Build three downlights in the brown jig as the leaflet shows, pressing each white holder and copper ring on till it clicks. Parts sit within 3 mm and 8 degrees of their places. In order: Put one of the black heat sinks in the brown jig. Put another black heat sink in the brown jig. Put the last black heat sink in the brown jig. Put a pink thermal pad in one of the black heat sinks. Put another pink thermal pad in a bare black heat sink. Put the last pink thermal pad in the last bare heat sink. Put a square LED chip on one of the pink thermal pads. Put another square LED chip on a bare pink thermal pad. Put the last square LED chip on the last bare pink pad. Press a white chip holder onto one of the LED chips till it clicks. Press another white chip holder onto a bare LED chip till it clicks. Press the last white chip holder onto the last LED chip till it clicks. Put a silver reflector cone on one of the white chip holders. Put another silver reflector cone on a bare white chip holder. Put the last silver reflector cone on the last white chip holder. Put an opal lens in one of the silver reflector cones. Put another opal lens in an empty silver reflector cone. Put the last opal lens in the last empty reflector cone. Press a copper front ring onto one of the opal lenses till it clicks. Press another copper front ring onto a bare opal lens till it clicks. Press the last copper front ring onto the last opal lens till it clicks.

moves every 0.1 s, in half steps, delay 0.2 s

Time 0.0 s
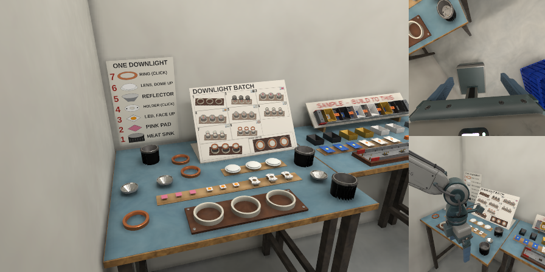C524 R625557365500600499600500491110e594461292

hold
B502500503
B509500512
B518500525
B526501538
R497502503 B534502549
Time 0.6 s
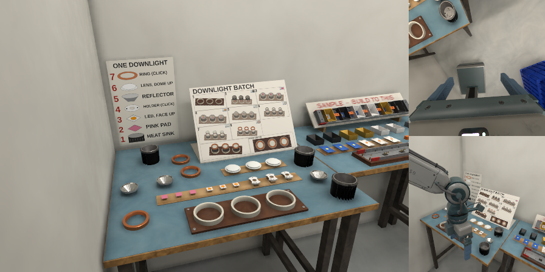C524 R623556368499600500600501493110e594461294

B541502557
B546503563
B551503570
B554504575
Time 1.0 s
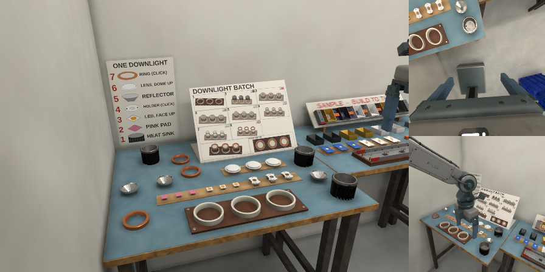C524 R605557389500600499600500508110e588461309

R498500501 B555504576
B555504576
R499498498 B555504573
B552504571
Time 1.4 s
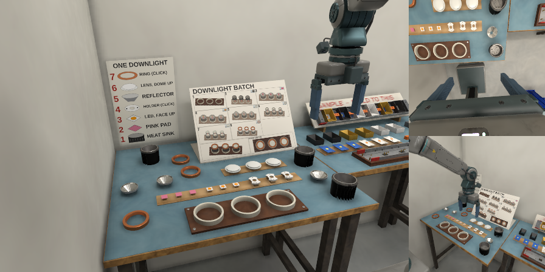C524 R573557413500600499595500531110e575461331

B548503565
B542503557
B536502548
B528502538
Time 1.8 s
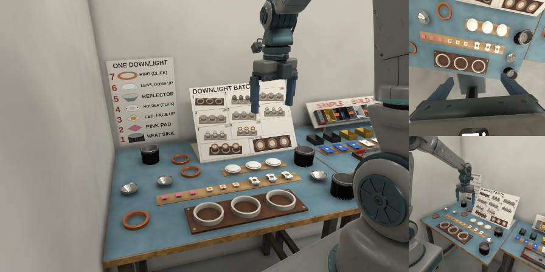C524 R539557429500600499587500550110e558461350

R502500499 B520501526
B511501515
R504498501
hold
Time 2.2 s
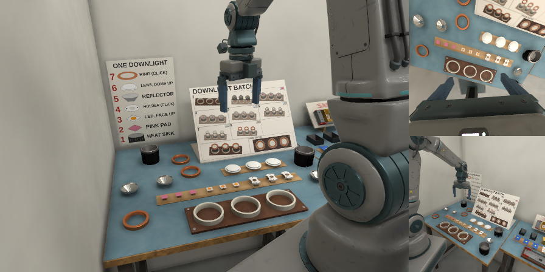C524 R521557435500600499581500559110e547461359

hold
hold
R514512510500500500482 B500500500
R535524522500498500500
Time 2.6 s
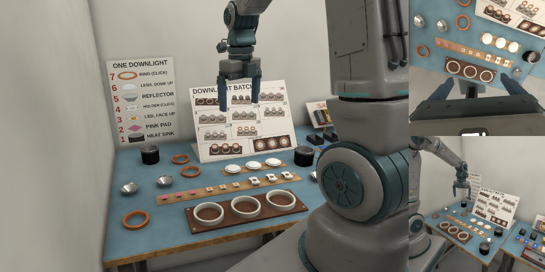C524 R521557435500600499581500559110e546461359

R555538536500496500500
R570548544502496499500
R578556549502496499500
R581558550500496500500
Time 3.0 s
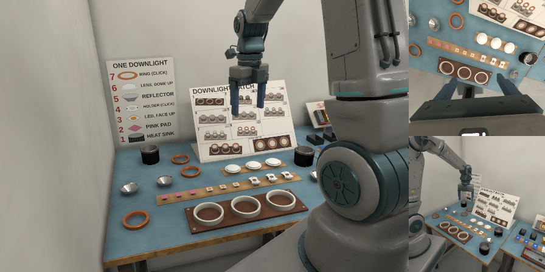C524 R530563440500600499580500560092e546462364

R581558552500496500500
R581556552500494500500
R581556552502494499500
R581558550502496499500
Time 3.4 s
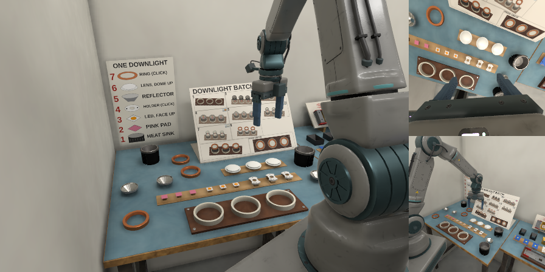C524 R547576451500600499578501563092e548467377

R581558550502496499500
R581558552500494500500
R581556552
R581556550502496499500
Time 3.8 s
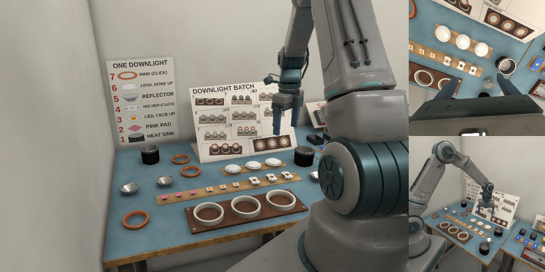C524 R565588463500600499575500566092e553475391

R578556549502496499500
R571556545502496499500
R549550532502496499500
R527538518
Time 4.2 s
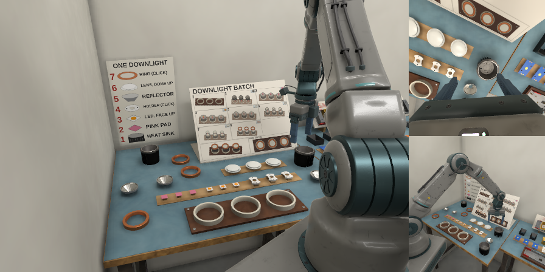C524 R582601474500600499573501569092e562487405

R511518509
R503506503
hold
hold
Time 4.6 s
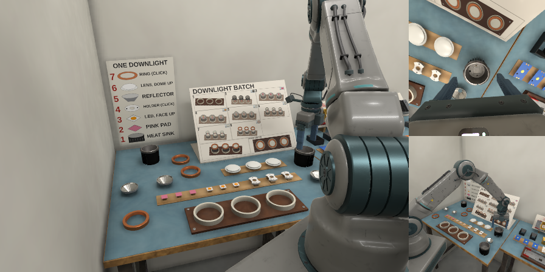C524 R588608477500600500572500570092e567494411

hold
R498518501
R496538501
R498546501
R500542500
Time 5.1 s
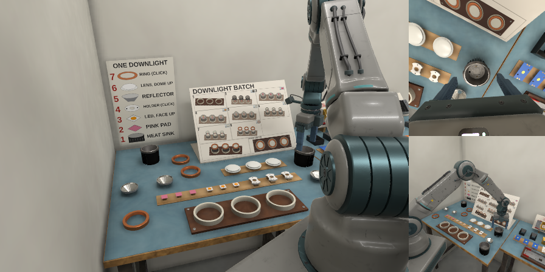C524 R588610477500600500572500570092e567495411

R500524500
hold
hold
R500500500500500500470
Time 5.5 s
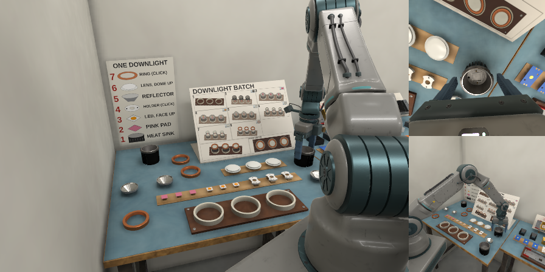C524 R587617477500600500572500570092e568500415

R500500500
hold
hold
hold
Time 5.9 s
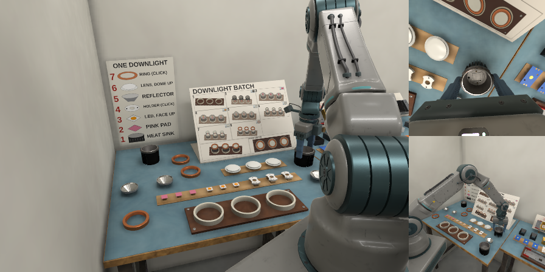C524 R587617477500600500572500570072e568500415

hold
R500480500
R499462498
R494450487500502500500
R485450474500506500500
R469462452500512500500
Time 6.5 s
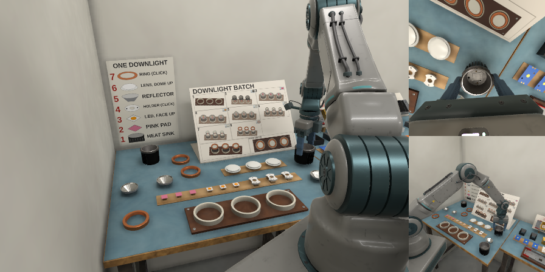C524 R587613477500600500572500570072e567497413

R454480429500518500500
R447492414498520501500
R447496413498520501500
R447500413498522501500
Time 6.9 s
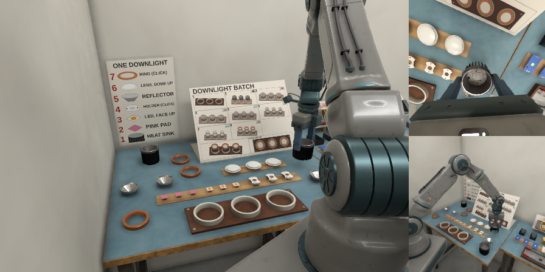C524 R581606467500600501578499563072e563487405

R447500413498522501500
R447500413500522500500
R447500413500520500500
R446500411498520501500
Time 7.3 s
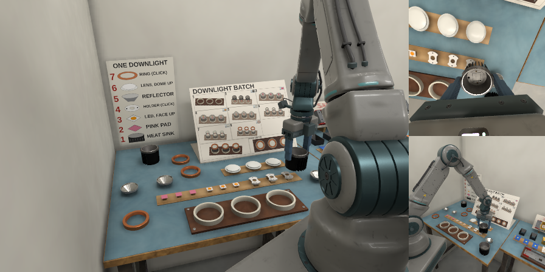C524 R569605448500600500587500550072e555478395

R447500413498520501500
R448502416498520501500
R453506425500520500500
R466512444500514500500
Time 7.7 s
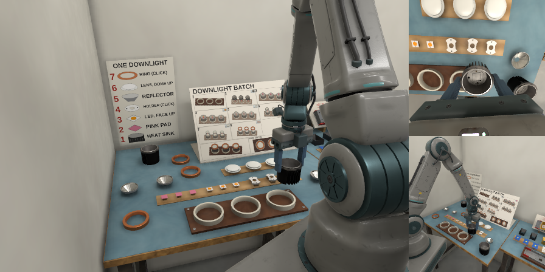C524 R558605429500600500593500535072e549471385

R480516467499508503500
R491512486
hold
R499498498
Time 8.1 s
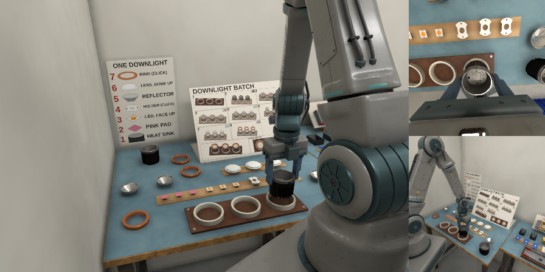C524 R550608417500600500597500525072e545469380

hold
R500502500
R503518501
R504532501
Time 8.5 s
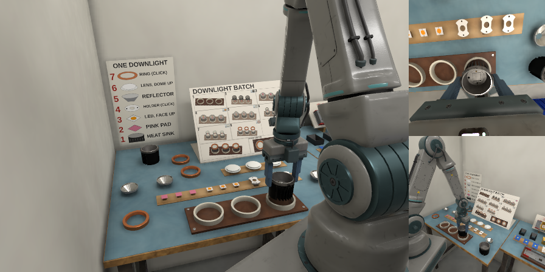C524 R550608416500600500597500525072e546469381

R504530499502498499500
R499520498
R499510498500500500500
hold
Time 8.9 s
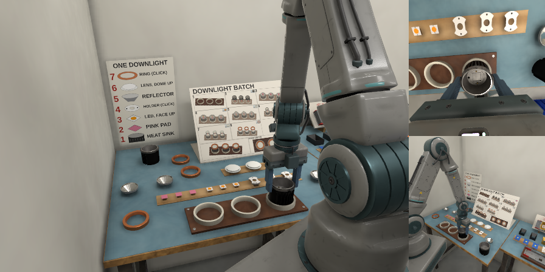C524 R550614416500600500597500525072e546472386

hold
hold
R500500500500500500514
hold
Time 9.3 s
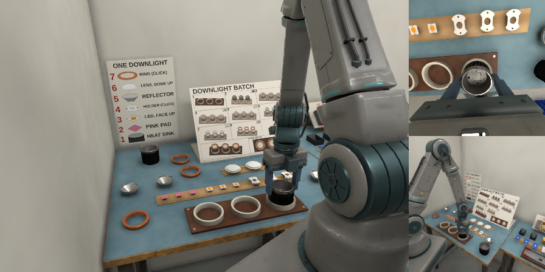C524 R550615416500600500597500525072e546473387

hold
hold
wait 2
R500482500
R503462501
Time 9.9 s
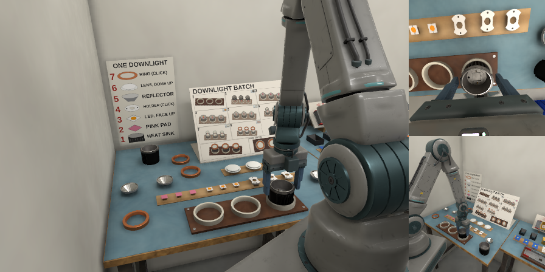C524 R550615416500600500597500525086e546473387

R516452503500502500500
R534454507500506500506
R564468514500510500500
R589484518499514498500
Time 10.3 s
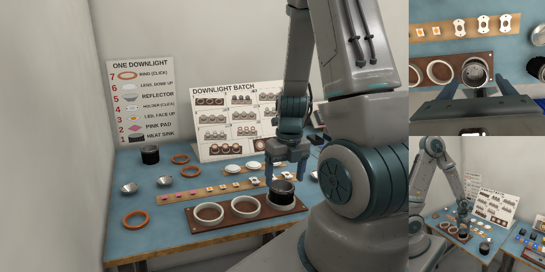C524 R553607417500600500597500524087e547469381

R600494521499514498500e533506516
R602498520500514500500e535510522
R602500520500516500500e542514524
R602502520500516500500
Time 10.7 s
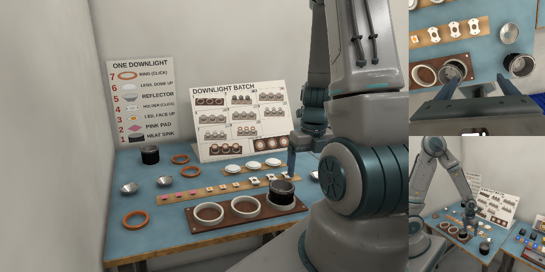C524 R571604420500600500599500515092e553468380

R598504519499516498500
R589506518499514498500
R564512514500510500500
R539516508502506499500
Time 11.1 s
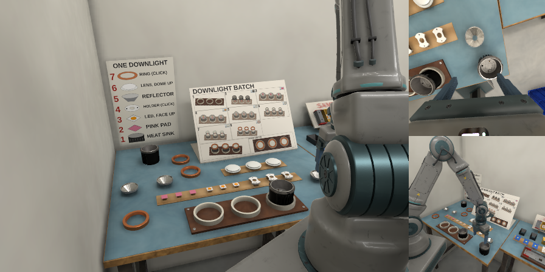C524 R593604425500600500600500503092e563471385

R518512502
hold
hold
hold
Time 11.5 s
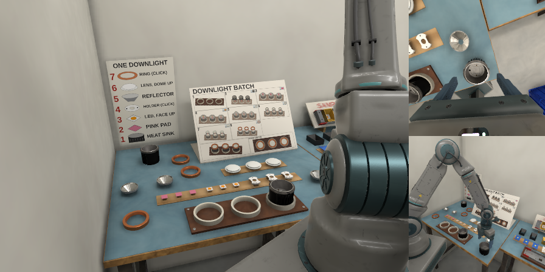C524 R601607426500600500600500499092e569474389

R498520501
R499540503
R499548503498500501500
R499542503
R501526502
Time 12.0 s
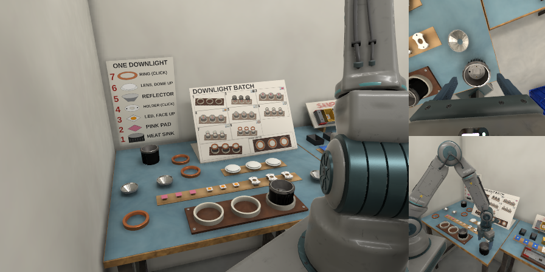C524 R600611426500600500600500499092e570477392

hold
hold
R499498498500500500470
hold
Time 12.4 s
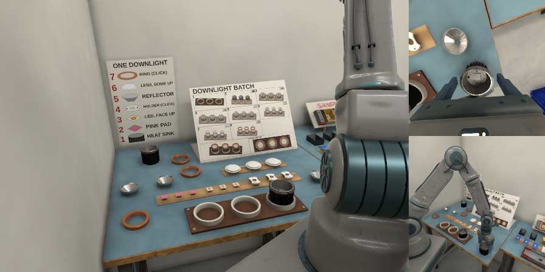C524 R600617427500600500600500499092e572480396

R500500500
hold
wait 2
R500480500
R500458500
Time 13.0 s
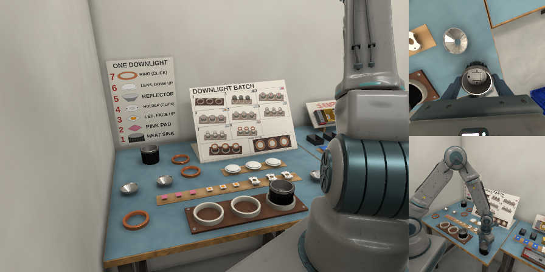C524 R600617427500600500600500499072e572480396

R499432498
R497420499
R491426499
R479444495500498500500
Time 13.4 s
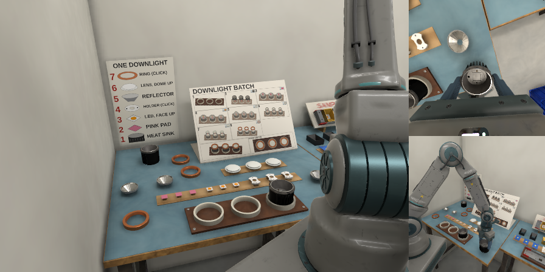C524 R600609426500600500600500499072e569475390

R450466490500494500500
R420482483500490500500
R401494477500486500500
R396498474500486500500
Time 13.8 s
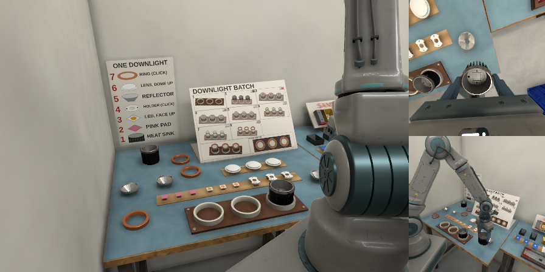C524 R595596425500600500600500501072e563468380

R395500477500486500500
R393500478500486500500
R394500475498486501500
R394498475499488503500
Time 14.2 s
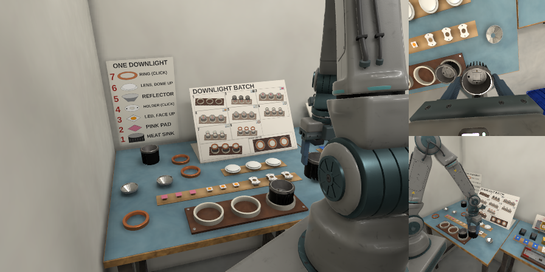C524 R573595420501600500599499511072e554465372

R395498477501486502500
R395500477501486502500
R394502475500486500500
R399508476500486500500
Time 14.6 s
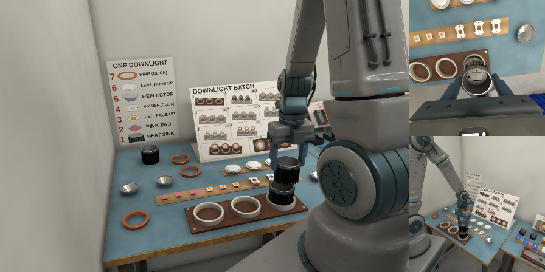C524 R550595415501600500598499521072e547463367

R413530481499490503500
R436552486499492503500
R464556493
R486544496
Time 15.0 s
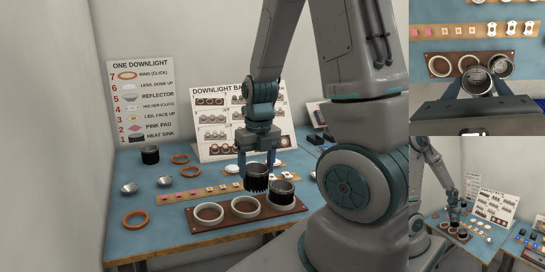C524 R528598410501600500595499530072e539464366

R497522499
R500506500
hold
hold
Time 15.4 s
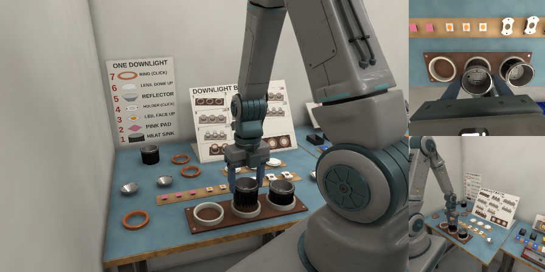C524 R523608409500600500595500532072e533468375

R503518501500498500500
R504536501
R503536501
R500524500
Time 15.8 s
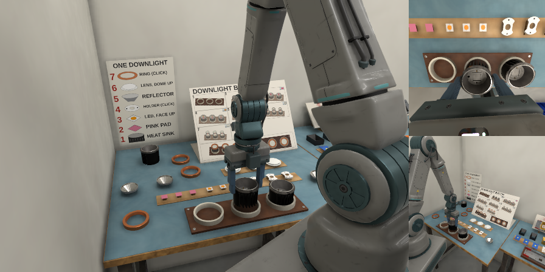C524 R524609409500600500594500533072e533469376

hold
R500502500
hold
hold
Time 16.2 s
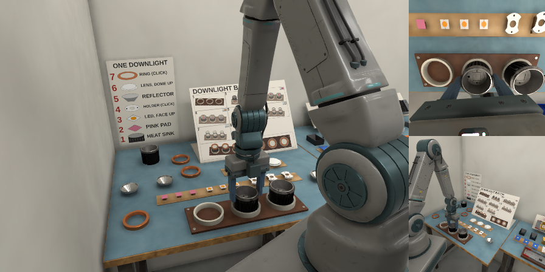C524 R524615409500600500594500533072e531473382

R500500500500500500514
hold
hold
hold
hold
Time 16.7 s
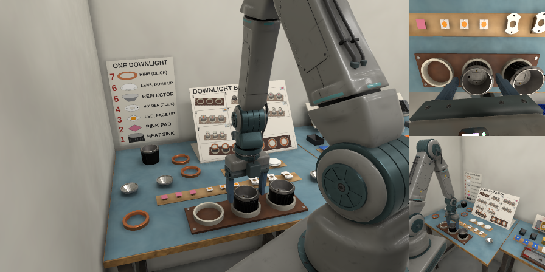C524 R524615409500600500594500533086e531473382

hold
R500478500
R499458503
R486450513502496499500
R470456529502492499506
R445472550503490501500
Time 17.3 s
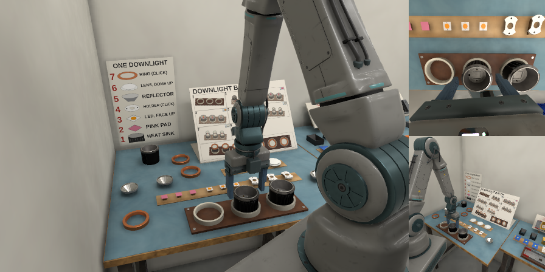C524 R524610410500600500594500533086e533470377

R428488567505486502500
R420498576505484502500
R419498577505484502500
R420498576505484502500
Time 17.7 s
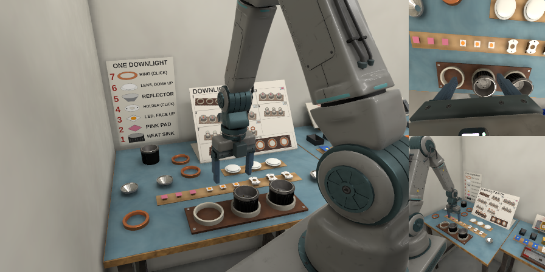C524 R513604420499600503591500541092e530470375

R420500576506482504500
R419500577506484504500e463538534
R420500576506484504500e460540533
R419500577506484504500e466544535
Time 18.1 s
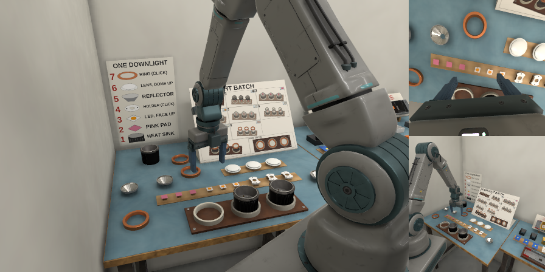C524 R495604437497600506585500552092e522477383

R420500576506484504500e471548539
R421500578506484504500
R420498576506484504500
R420500576506484504500
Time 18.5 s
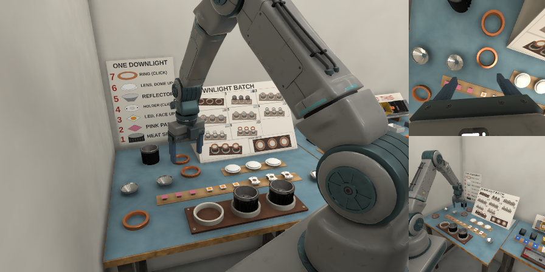C524 R478604453493599508579500562092e514487391

R420500576506482504500
R419500577504484505500
R420500576504484505500
R429502569504486505500
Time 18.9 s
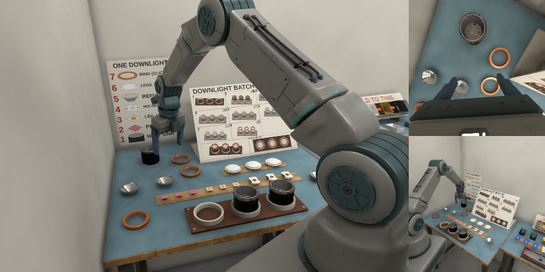C524 R460604470489599511570500571092e508501400

R437502562504488505500
R450506551504490505500
R462516538503492503500
R478516522
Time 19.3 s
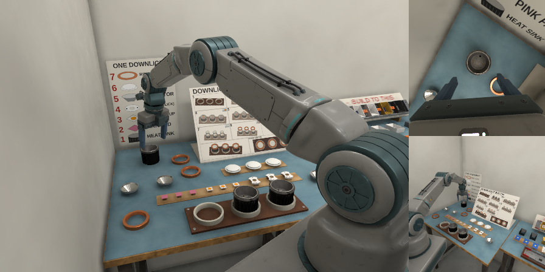C524 R444604485485598511562500579092e502523409

R491508510503498501500
hold
hold
hold
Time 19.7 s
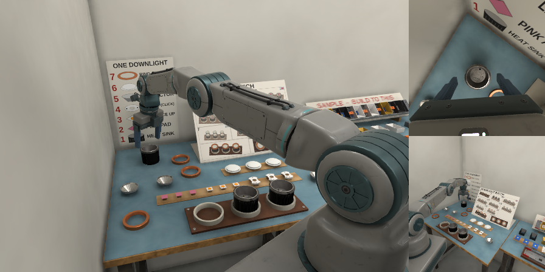C524 R439607491484598512559500581092e500540412

R502522499
R506540500
R504548501
R502542499
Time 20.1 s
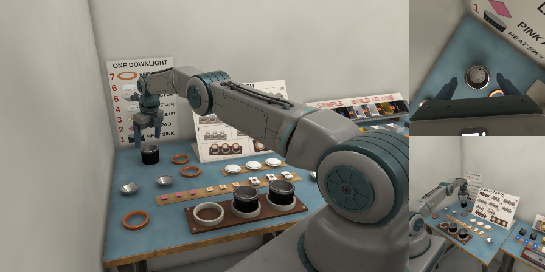C524 R439608490483598512558500581092e500540412

R500526500
hold
hold
R500498500500500500471
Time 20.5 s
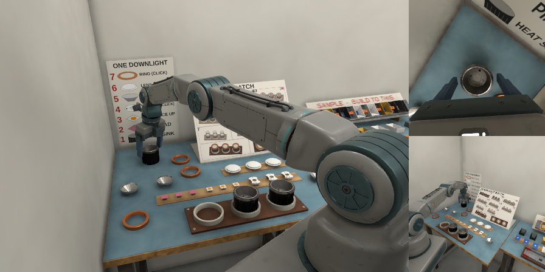C524 R440617490484598512558500581092e500543413

hold
hold
hold
hold
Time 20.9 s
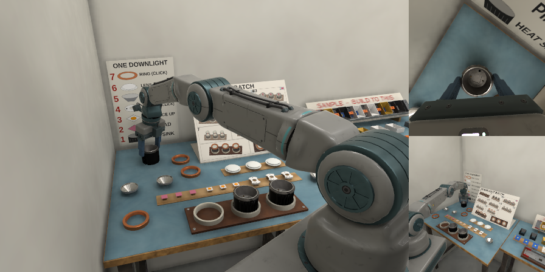C524 R440617491484598512558500581072e500544413

hold
R500480500
R501460497
R508446487500494500500
R516448473500488500500
R531462454500480500500
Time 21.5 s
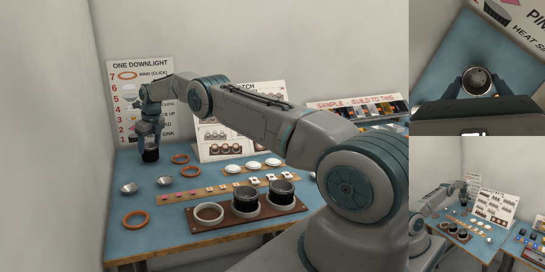C524 R440613491484598512558500581072e500541413

R542480437500474500500
R550490424500468500500
R554498418499464498500
R555500413497464499500
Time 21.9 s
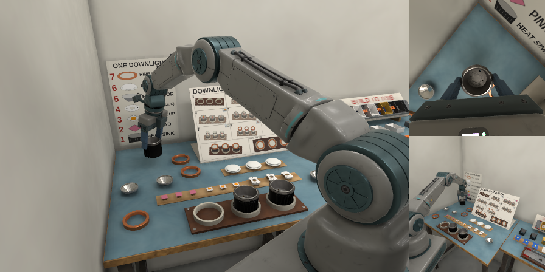C524 R446605481481598510547500589072e505517408

R555500413497464499500
R557500415499464498500
R555500415499462498500
R555500415497462499500
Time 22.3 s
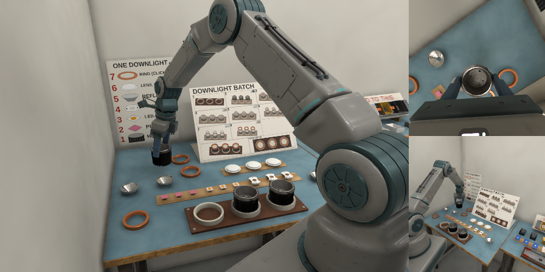C524 R458605463480598505521499598072e516498403

R555500415497464499500
R555500415500464500500
R555500415500464500500
R556500417497464499500
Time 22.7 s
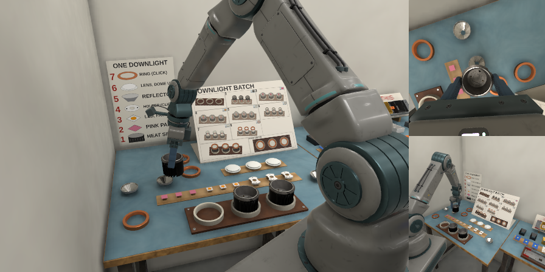C524 R470605444479598499493500600072e526487398

R556500417497464499500
R554500416499464498500
R555500415499464498500
R552502419500464500500
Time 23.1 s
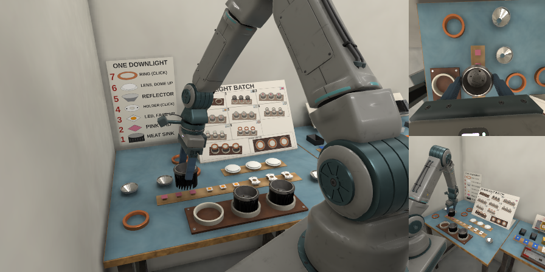C524 R482605426480598493466500594072e536479394

R552504423498466501500
R541510440497474499500
R526518459499484498500
R512514479500492500500
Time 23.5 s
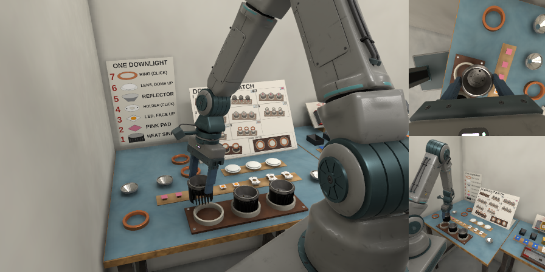C524 R493605408483598488442500582072e543474388

R504506494500496500500
R502500499
hold
hold
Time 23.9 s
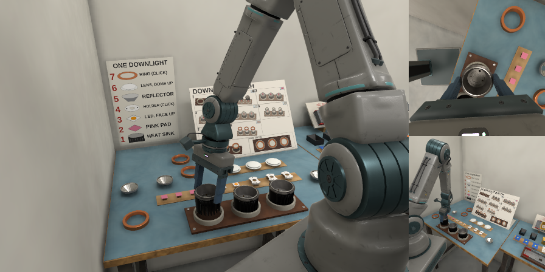C524 R497608402484598487436500577072e544474388

R501512502
R501530502
R500534500
R500524500
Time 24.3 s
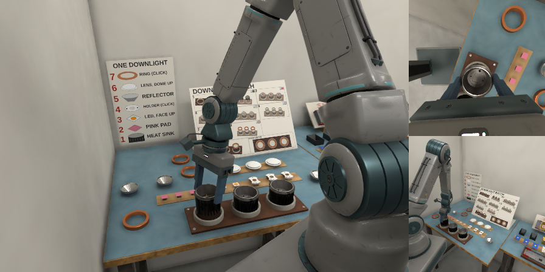C524 R497609402484598487436500577072e543474389

R500512500
hold
hold
R500500500500500500514
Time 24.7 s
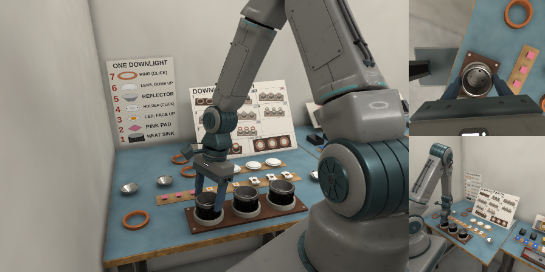C524 R497614403484598487436500577072e541478393

hold
hold
hold
hold
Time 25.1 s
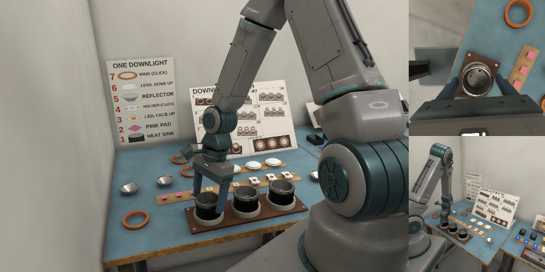C524 R497615403484598487436500577086e541478393

hold
R502480499
R500462500500502500500e512474468
R498458501500506500500
R493466504500512500460
R486478509502522499460
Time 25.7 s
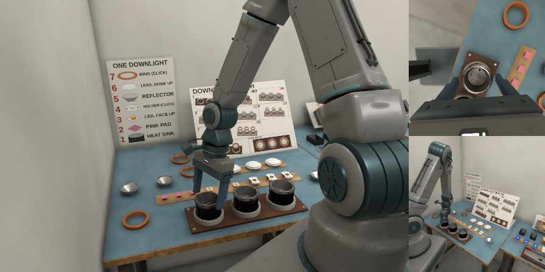C524 R497610403484598487436500577086e542475390

R482488510501528497460
R479494513501532497500
R480498515501536497500
R479500513501538497500
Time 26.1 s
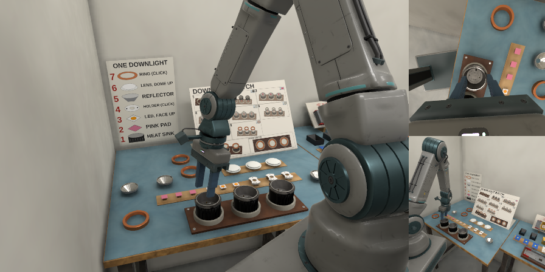C524 R494605404484598490448500586035e541472385

R479500513501536496500
R479500513501536496500
R477500514501536497500
R479500513501536497500
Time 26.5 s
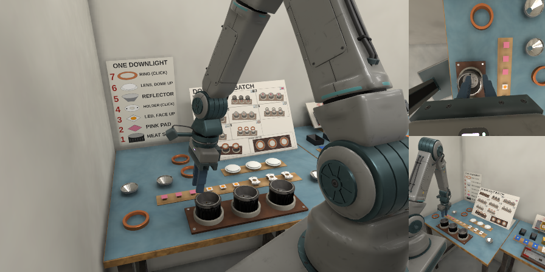C524 R490605407484599495474501596026e535472382

R480498515501536496500
R480498515501536496500
R479500513501536496500
R479500513499536496500
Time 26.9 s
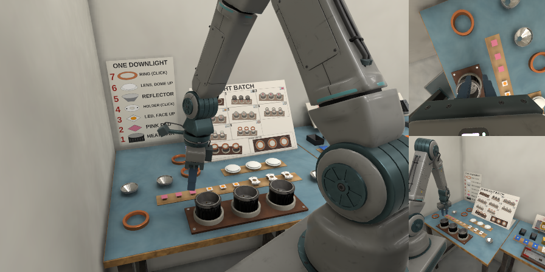C524 R485605410486599500501500600026e528472379

R479500513499536498500
R479500513499536498500
R479500513499536496500
R479500513499536496500
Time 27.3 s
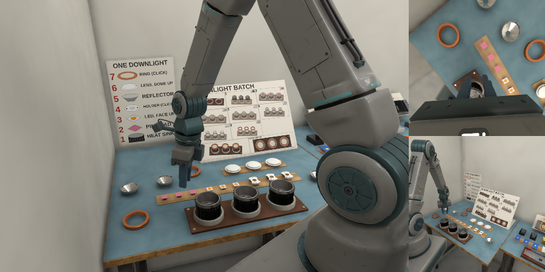C524 R481605414490599503528500596026e522473376

R477500514499536496500
R479500513497536497500
R480500515497536497500
R480500515497536499500
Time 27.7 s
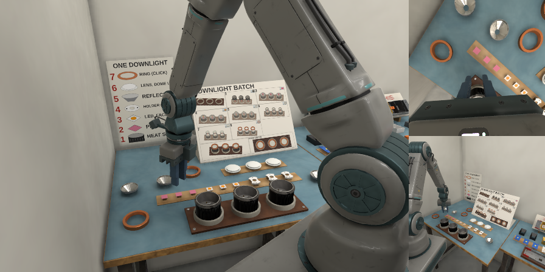C524 R476605417494600504553500585026e515476374

R479500513497536499500
R479500513497536497500
R479500513497536497500
R479500513497536499500
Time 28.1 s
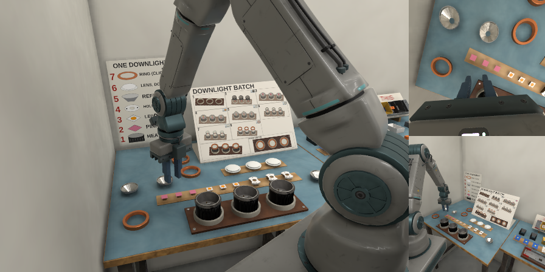C524 R471605420496600503575501567026e509479374

R482502515497534499500
R479508513497534499500
R481518513497532499500
R486540509497524499500
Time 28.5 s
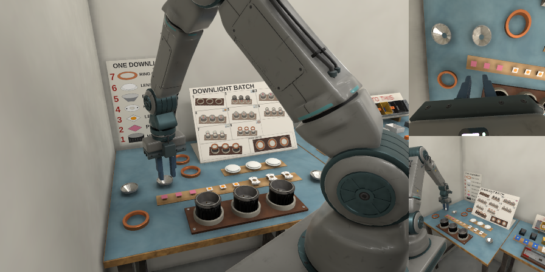C524 R467605423499600502590500544026e504482373

R492560507497516499500
R495560504498510501500
R498546501
R500524500
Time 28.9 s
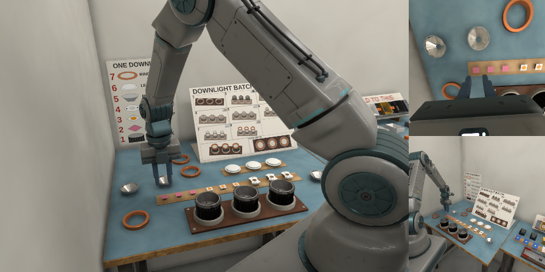C524 R464613425501600500596500526026e497489376

hold
hold
hold
R500510500
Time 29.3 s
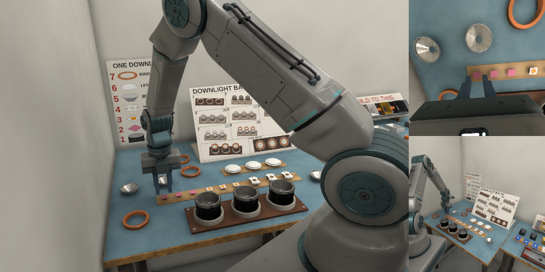C524 R463620425500600500597500525026e495493379

R500522500
R501526502
R499520503
R498512501
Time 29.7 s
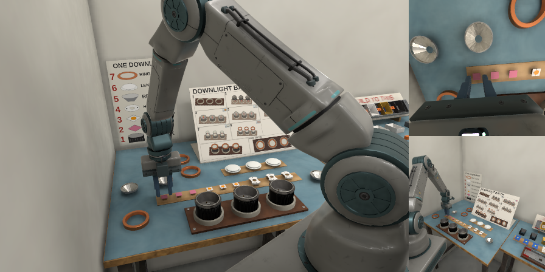C524 R464623425500600499597500525026e494494380

hold
hold
hold
R502500499500500500497
hold
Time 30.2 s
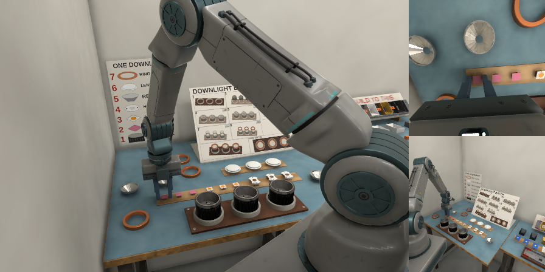C524 R463625425500600500597500525026e493496381

R500498500500500500497
hold
R500500500502500499497
hold
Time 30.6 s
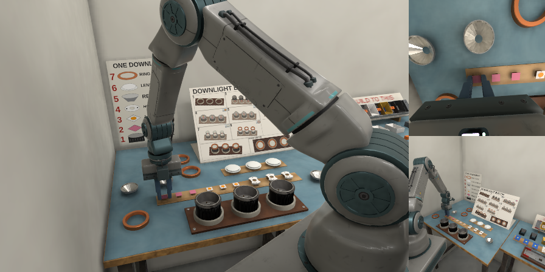C524 R463625425500600500597500525020e494496381

R500500500500500500500
hold
hold
hold
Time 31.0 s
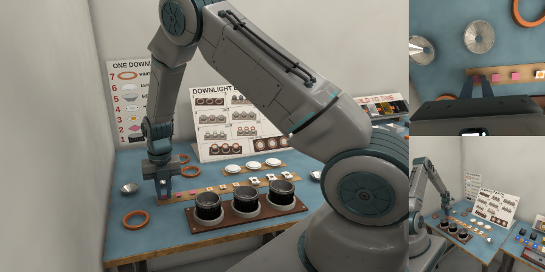C524 R463625425500600500597500525019e493496380

R500482500e501490489
R500462500e508478480
R499440498e517466477
R504428499e524458473
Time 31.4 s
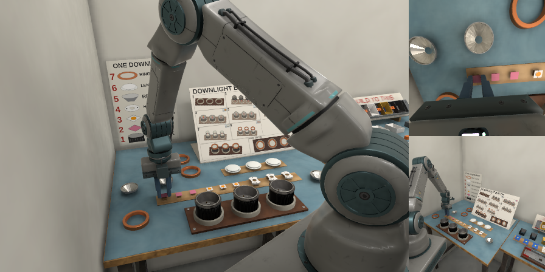C524 R463622426500600500597500525019e493495380

R513432494
R525448487
R548466475
R573482460
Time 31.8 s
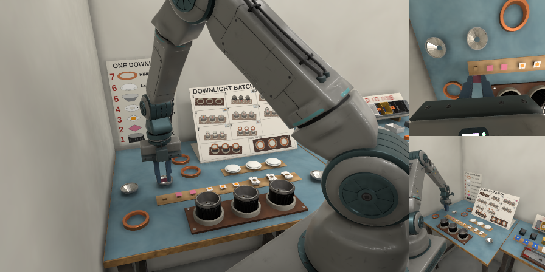C524 R465608424500600500597500525019e498487374

R586492456
R588500455
R584504456
R575506459
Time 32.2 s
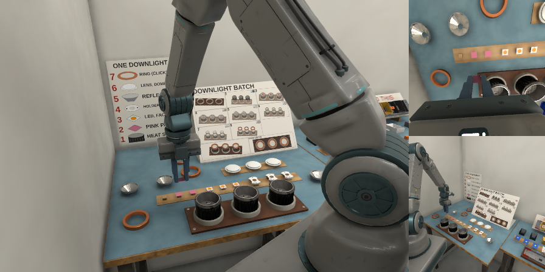C524 R481605416500600500597500525019e508478369

R555512470
R534518482
R514512493
R505504496
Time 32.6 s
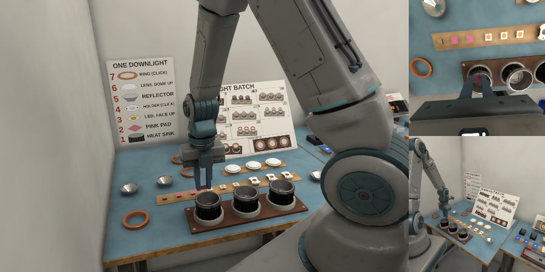C524 R495607408500600500597500525019e516472368

hold
hold
R504502486
R507508472
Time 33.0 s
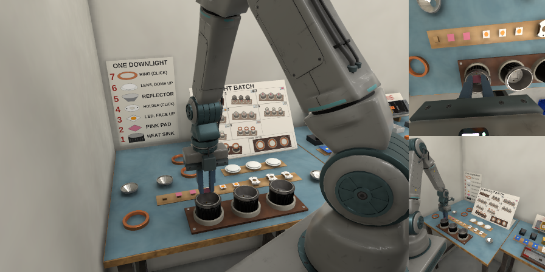C524 R496608408500600500597500525019e516472368

R506520475
R502532489
R501536497
R501530497
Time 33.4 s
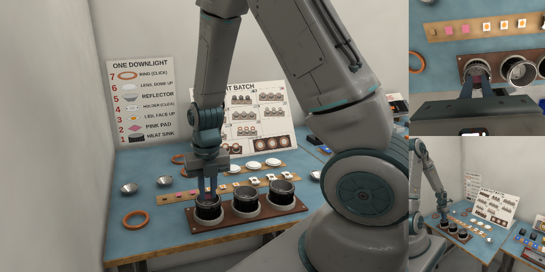C524 R497611403500600500597500525019e515472368

R500520500
R500512500
hold
hold
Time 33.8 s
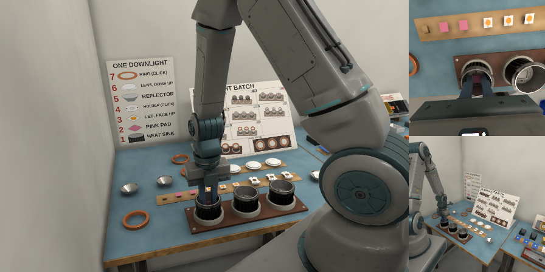C524 R497617403500600500597500525019e512476373

R500502500500500500504
hold
hold
hold
hold
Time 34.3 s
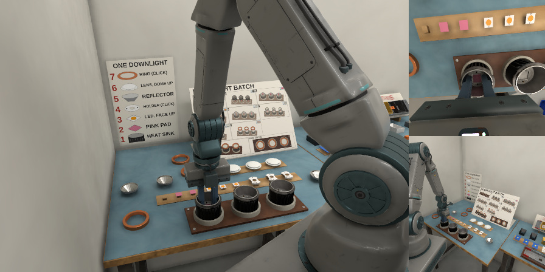C524 R497617403500600500597500525022e512476373

hold
R503496501
R503492503500500500477
R501494504
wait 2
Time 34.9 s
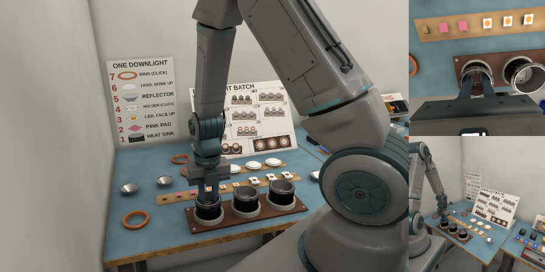C524 R498616403500600500597500525023e513476373

hold
hold
hold
hold
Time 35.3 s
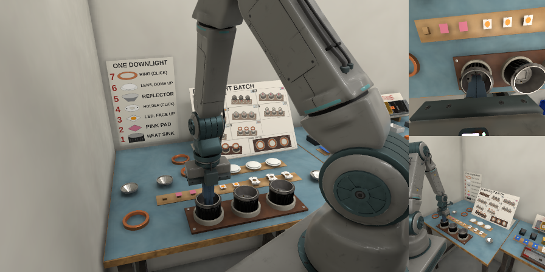C524 R497616404500600500597500525000e513476373

hold
R500502500
R500506500
R500506500
R500506500
hold
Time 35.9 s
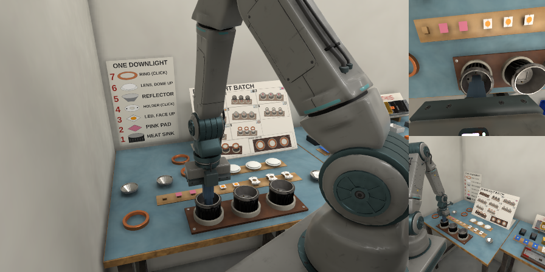C524 R497617404500600500597500525000e513476373

hold
R499504498
R501504496
hold
R500504494
R499504492
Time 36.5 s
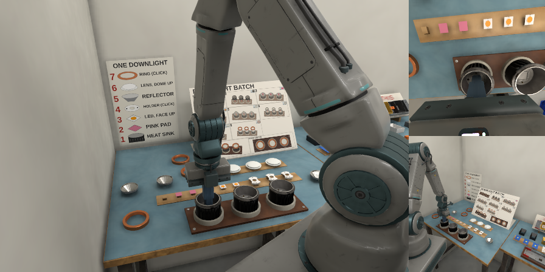C524 R497617403500600501597500525000e512476373

hold
R499502496
hold
R500496500
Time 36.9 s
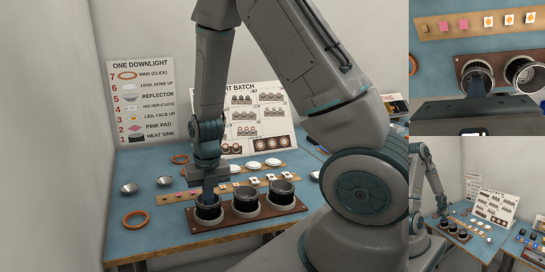C524 R497617403500600500597500525000e512476373

R501492502500500500523
R501492504
hold
hold
hold
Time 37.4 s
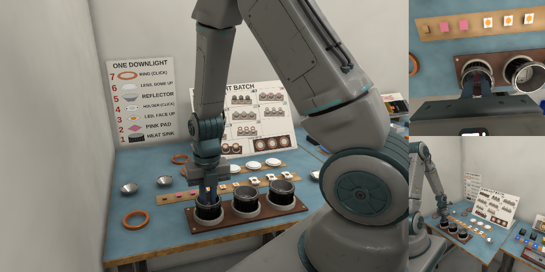C524 R497616403500600500597500525023e513476372

hold
R500480500
R498460501
R491454510
R476460527500500500503
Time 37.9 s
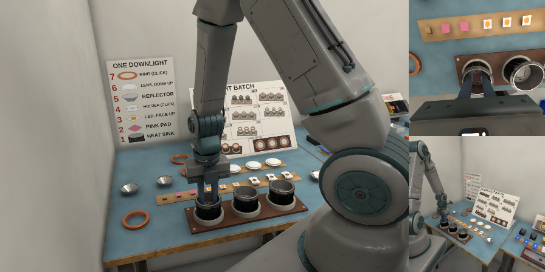C524 R497613403500600500597500525023e514475371

R454474552
R437488568
R429502577
R430512579
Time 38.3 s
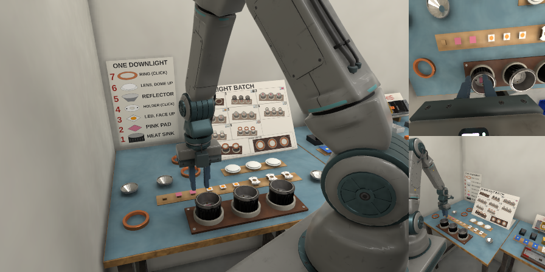C524 R490605411500600501597500525026e515473367

R442536564
R457560547
R477562525
R491548510
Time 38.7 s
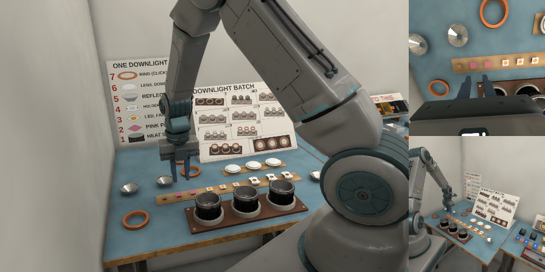C524 R476611426501600500597499525026e505482375

R499524503
R500508500
hold
hold
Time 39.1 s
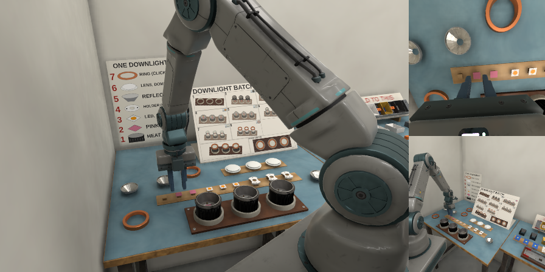C524 R474619428500600500597500525026e500490381

R502510499
R502520499
R499526498
R497522499
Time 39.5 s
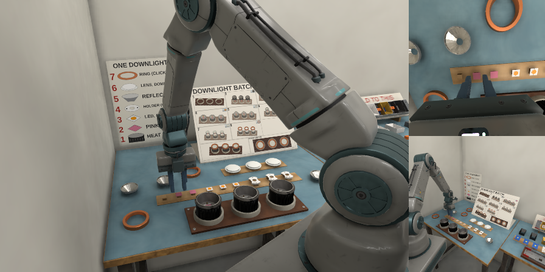C524 R474621428500600501597500525026e500491382

R500512500
R502504499
hold
hold
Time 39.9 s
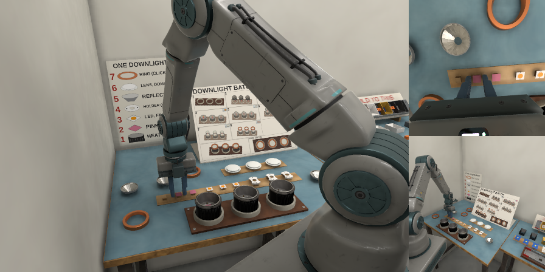C524 R474625428500600501597500525026e498493384

R500500500498500501497
hold
R500500500500500500497
hold
R500500500500500500497
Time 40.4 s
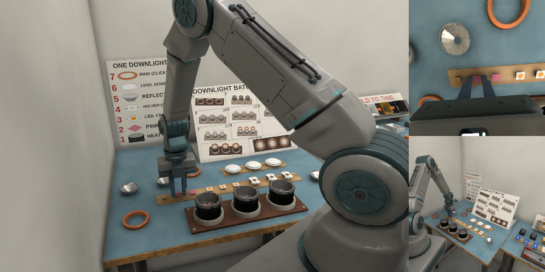C524 R474625428500600500597500525023e499493384

hold
R500500500500500500497
hold
hold
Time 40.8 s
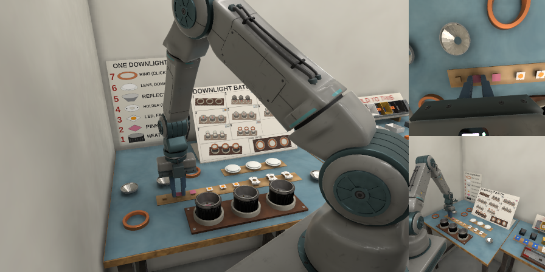C524 R474625428500600500597500525018e499493384

hold
R500480500
R500460500e507476477
R502438499
R502426499
R514432497
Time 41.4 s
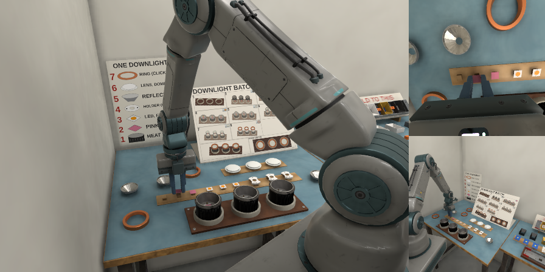C524 R474621428500600500597500525018e499491382

R531448491
R560468484
R585484477
R597494475
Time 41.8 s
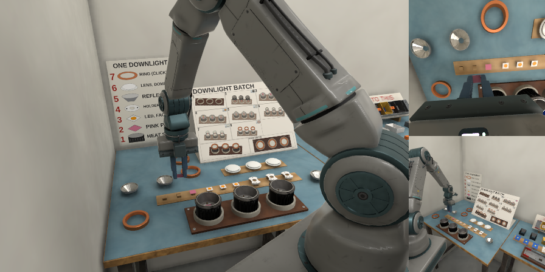C524 R477607427500600500597500525018e506482375

R599500474
R601502474499502498500
R601500474
R595502474
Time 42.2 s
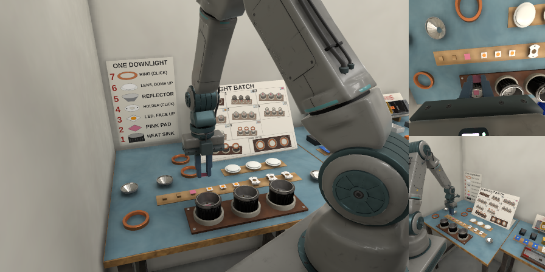C524 R497605422499600500597501525018e517474374

R585506477
R562512483
R538518489
R518512496
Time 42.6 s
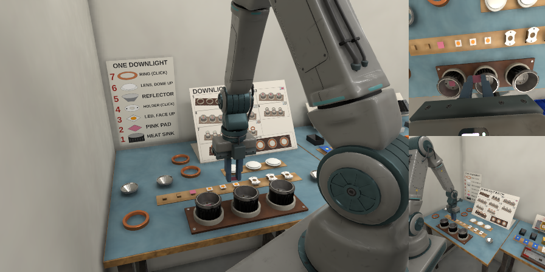C524 R518605416500600500597500524018e527470373

R506504500
hold
hold
R503504484500498500500
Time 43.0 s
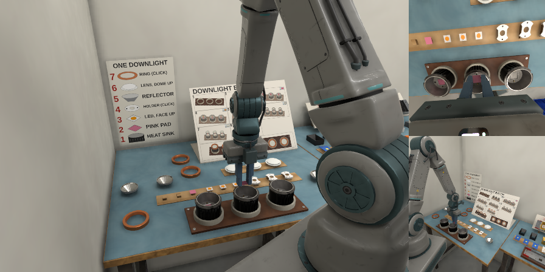C524 R523607415500600500597500524018e529470375

R506508468
R505518473500498500500
R502530487
R501536496
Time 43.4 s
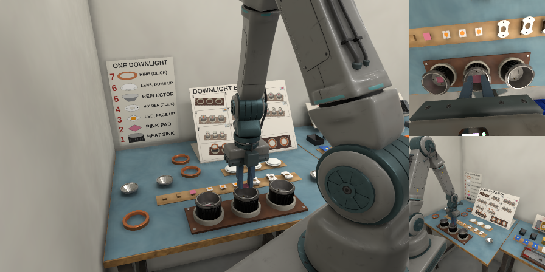C524 R523608411500600500597500525018e530470375

R499532498
R499522498
R500512500
hold
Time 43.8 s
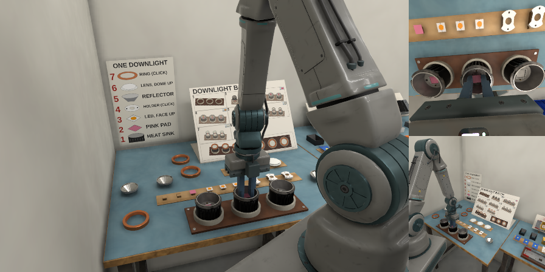C524 R524615409500600500597500526018e528473381

hold
hold
R500500500500500500504
hold
hold
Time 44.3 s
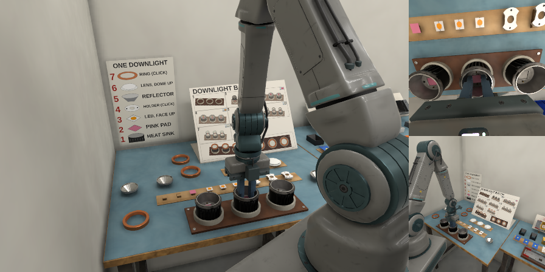C524 R524617409500600500597500526018e528474382

hold
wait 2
R500480500
R498460501
R491452505
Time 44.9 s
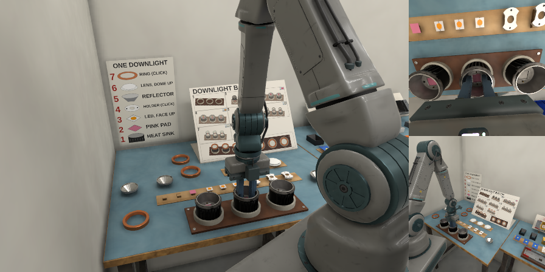C524 R524617409500600500597500526022e528474382

R477456512500500500503
R450470528
R425484541
R408494551
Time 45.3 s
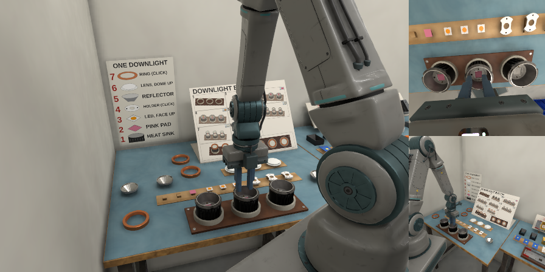C524 R521608411500600500597500526025e529469373

R404500552
R404504552
R408512551501502502500
R425536541e442550528
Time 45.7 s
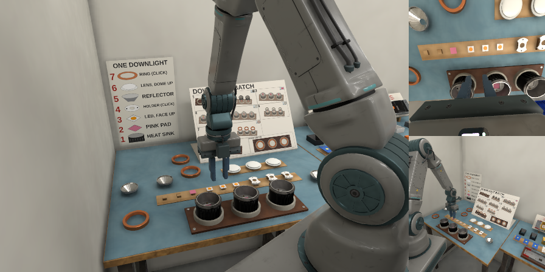C524 R503605421500600500597500526025e519474374

R447560529e446554533
R470562517e463546534
R487548506e481532525
R498524501e494516513
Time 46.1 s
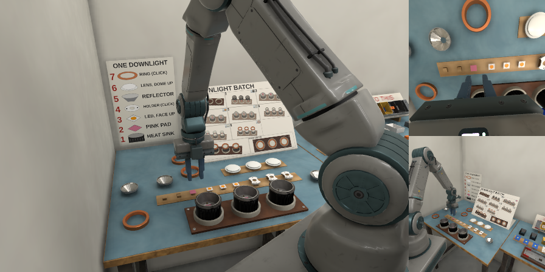C524 R487613430500600500597500525025e507484380

Re499504504
R502500499
hold
R500502500
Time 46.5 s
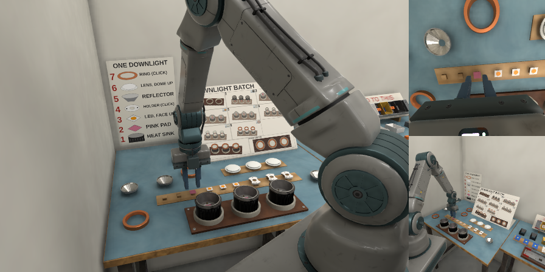C524 R485619431500600500597500525025e504488384

R500510500
R501520502
R501524502500502500500
R501520502
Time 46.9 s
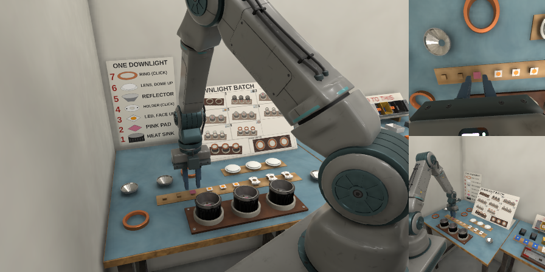C524 R485620431500600500597500525025e504489384

R500512500
hold
hold
hold
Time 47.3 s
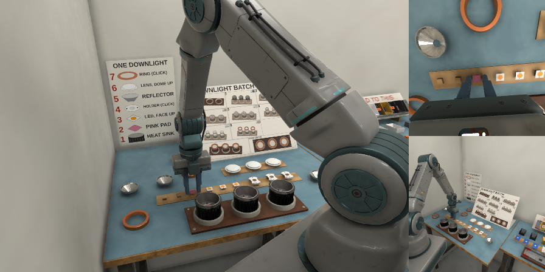C524 R485625431500600500597500524025e503491387

R500498500500500500497
hold
R500500500500500500497
hold
R500500500500500500497
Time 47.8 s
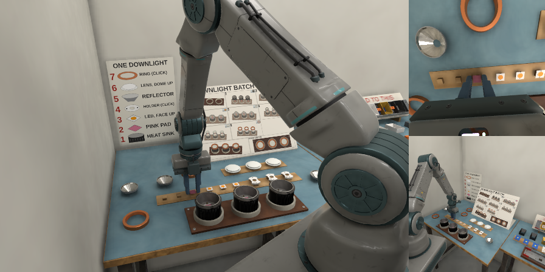C524 R485624431500600500597500524022e503491386

hold
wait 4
R500480500
R500458500
R502436499
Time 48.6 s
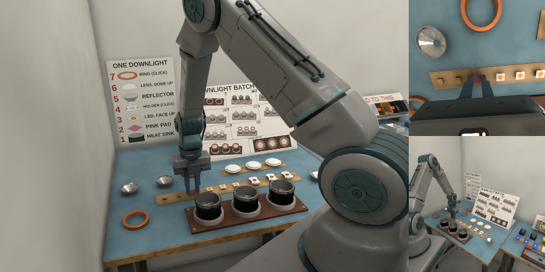C524 R485625431500600500597500524018e503491386

R504424499
R518432498
R540450495
R569472491
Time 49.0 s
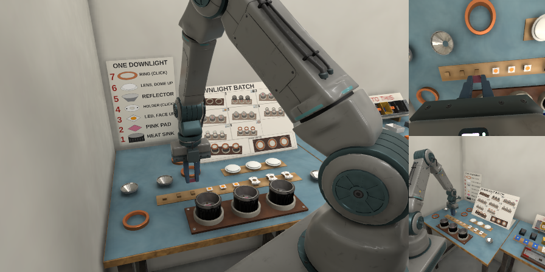C524 R485612431500600500597500524018e507484380

R593486487
R603496486
R605500485
R607500484
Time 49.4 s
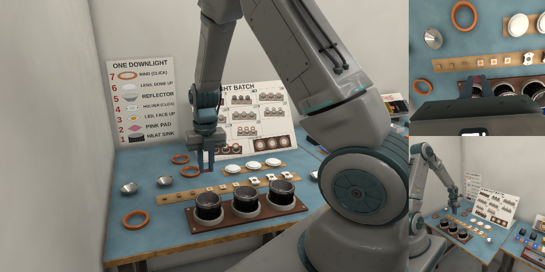C524 R499604429499600500597501524018e516476377

R607500484
R607500484
R605500485499500498500
R600502484
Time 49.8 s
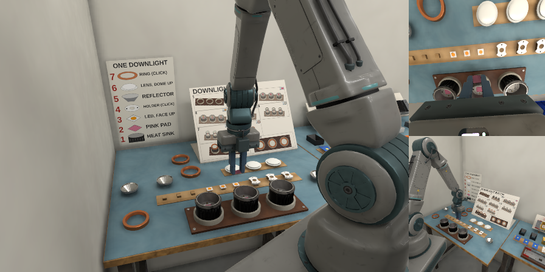C524 R522604425499600500597501524018e529471378

R592506485
R569514491
R542518494
R518512498
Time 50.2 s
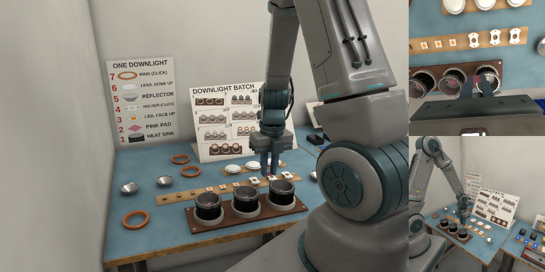C524 R544605422499600500597501524018e540469379

hold
R500500500
hold
R501500497
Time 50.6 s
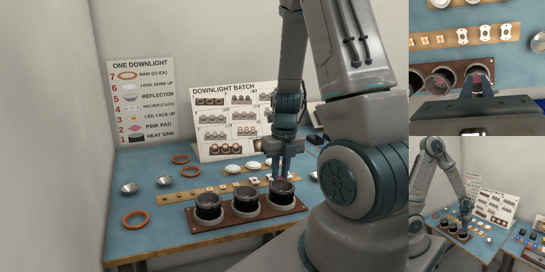C524 R549607421500600500597500524018e543470382

R503504484
R504510473
R503522478
R502532489
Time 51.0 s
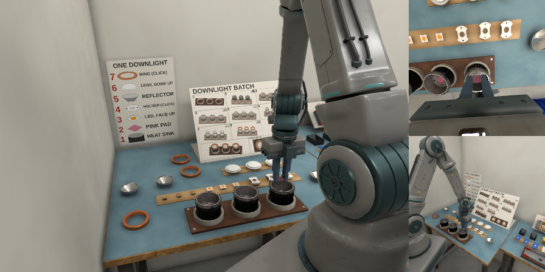C524 R550608419500600500597500524018e543470381

R501536496
R499530498
R500520500
R500512500
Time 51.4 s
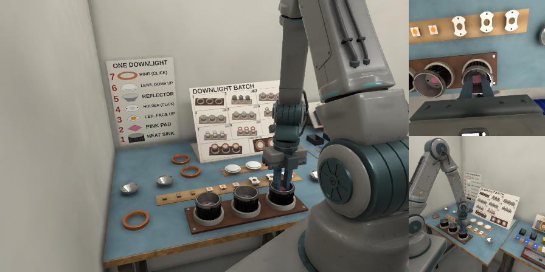C524 R550615416500600500597500524018e545472386

hold
hold
R500500500500500500504
hold
hold
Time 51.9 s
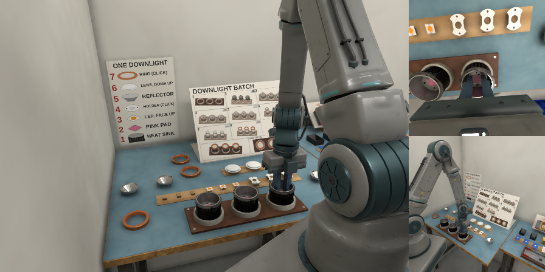C524 R550617416500600500597500524018e545474389

hold
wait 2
R500480500
R498458501
R489450504
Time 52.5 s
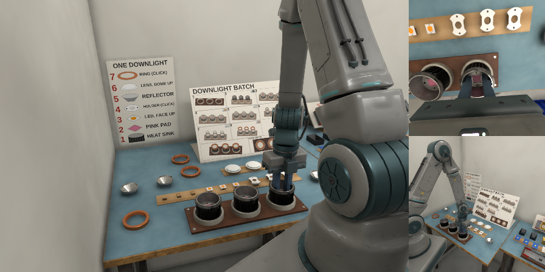C524 R550617416500600500597500524022e545474389

R475456513500500500503
R447470529
R421486540
R404496548
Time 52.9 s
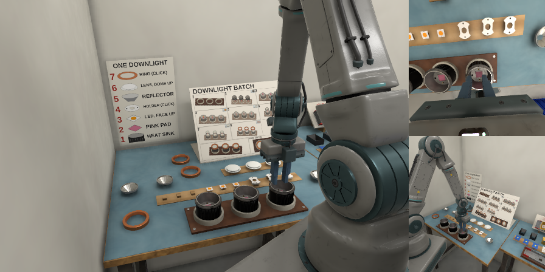C524 R547607418500600500597500524025e542469380

R401500549
R401502549
R404510548
R419536541e441544531
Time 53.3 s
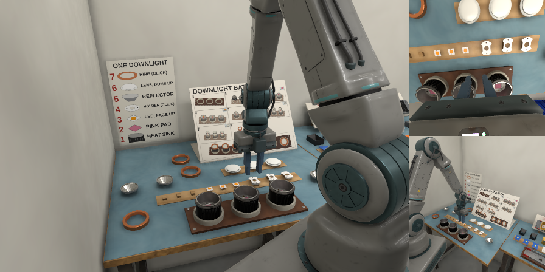C524 R528605427500600500597500524025e531472381

R440560529
R467562515
R489548506
R501526502
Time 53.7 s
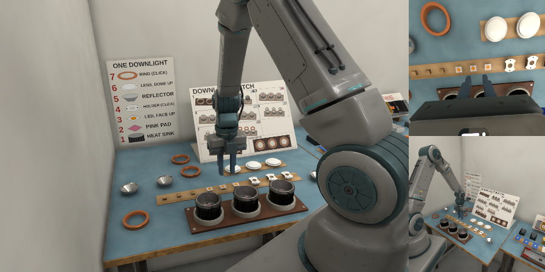C524 R511613436501600500597500524025e519481387

hold
hold
hold
R500510500
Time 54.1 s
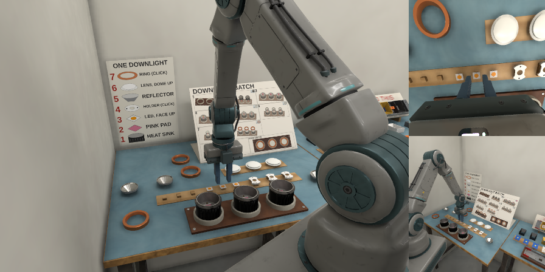C524 R509620437500600500597500524025e517485391

R498522501
R498526501500498500500
R500522500
hold
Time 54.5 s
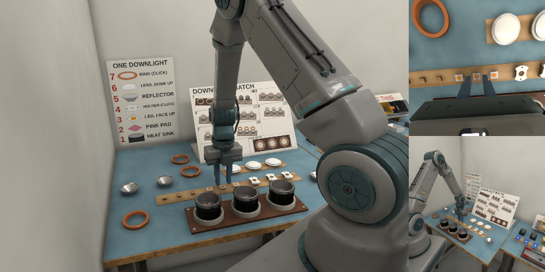C524 R509622437500600500597500524025e516487393

R499504498
hold
hold
R500500500500500500497
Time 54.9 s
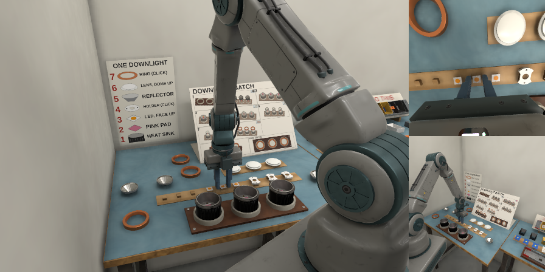C524 R509625437500600500597500525025e516489395

hold
R500500500500500500497
hold
R500498500500500500497
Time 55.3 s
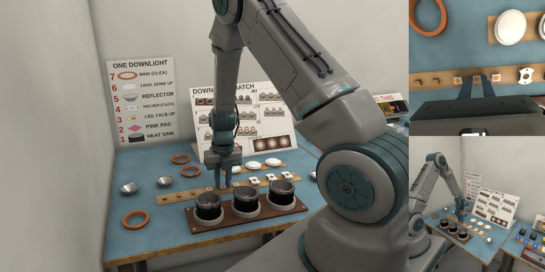C524 R509625437500600500597500525022e516489395

hold
R500500500
hold
hold
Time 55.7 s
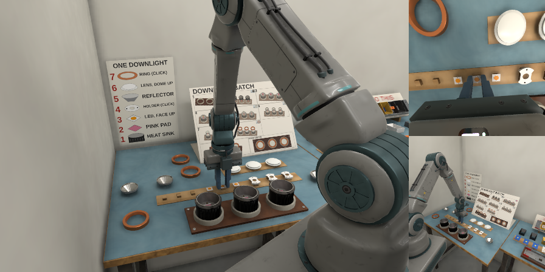C524 R509625437500600500597500525019e516489394

hold
R500480500
R500456500
R500432500
R501422496
R493432479
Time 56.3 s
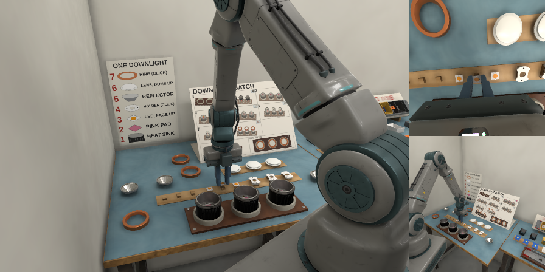C524 R509620437500600500597500525019e517486392

R484452459
R468474433
R459490412
R457498405
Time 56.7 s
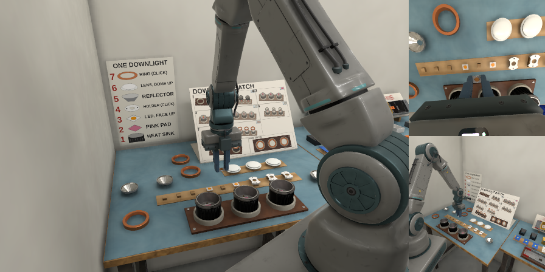C524 R507606433500600500597500525019e519477381

R459504411
R471512434
R482518460
R492514482
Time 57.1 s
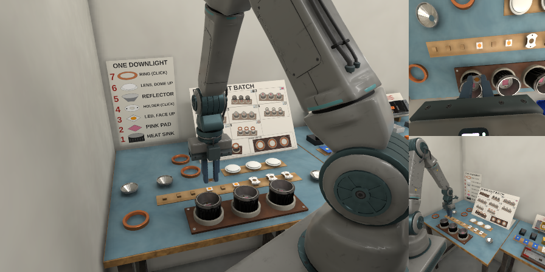C524 R498605413500600500597500525019e517472369

hold
hold
hold
R504502486
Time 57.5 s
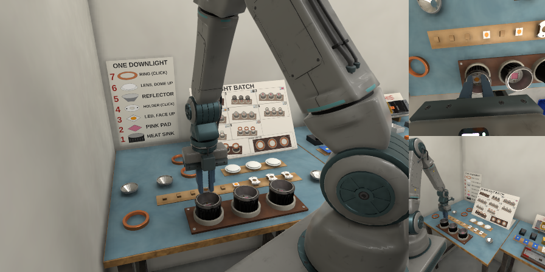C524 R496608408500600500597500525019e515472367

R509508470500502500500
R507520472
R504530486
R502534495
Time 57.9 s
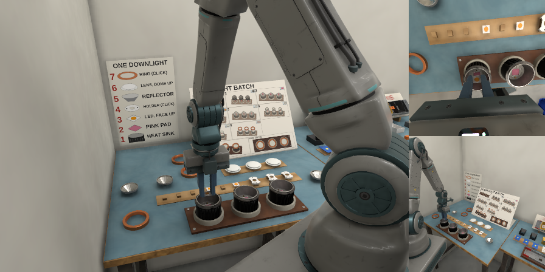C524 R497609404500600500597500524019e515472367

R501532497
R500522500
R500512500
R500506500
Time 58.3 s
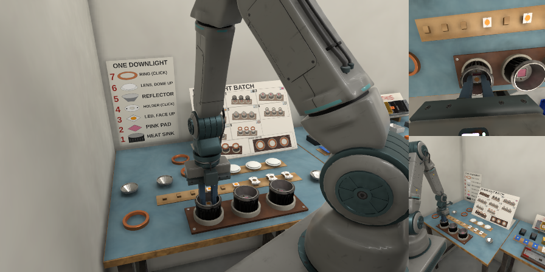C524 R497616402500600500597500524019e512475371

hold
hold
R501500502500500500504
hold
hold
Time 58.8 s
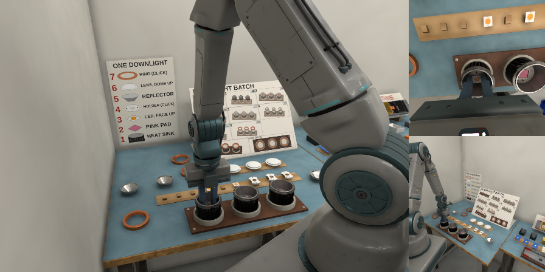C524 R497617403500600500597500524019e511476372

hold
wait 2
R500480500
R500460500
R501452508
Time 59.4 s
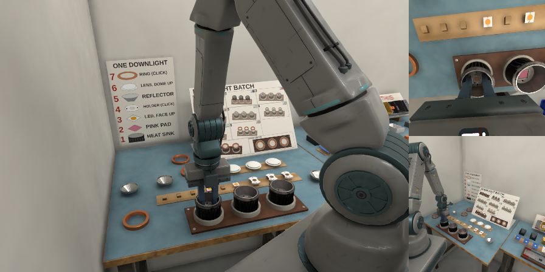C524 R497616403500600500597500524023e511476372

R502456525500500500503
R501468557
R502484586
R504500602
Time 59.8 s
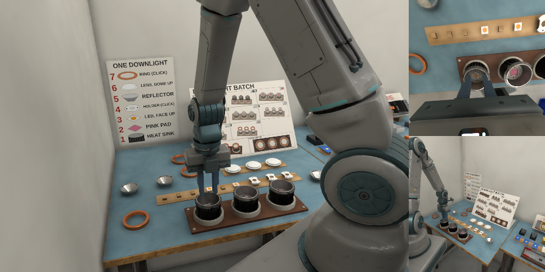C524 R497607407500600500597500524026e516472367

R502512605
R502536586500498500500e477546561
R502558561
R500560532
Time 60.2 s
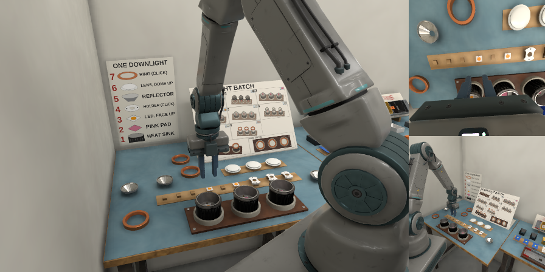C524 R498608428500600500597500524026e515477377

R500546513
R501524502
R500508500
hold
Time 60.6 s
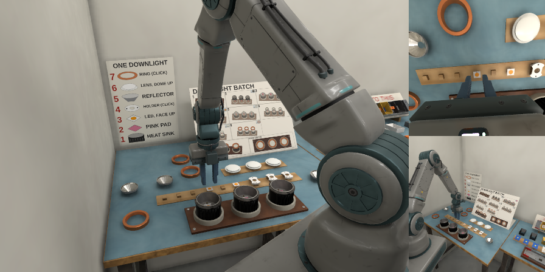C524 R498619434500600499597500525026e511486387

hold
R500510500
R500520500
R500526500
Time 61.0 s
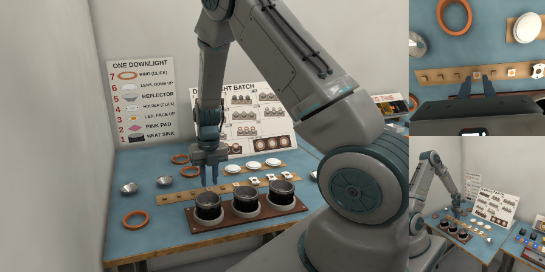C524 R498620434500600500597500525026e511487388

R500522500
R502512499
hold
R500500500
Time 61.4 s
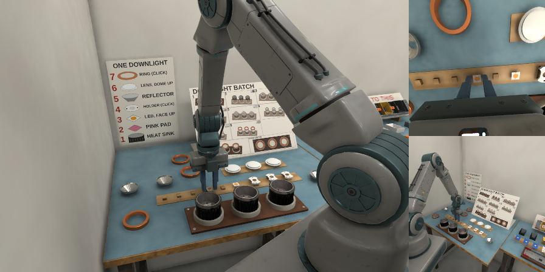C524 R498625434500600500597500525026e509490390

hold
R500500500500498500497
hold
R500500500500500500497
hold
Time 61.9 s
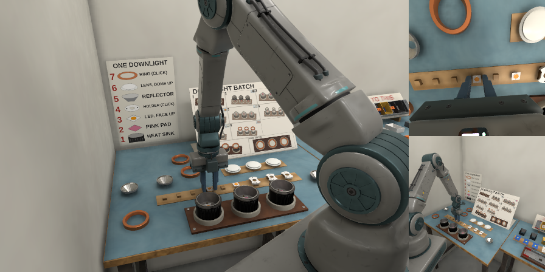C524 R498625434500600500597500525023e509490391

R500500500500500500497
hold
R500500500500500500497
hold
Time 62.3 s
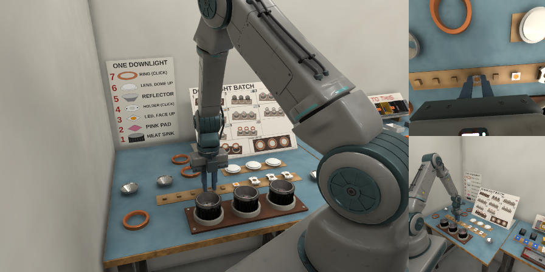C524 R498625434500600500597500525019e509490391

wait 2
R500478500
R500456500
R502434499
R504424499
R517432488
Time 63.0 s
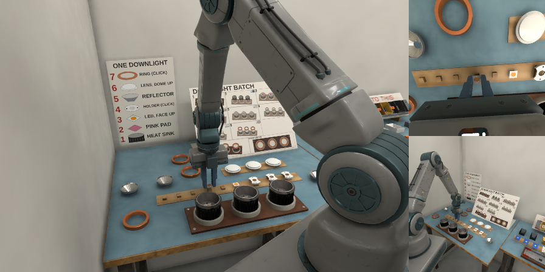C524 R498620434500600500597500525018e511487388

R533452472
R556472455
R573488441500502500500
R580500437
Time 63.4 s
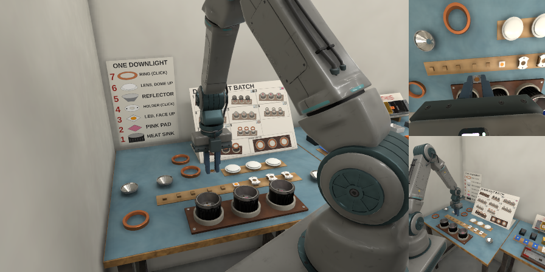C524 R502606431500600500597500525018e516477379

R575506440
R556512455
R535516473
R515512488
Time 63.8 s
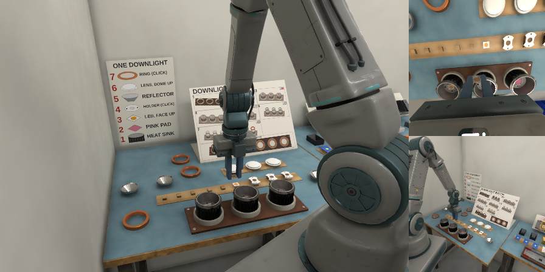C524 R518605418500600500597500524018e526470374

R505506496
hold
R500500500
R499500498
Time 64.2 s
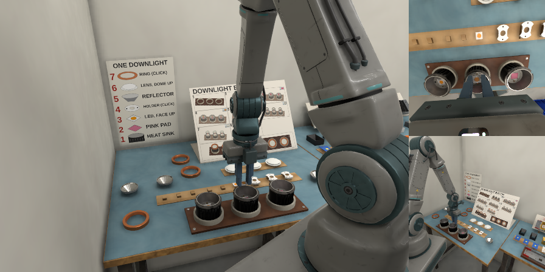C524 R523608414500600500597500524018e529470375

R503502484
R507508472
R506520475
R504532486
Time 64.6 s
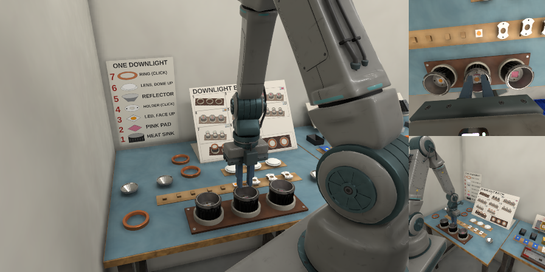C524 R523608412500600500597500524018e529470375

R502536493
R501532497
R500522500
R499512503
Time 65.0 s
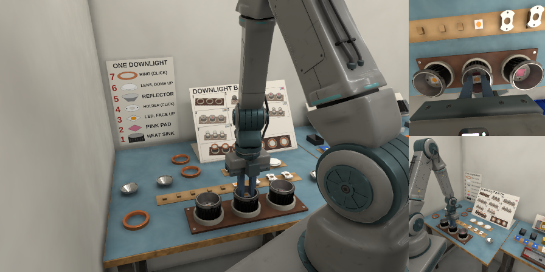C524 R524615409500600500597500524018e528472379

R500504500
hold
hold
R500502500500500500504
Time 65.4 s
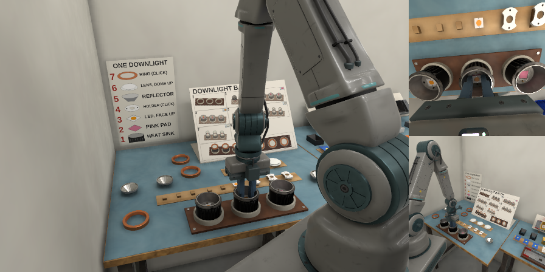C524 R524617409500600500597500524018e528474382

hold
hold
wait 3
R500482500
R500462500
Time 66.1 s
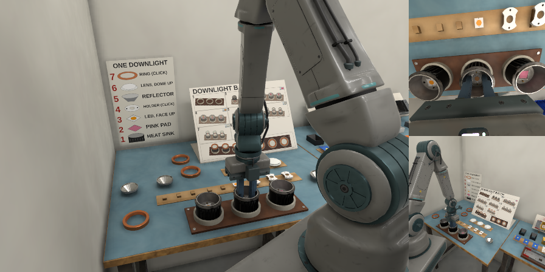C524 R524617409500600500597500525022e528474382

R501452508
R498454524500502500503
R494468555
R490484582
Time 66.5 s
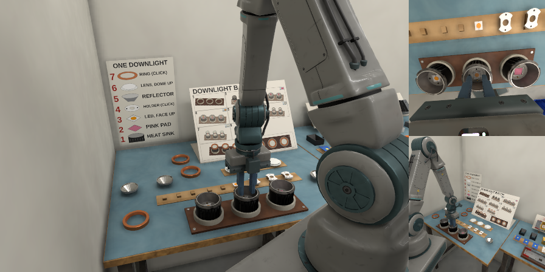C524 R524610410500600500597500524022e529470376

R490500599
R488512599
R490536582
R492558558
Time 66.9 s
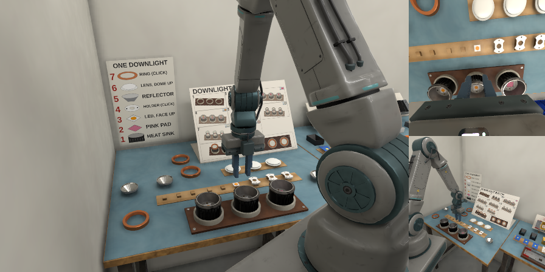C524 R522606426500600500597500524025e527472379

R496560531
R498546513
R499524503
R500508500
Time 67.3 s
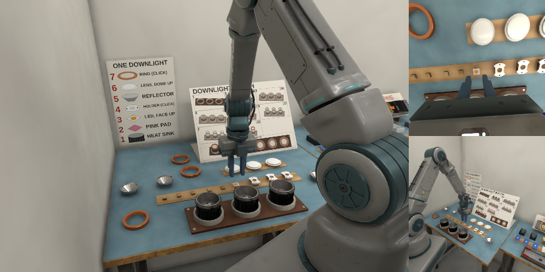C524 R520616439500600500597500524025e524483392

hold
hold
R500510500
R499520498500498500500e491514510
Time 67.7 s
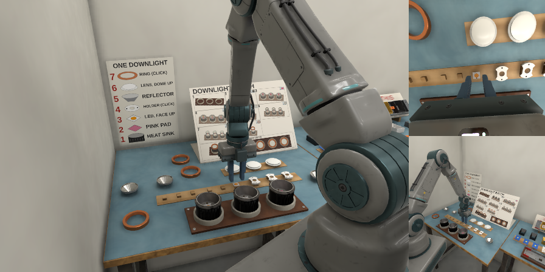C524 R520620440500600500597500524025e524485395

R497524499500496500500
R497520499
R500512500
hold
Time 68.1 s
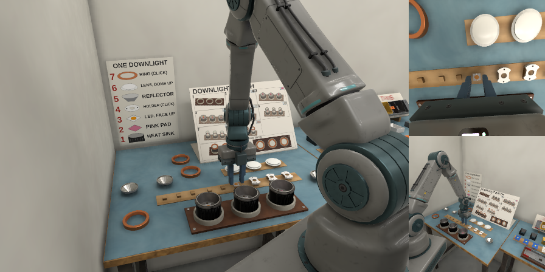C524 R520623439500600500597500525025e522487396

R500500500
hold
R500500500500500500497
hold
R500500500500500500497
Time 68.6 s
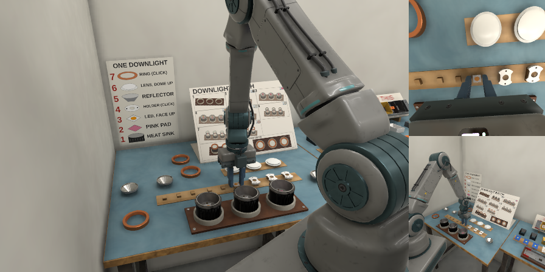C524 R520625439500600500597500525025e522488397

hold
R500500500500500500497
hold
R500500500500500500497
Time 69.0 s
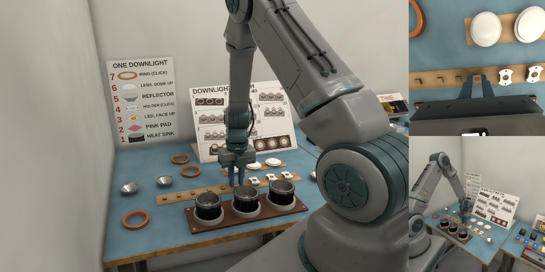C524 R520625439500600500597500525020e522488397

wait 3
R500478500
R500454500
R499430498
R506422498
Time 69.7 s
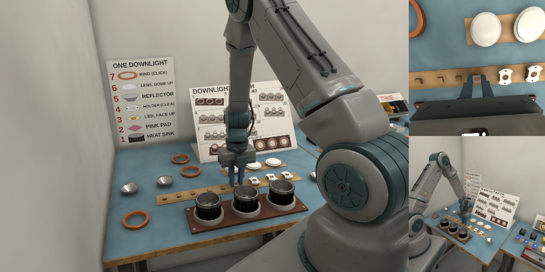C524 R520623440500600500597500525018e522487396

R523432486
R545454472
R570476457
R587490447
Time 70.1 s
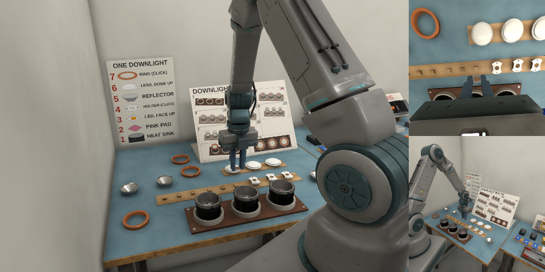C524 R522608438500600500597500525018e526477386

R592500443
R587506447499502498500
R564512459
R540518474
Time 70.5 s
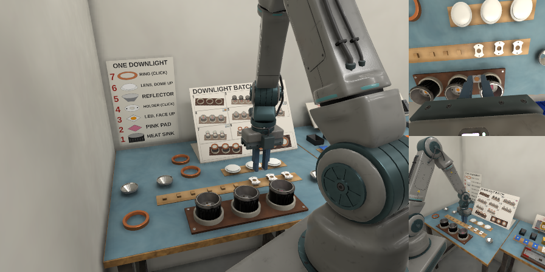C524 R539605427499600500597501525018e537471381

R520514489
hold
R500500500
hold
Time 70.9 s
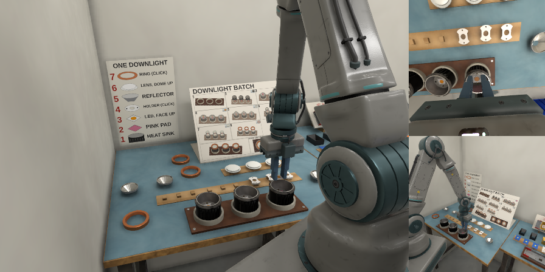C524 R549607421500600500597500524018e542470381

R501500497
R503502484
R505508473
R504520475
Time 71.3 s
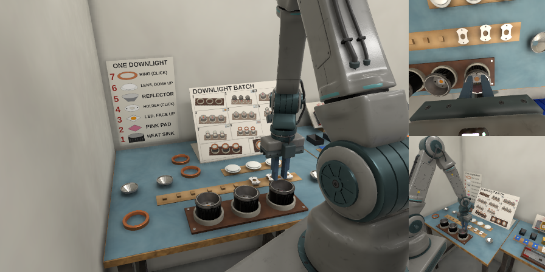C524 R549607421500600500597500524018e542470381

R504532486
R502536495
R499532498
R500522500
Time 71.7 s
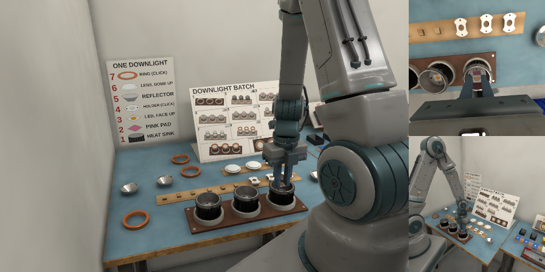C524 R550612416500600500597500524018e543471384

R500512500
hold
hold
R500500500500500500504
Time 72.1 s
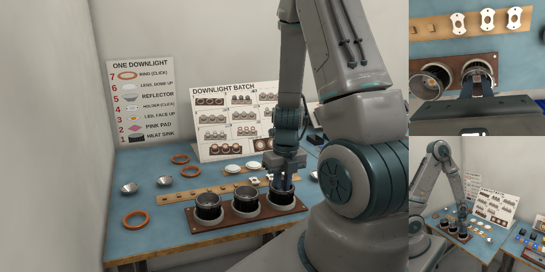C524 R550617416500600500597500524018e544474389

hold
hold
hold
R500482500
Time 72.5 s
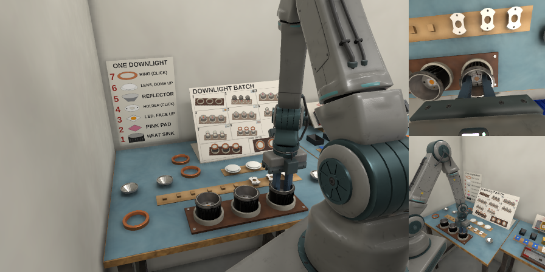C524 R550617416500600500597500524022e544474389

R500464500
R502454506
R507456514500500500517
R518468540
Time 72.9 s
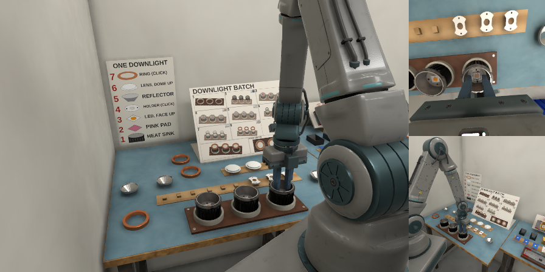C524 R550612416500600500597500524022e544472385

R527480567
R536492585
R539498590
R540506592e504534556
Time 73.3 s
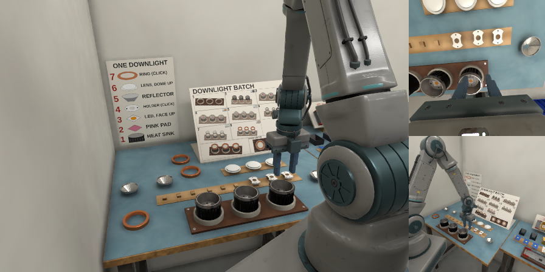C524 R554605427500600500597500524039e544470382

R537516589
R529536571
R521554548
R511554526
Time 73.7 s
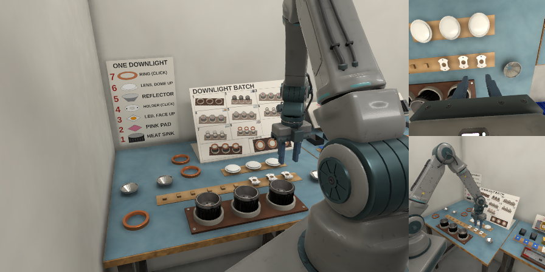C524 R563608446500600500597500524039e546477394

R501542510
R499520503
R500506500
hold
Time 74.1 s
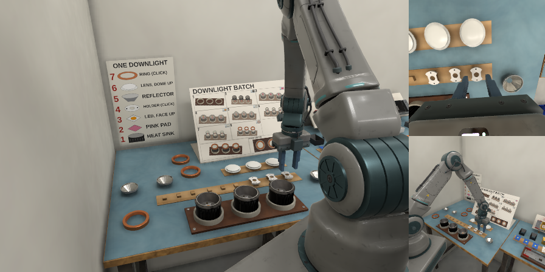C524 R565618451500600500597500524039e548486404

hold
R499510498
R499520498
R500524500
R500520500
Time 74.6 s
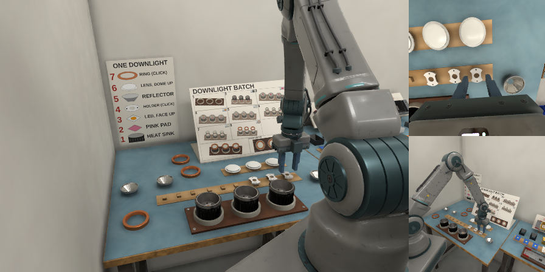C524 R565620451500600500597500525039e548487405

hold
hold
R500500500
hold
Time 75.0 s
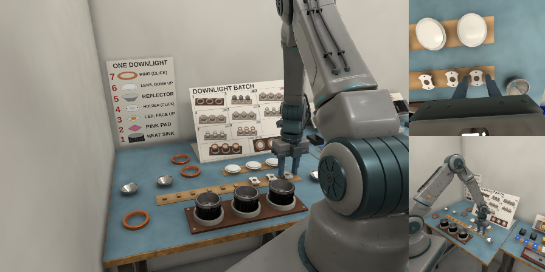C524 R565623451500600500597500524039e549489407

R500500500500502500474
hold
R500500500500500500500
R500500500
hold
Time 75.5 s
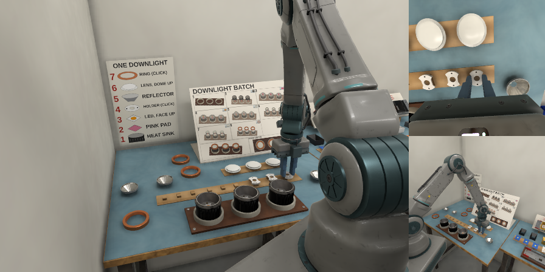C524 R565623451500600500597500524023e549489407

hold
R500478500
R500456500
R499434498
R499424496
R489432480
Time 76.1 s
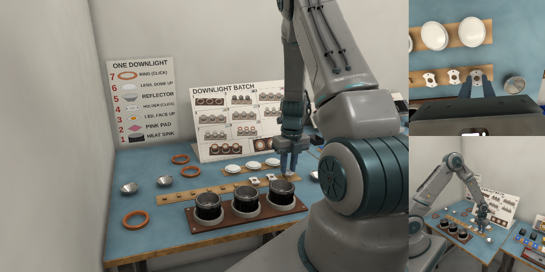C524 R565619451500600500597500524023e548486404

R477452459
R462474433
R451490413
R449500408
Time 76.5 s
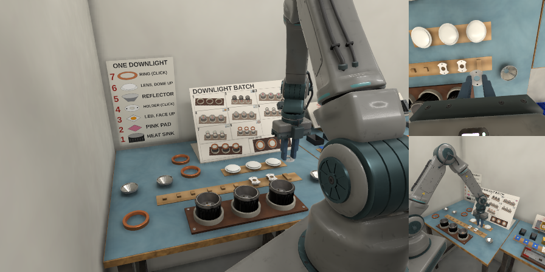C524 R562605446500600500597500524023e546477393

R452506415
R463512436
R478516461
R492514482
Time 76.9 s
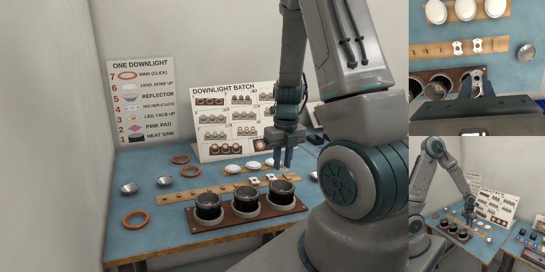C524 R552604427500600500597500524023e543470382

R498506494
hold
hold
R503504484500498500500
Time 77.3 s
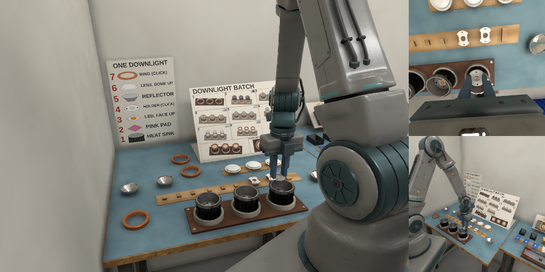C524 R549606422500600500597500524023e542470381

R508512468
R508522468
R505530477
R502534489
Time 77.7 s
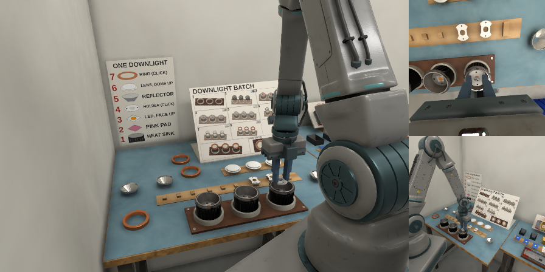C524 R550608418500600500597500525023e543469381

R501532497
R500526500
R498516501
R500512500
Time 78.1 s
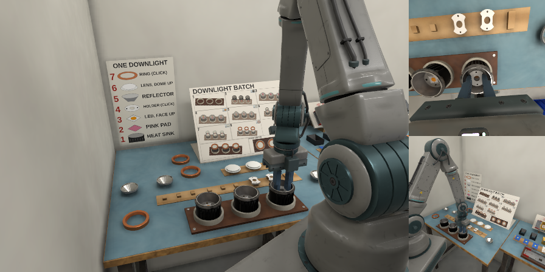C524 R550615416500600500597500525023e544473387

R500512500
R500512500
hold
hold
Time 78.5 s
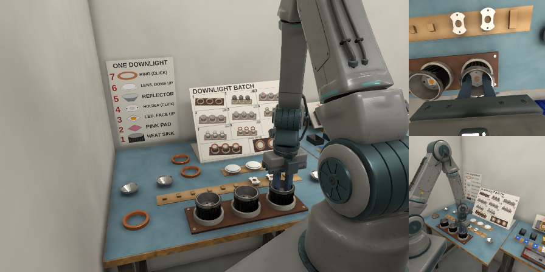C524 R550617416500600500597500525023e545474389

R500502500
R499496498
R499494498
hold
hold
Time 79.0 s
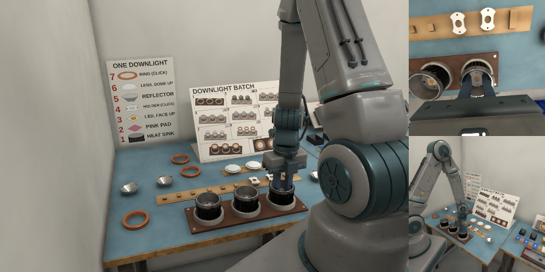C524 R550617416500600500597500525023e545474389

hold
R500500500
R500504500498500501515
R500504500500500500503
hold
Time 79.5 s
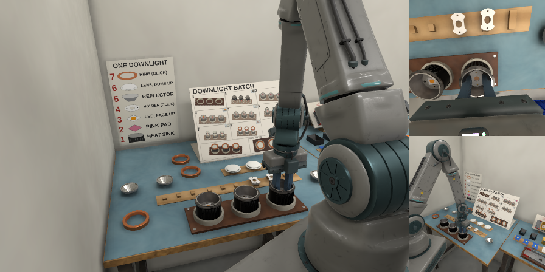C524 R550616416500600500597500525023e545474388

hold
R500500500
hold
hold
hold
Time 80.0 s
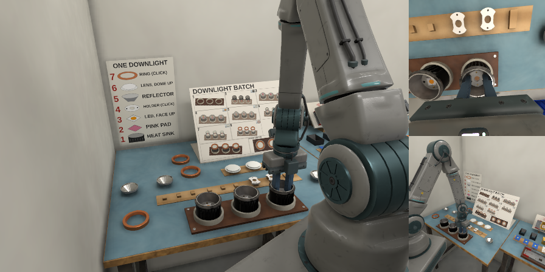C524 R550617416500600500597500525026e545474389

hold
R500480500
R500460500
R501452508
R500456525498502501514
R501470559498504501500e484502495
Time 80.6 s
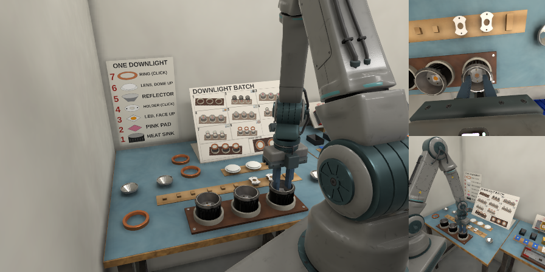C524 R550611416500600500597500525026e544471385

R502484586500506500500e481518525
R501498601500506500500
R502510603500506500500
R503534588500506500500
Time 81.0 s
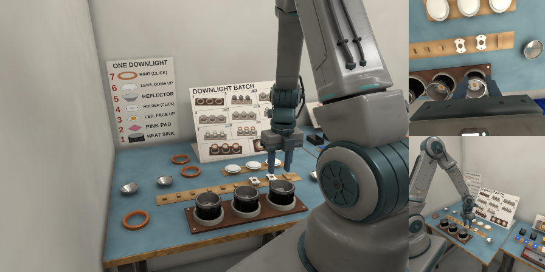C524 R550605430500600500598500522040e541471383

R501554565
R500556536
R500546513
R501524502
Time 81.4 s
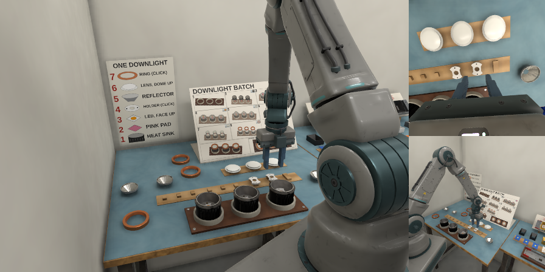C524 R551614447500600499598500518040e539481397

R500508500
hold
hold
R500510500
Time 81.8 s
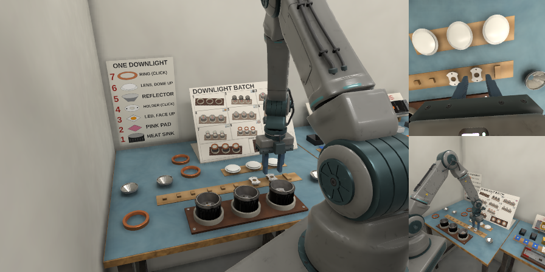C524 R551619448500600500598500519040e539485402

R500520500
R500522500
R500520500
R500512500
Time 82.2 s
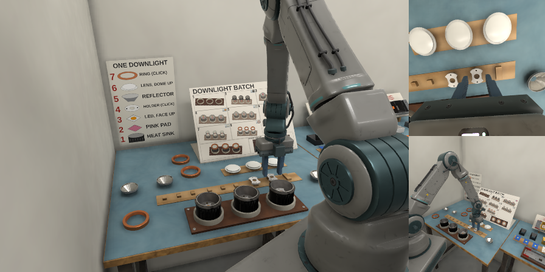C524 R551621448500600500598500519040e540487403

hold
hold
R500500500500500500474
hold
hold
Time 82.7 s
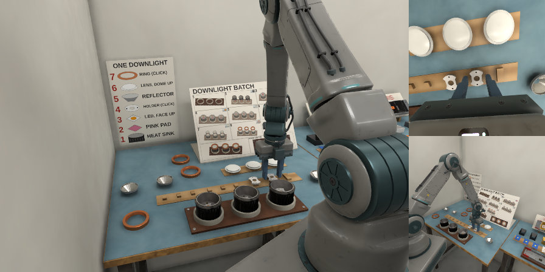C524 R551623448500600500598500519040e540488405

hold
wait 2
R500480500
R500456500
R499434498
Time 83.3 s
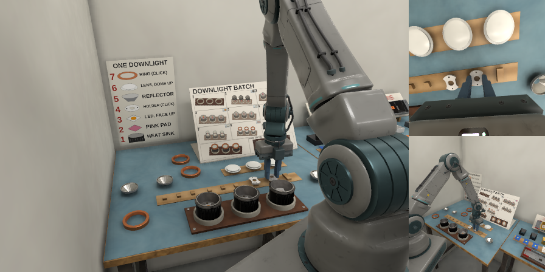C524 R551623448500600500598500519023e540488405

R497424497
R486434484
R471452465
R451474445500498500500
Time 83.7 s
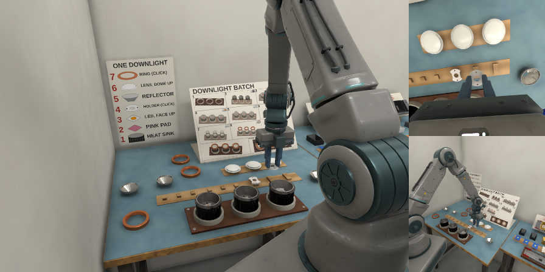C524 R551611448500600500598500519023e539481396

R437488428500496500500
R428496421500494500500
R428500419500494500500
R431502422498496501500
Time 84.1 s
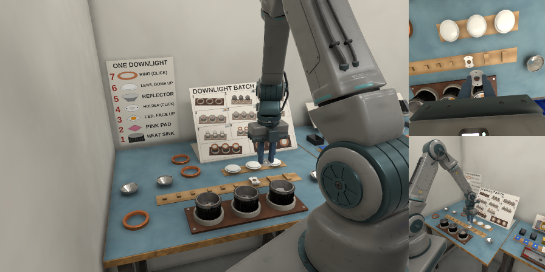C524 R541604437500600500598500520023e535473385

R437506428498496501500
R453512449
R472518467
R487512486
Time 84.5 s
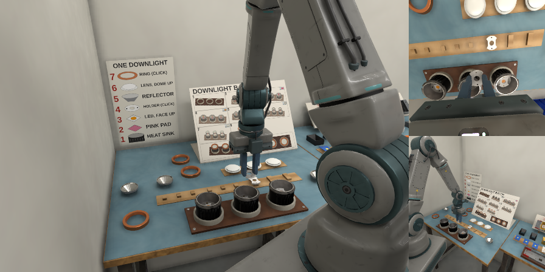C524 R526604420500600500597500524023e530469375

R496504495
hold
hold
R505506484
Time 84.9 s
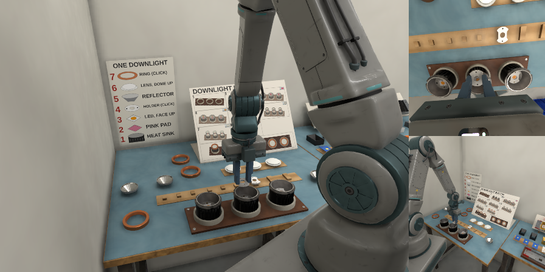C524 R522606416500600500597500524023e528470374

R510512467
R510520469
R507530478
R505536490
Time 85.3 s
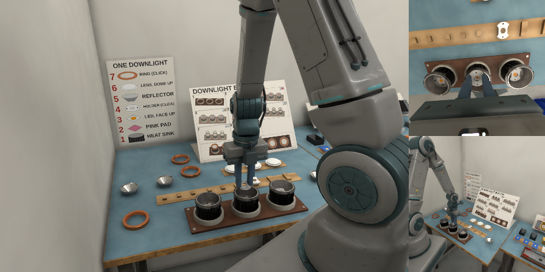C524 R523608412500600500597500524023e529470374

R501532497
R500524500
R500516500
R500512500
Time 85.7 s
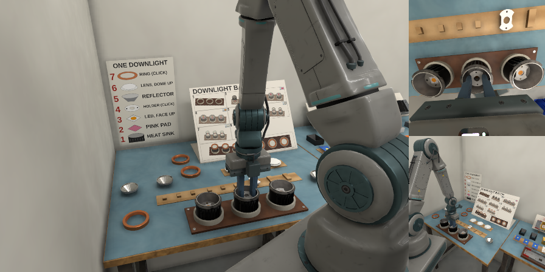C524 R524615409500600500597500524023e528473380

R500512500
R500512500
hold
hold
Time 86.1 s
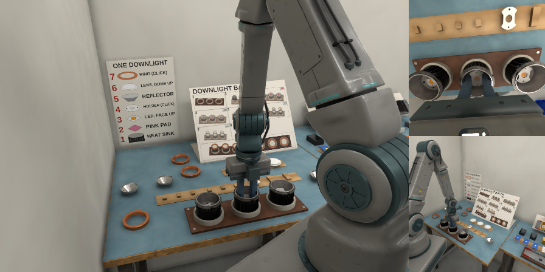C524 R524617409500600500597500524023e528474382

R500502500
R500496500
R500494500
hold
hold
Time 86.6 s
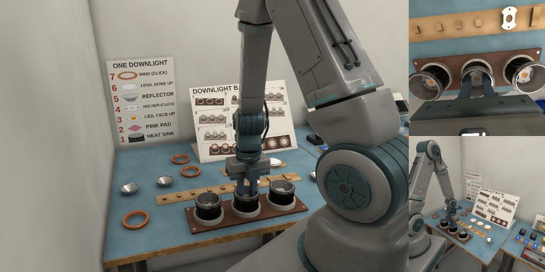C524 R524617409500600500597500524023e528474382

hold
R500502500
R500504500500500500515
R500502500500500500503
hold
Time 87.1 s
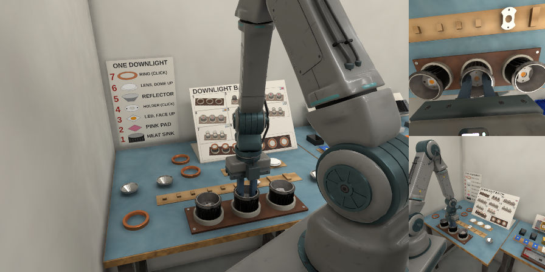C524 R524616409500600500597500524023e528474382

hold
hold
hold
R500484500
R500466500
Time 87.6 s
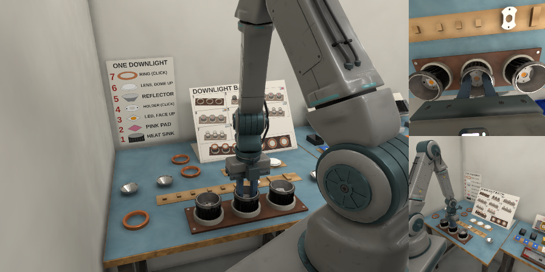C524 R524617409500600500597500524026e528474382

R503456503
R507456514500500500514e505480460
R514466542
R520480565
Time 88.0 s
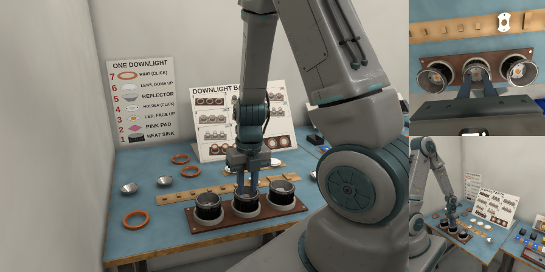C524 R525609410500600500597500524026e529470376

R529492583
R531498591
R531506591
R530518587
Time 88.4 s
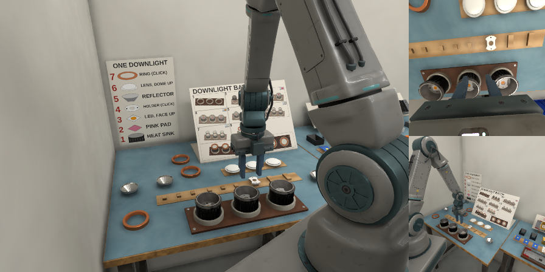C524 R529605425500600500597500524040e530471377

R522538571
R514554548
R508552525
R503540509
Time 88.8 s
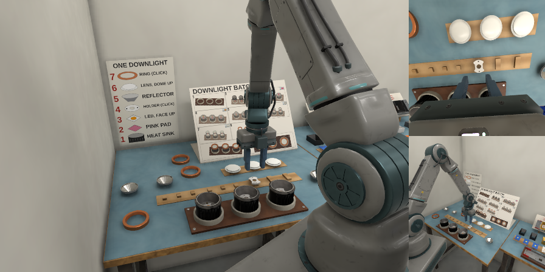C524 R535611441500600499597500524040e531478390

R500522500
R500506500
hold
hold
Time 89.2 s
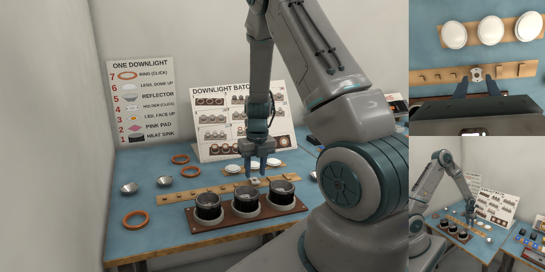C524 R536619443500600500597500524040e531484398

R500510500
R500520500
R500524500
R498520501
R500512500
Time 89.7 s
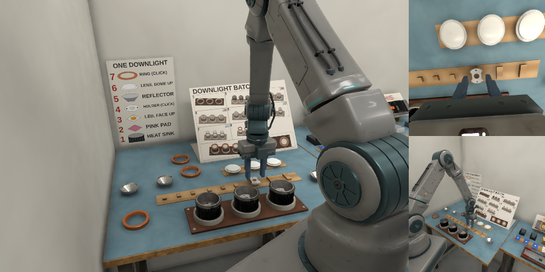C524 R536621443500600500597500524040e531486399

hold
hold
hold
R500498500500498500474
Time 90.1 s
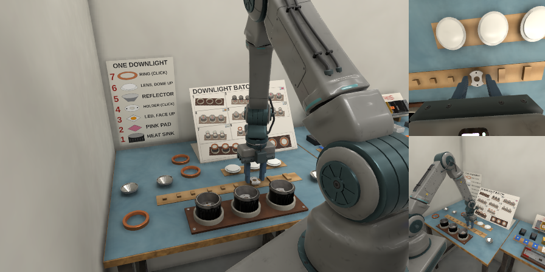C524 R536624443500600500597500524040e531487401

hold
R500500500
hold
hold
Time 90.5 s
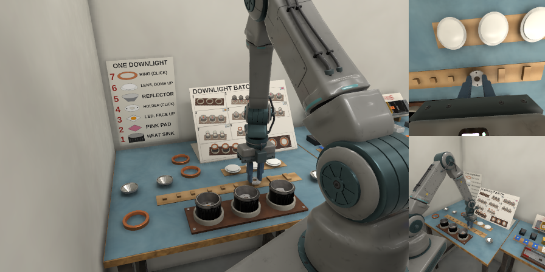C524 R536623443500600500597500525023e532487401

hold
R500480500
R500458500
R499436498
R497426497
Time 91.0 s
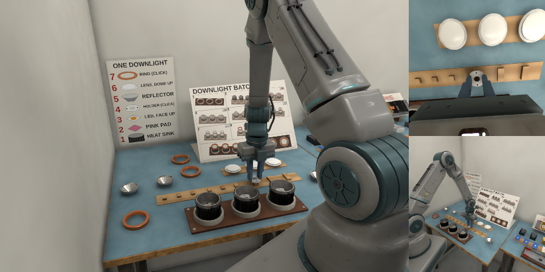C524 R536620444500600500597500525023e532486400

R487434487
R472452474
R449472456
R430486439
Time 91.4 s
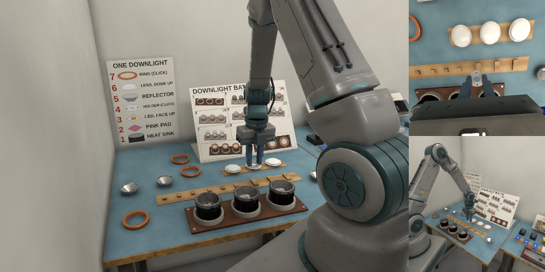C524 R534606442500600500597500525023e532478390

R421496430
R421500430
R421500430
R421500430e462492452
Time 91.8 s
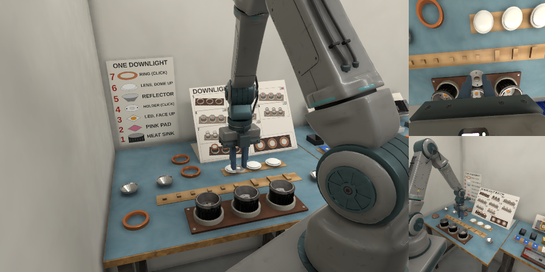C524 R519604429500600500597500525023e526473379

R422502434
R430506439
R449512456
R469518471
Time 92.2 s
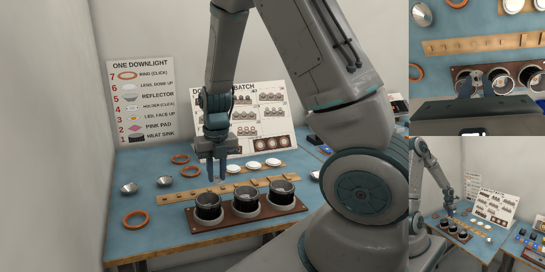C524 R502604414500600500597500525023e518471369

R485514486
hold
hold
hold
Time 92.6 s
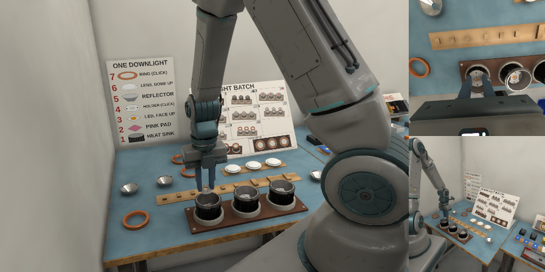C524 R496607409500600500597500525023e514472366

R505504484
R510510467
R509522470
R506532481
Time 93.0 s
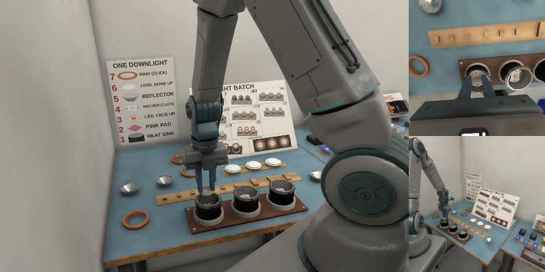C524 R496607406500600500597500525023e514472366

R502534493
R501530497
R500522500
R500516500
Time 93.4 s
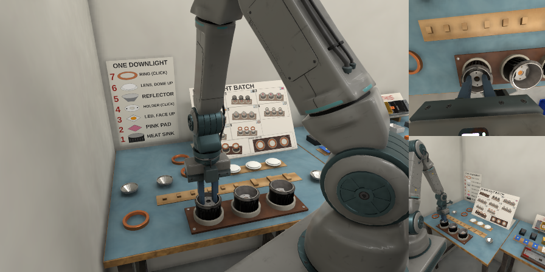C524 R497614403500600500597500525023e512474368

R500512500
R500512500
R500510500
R500510500
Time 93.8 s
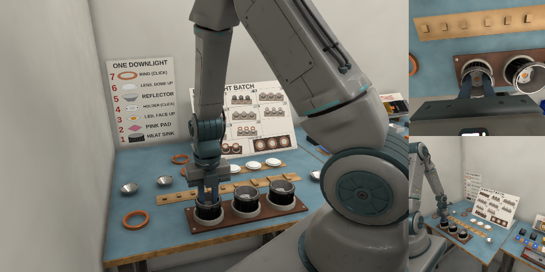C524 R497617403500600500597500525023e511476372

hold
hold
R500502500
R500496500
R500494500
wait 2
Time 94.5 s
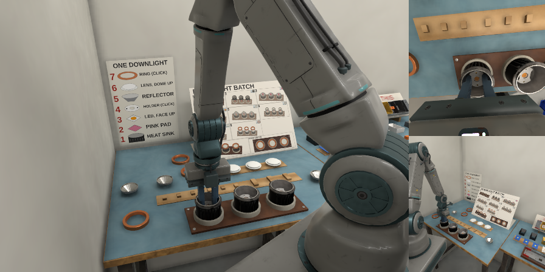C524 R497617403500600500597500525023e511476371

hold
R500502500
R500504500500500500514
R500502500500500500503
hold
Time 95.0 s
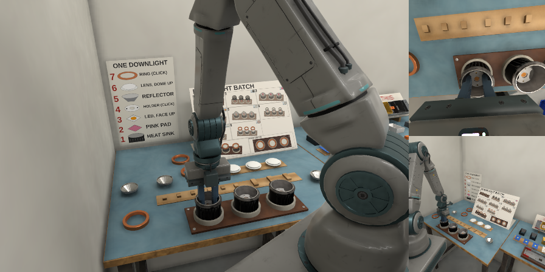C524 R497616403500600500597500525023e511476371

hold
hold
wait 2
R500480500
R498458501
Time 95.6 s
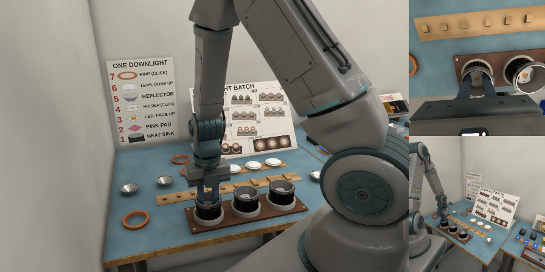C524 R497617403500600500597500525026e511476371

R491450505
R475456513500500500540
R447472529500500500540
R419486543500500500540
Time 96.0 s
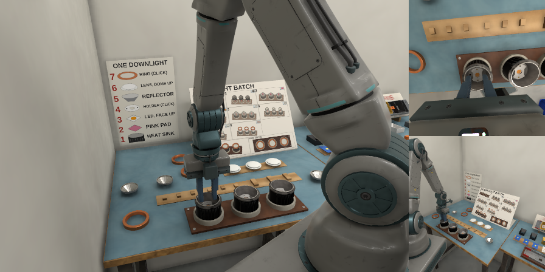C524 R496609403500600500597500525026e514472366

R405496550
R401498551
R401500551
R402500553
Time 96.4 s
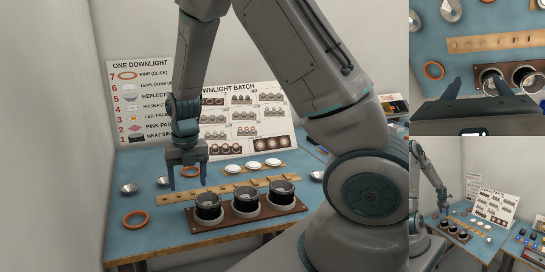C524 R481605411500600500597500525074e507476365

R402500553
R401500551
R401502551e448564522
R404506552e452572525
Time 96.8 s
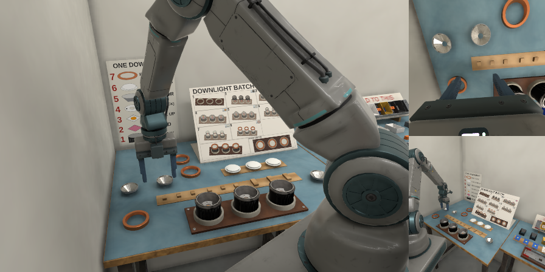C524 R459605423501600500597499525074e496486370

R416528544e455578530
R434548535
R461554522
R484546510
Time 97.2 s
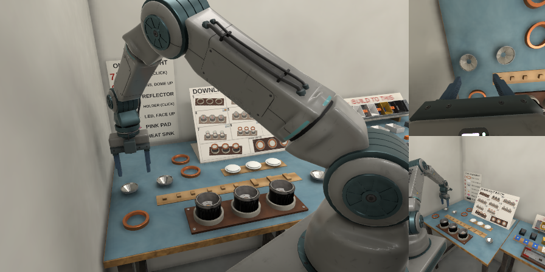C524 R439608434501600500597499525074e485502375

R499526503
hold
hold
R500498500
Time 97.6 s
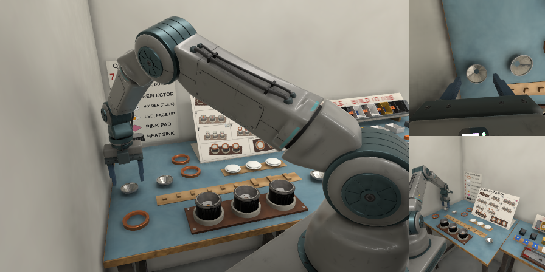C524 R434617436500600500597500525074e481511379

R500502500
R500512500
R501522502
R499524503
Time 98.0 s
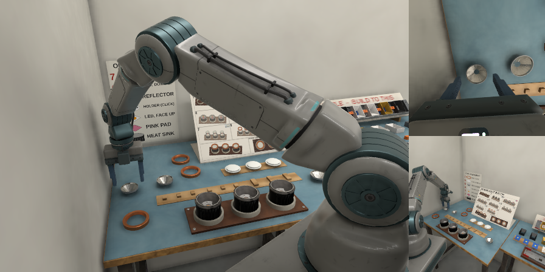C524 R434618436500600500597500525074e481511379

R499522503
hold
R500504500
hold
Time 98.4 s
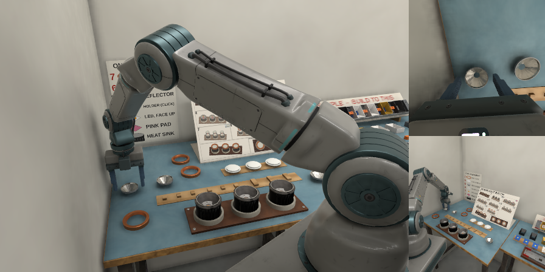C524 R434623437500600500597500525074e481514380

R500500500500500500478
hold
hold
hold
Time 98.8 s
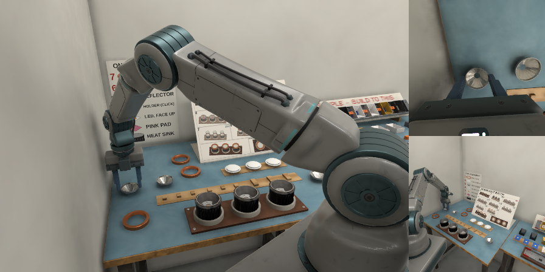C524 R433623437500600500597500525055e480515380

R500498500500500500496
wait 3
R500482500
R500460500
R502436499
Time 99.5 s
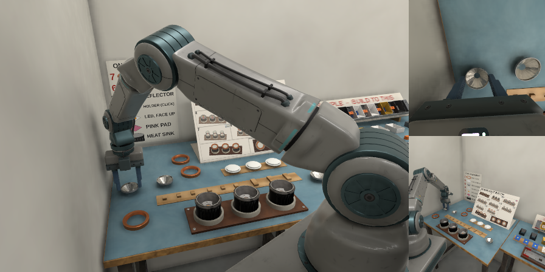C524 R434622437500600500597500525055e480515380

R504426499
R506430498
R513444494
R538464483
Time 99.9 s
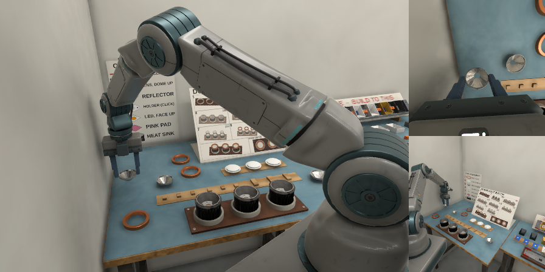C524 R434608437500600500597500525055e483508378

R564478472
R583488463
R590496461
R593500457
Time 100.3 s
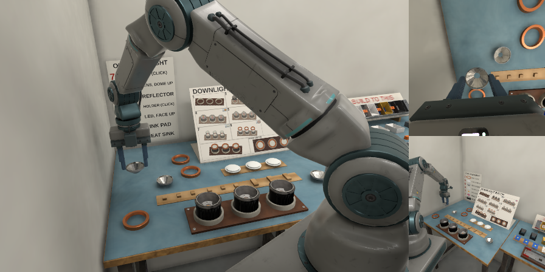C524 R444601432500600501597500525055e489497374

R594500459e540450476
R594500459
R594500459
R596500459
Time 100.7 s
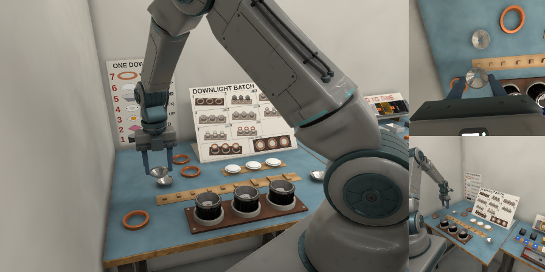C524 R464601423499600500597500525055e498484369

R594500459
R588502461
R581506464
R559512474
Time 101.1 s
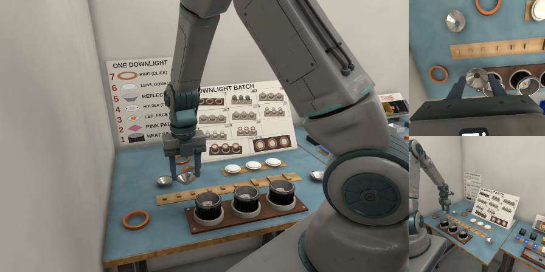C524 R485601414500600500597500525055e509475365

R535516486
R517514494
hold
hold
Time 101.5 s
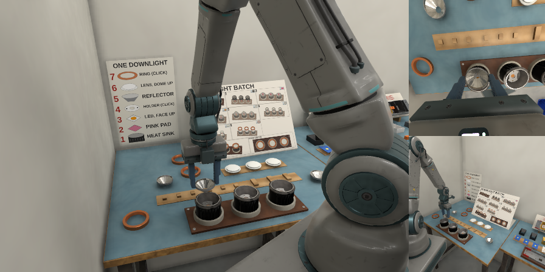C524 R496604409500600500597500525055e516471365

hold
R503506484
R506512468
R506520468
R505526477
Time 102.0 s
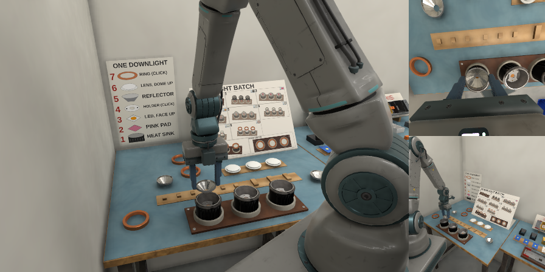C524 R496605408500600500597500525055e515471365

R503522490
R501514497
R500506500
R500502500
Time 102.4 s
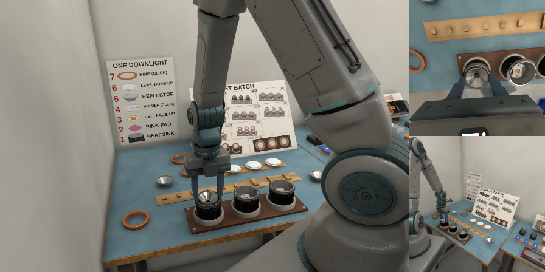C524 R497609403500600500597500525055e514472366

hold
hold
R500500500500500500514
R500500500500500500509
hold
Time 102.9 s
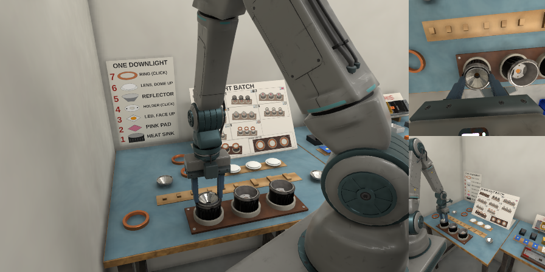C524 R497610403500600500597500525055e514473366

hold
hold
hold
R494486508
R484472520500500500510
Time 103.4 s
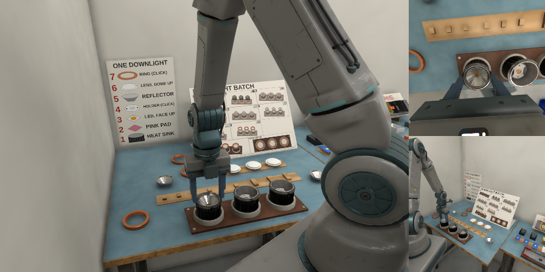C524 R497610403500600500597500525064e514473366

R464474544
R445484568
R434494580
R431498583
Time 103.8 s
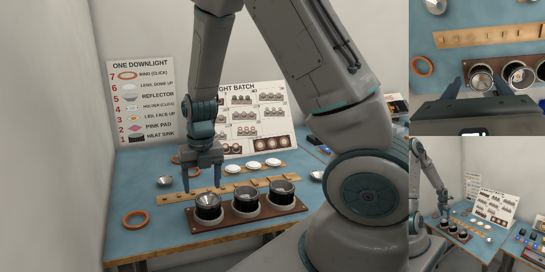C524 R492606410500600500597500525074e513472365

R432500585
R432502585e455550536
R432502585e457556536
R431508583
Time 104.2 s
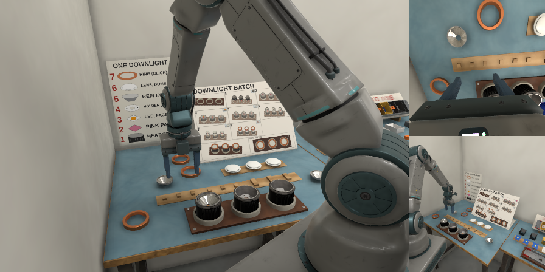C524 R477605428500600500597500525074e505481373

R442528571
R456548555
R475554532
R489546512
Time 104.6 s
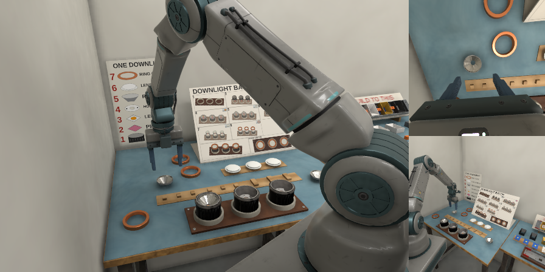C524 R463610444501600500597500525074e496494382

R498524501
R500506500
hold
hold
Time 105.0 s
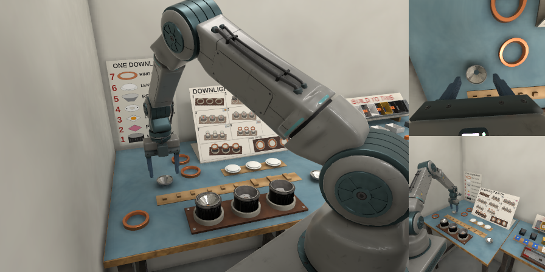C524 R461617447500600500597500525074e493503387

R500512500
R500522500
R498526501
R498522501
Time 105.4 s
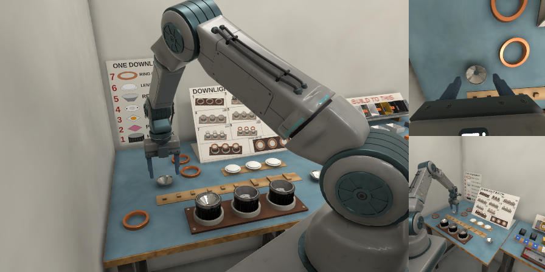C524 R461619447500600500597500525074e492503387

R500514500
hold
hold
R499500498500500500478
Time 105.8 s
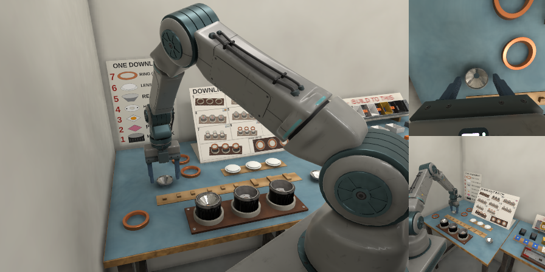C524 R461623447500600500597500525074e491506388

hold
hold
hold
hold
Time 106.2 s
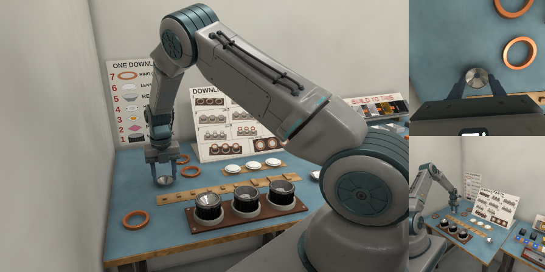C524 R461623447500600500597500525054e491506388

hold
R500480500
R500458500
R500436500
R503424501
R508430497
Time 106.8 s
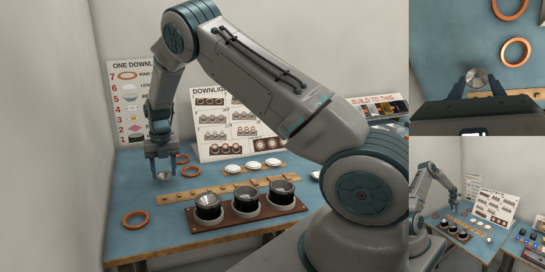C524 R461617447500600500597500525054e492503387

R516444492
R538464481
R565480467
R583490459
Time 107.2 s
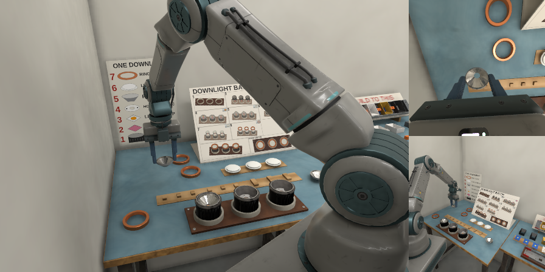C524 R463603446500600500597500525054e497494383

R590496454
R592500454
R592500454e541458477
R594500453
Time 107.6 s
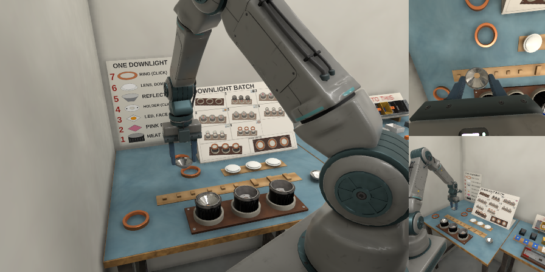C524 R481601437500600500597500525054e506483378

R592500454
R592500454
R592500454
R588502455
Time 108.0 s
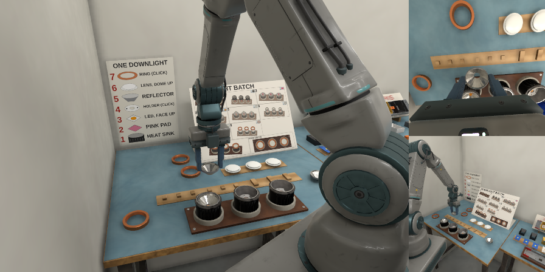C524 R501601426499600500597500525054e516475374

R579506460
R558514472
R536518481
R516512492
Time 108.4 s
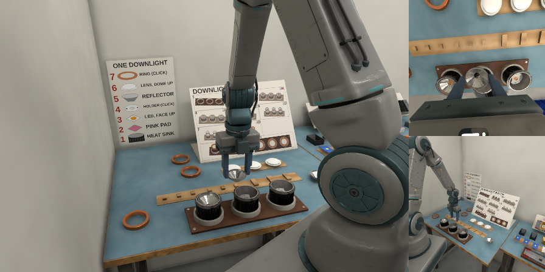C524 R519602417499600500597500525054e526469371

R506504498
hold
hold
R503504484
R506510468
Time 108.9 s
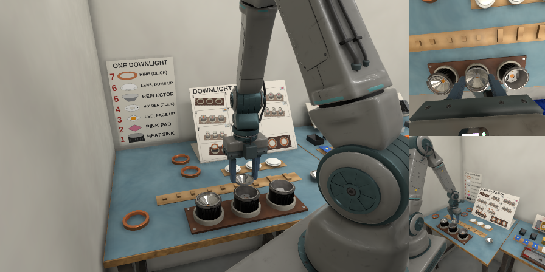C524 R523604415500600500597500525054e528469372

R506518468
R505526479
R502524489
R501516496
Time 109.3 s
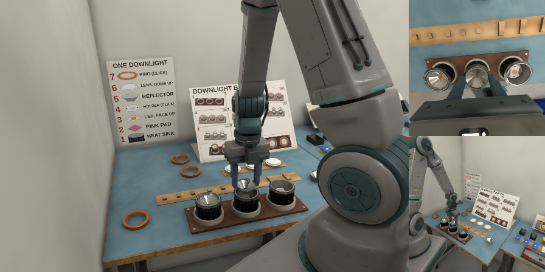C524 R524607410500600500597500525054e528469372

hold
hold
hold
R500500500500500500510
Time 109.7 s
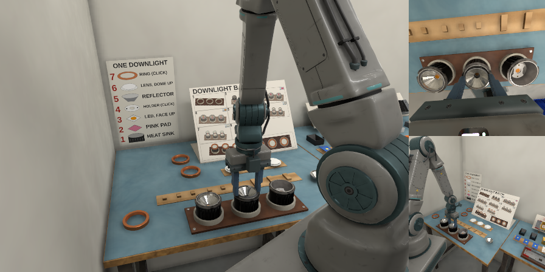C524 R524610409500600500597500525054e528470375

hold
hold
hold
hold
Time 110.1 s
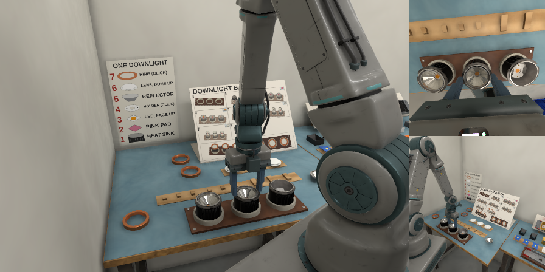C524 R524610409500600500597500525064e528470375

hold
R508486506
R522474514500500500510
R545474527
R569484542
R585494551
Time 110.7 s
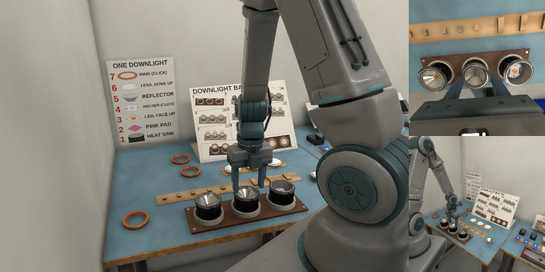C524 R526608410500600500597500525071e530469373

R590498554
R590500554
R592500553
R592500553e532516538
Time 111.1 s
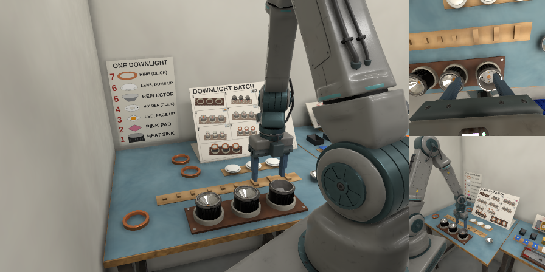C524 R543605420499600500597501525074e539469379

R590500554e532518538
R590500554
R592500553
R590502554
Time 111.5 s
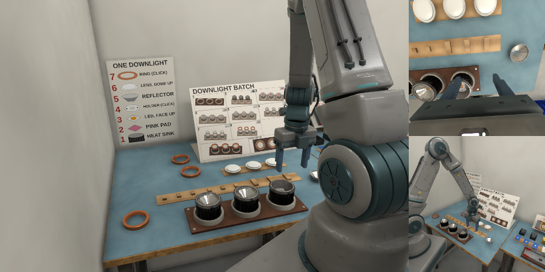C524 R563605432499600500597501525074e547472387

R585510551
R574530542
R555550532
R532552519
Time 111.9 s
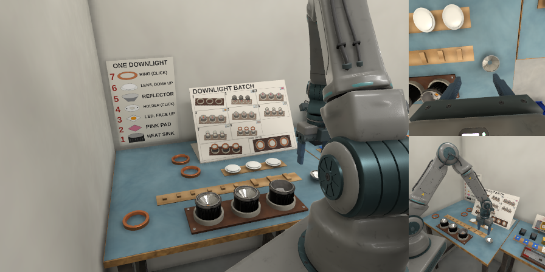C524 R582606443499600500597501525074e557478396

R511542509
R503522503
hold
hold
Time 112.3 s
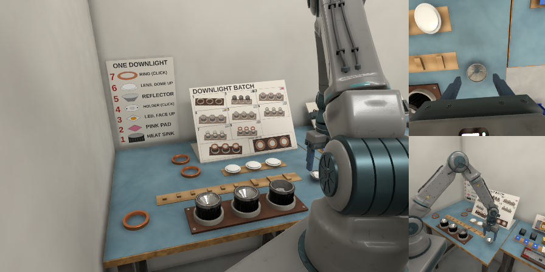C524 R591617448499600500597501525074e563486404

hold
hold
R498512501
R498522501
R501526502
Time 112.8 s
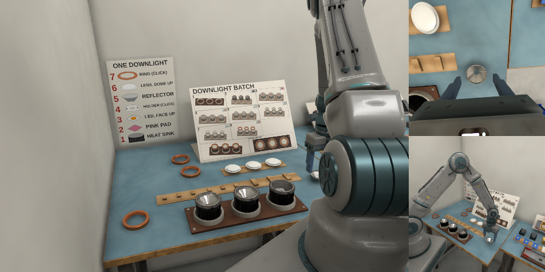C524 R591617448499600500597501525074e563487405

R501522502
R500514500
hold
hold
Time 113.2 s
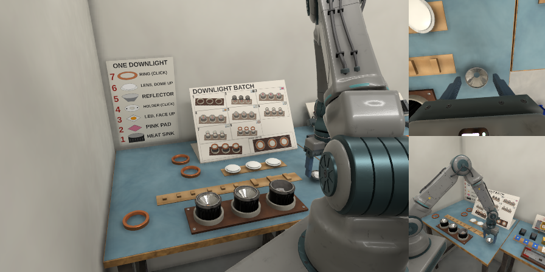C524 R590622448499600500597501525074e564490408

R500498500499500498478
hold
hold
hold
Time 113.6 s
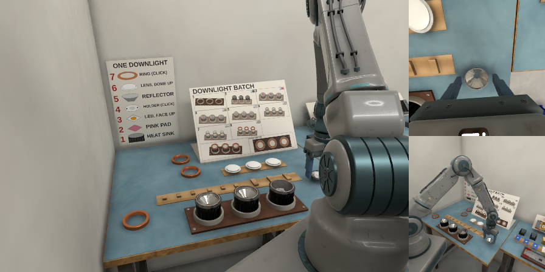C524 R590623448500600500597500525057e564490408

hold
R500500500500500500495
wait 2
R500480500
R500458500
R499434498
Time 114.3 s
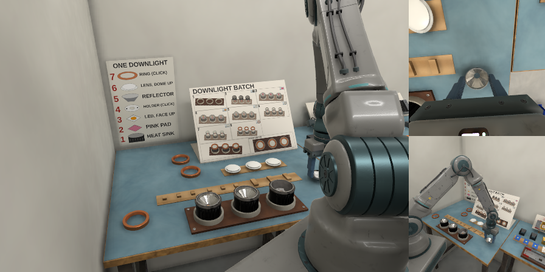C524 R590623448500600500597500525055e564490408

R497422499
R494430496
R483446489
R459466474
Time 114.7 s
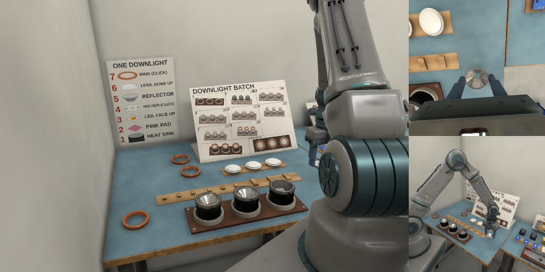C524 R590610448500600500597500525055e561483401

R434480457
R419492448500500500500
R413498445
R411500444
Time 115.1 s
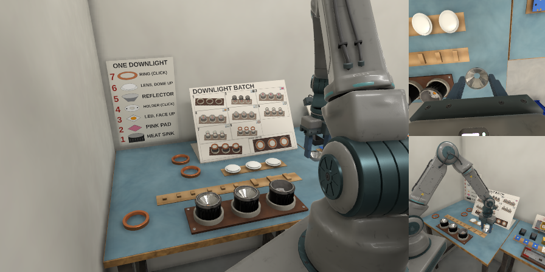C524 R582601443500600500597500525055e555475392

R410500442
R413502445
R422506451e464488468
R443514463e471496484
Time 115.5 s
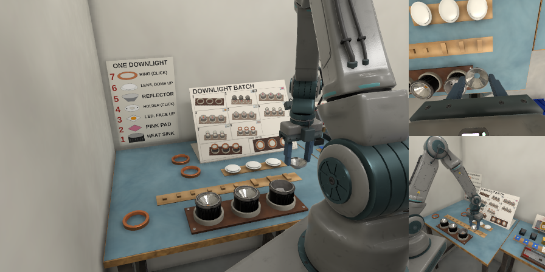C524 R563601431501600500597499525055e547470383

R464518476e485502499
R484512491e495504504
R495504498501500502500e498502501
hold
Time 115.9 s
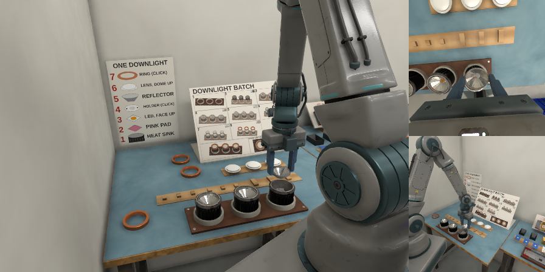C524 R550604422501600500597499525055e541469379

hold
R504504486
R505512471
R505520471
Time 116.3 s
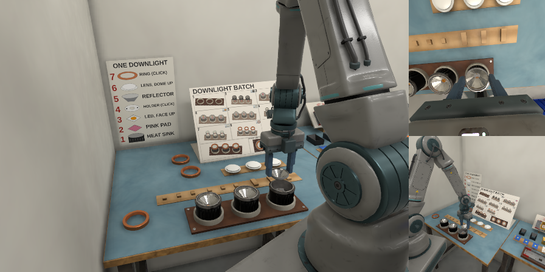C524 R549604422500600500597500525055e541469379

R503526478
R502522489
R501514497
R502508499
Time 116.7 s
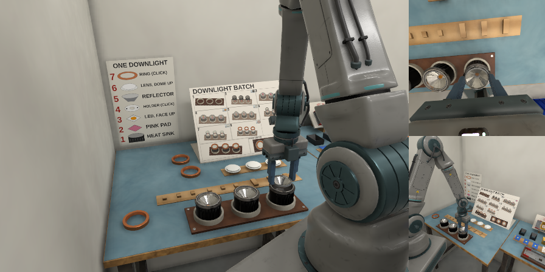C524 R550608416500600500597500525055e542469380

hold
hold
R500500500500500500515
R500500500500500500509
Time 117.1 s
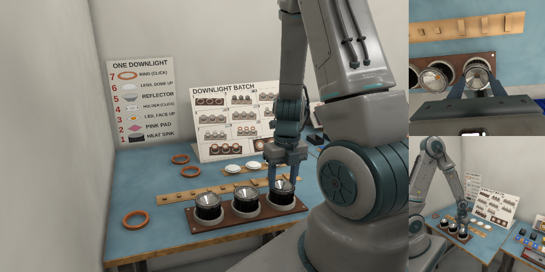C524 R550610416500600500597500525055e543470382

hold
hold
hold
hold
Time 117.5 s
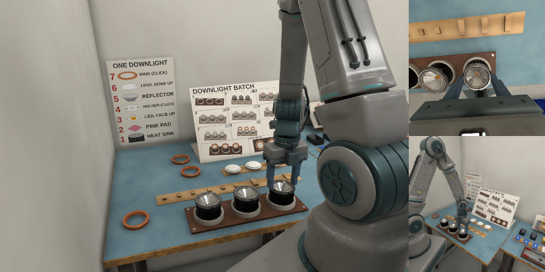C524 R550610416500600500597500525064e543470382

R501484510
R503472528500500500503
R508474559
R513486588
R515496605
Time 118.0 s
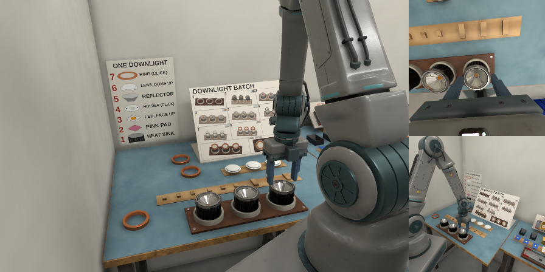C524 R550607419500600500597500525067e542469380

R516498609
R517498611
R518500612
R515502611
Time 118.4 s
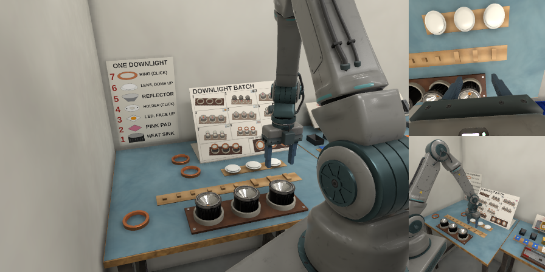C524 R554605440500600500597500525067e541475390

R514508609
R513528593
R513548574
R507554544
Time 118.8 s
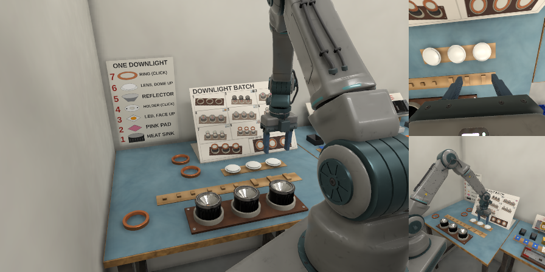C524 R557606464500600500597500525067e542486403

R502546518
R499526503
hold
hold
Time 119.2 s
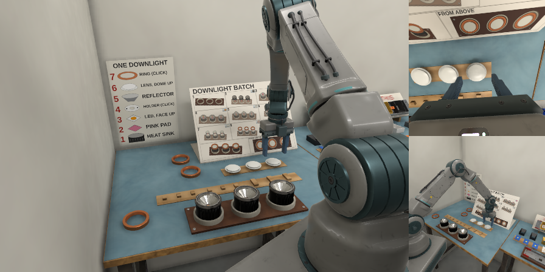C524 R559616475500600500597500525067e543497413

hold
R500514500500500500505
R499528503
R499534503
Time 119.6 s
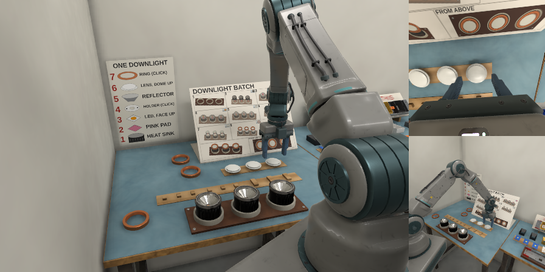C524 R559617475500600500597500525067e543498413

R500528500
R499516498
hold
hold
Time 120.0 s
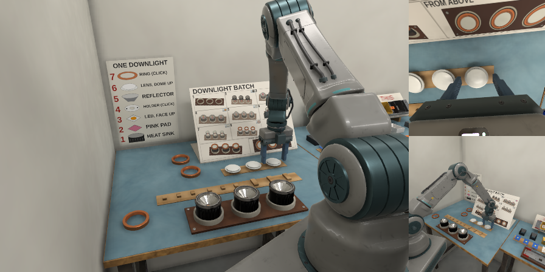C524 R559624475500600500597500525072e543501416

R500500500500500500482
hold
hold
hold
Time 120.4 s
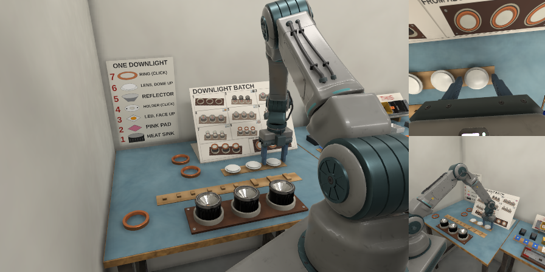C524 R559624475500600500597500525057e543502416

hold
R500500500500500500496
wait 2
R500480500
R500456500
R499436498
R499428496
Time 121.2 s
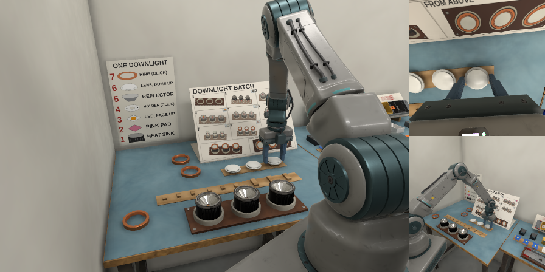C524 R559622475500600500597500525057e543501415

R499438484
R495456461e488460464
R487476432
R481488409
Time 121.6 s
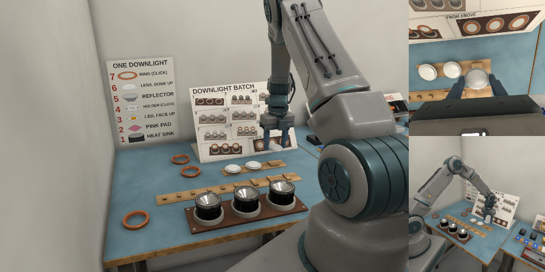C524 R558608473500600500597500525057e543492409

R481496396
R481500395
R481500395
R481500395
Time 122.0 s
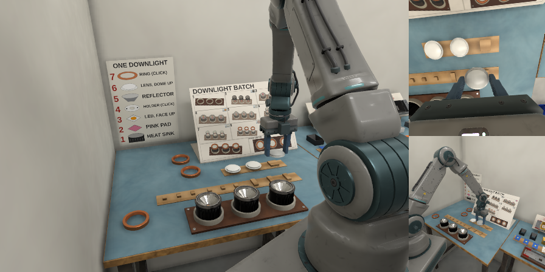C524 R555606453500600501597500525057e541481398

R481502396
R483506407
R487512431
R492518458
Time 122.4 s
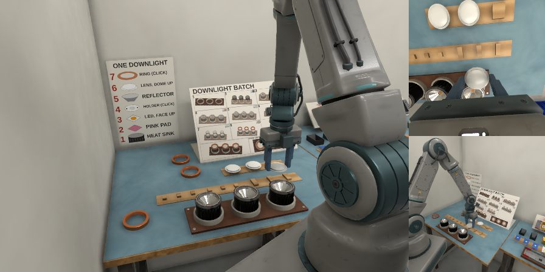C524 R550606430500600500597500525057e541473386

R495512480
R500504494
hold
hold
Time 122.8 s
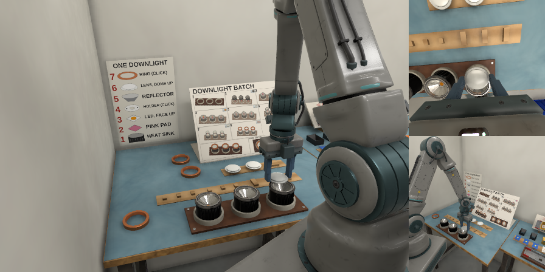C524 R549608422500600500597500525057e541471383

hold
hold
R504500486
R506500475
R507502472
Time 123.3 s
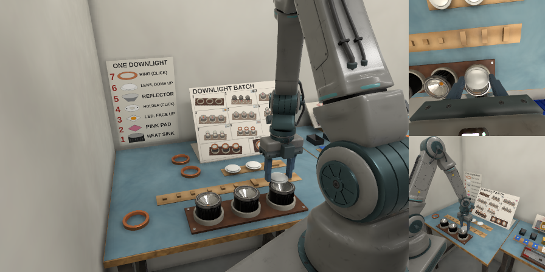C524 R549609422500600500597500525057e541471383

R507506477
R504508486
R501508496
R499506498
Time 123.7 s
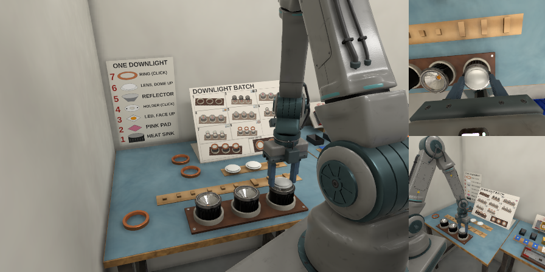C524 R550609416500600500597500524057e543470381

hold
hold
hold
R501500502500500500514
R501500502500500500509
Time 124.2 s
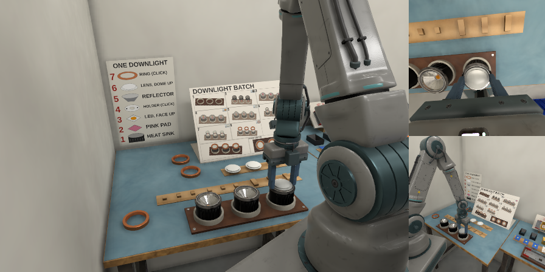C524 R550610416500600500597500524057e543470382

hold
hold
hold
hold
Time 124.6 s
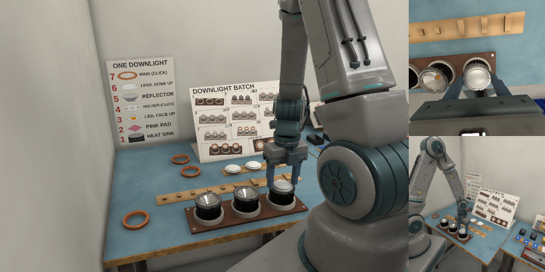C524 R550610416500600500597500524066e543470382

R499482503
R498466511500500500506
R491466541
R486478575
R481490598
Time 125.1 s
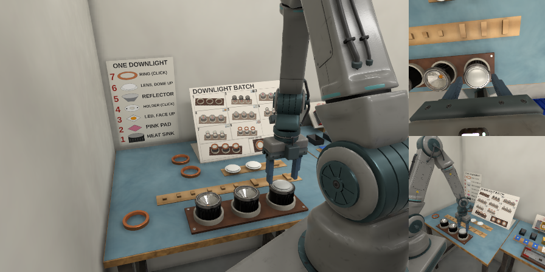C524 R550606418500600500597500525072e542469379

R477496605
R476500610
R475502612
R477504612
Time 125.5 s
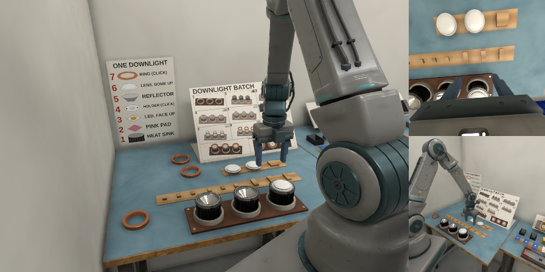C524 R546604439500600500597500524072e538473386

R478510607e475554557
R482534589
R485558567
R494560538
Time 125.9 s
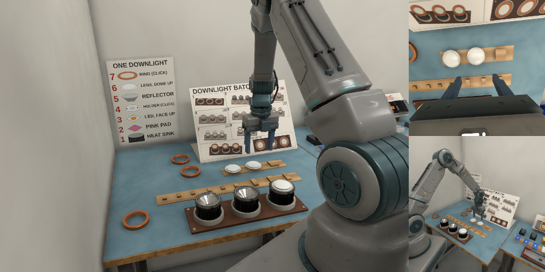C524 R541606463500600499597500525072e533484398

R498548513
R500526500
R500508500
hold
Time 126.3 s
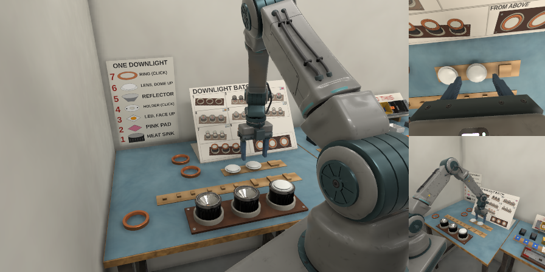C524 R539617470500600500597500525072e531495408

hold
R500514500
R500528500
R501534502
R500528500
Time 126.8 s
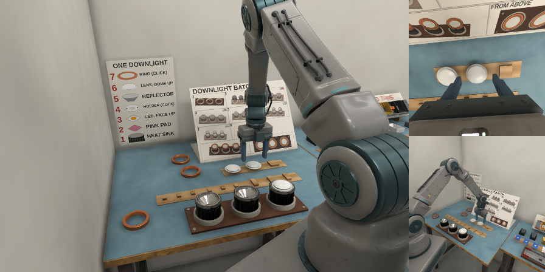C524 R539618470500600500597500525072e532496409

R500516500
R500506500
hold
hold
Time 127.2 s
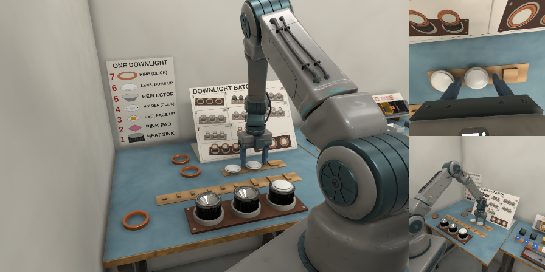C524 R539624470500600500597500525072e532500412

R500500500500500500482
hold
hold
hold
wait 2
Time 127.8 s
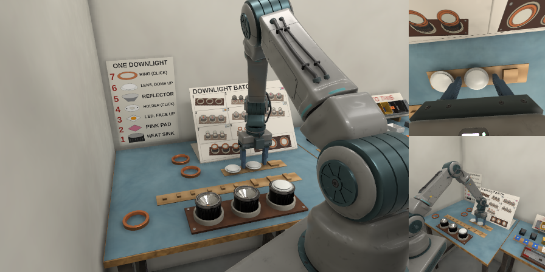C524 R539625470500600500597500525061e532500412

hold
R500498500500500500496
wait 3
R500480500
R500456500
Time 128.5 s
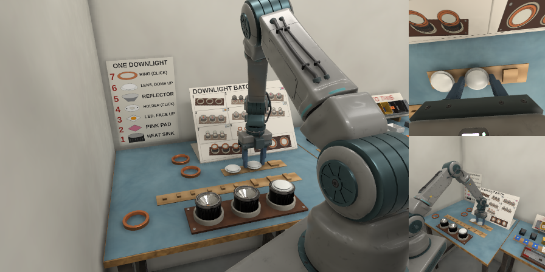C524 R539624470500600500597500525057e532500412

R499434498
R501426496
R495436480
R488456458
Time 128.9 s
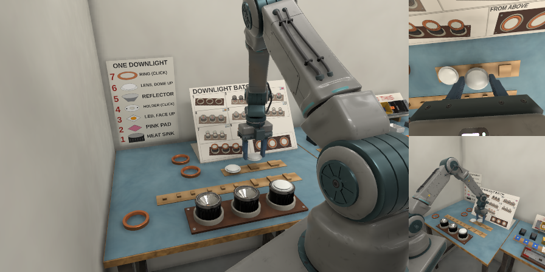C524 R539614470500600500597500525057e532495408

R477478427
R469492405
R465498393
R467498393
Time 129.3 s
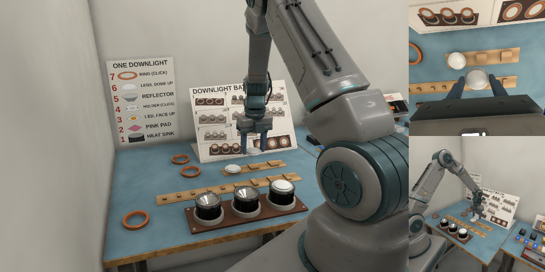C524 R536606458500600500597500524057e531485399

R467500393
R467500393
R467502397
R469506405
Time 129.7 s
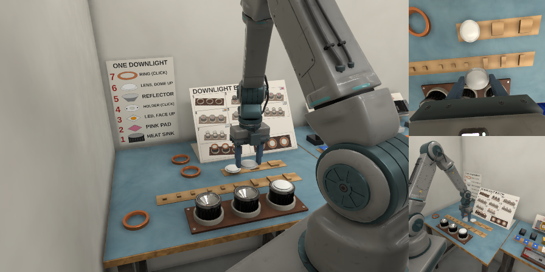C524 R528606435500600500597500524057e529476385

R478514429
R487518456
R495512479
hold
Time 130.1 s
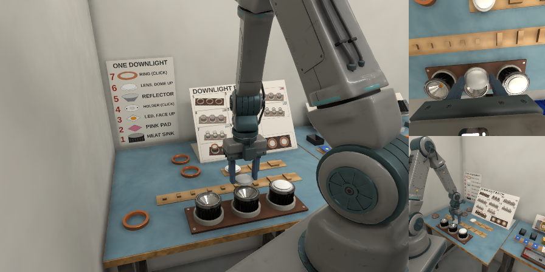C524 R523607417500600500597500524057e527471376

hold
hold
hold
R500500500
R502500493
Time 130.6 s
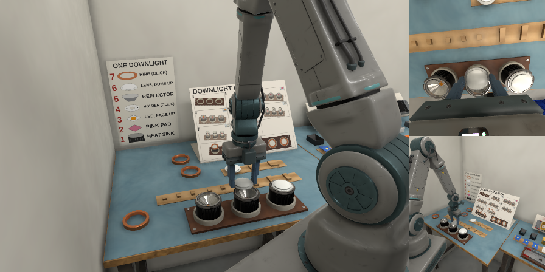C524 R522608416500600500597500524057e527471376

R506500481
R507502472
R507504472
R506508481
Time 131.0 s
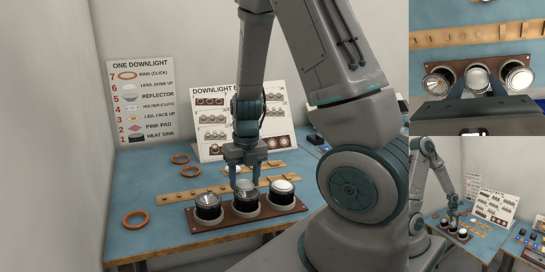C524 R523609413500600500597500524057e527470375

R503510490
hold
R500502500
hold
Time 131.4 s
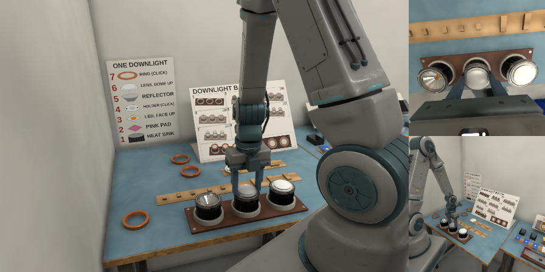C524 R524610409500600500597500524057e528470375

hold
R500500500500500500514
R500500500500500500509
hold
hold
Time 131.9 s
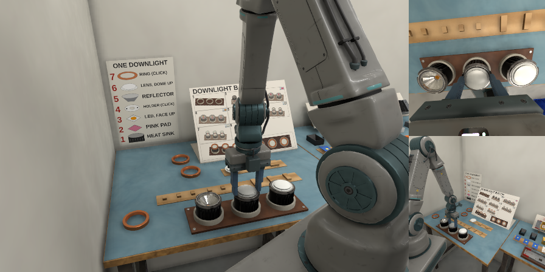C524 R524610409500600500597500524070e528470375

hold
hold
R501484502
R501470508500500500506
R498470530
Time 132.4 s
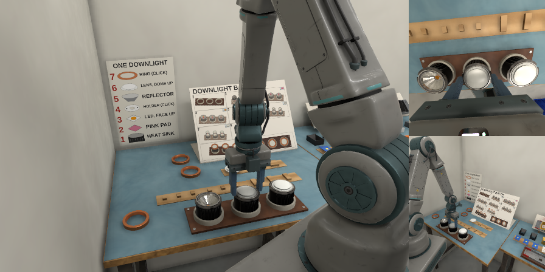C524 R524610409500600500597500524066e528470375

R495476559
R494488580e483518525
R494494593
R491498598
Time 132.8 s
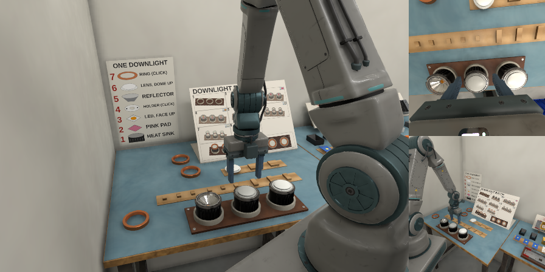C524 R523604418500600500597500524072e529469373

R492500600
R492500600
R491502598
R493508597
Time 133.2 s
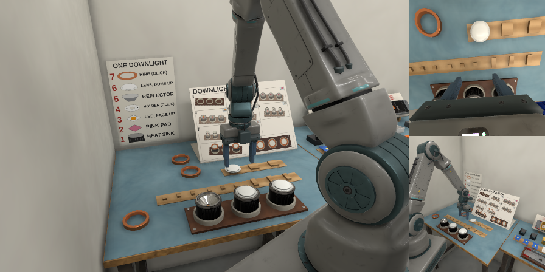C524 R522604440500600500597500525072e525476383

R494518593
R495540572
R495558548
R496554525
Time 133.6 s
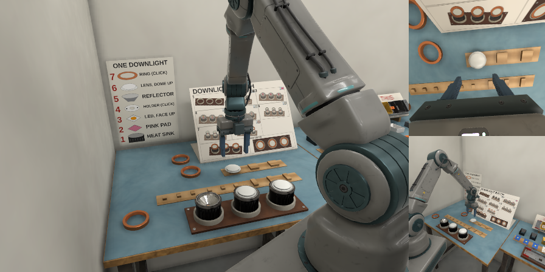C524 R520607460500600500597500525072e523486395

R499540509
R501522502
hold
hold
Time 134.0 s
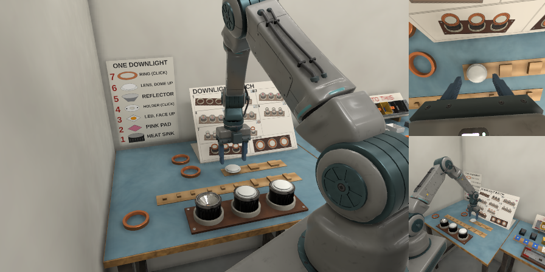C524 R520617465500600500597500525072e521495403

hold
R500514500
R500528500
R500532500
R500528500
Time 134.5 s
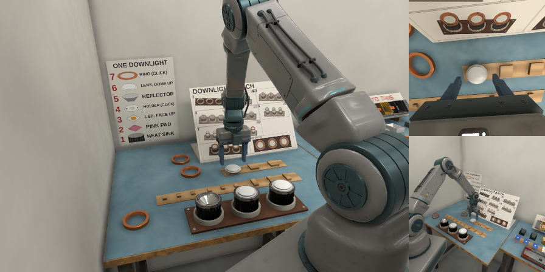C524 R520619465500600500597500525072e521496404

R499518498
hold
hold
R500498500500500500482
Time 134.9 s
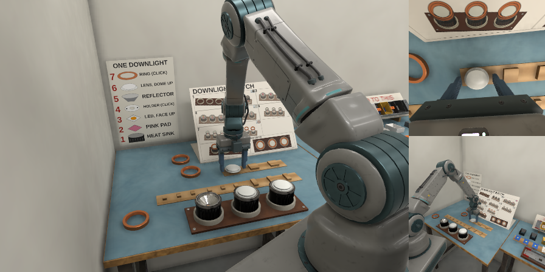C524 R520625465500600500597500525072e521499407

hold
hold
hold
hold
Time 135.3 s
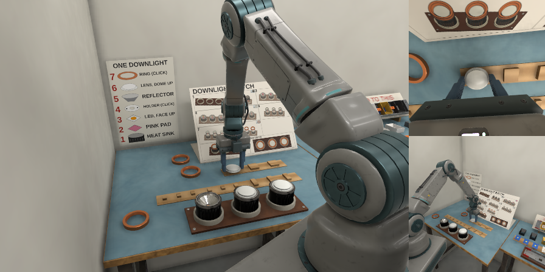C524 R520625465500600500597500525056e521499407

R500500500500500500497
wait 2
R500480500
R500460500
R502440499
R501430497
R496436489
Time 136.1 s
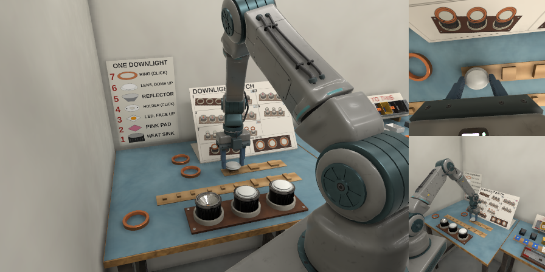C524 R520620465500600500597500525056e521497405

R488454472
R477474446
R467486423e480464448
R461494410
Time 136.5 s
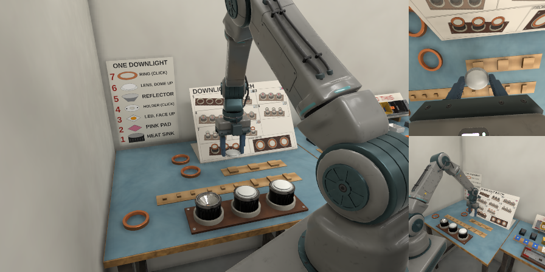C524 R519607462500600500597500524056e522488398

R459498406
R461500405
R459500404
R458500402
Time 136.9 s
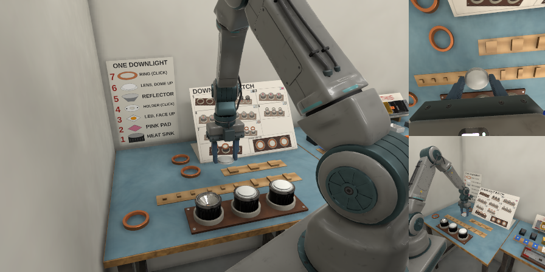C524 R511606444500600500597500524056e518480386

R459500404
R462504409
R466506419
R473512440
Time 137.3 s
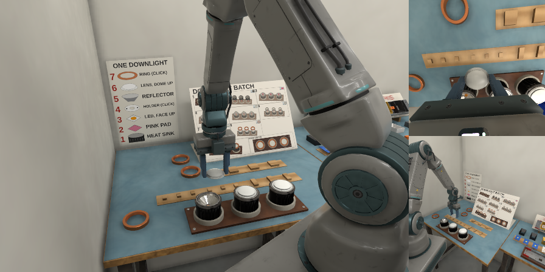C524 R502606423500600500597500524056e516475374

R483516463
R492512484
R498504494
hold
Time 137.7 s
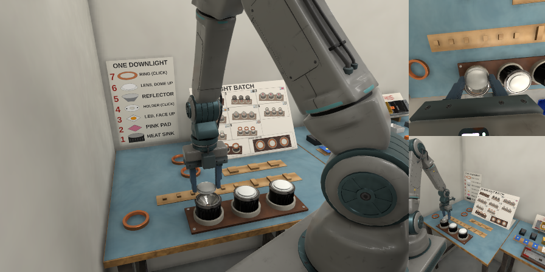C524 R496608410500600500597499524056e513473367

hold
R504500488
R508500474
R509502470
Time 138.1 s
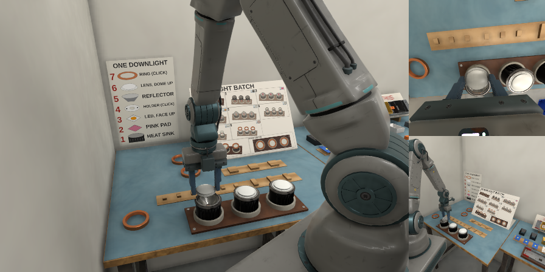C524 R496609409500600500597500524056e513474368

R508504474
R504508486
R501508496
R500506500
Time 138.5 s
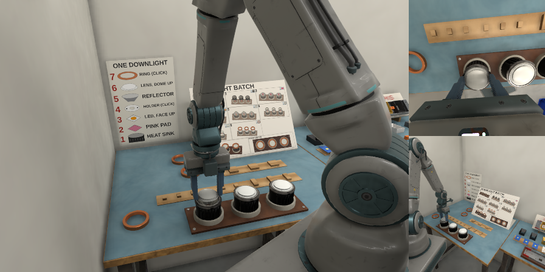C524 R497609403500600500597500524056e514472365

hold
hold
R500500500500500500510
hold
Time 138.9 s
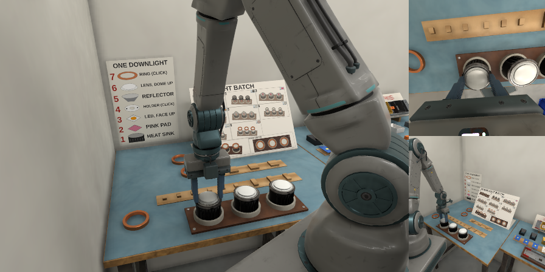C524 R497610403500600500597500524056e513473366

hold
hold
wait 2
R498482501
R489468499500500500524
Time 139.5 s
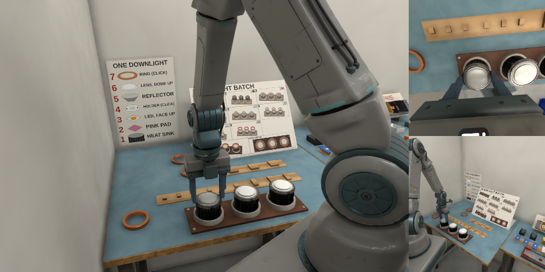C524 R497610402500600500597500524066e513473366

R461468497
R429478497
R404488497
R395496496
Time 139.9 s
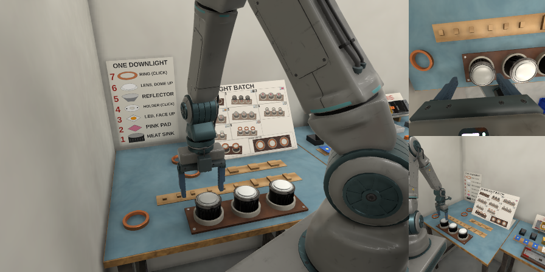C524 R491605402500600500597500524090e514471362

R391498495
R391502495e444534483
R393508497e442540486
R399520497e443544494
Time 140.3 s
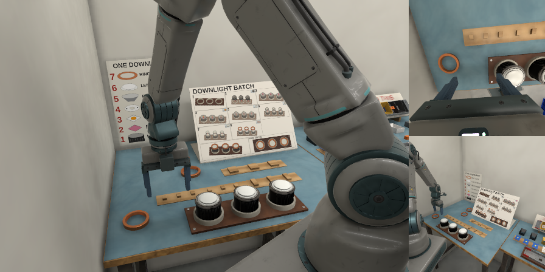C524 R468604402501600500597499524090e504476358

R421546498e445552506
R446568497e448556516
R472566499e463544517
R491548499e477528514
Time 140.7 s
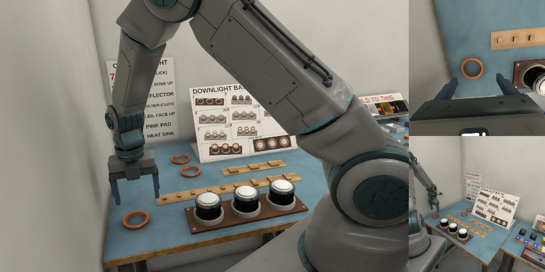C524 R449611401501600500597499524090e491486356

R500524500e490514508
Re499504503
hold
hold
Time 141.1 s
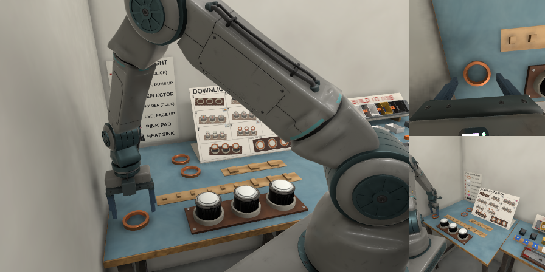C524 R447620401501600500597499524090e485493359

R501514502
R501528502
R501530502
R500526500
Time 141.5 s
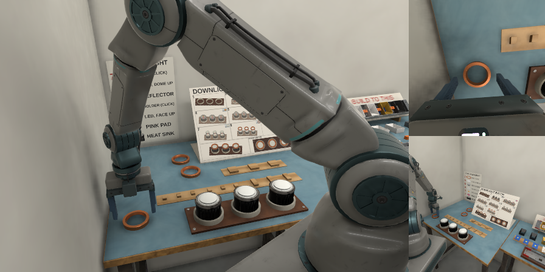C524 R447622401501600500597499524090e485494360

R502516499
hold
hold
R500500500498500501472
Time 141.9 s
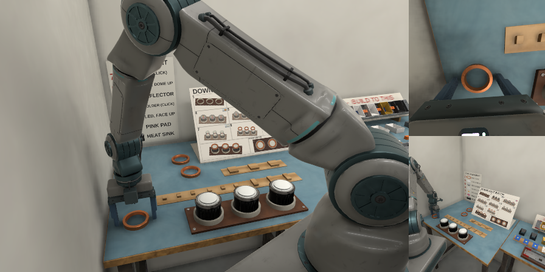C524 R447626401501600500597499524090e483497361

R500500500
R501500502500500500500
hold
hold
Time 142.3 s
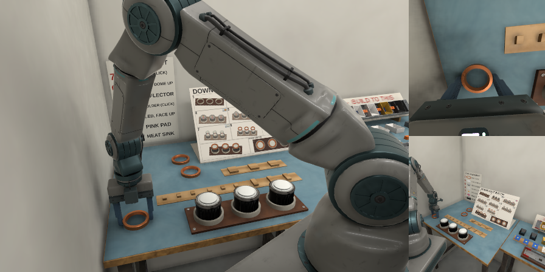C524 R447626401500600499597500524071e483497362

hold
R500480500
R500456500
R502430499
R502416499
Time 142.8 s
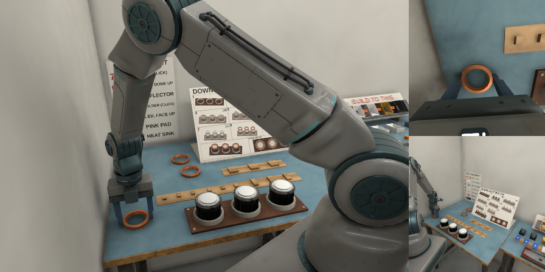C524 R447625401500600500597500524071e483496361

R506420500500500500500
R520434504
R549458508
R579476513
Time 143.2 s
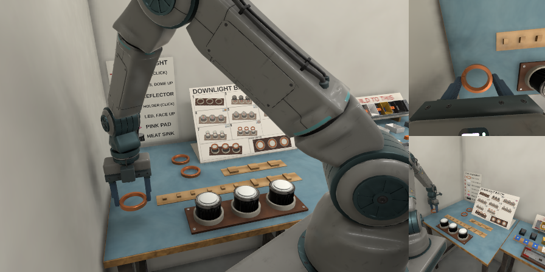C524 R447608401500600500597500524071e490487357

R599490517
R603496517e546468510
R605500517
R605500517
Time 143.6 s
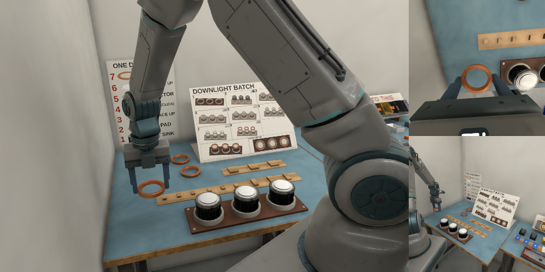C524 R463602404500600500597500524071e501478358

R603502517
R592506515
R567512511
R542516507
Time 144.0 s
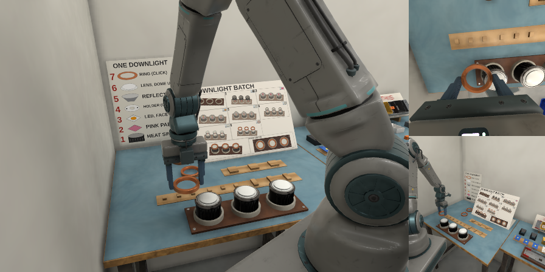C524 R485602407499600500597501524071e511472361

R520512502
hold
R500500500
hold
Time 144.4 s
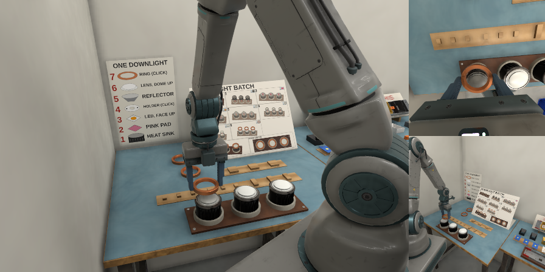C524 R496605409500600500597500524071e515472365

R501500497
R504502482
R508506468
R507516470
R504524482
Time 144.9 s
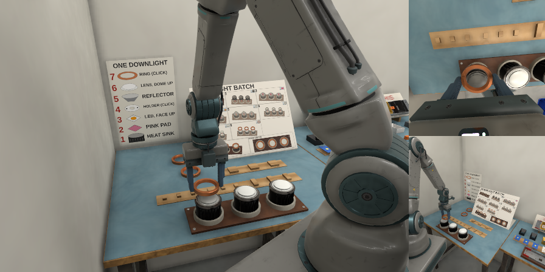C524 R496605407500600500597500524071e515471365

R502522493
R499516498
R500512500
R500512500
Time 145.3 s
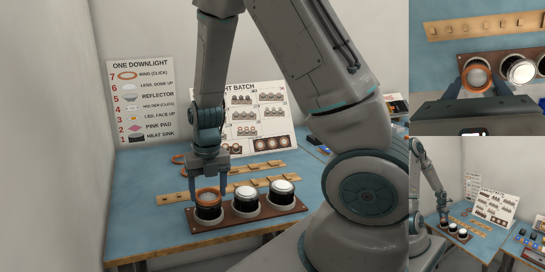C524 R497609403500600500597500524071e514472365

R500512500
hold
hold
R500504500
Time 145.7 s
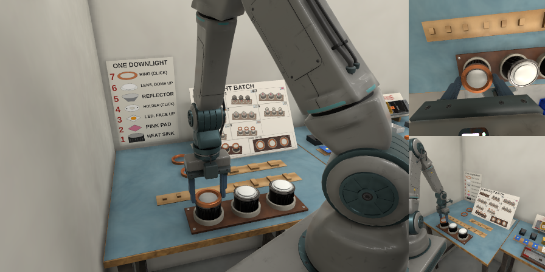C524 R497610403500600500597500524071e513473366

R500496500
R500494500
hold
hold
hold
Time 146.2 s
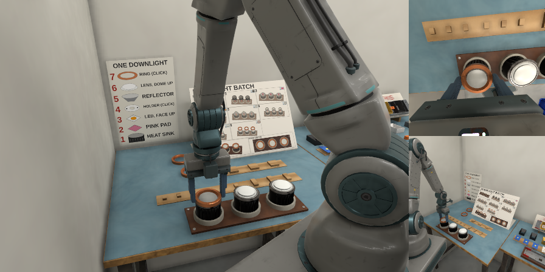C524 R497610403500600500597500524071e513473366

R500500500
R500504500500500500514
R500504500500500500513
hold
hold
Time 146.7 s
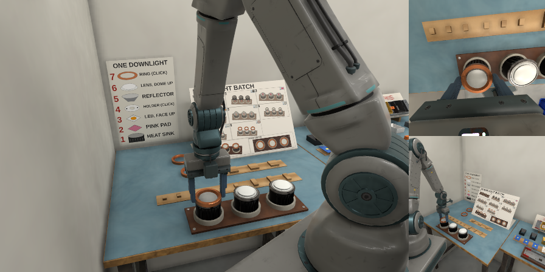C524 R497610403500600500597500524072e513473366

hold
hold
R501482502
R499466509500500500506
R490464537
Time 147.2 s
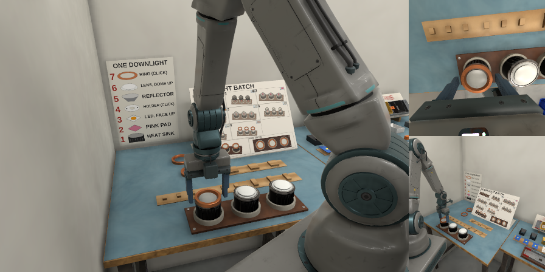C524 R497610403500600500597500524084e513473366

R481476568
R477488594
R475496606
R472500609
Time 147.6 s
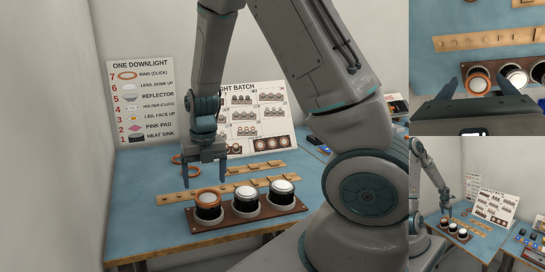C524 R494604413500600500597500524090e515472365

R472500609e469546551
R472500609e471548552
R471500607
R474506608
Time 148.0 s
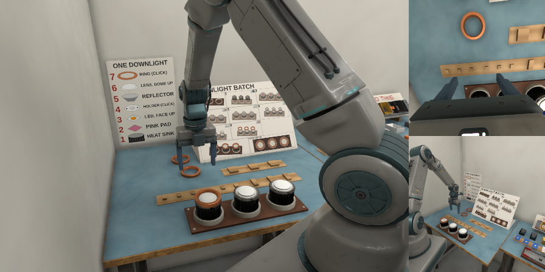C524 R489603437500600499597500524090e509480377

R474518602
R479548579
R485572554
R493568528
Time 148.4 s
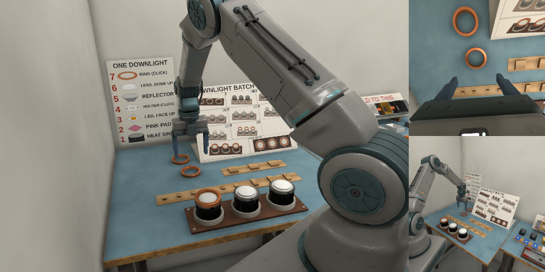C524 R483606459500600499597500524090e504493390

R497550510
R498526501
R500510500
hold
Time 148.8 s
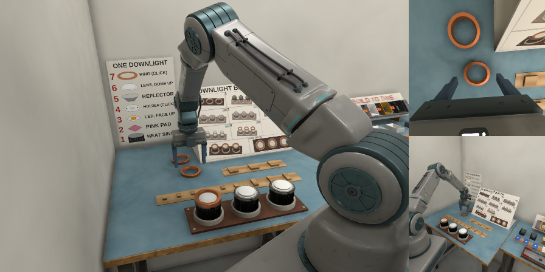C524 R481619465500600499597500524090e502505399

hold
R500512500
R500526500
R502532499
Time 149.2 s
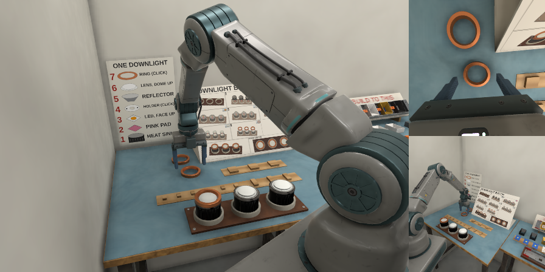C524 R481620465500600500597500524090e502506399

R502528499
R502518499
hold
hold
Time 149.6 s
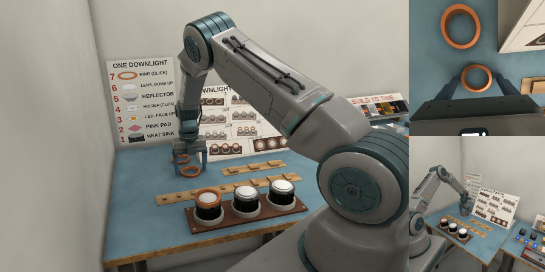C524 R482626465500600499597500524090e501509401

R500498500502500499472
hold
R500500500500500500500
hold
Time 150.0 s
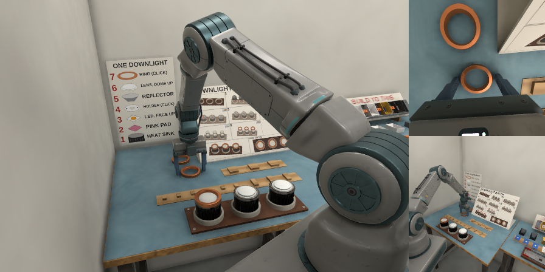C524 R482626465500600500597500524072e501510401

hold
hold
R500480500
R500456500
R502428499
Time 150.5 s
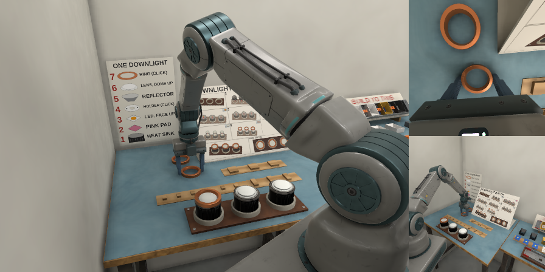C524 R482626465500600500597500524071e501510401

R503412497
R506418494
R513436483
R534460459
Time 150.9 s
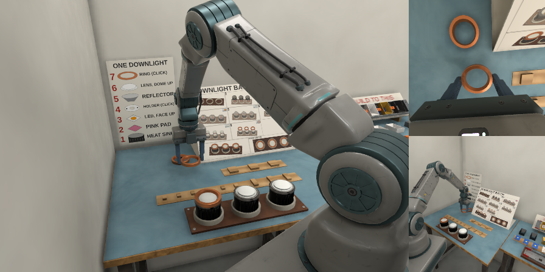C524 R482612465500600500597500524071e503501397

R556476434e522440454
R568490420
R568498415
R571500416
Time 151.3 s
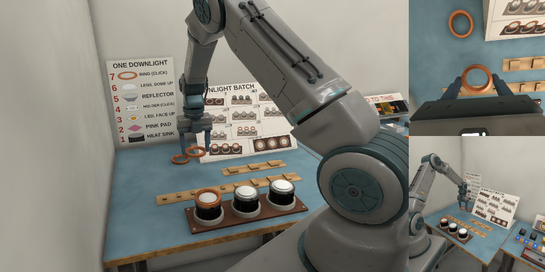C524 R489603456500600500597500524071e508489389

R571500416
R571500416
R571500416
R568502420
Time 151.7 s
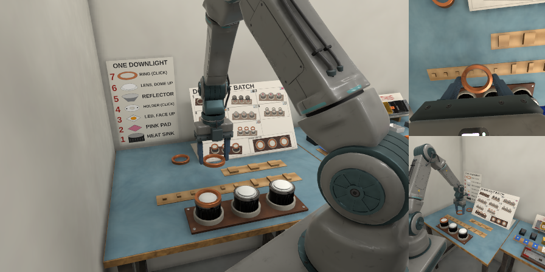C524 R504602438500600501597500524071e516478380

R561506426
R546512444
R528516465
R513512483
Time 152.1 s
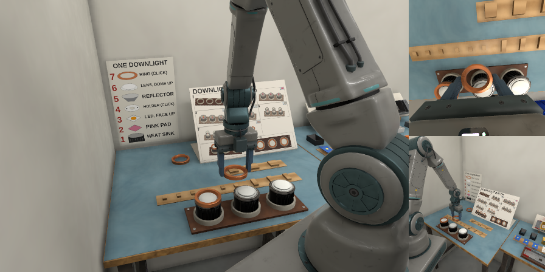C524 R519603420500600500597500524071e525470373

hold
hold
hold
R505504484
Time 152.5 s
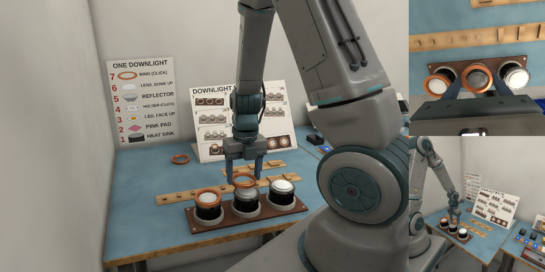C524 R523605415500600500597500524071e527469373

R510508467
R509516470
R503522484
R502522493
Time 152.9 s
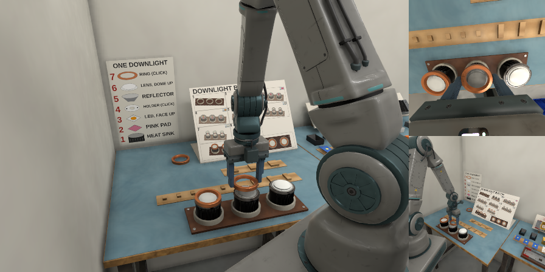C524 R524606412500600500597500524071e528469372

R501516497
R500512500
R500512500
R500512500
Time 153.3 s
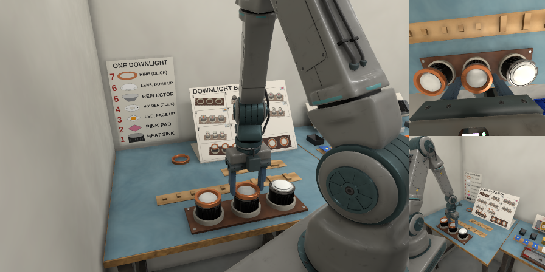C524 R524610409500600500597500524071e527470375

hold
hold
R500504500
R500496500
R500494500
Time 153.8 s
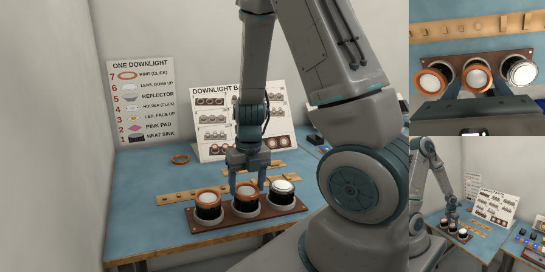C524 R524610410500600500597500524071e527470375

hold
hold
hold
R500502500
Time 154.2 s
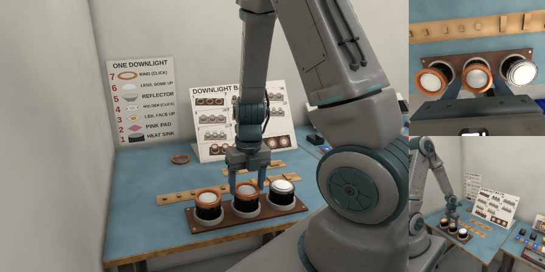C524 R524610410500600500597500524071e528470374

R500504500500500500514
R500502500500500500513
hold
hold
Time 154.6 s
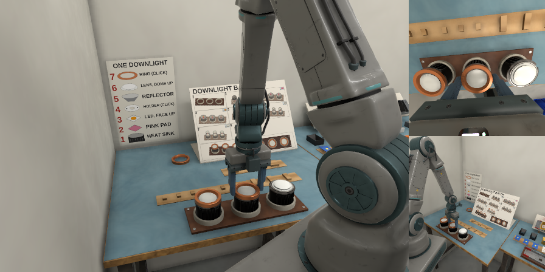C524 R524610410500600500597500524084e527470375

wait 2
R501484502
R496468506500496500506
R480466522500488500500
R461476545500480500500
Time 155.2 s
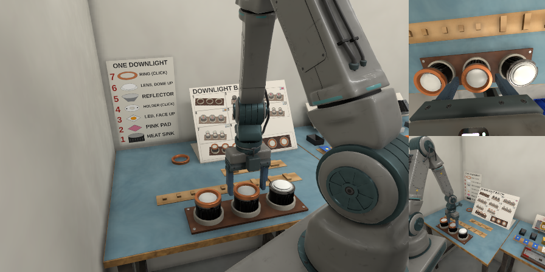C524 R524609410500600500597500524084e528470374

R447488562499472498500
R439496570500466500500e465526527
R434498573500464500500
R435500575500464500500
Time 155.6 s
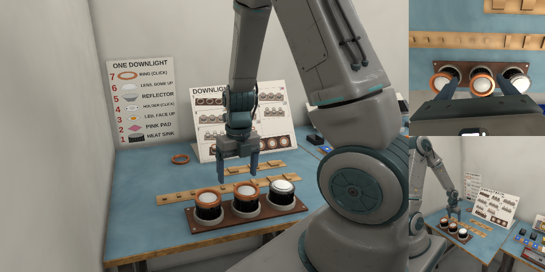C524 R517603418500600500592500538090e525470372

R435500575500464500500
R437500575500466500500
R437500575503466501500
R435500575503464501500
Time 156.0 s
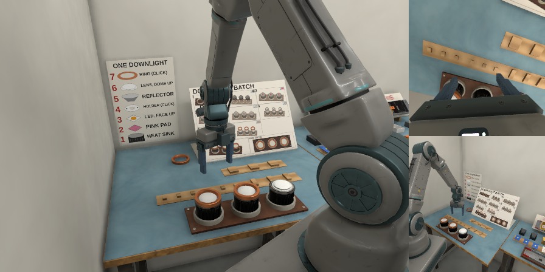C524 R502603435500600499579500562090e518477380

R437500575500464500500
R437500575500466500500
R440500578501466502500
R447500580501464502500
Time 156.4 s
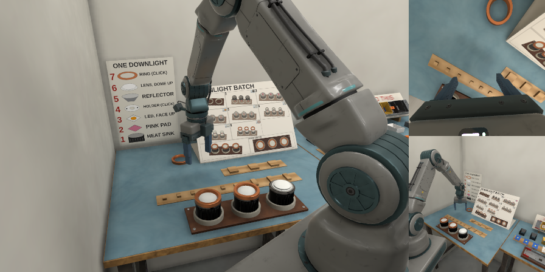C524 R488603451501600500559500581090e513486390

R453500586502464499500
R460502588502466499500
R468510591501468502500
R476524589501468502500
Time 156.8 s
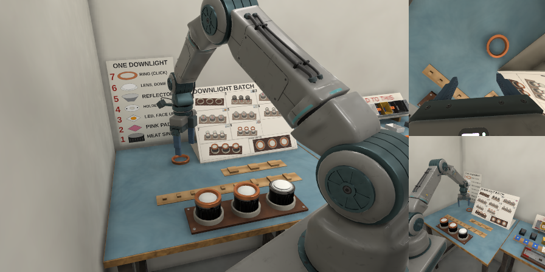C524 R477603469501600499536500593090e510500401

R483550567503476501500
R489570542503484501500
R495564521
R497546510
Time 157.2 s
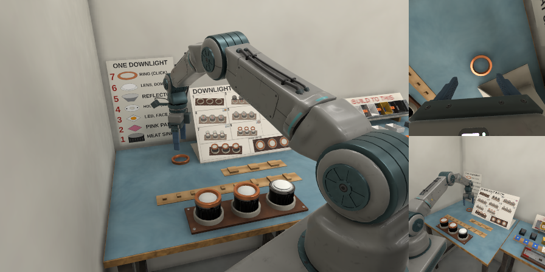C524 R471609486500600499514501599090e509521413

R499522503
R498506501500500500500
R500500500
hold
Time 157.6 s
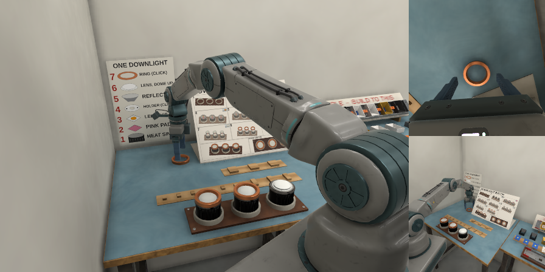C524 R470620489500600500510500599090e509530416

R500502500
R500514500
R500526500
R500532500
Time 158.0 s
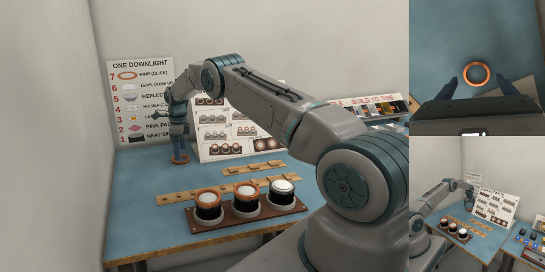C524 R470620489500600500510500599090e509531416

R498528501
R500516500
R500506500
hold
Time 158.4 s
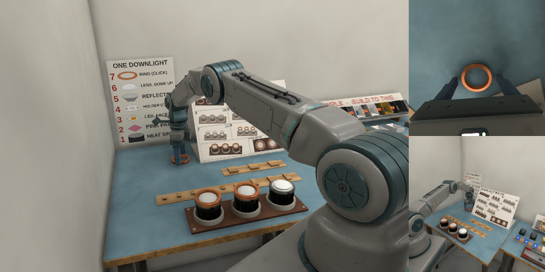C524 R470626489500600500510500599090e508535417

R500500500500500500472
hold
hold
hold
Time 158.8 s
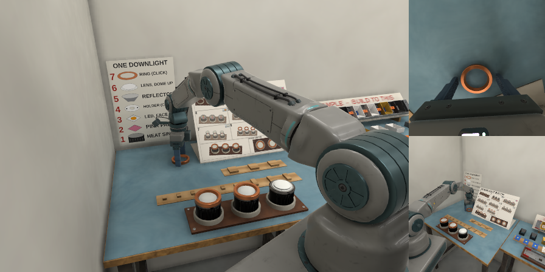C524 R470627489500600500510500599073e508535417

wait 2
R499480498
R499458498
R500430500
R502418499
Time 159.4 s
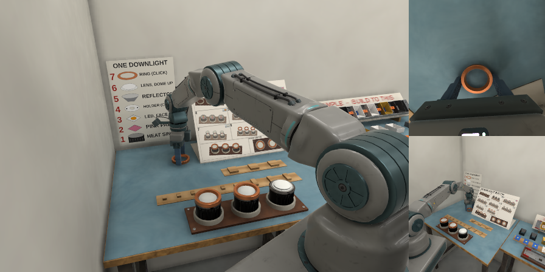C524 R470625489500600500510500599070e508534417

R504420494500502500500
R509434484500506500500
R522456461500514500500e503418465
R539474436500524500500
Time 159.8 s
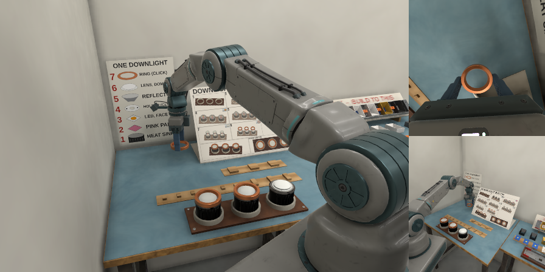C524 R470609489500600500511500599070e510524414

R553486420500532500500
R561494418497534499500
R568500422497536499500
R574502426497536499500
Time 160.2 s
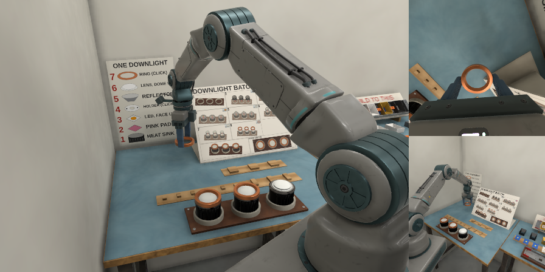C524 R478603477499600501527499596070e512504405

R580500430500534500500
R584500435500534500500
R587500438498536501500
R588500442497534499500
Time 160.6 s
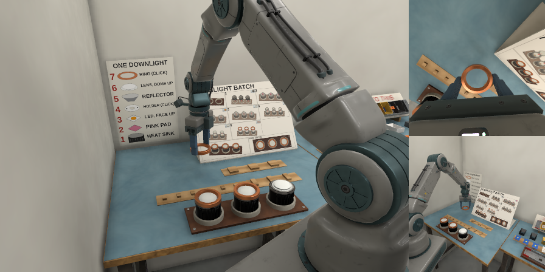C524 R494603460500600501552500585070e517488395

R586500443499534498500
R585500441500534500500e527466467
R588500442498534501500
R588500442498534501500
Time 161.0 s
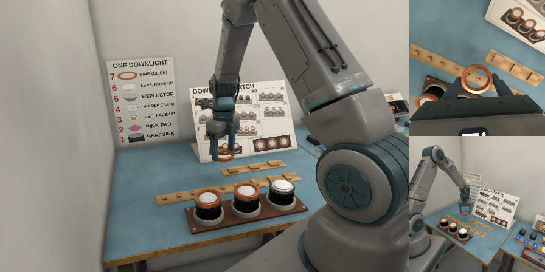C524 R512603447500600500573500569070e525479388

R588500442499534498500
R585500441499534498500
R582502444500534500500
R576506451500530500500
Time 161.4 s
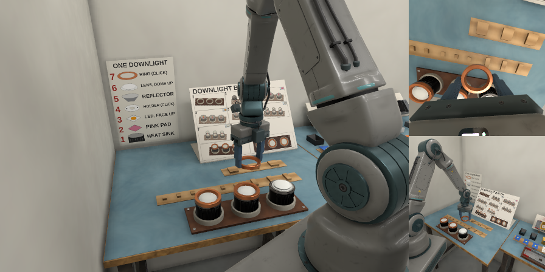C524 R532603434500600500588500547070e532472382

R555512464497522499500
R535516478497514499500
R516512490
R505504496
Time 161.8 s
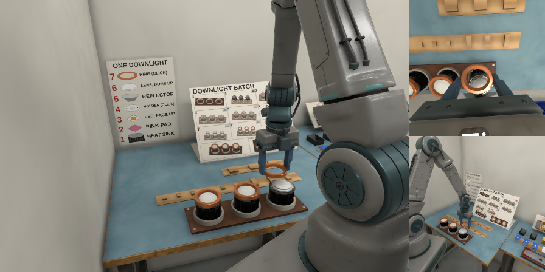C524 R547604424500600500596500527070e539469379

hold
hold
R504502482
R507506464
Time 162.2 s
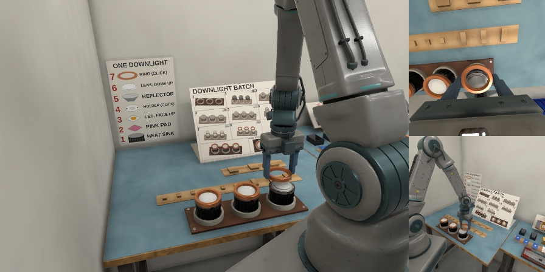C524 R549606422500600500597500525070e540470380

R506514468
R502522482
R500522494
R499516498
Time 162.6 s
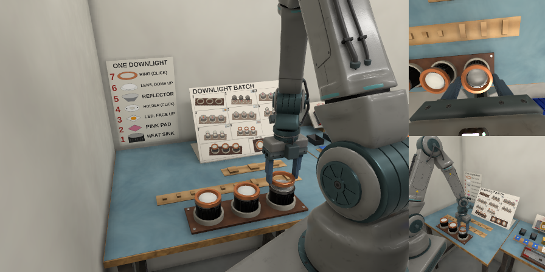C524 R550607417500600500597500525070e541469380

R500512500
R500512500
R500512500
hold
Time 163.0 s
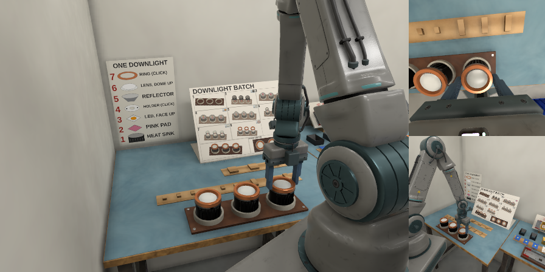C524 R550611416500600500597500525071e542471383

hold
R500502500
R500496500
R500494500
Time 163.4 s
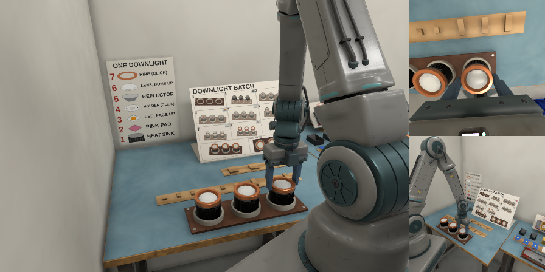C524 R550611416500600500597500525071e542471383

hold
hold
hold
R500502500
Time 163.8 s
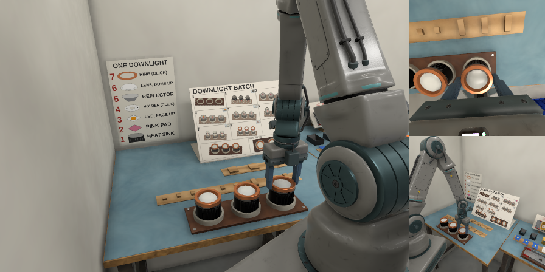C524 R550611416500600500597500525070e542471383

R500504500500500500514
hold
hold
hold
hold
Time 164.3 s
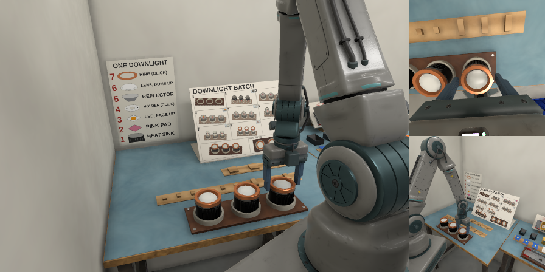C524 R550611416500600500597500525084e542471383

hold
R500478500
R500452500
R499424498
R500404500500502500525
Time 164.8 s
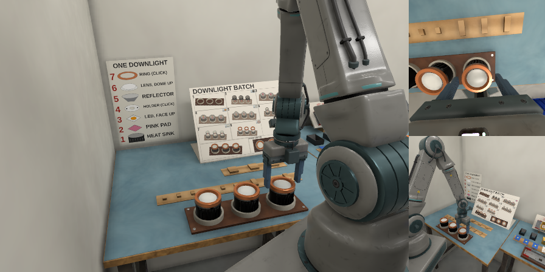C524 R550608416500600500597500525084e541470381

R502394499
R501398497500500500500
R502420499
R500446500
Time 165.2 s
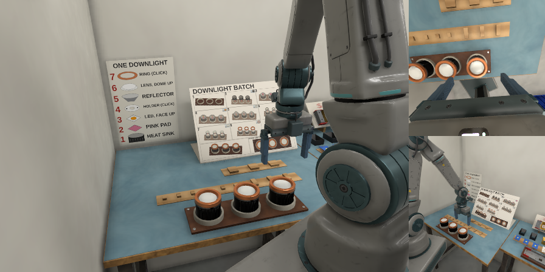C524 R550587416500600500597500524109e545461362

R501472502
hold
hold
hold
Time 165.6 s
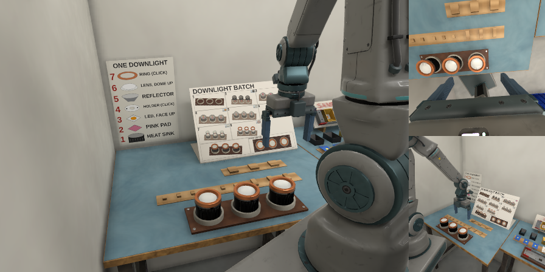C524 R550577416500600500597500524109e552458351

hold
hold
hold
hold
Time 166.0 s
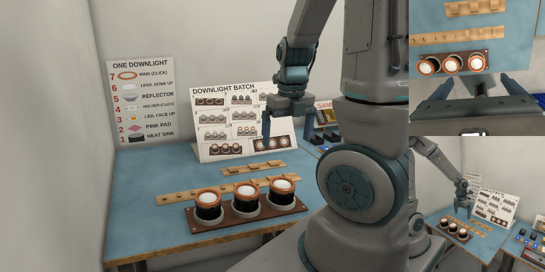C524 R550577416500600500597500524109e551458351

hold
hold
hold
hold
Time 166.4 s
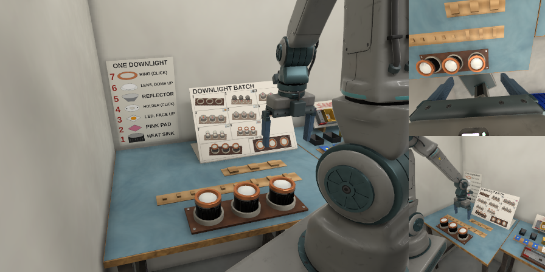C524 R550577416500600500597500524109e551458351

done
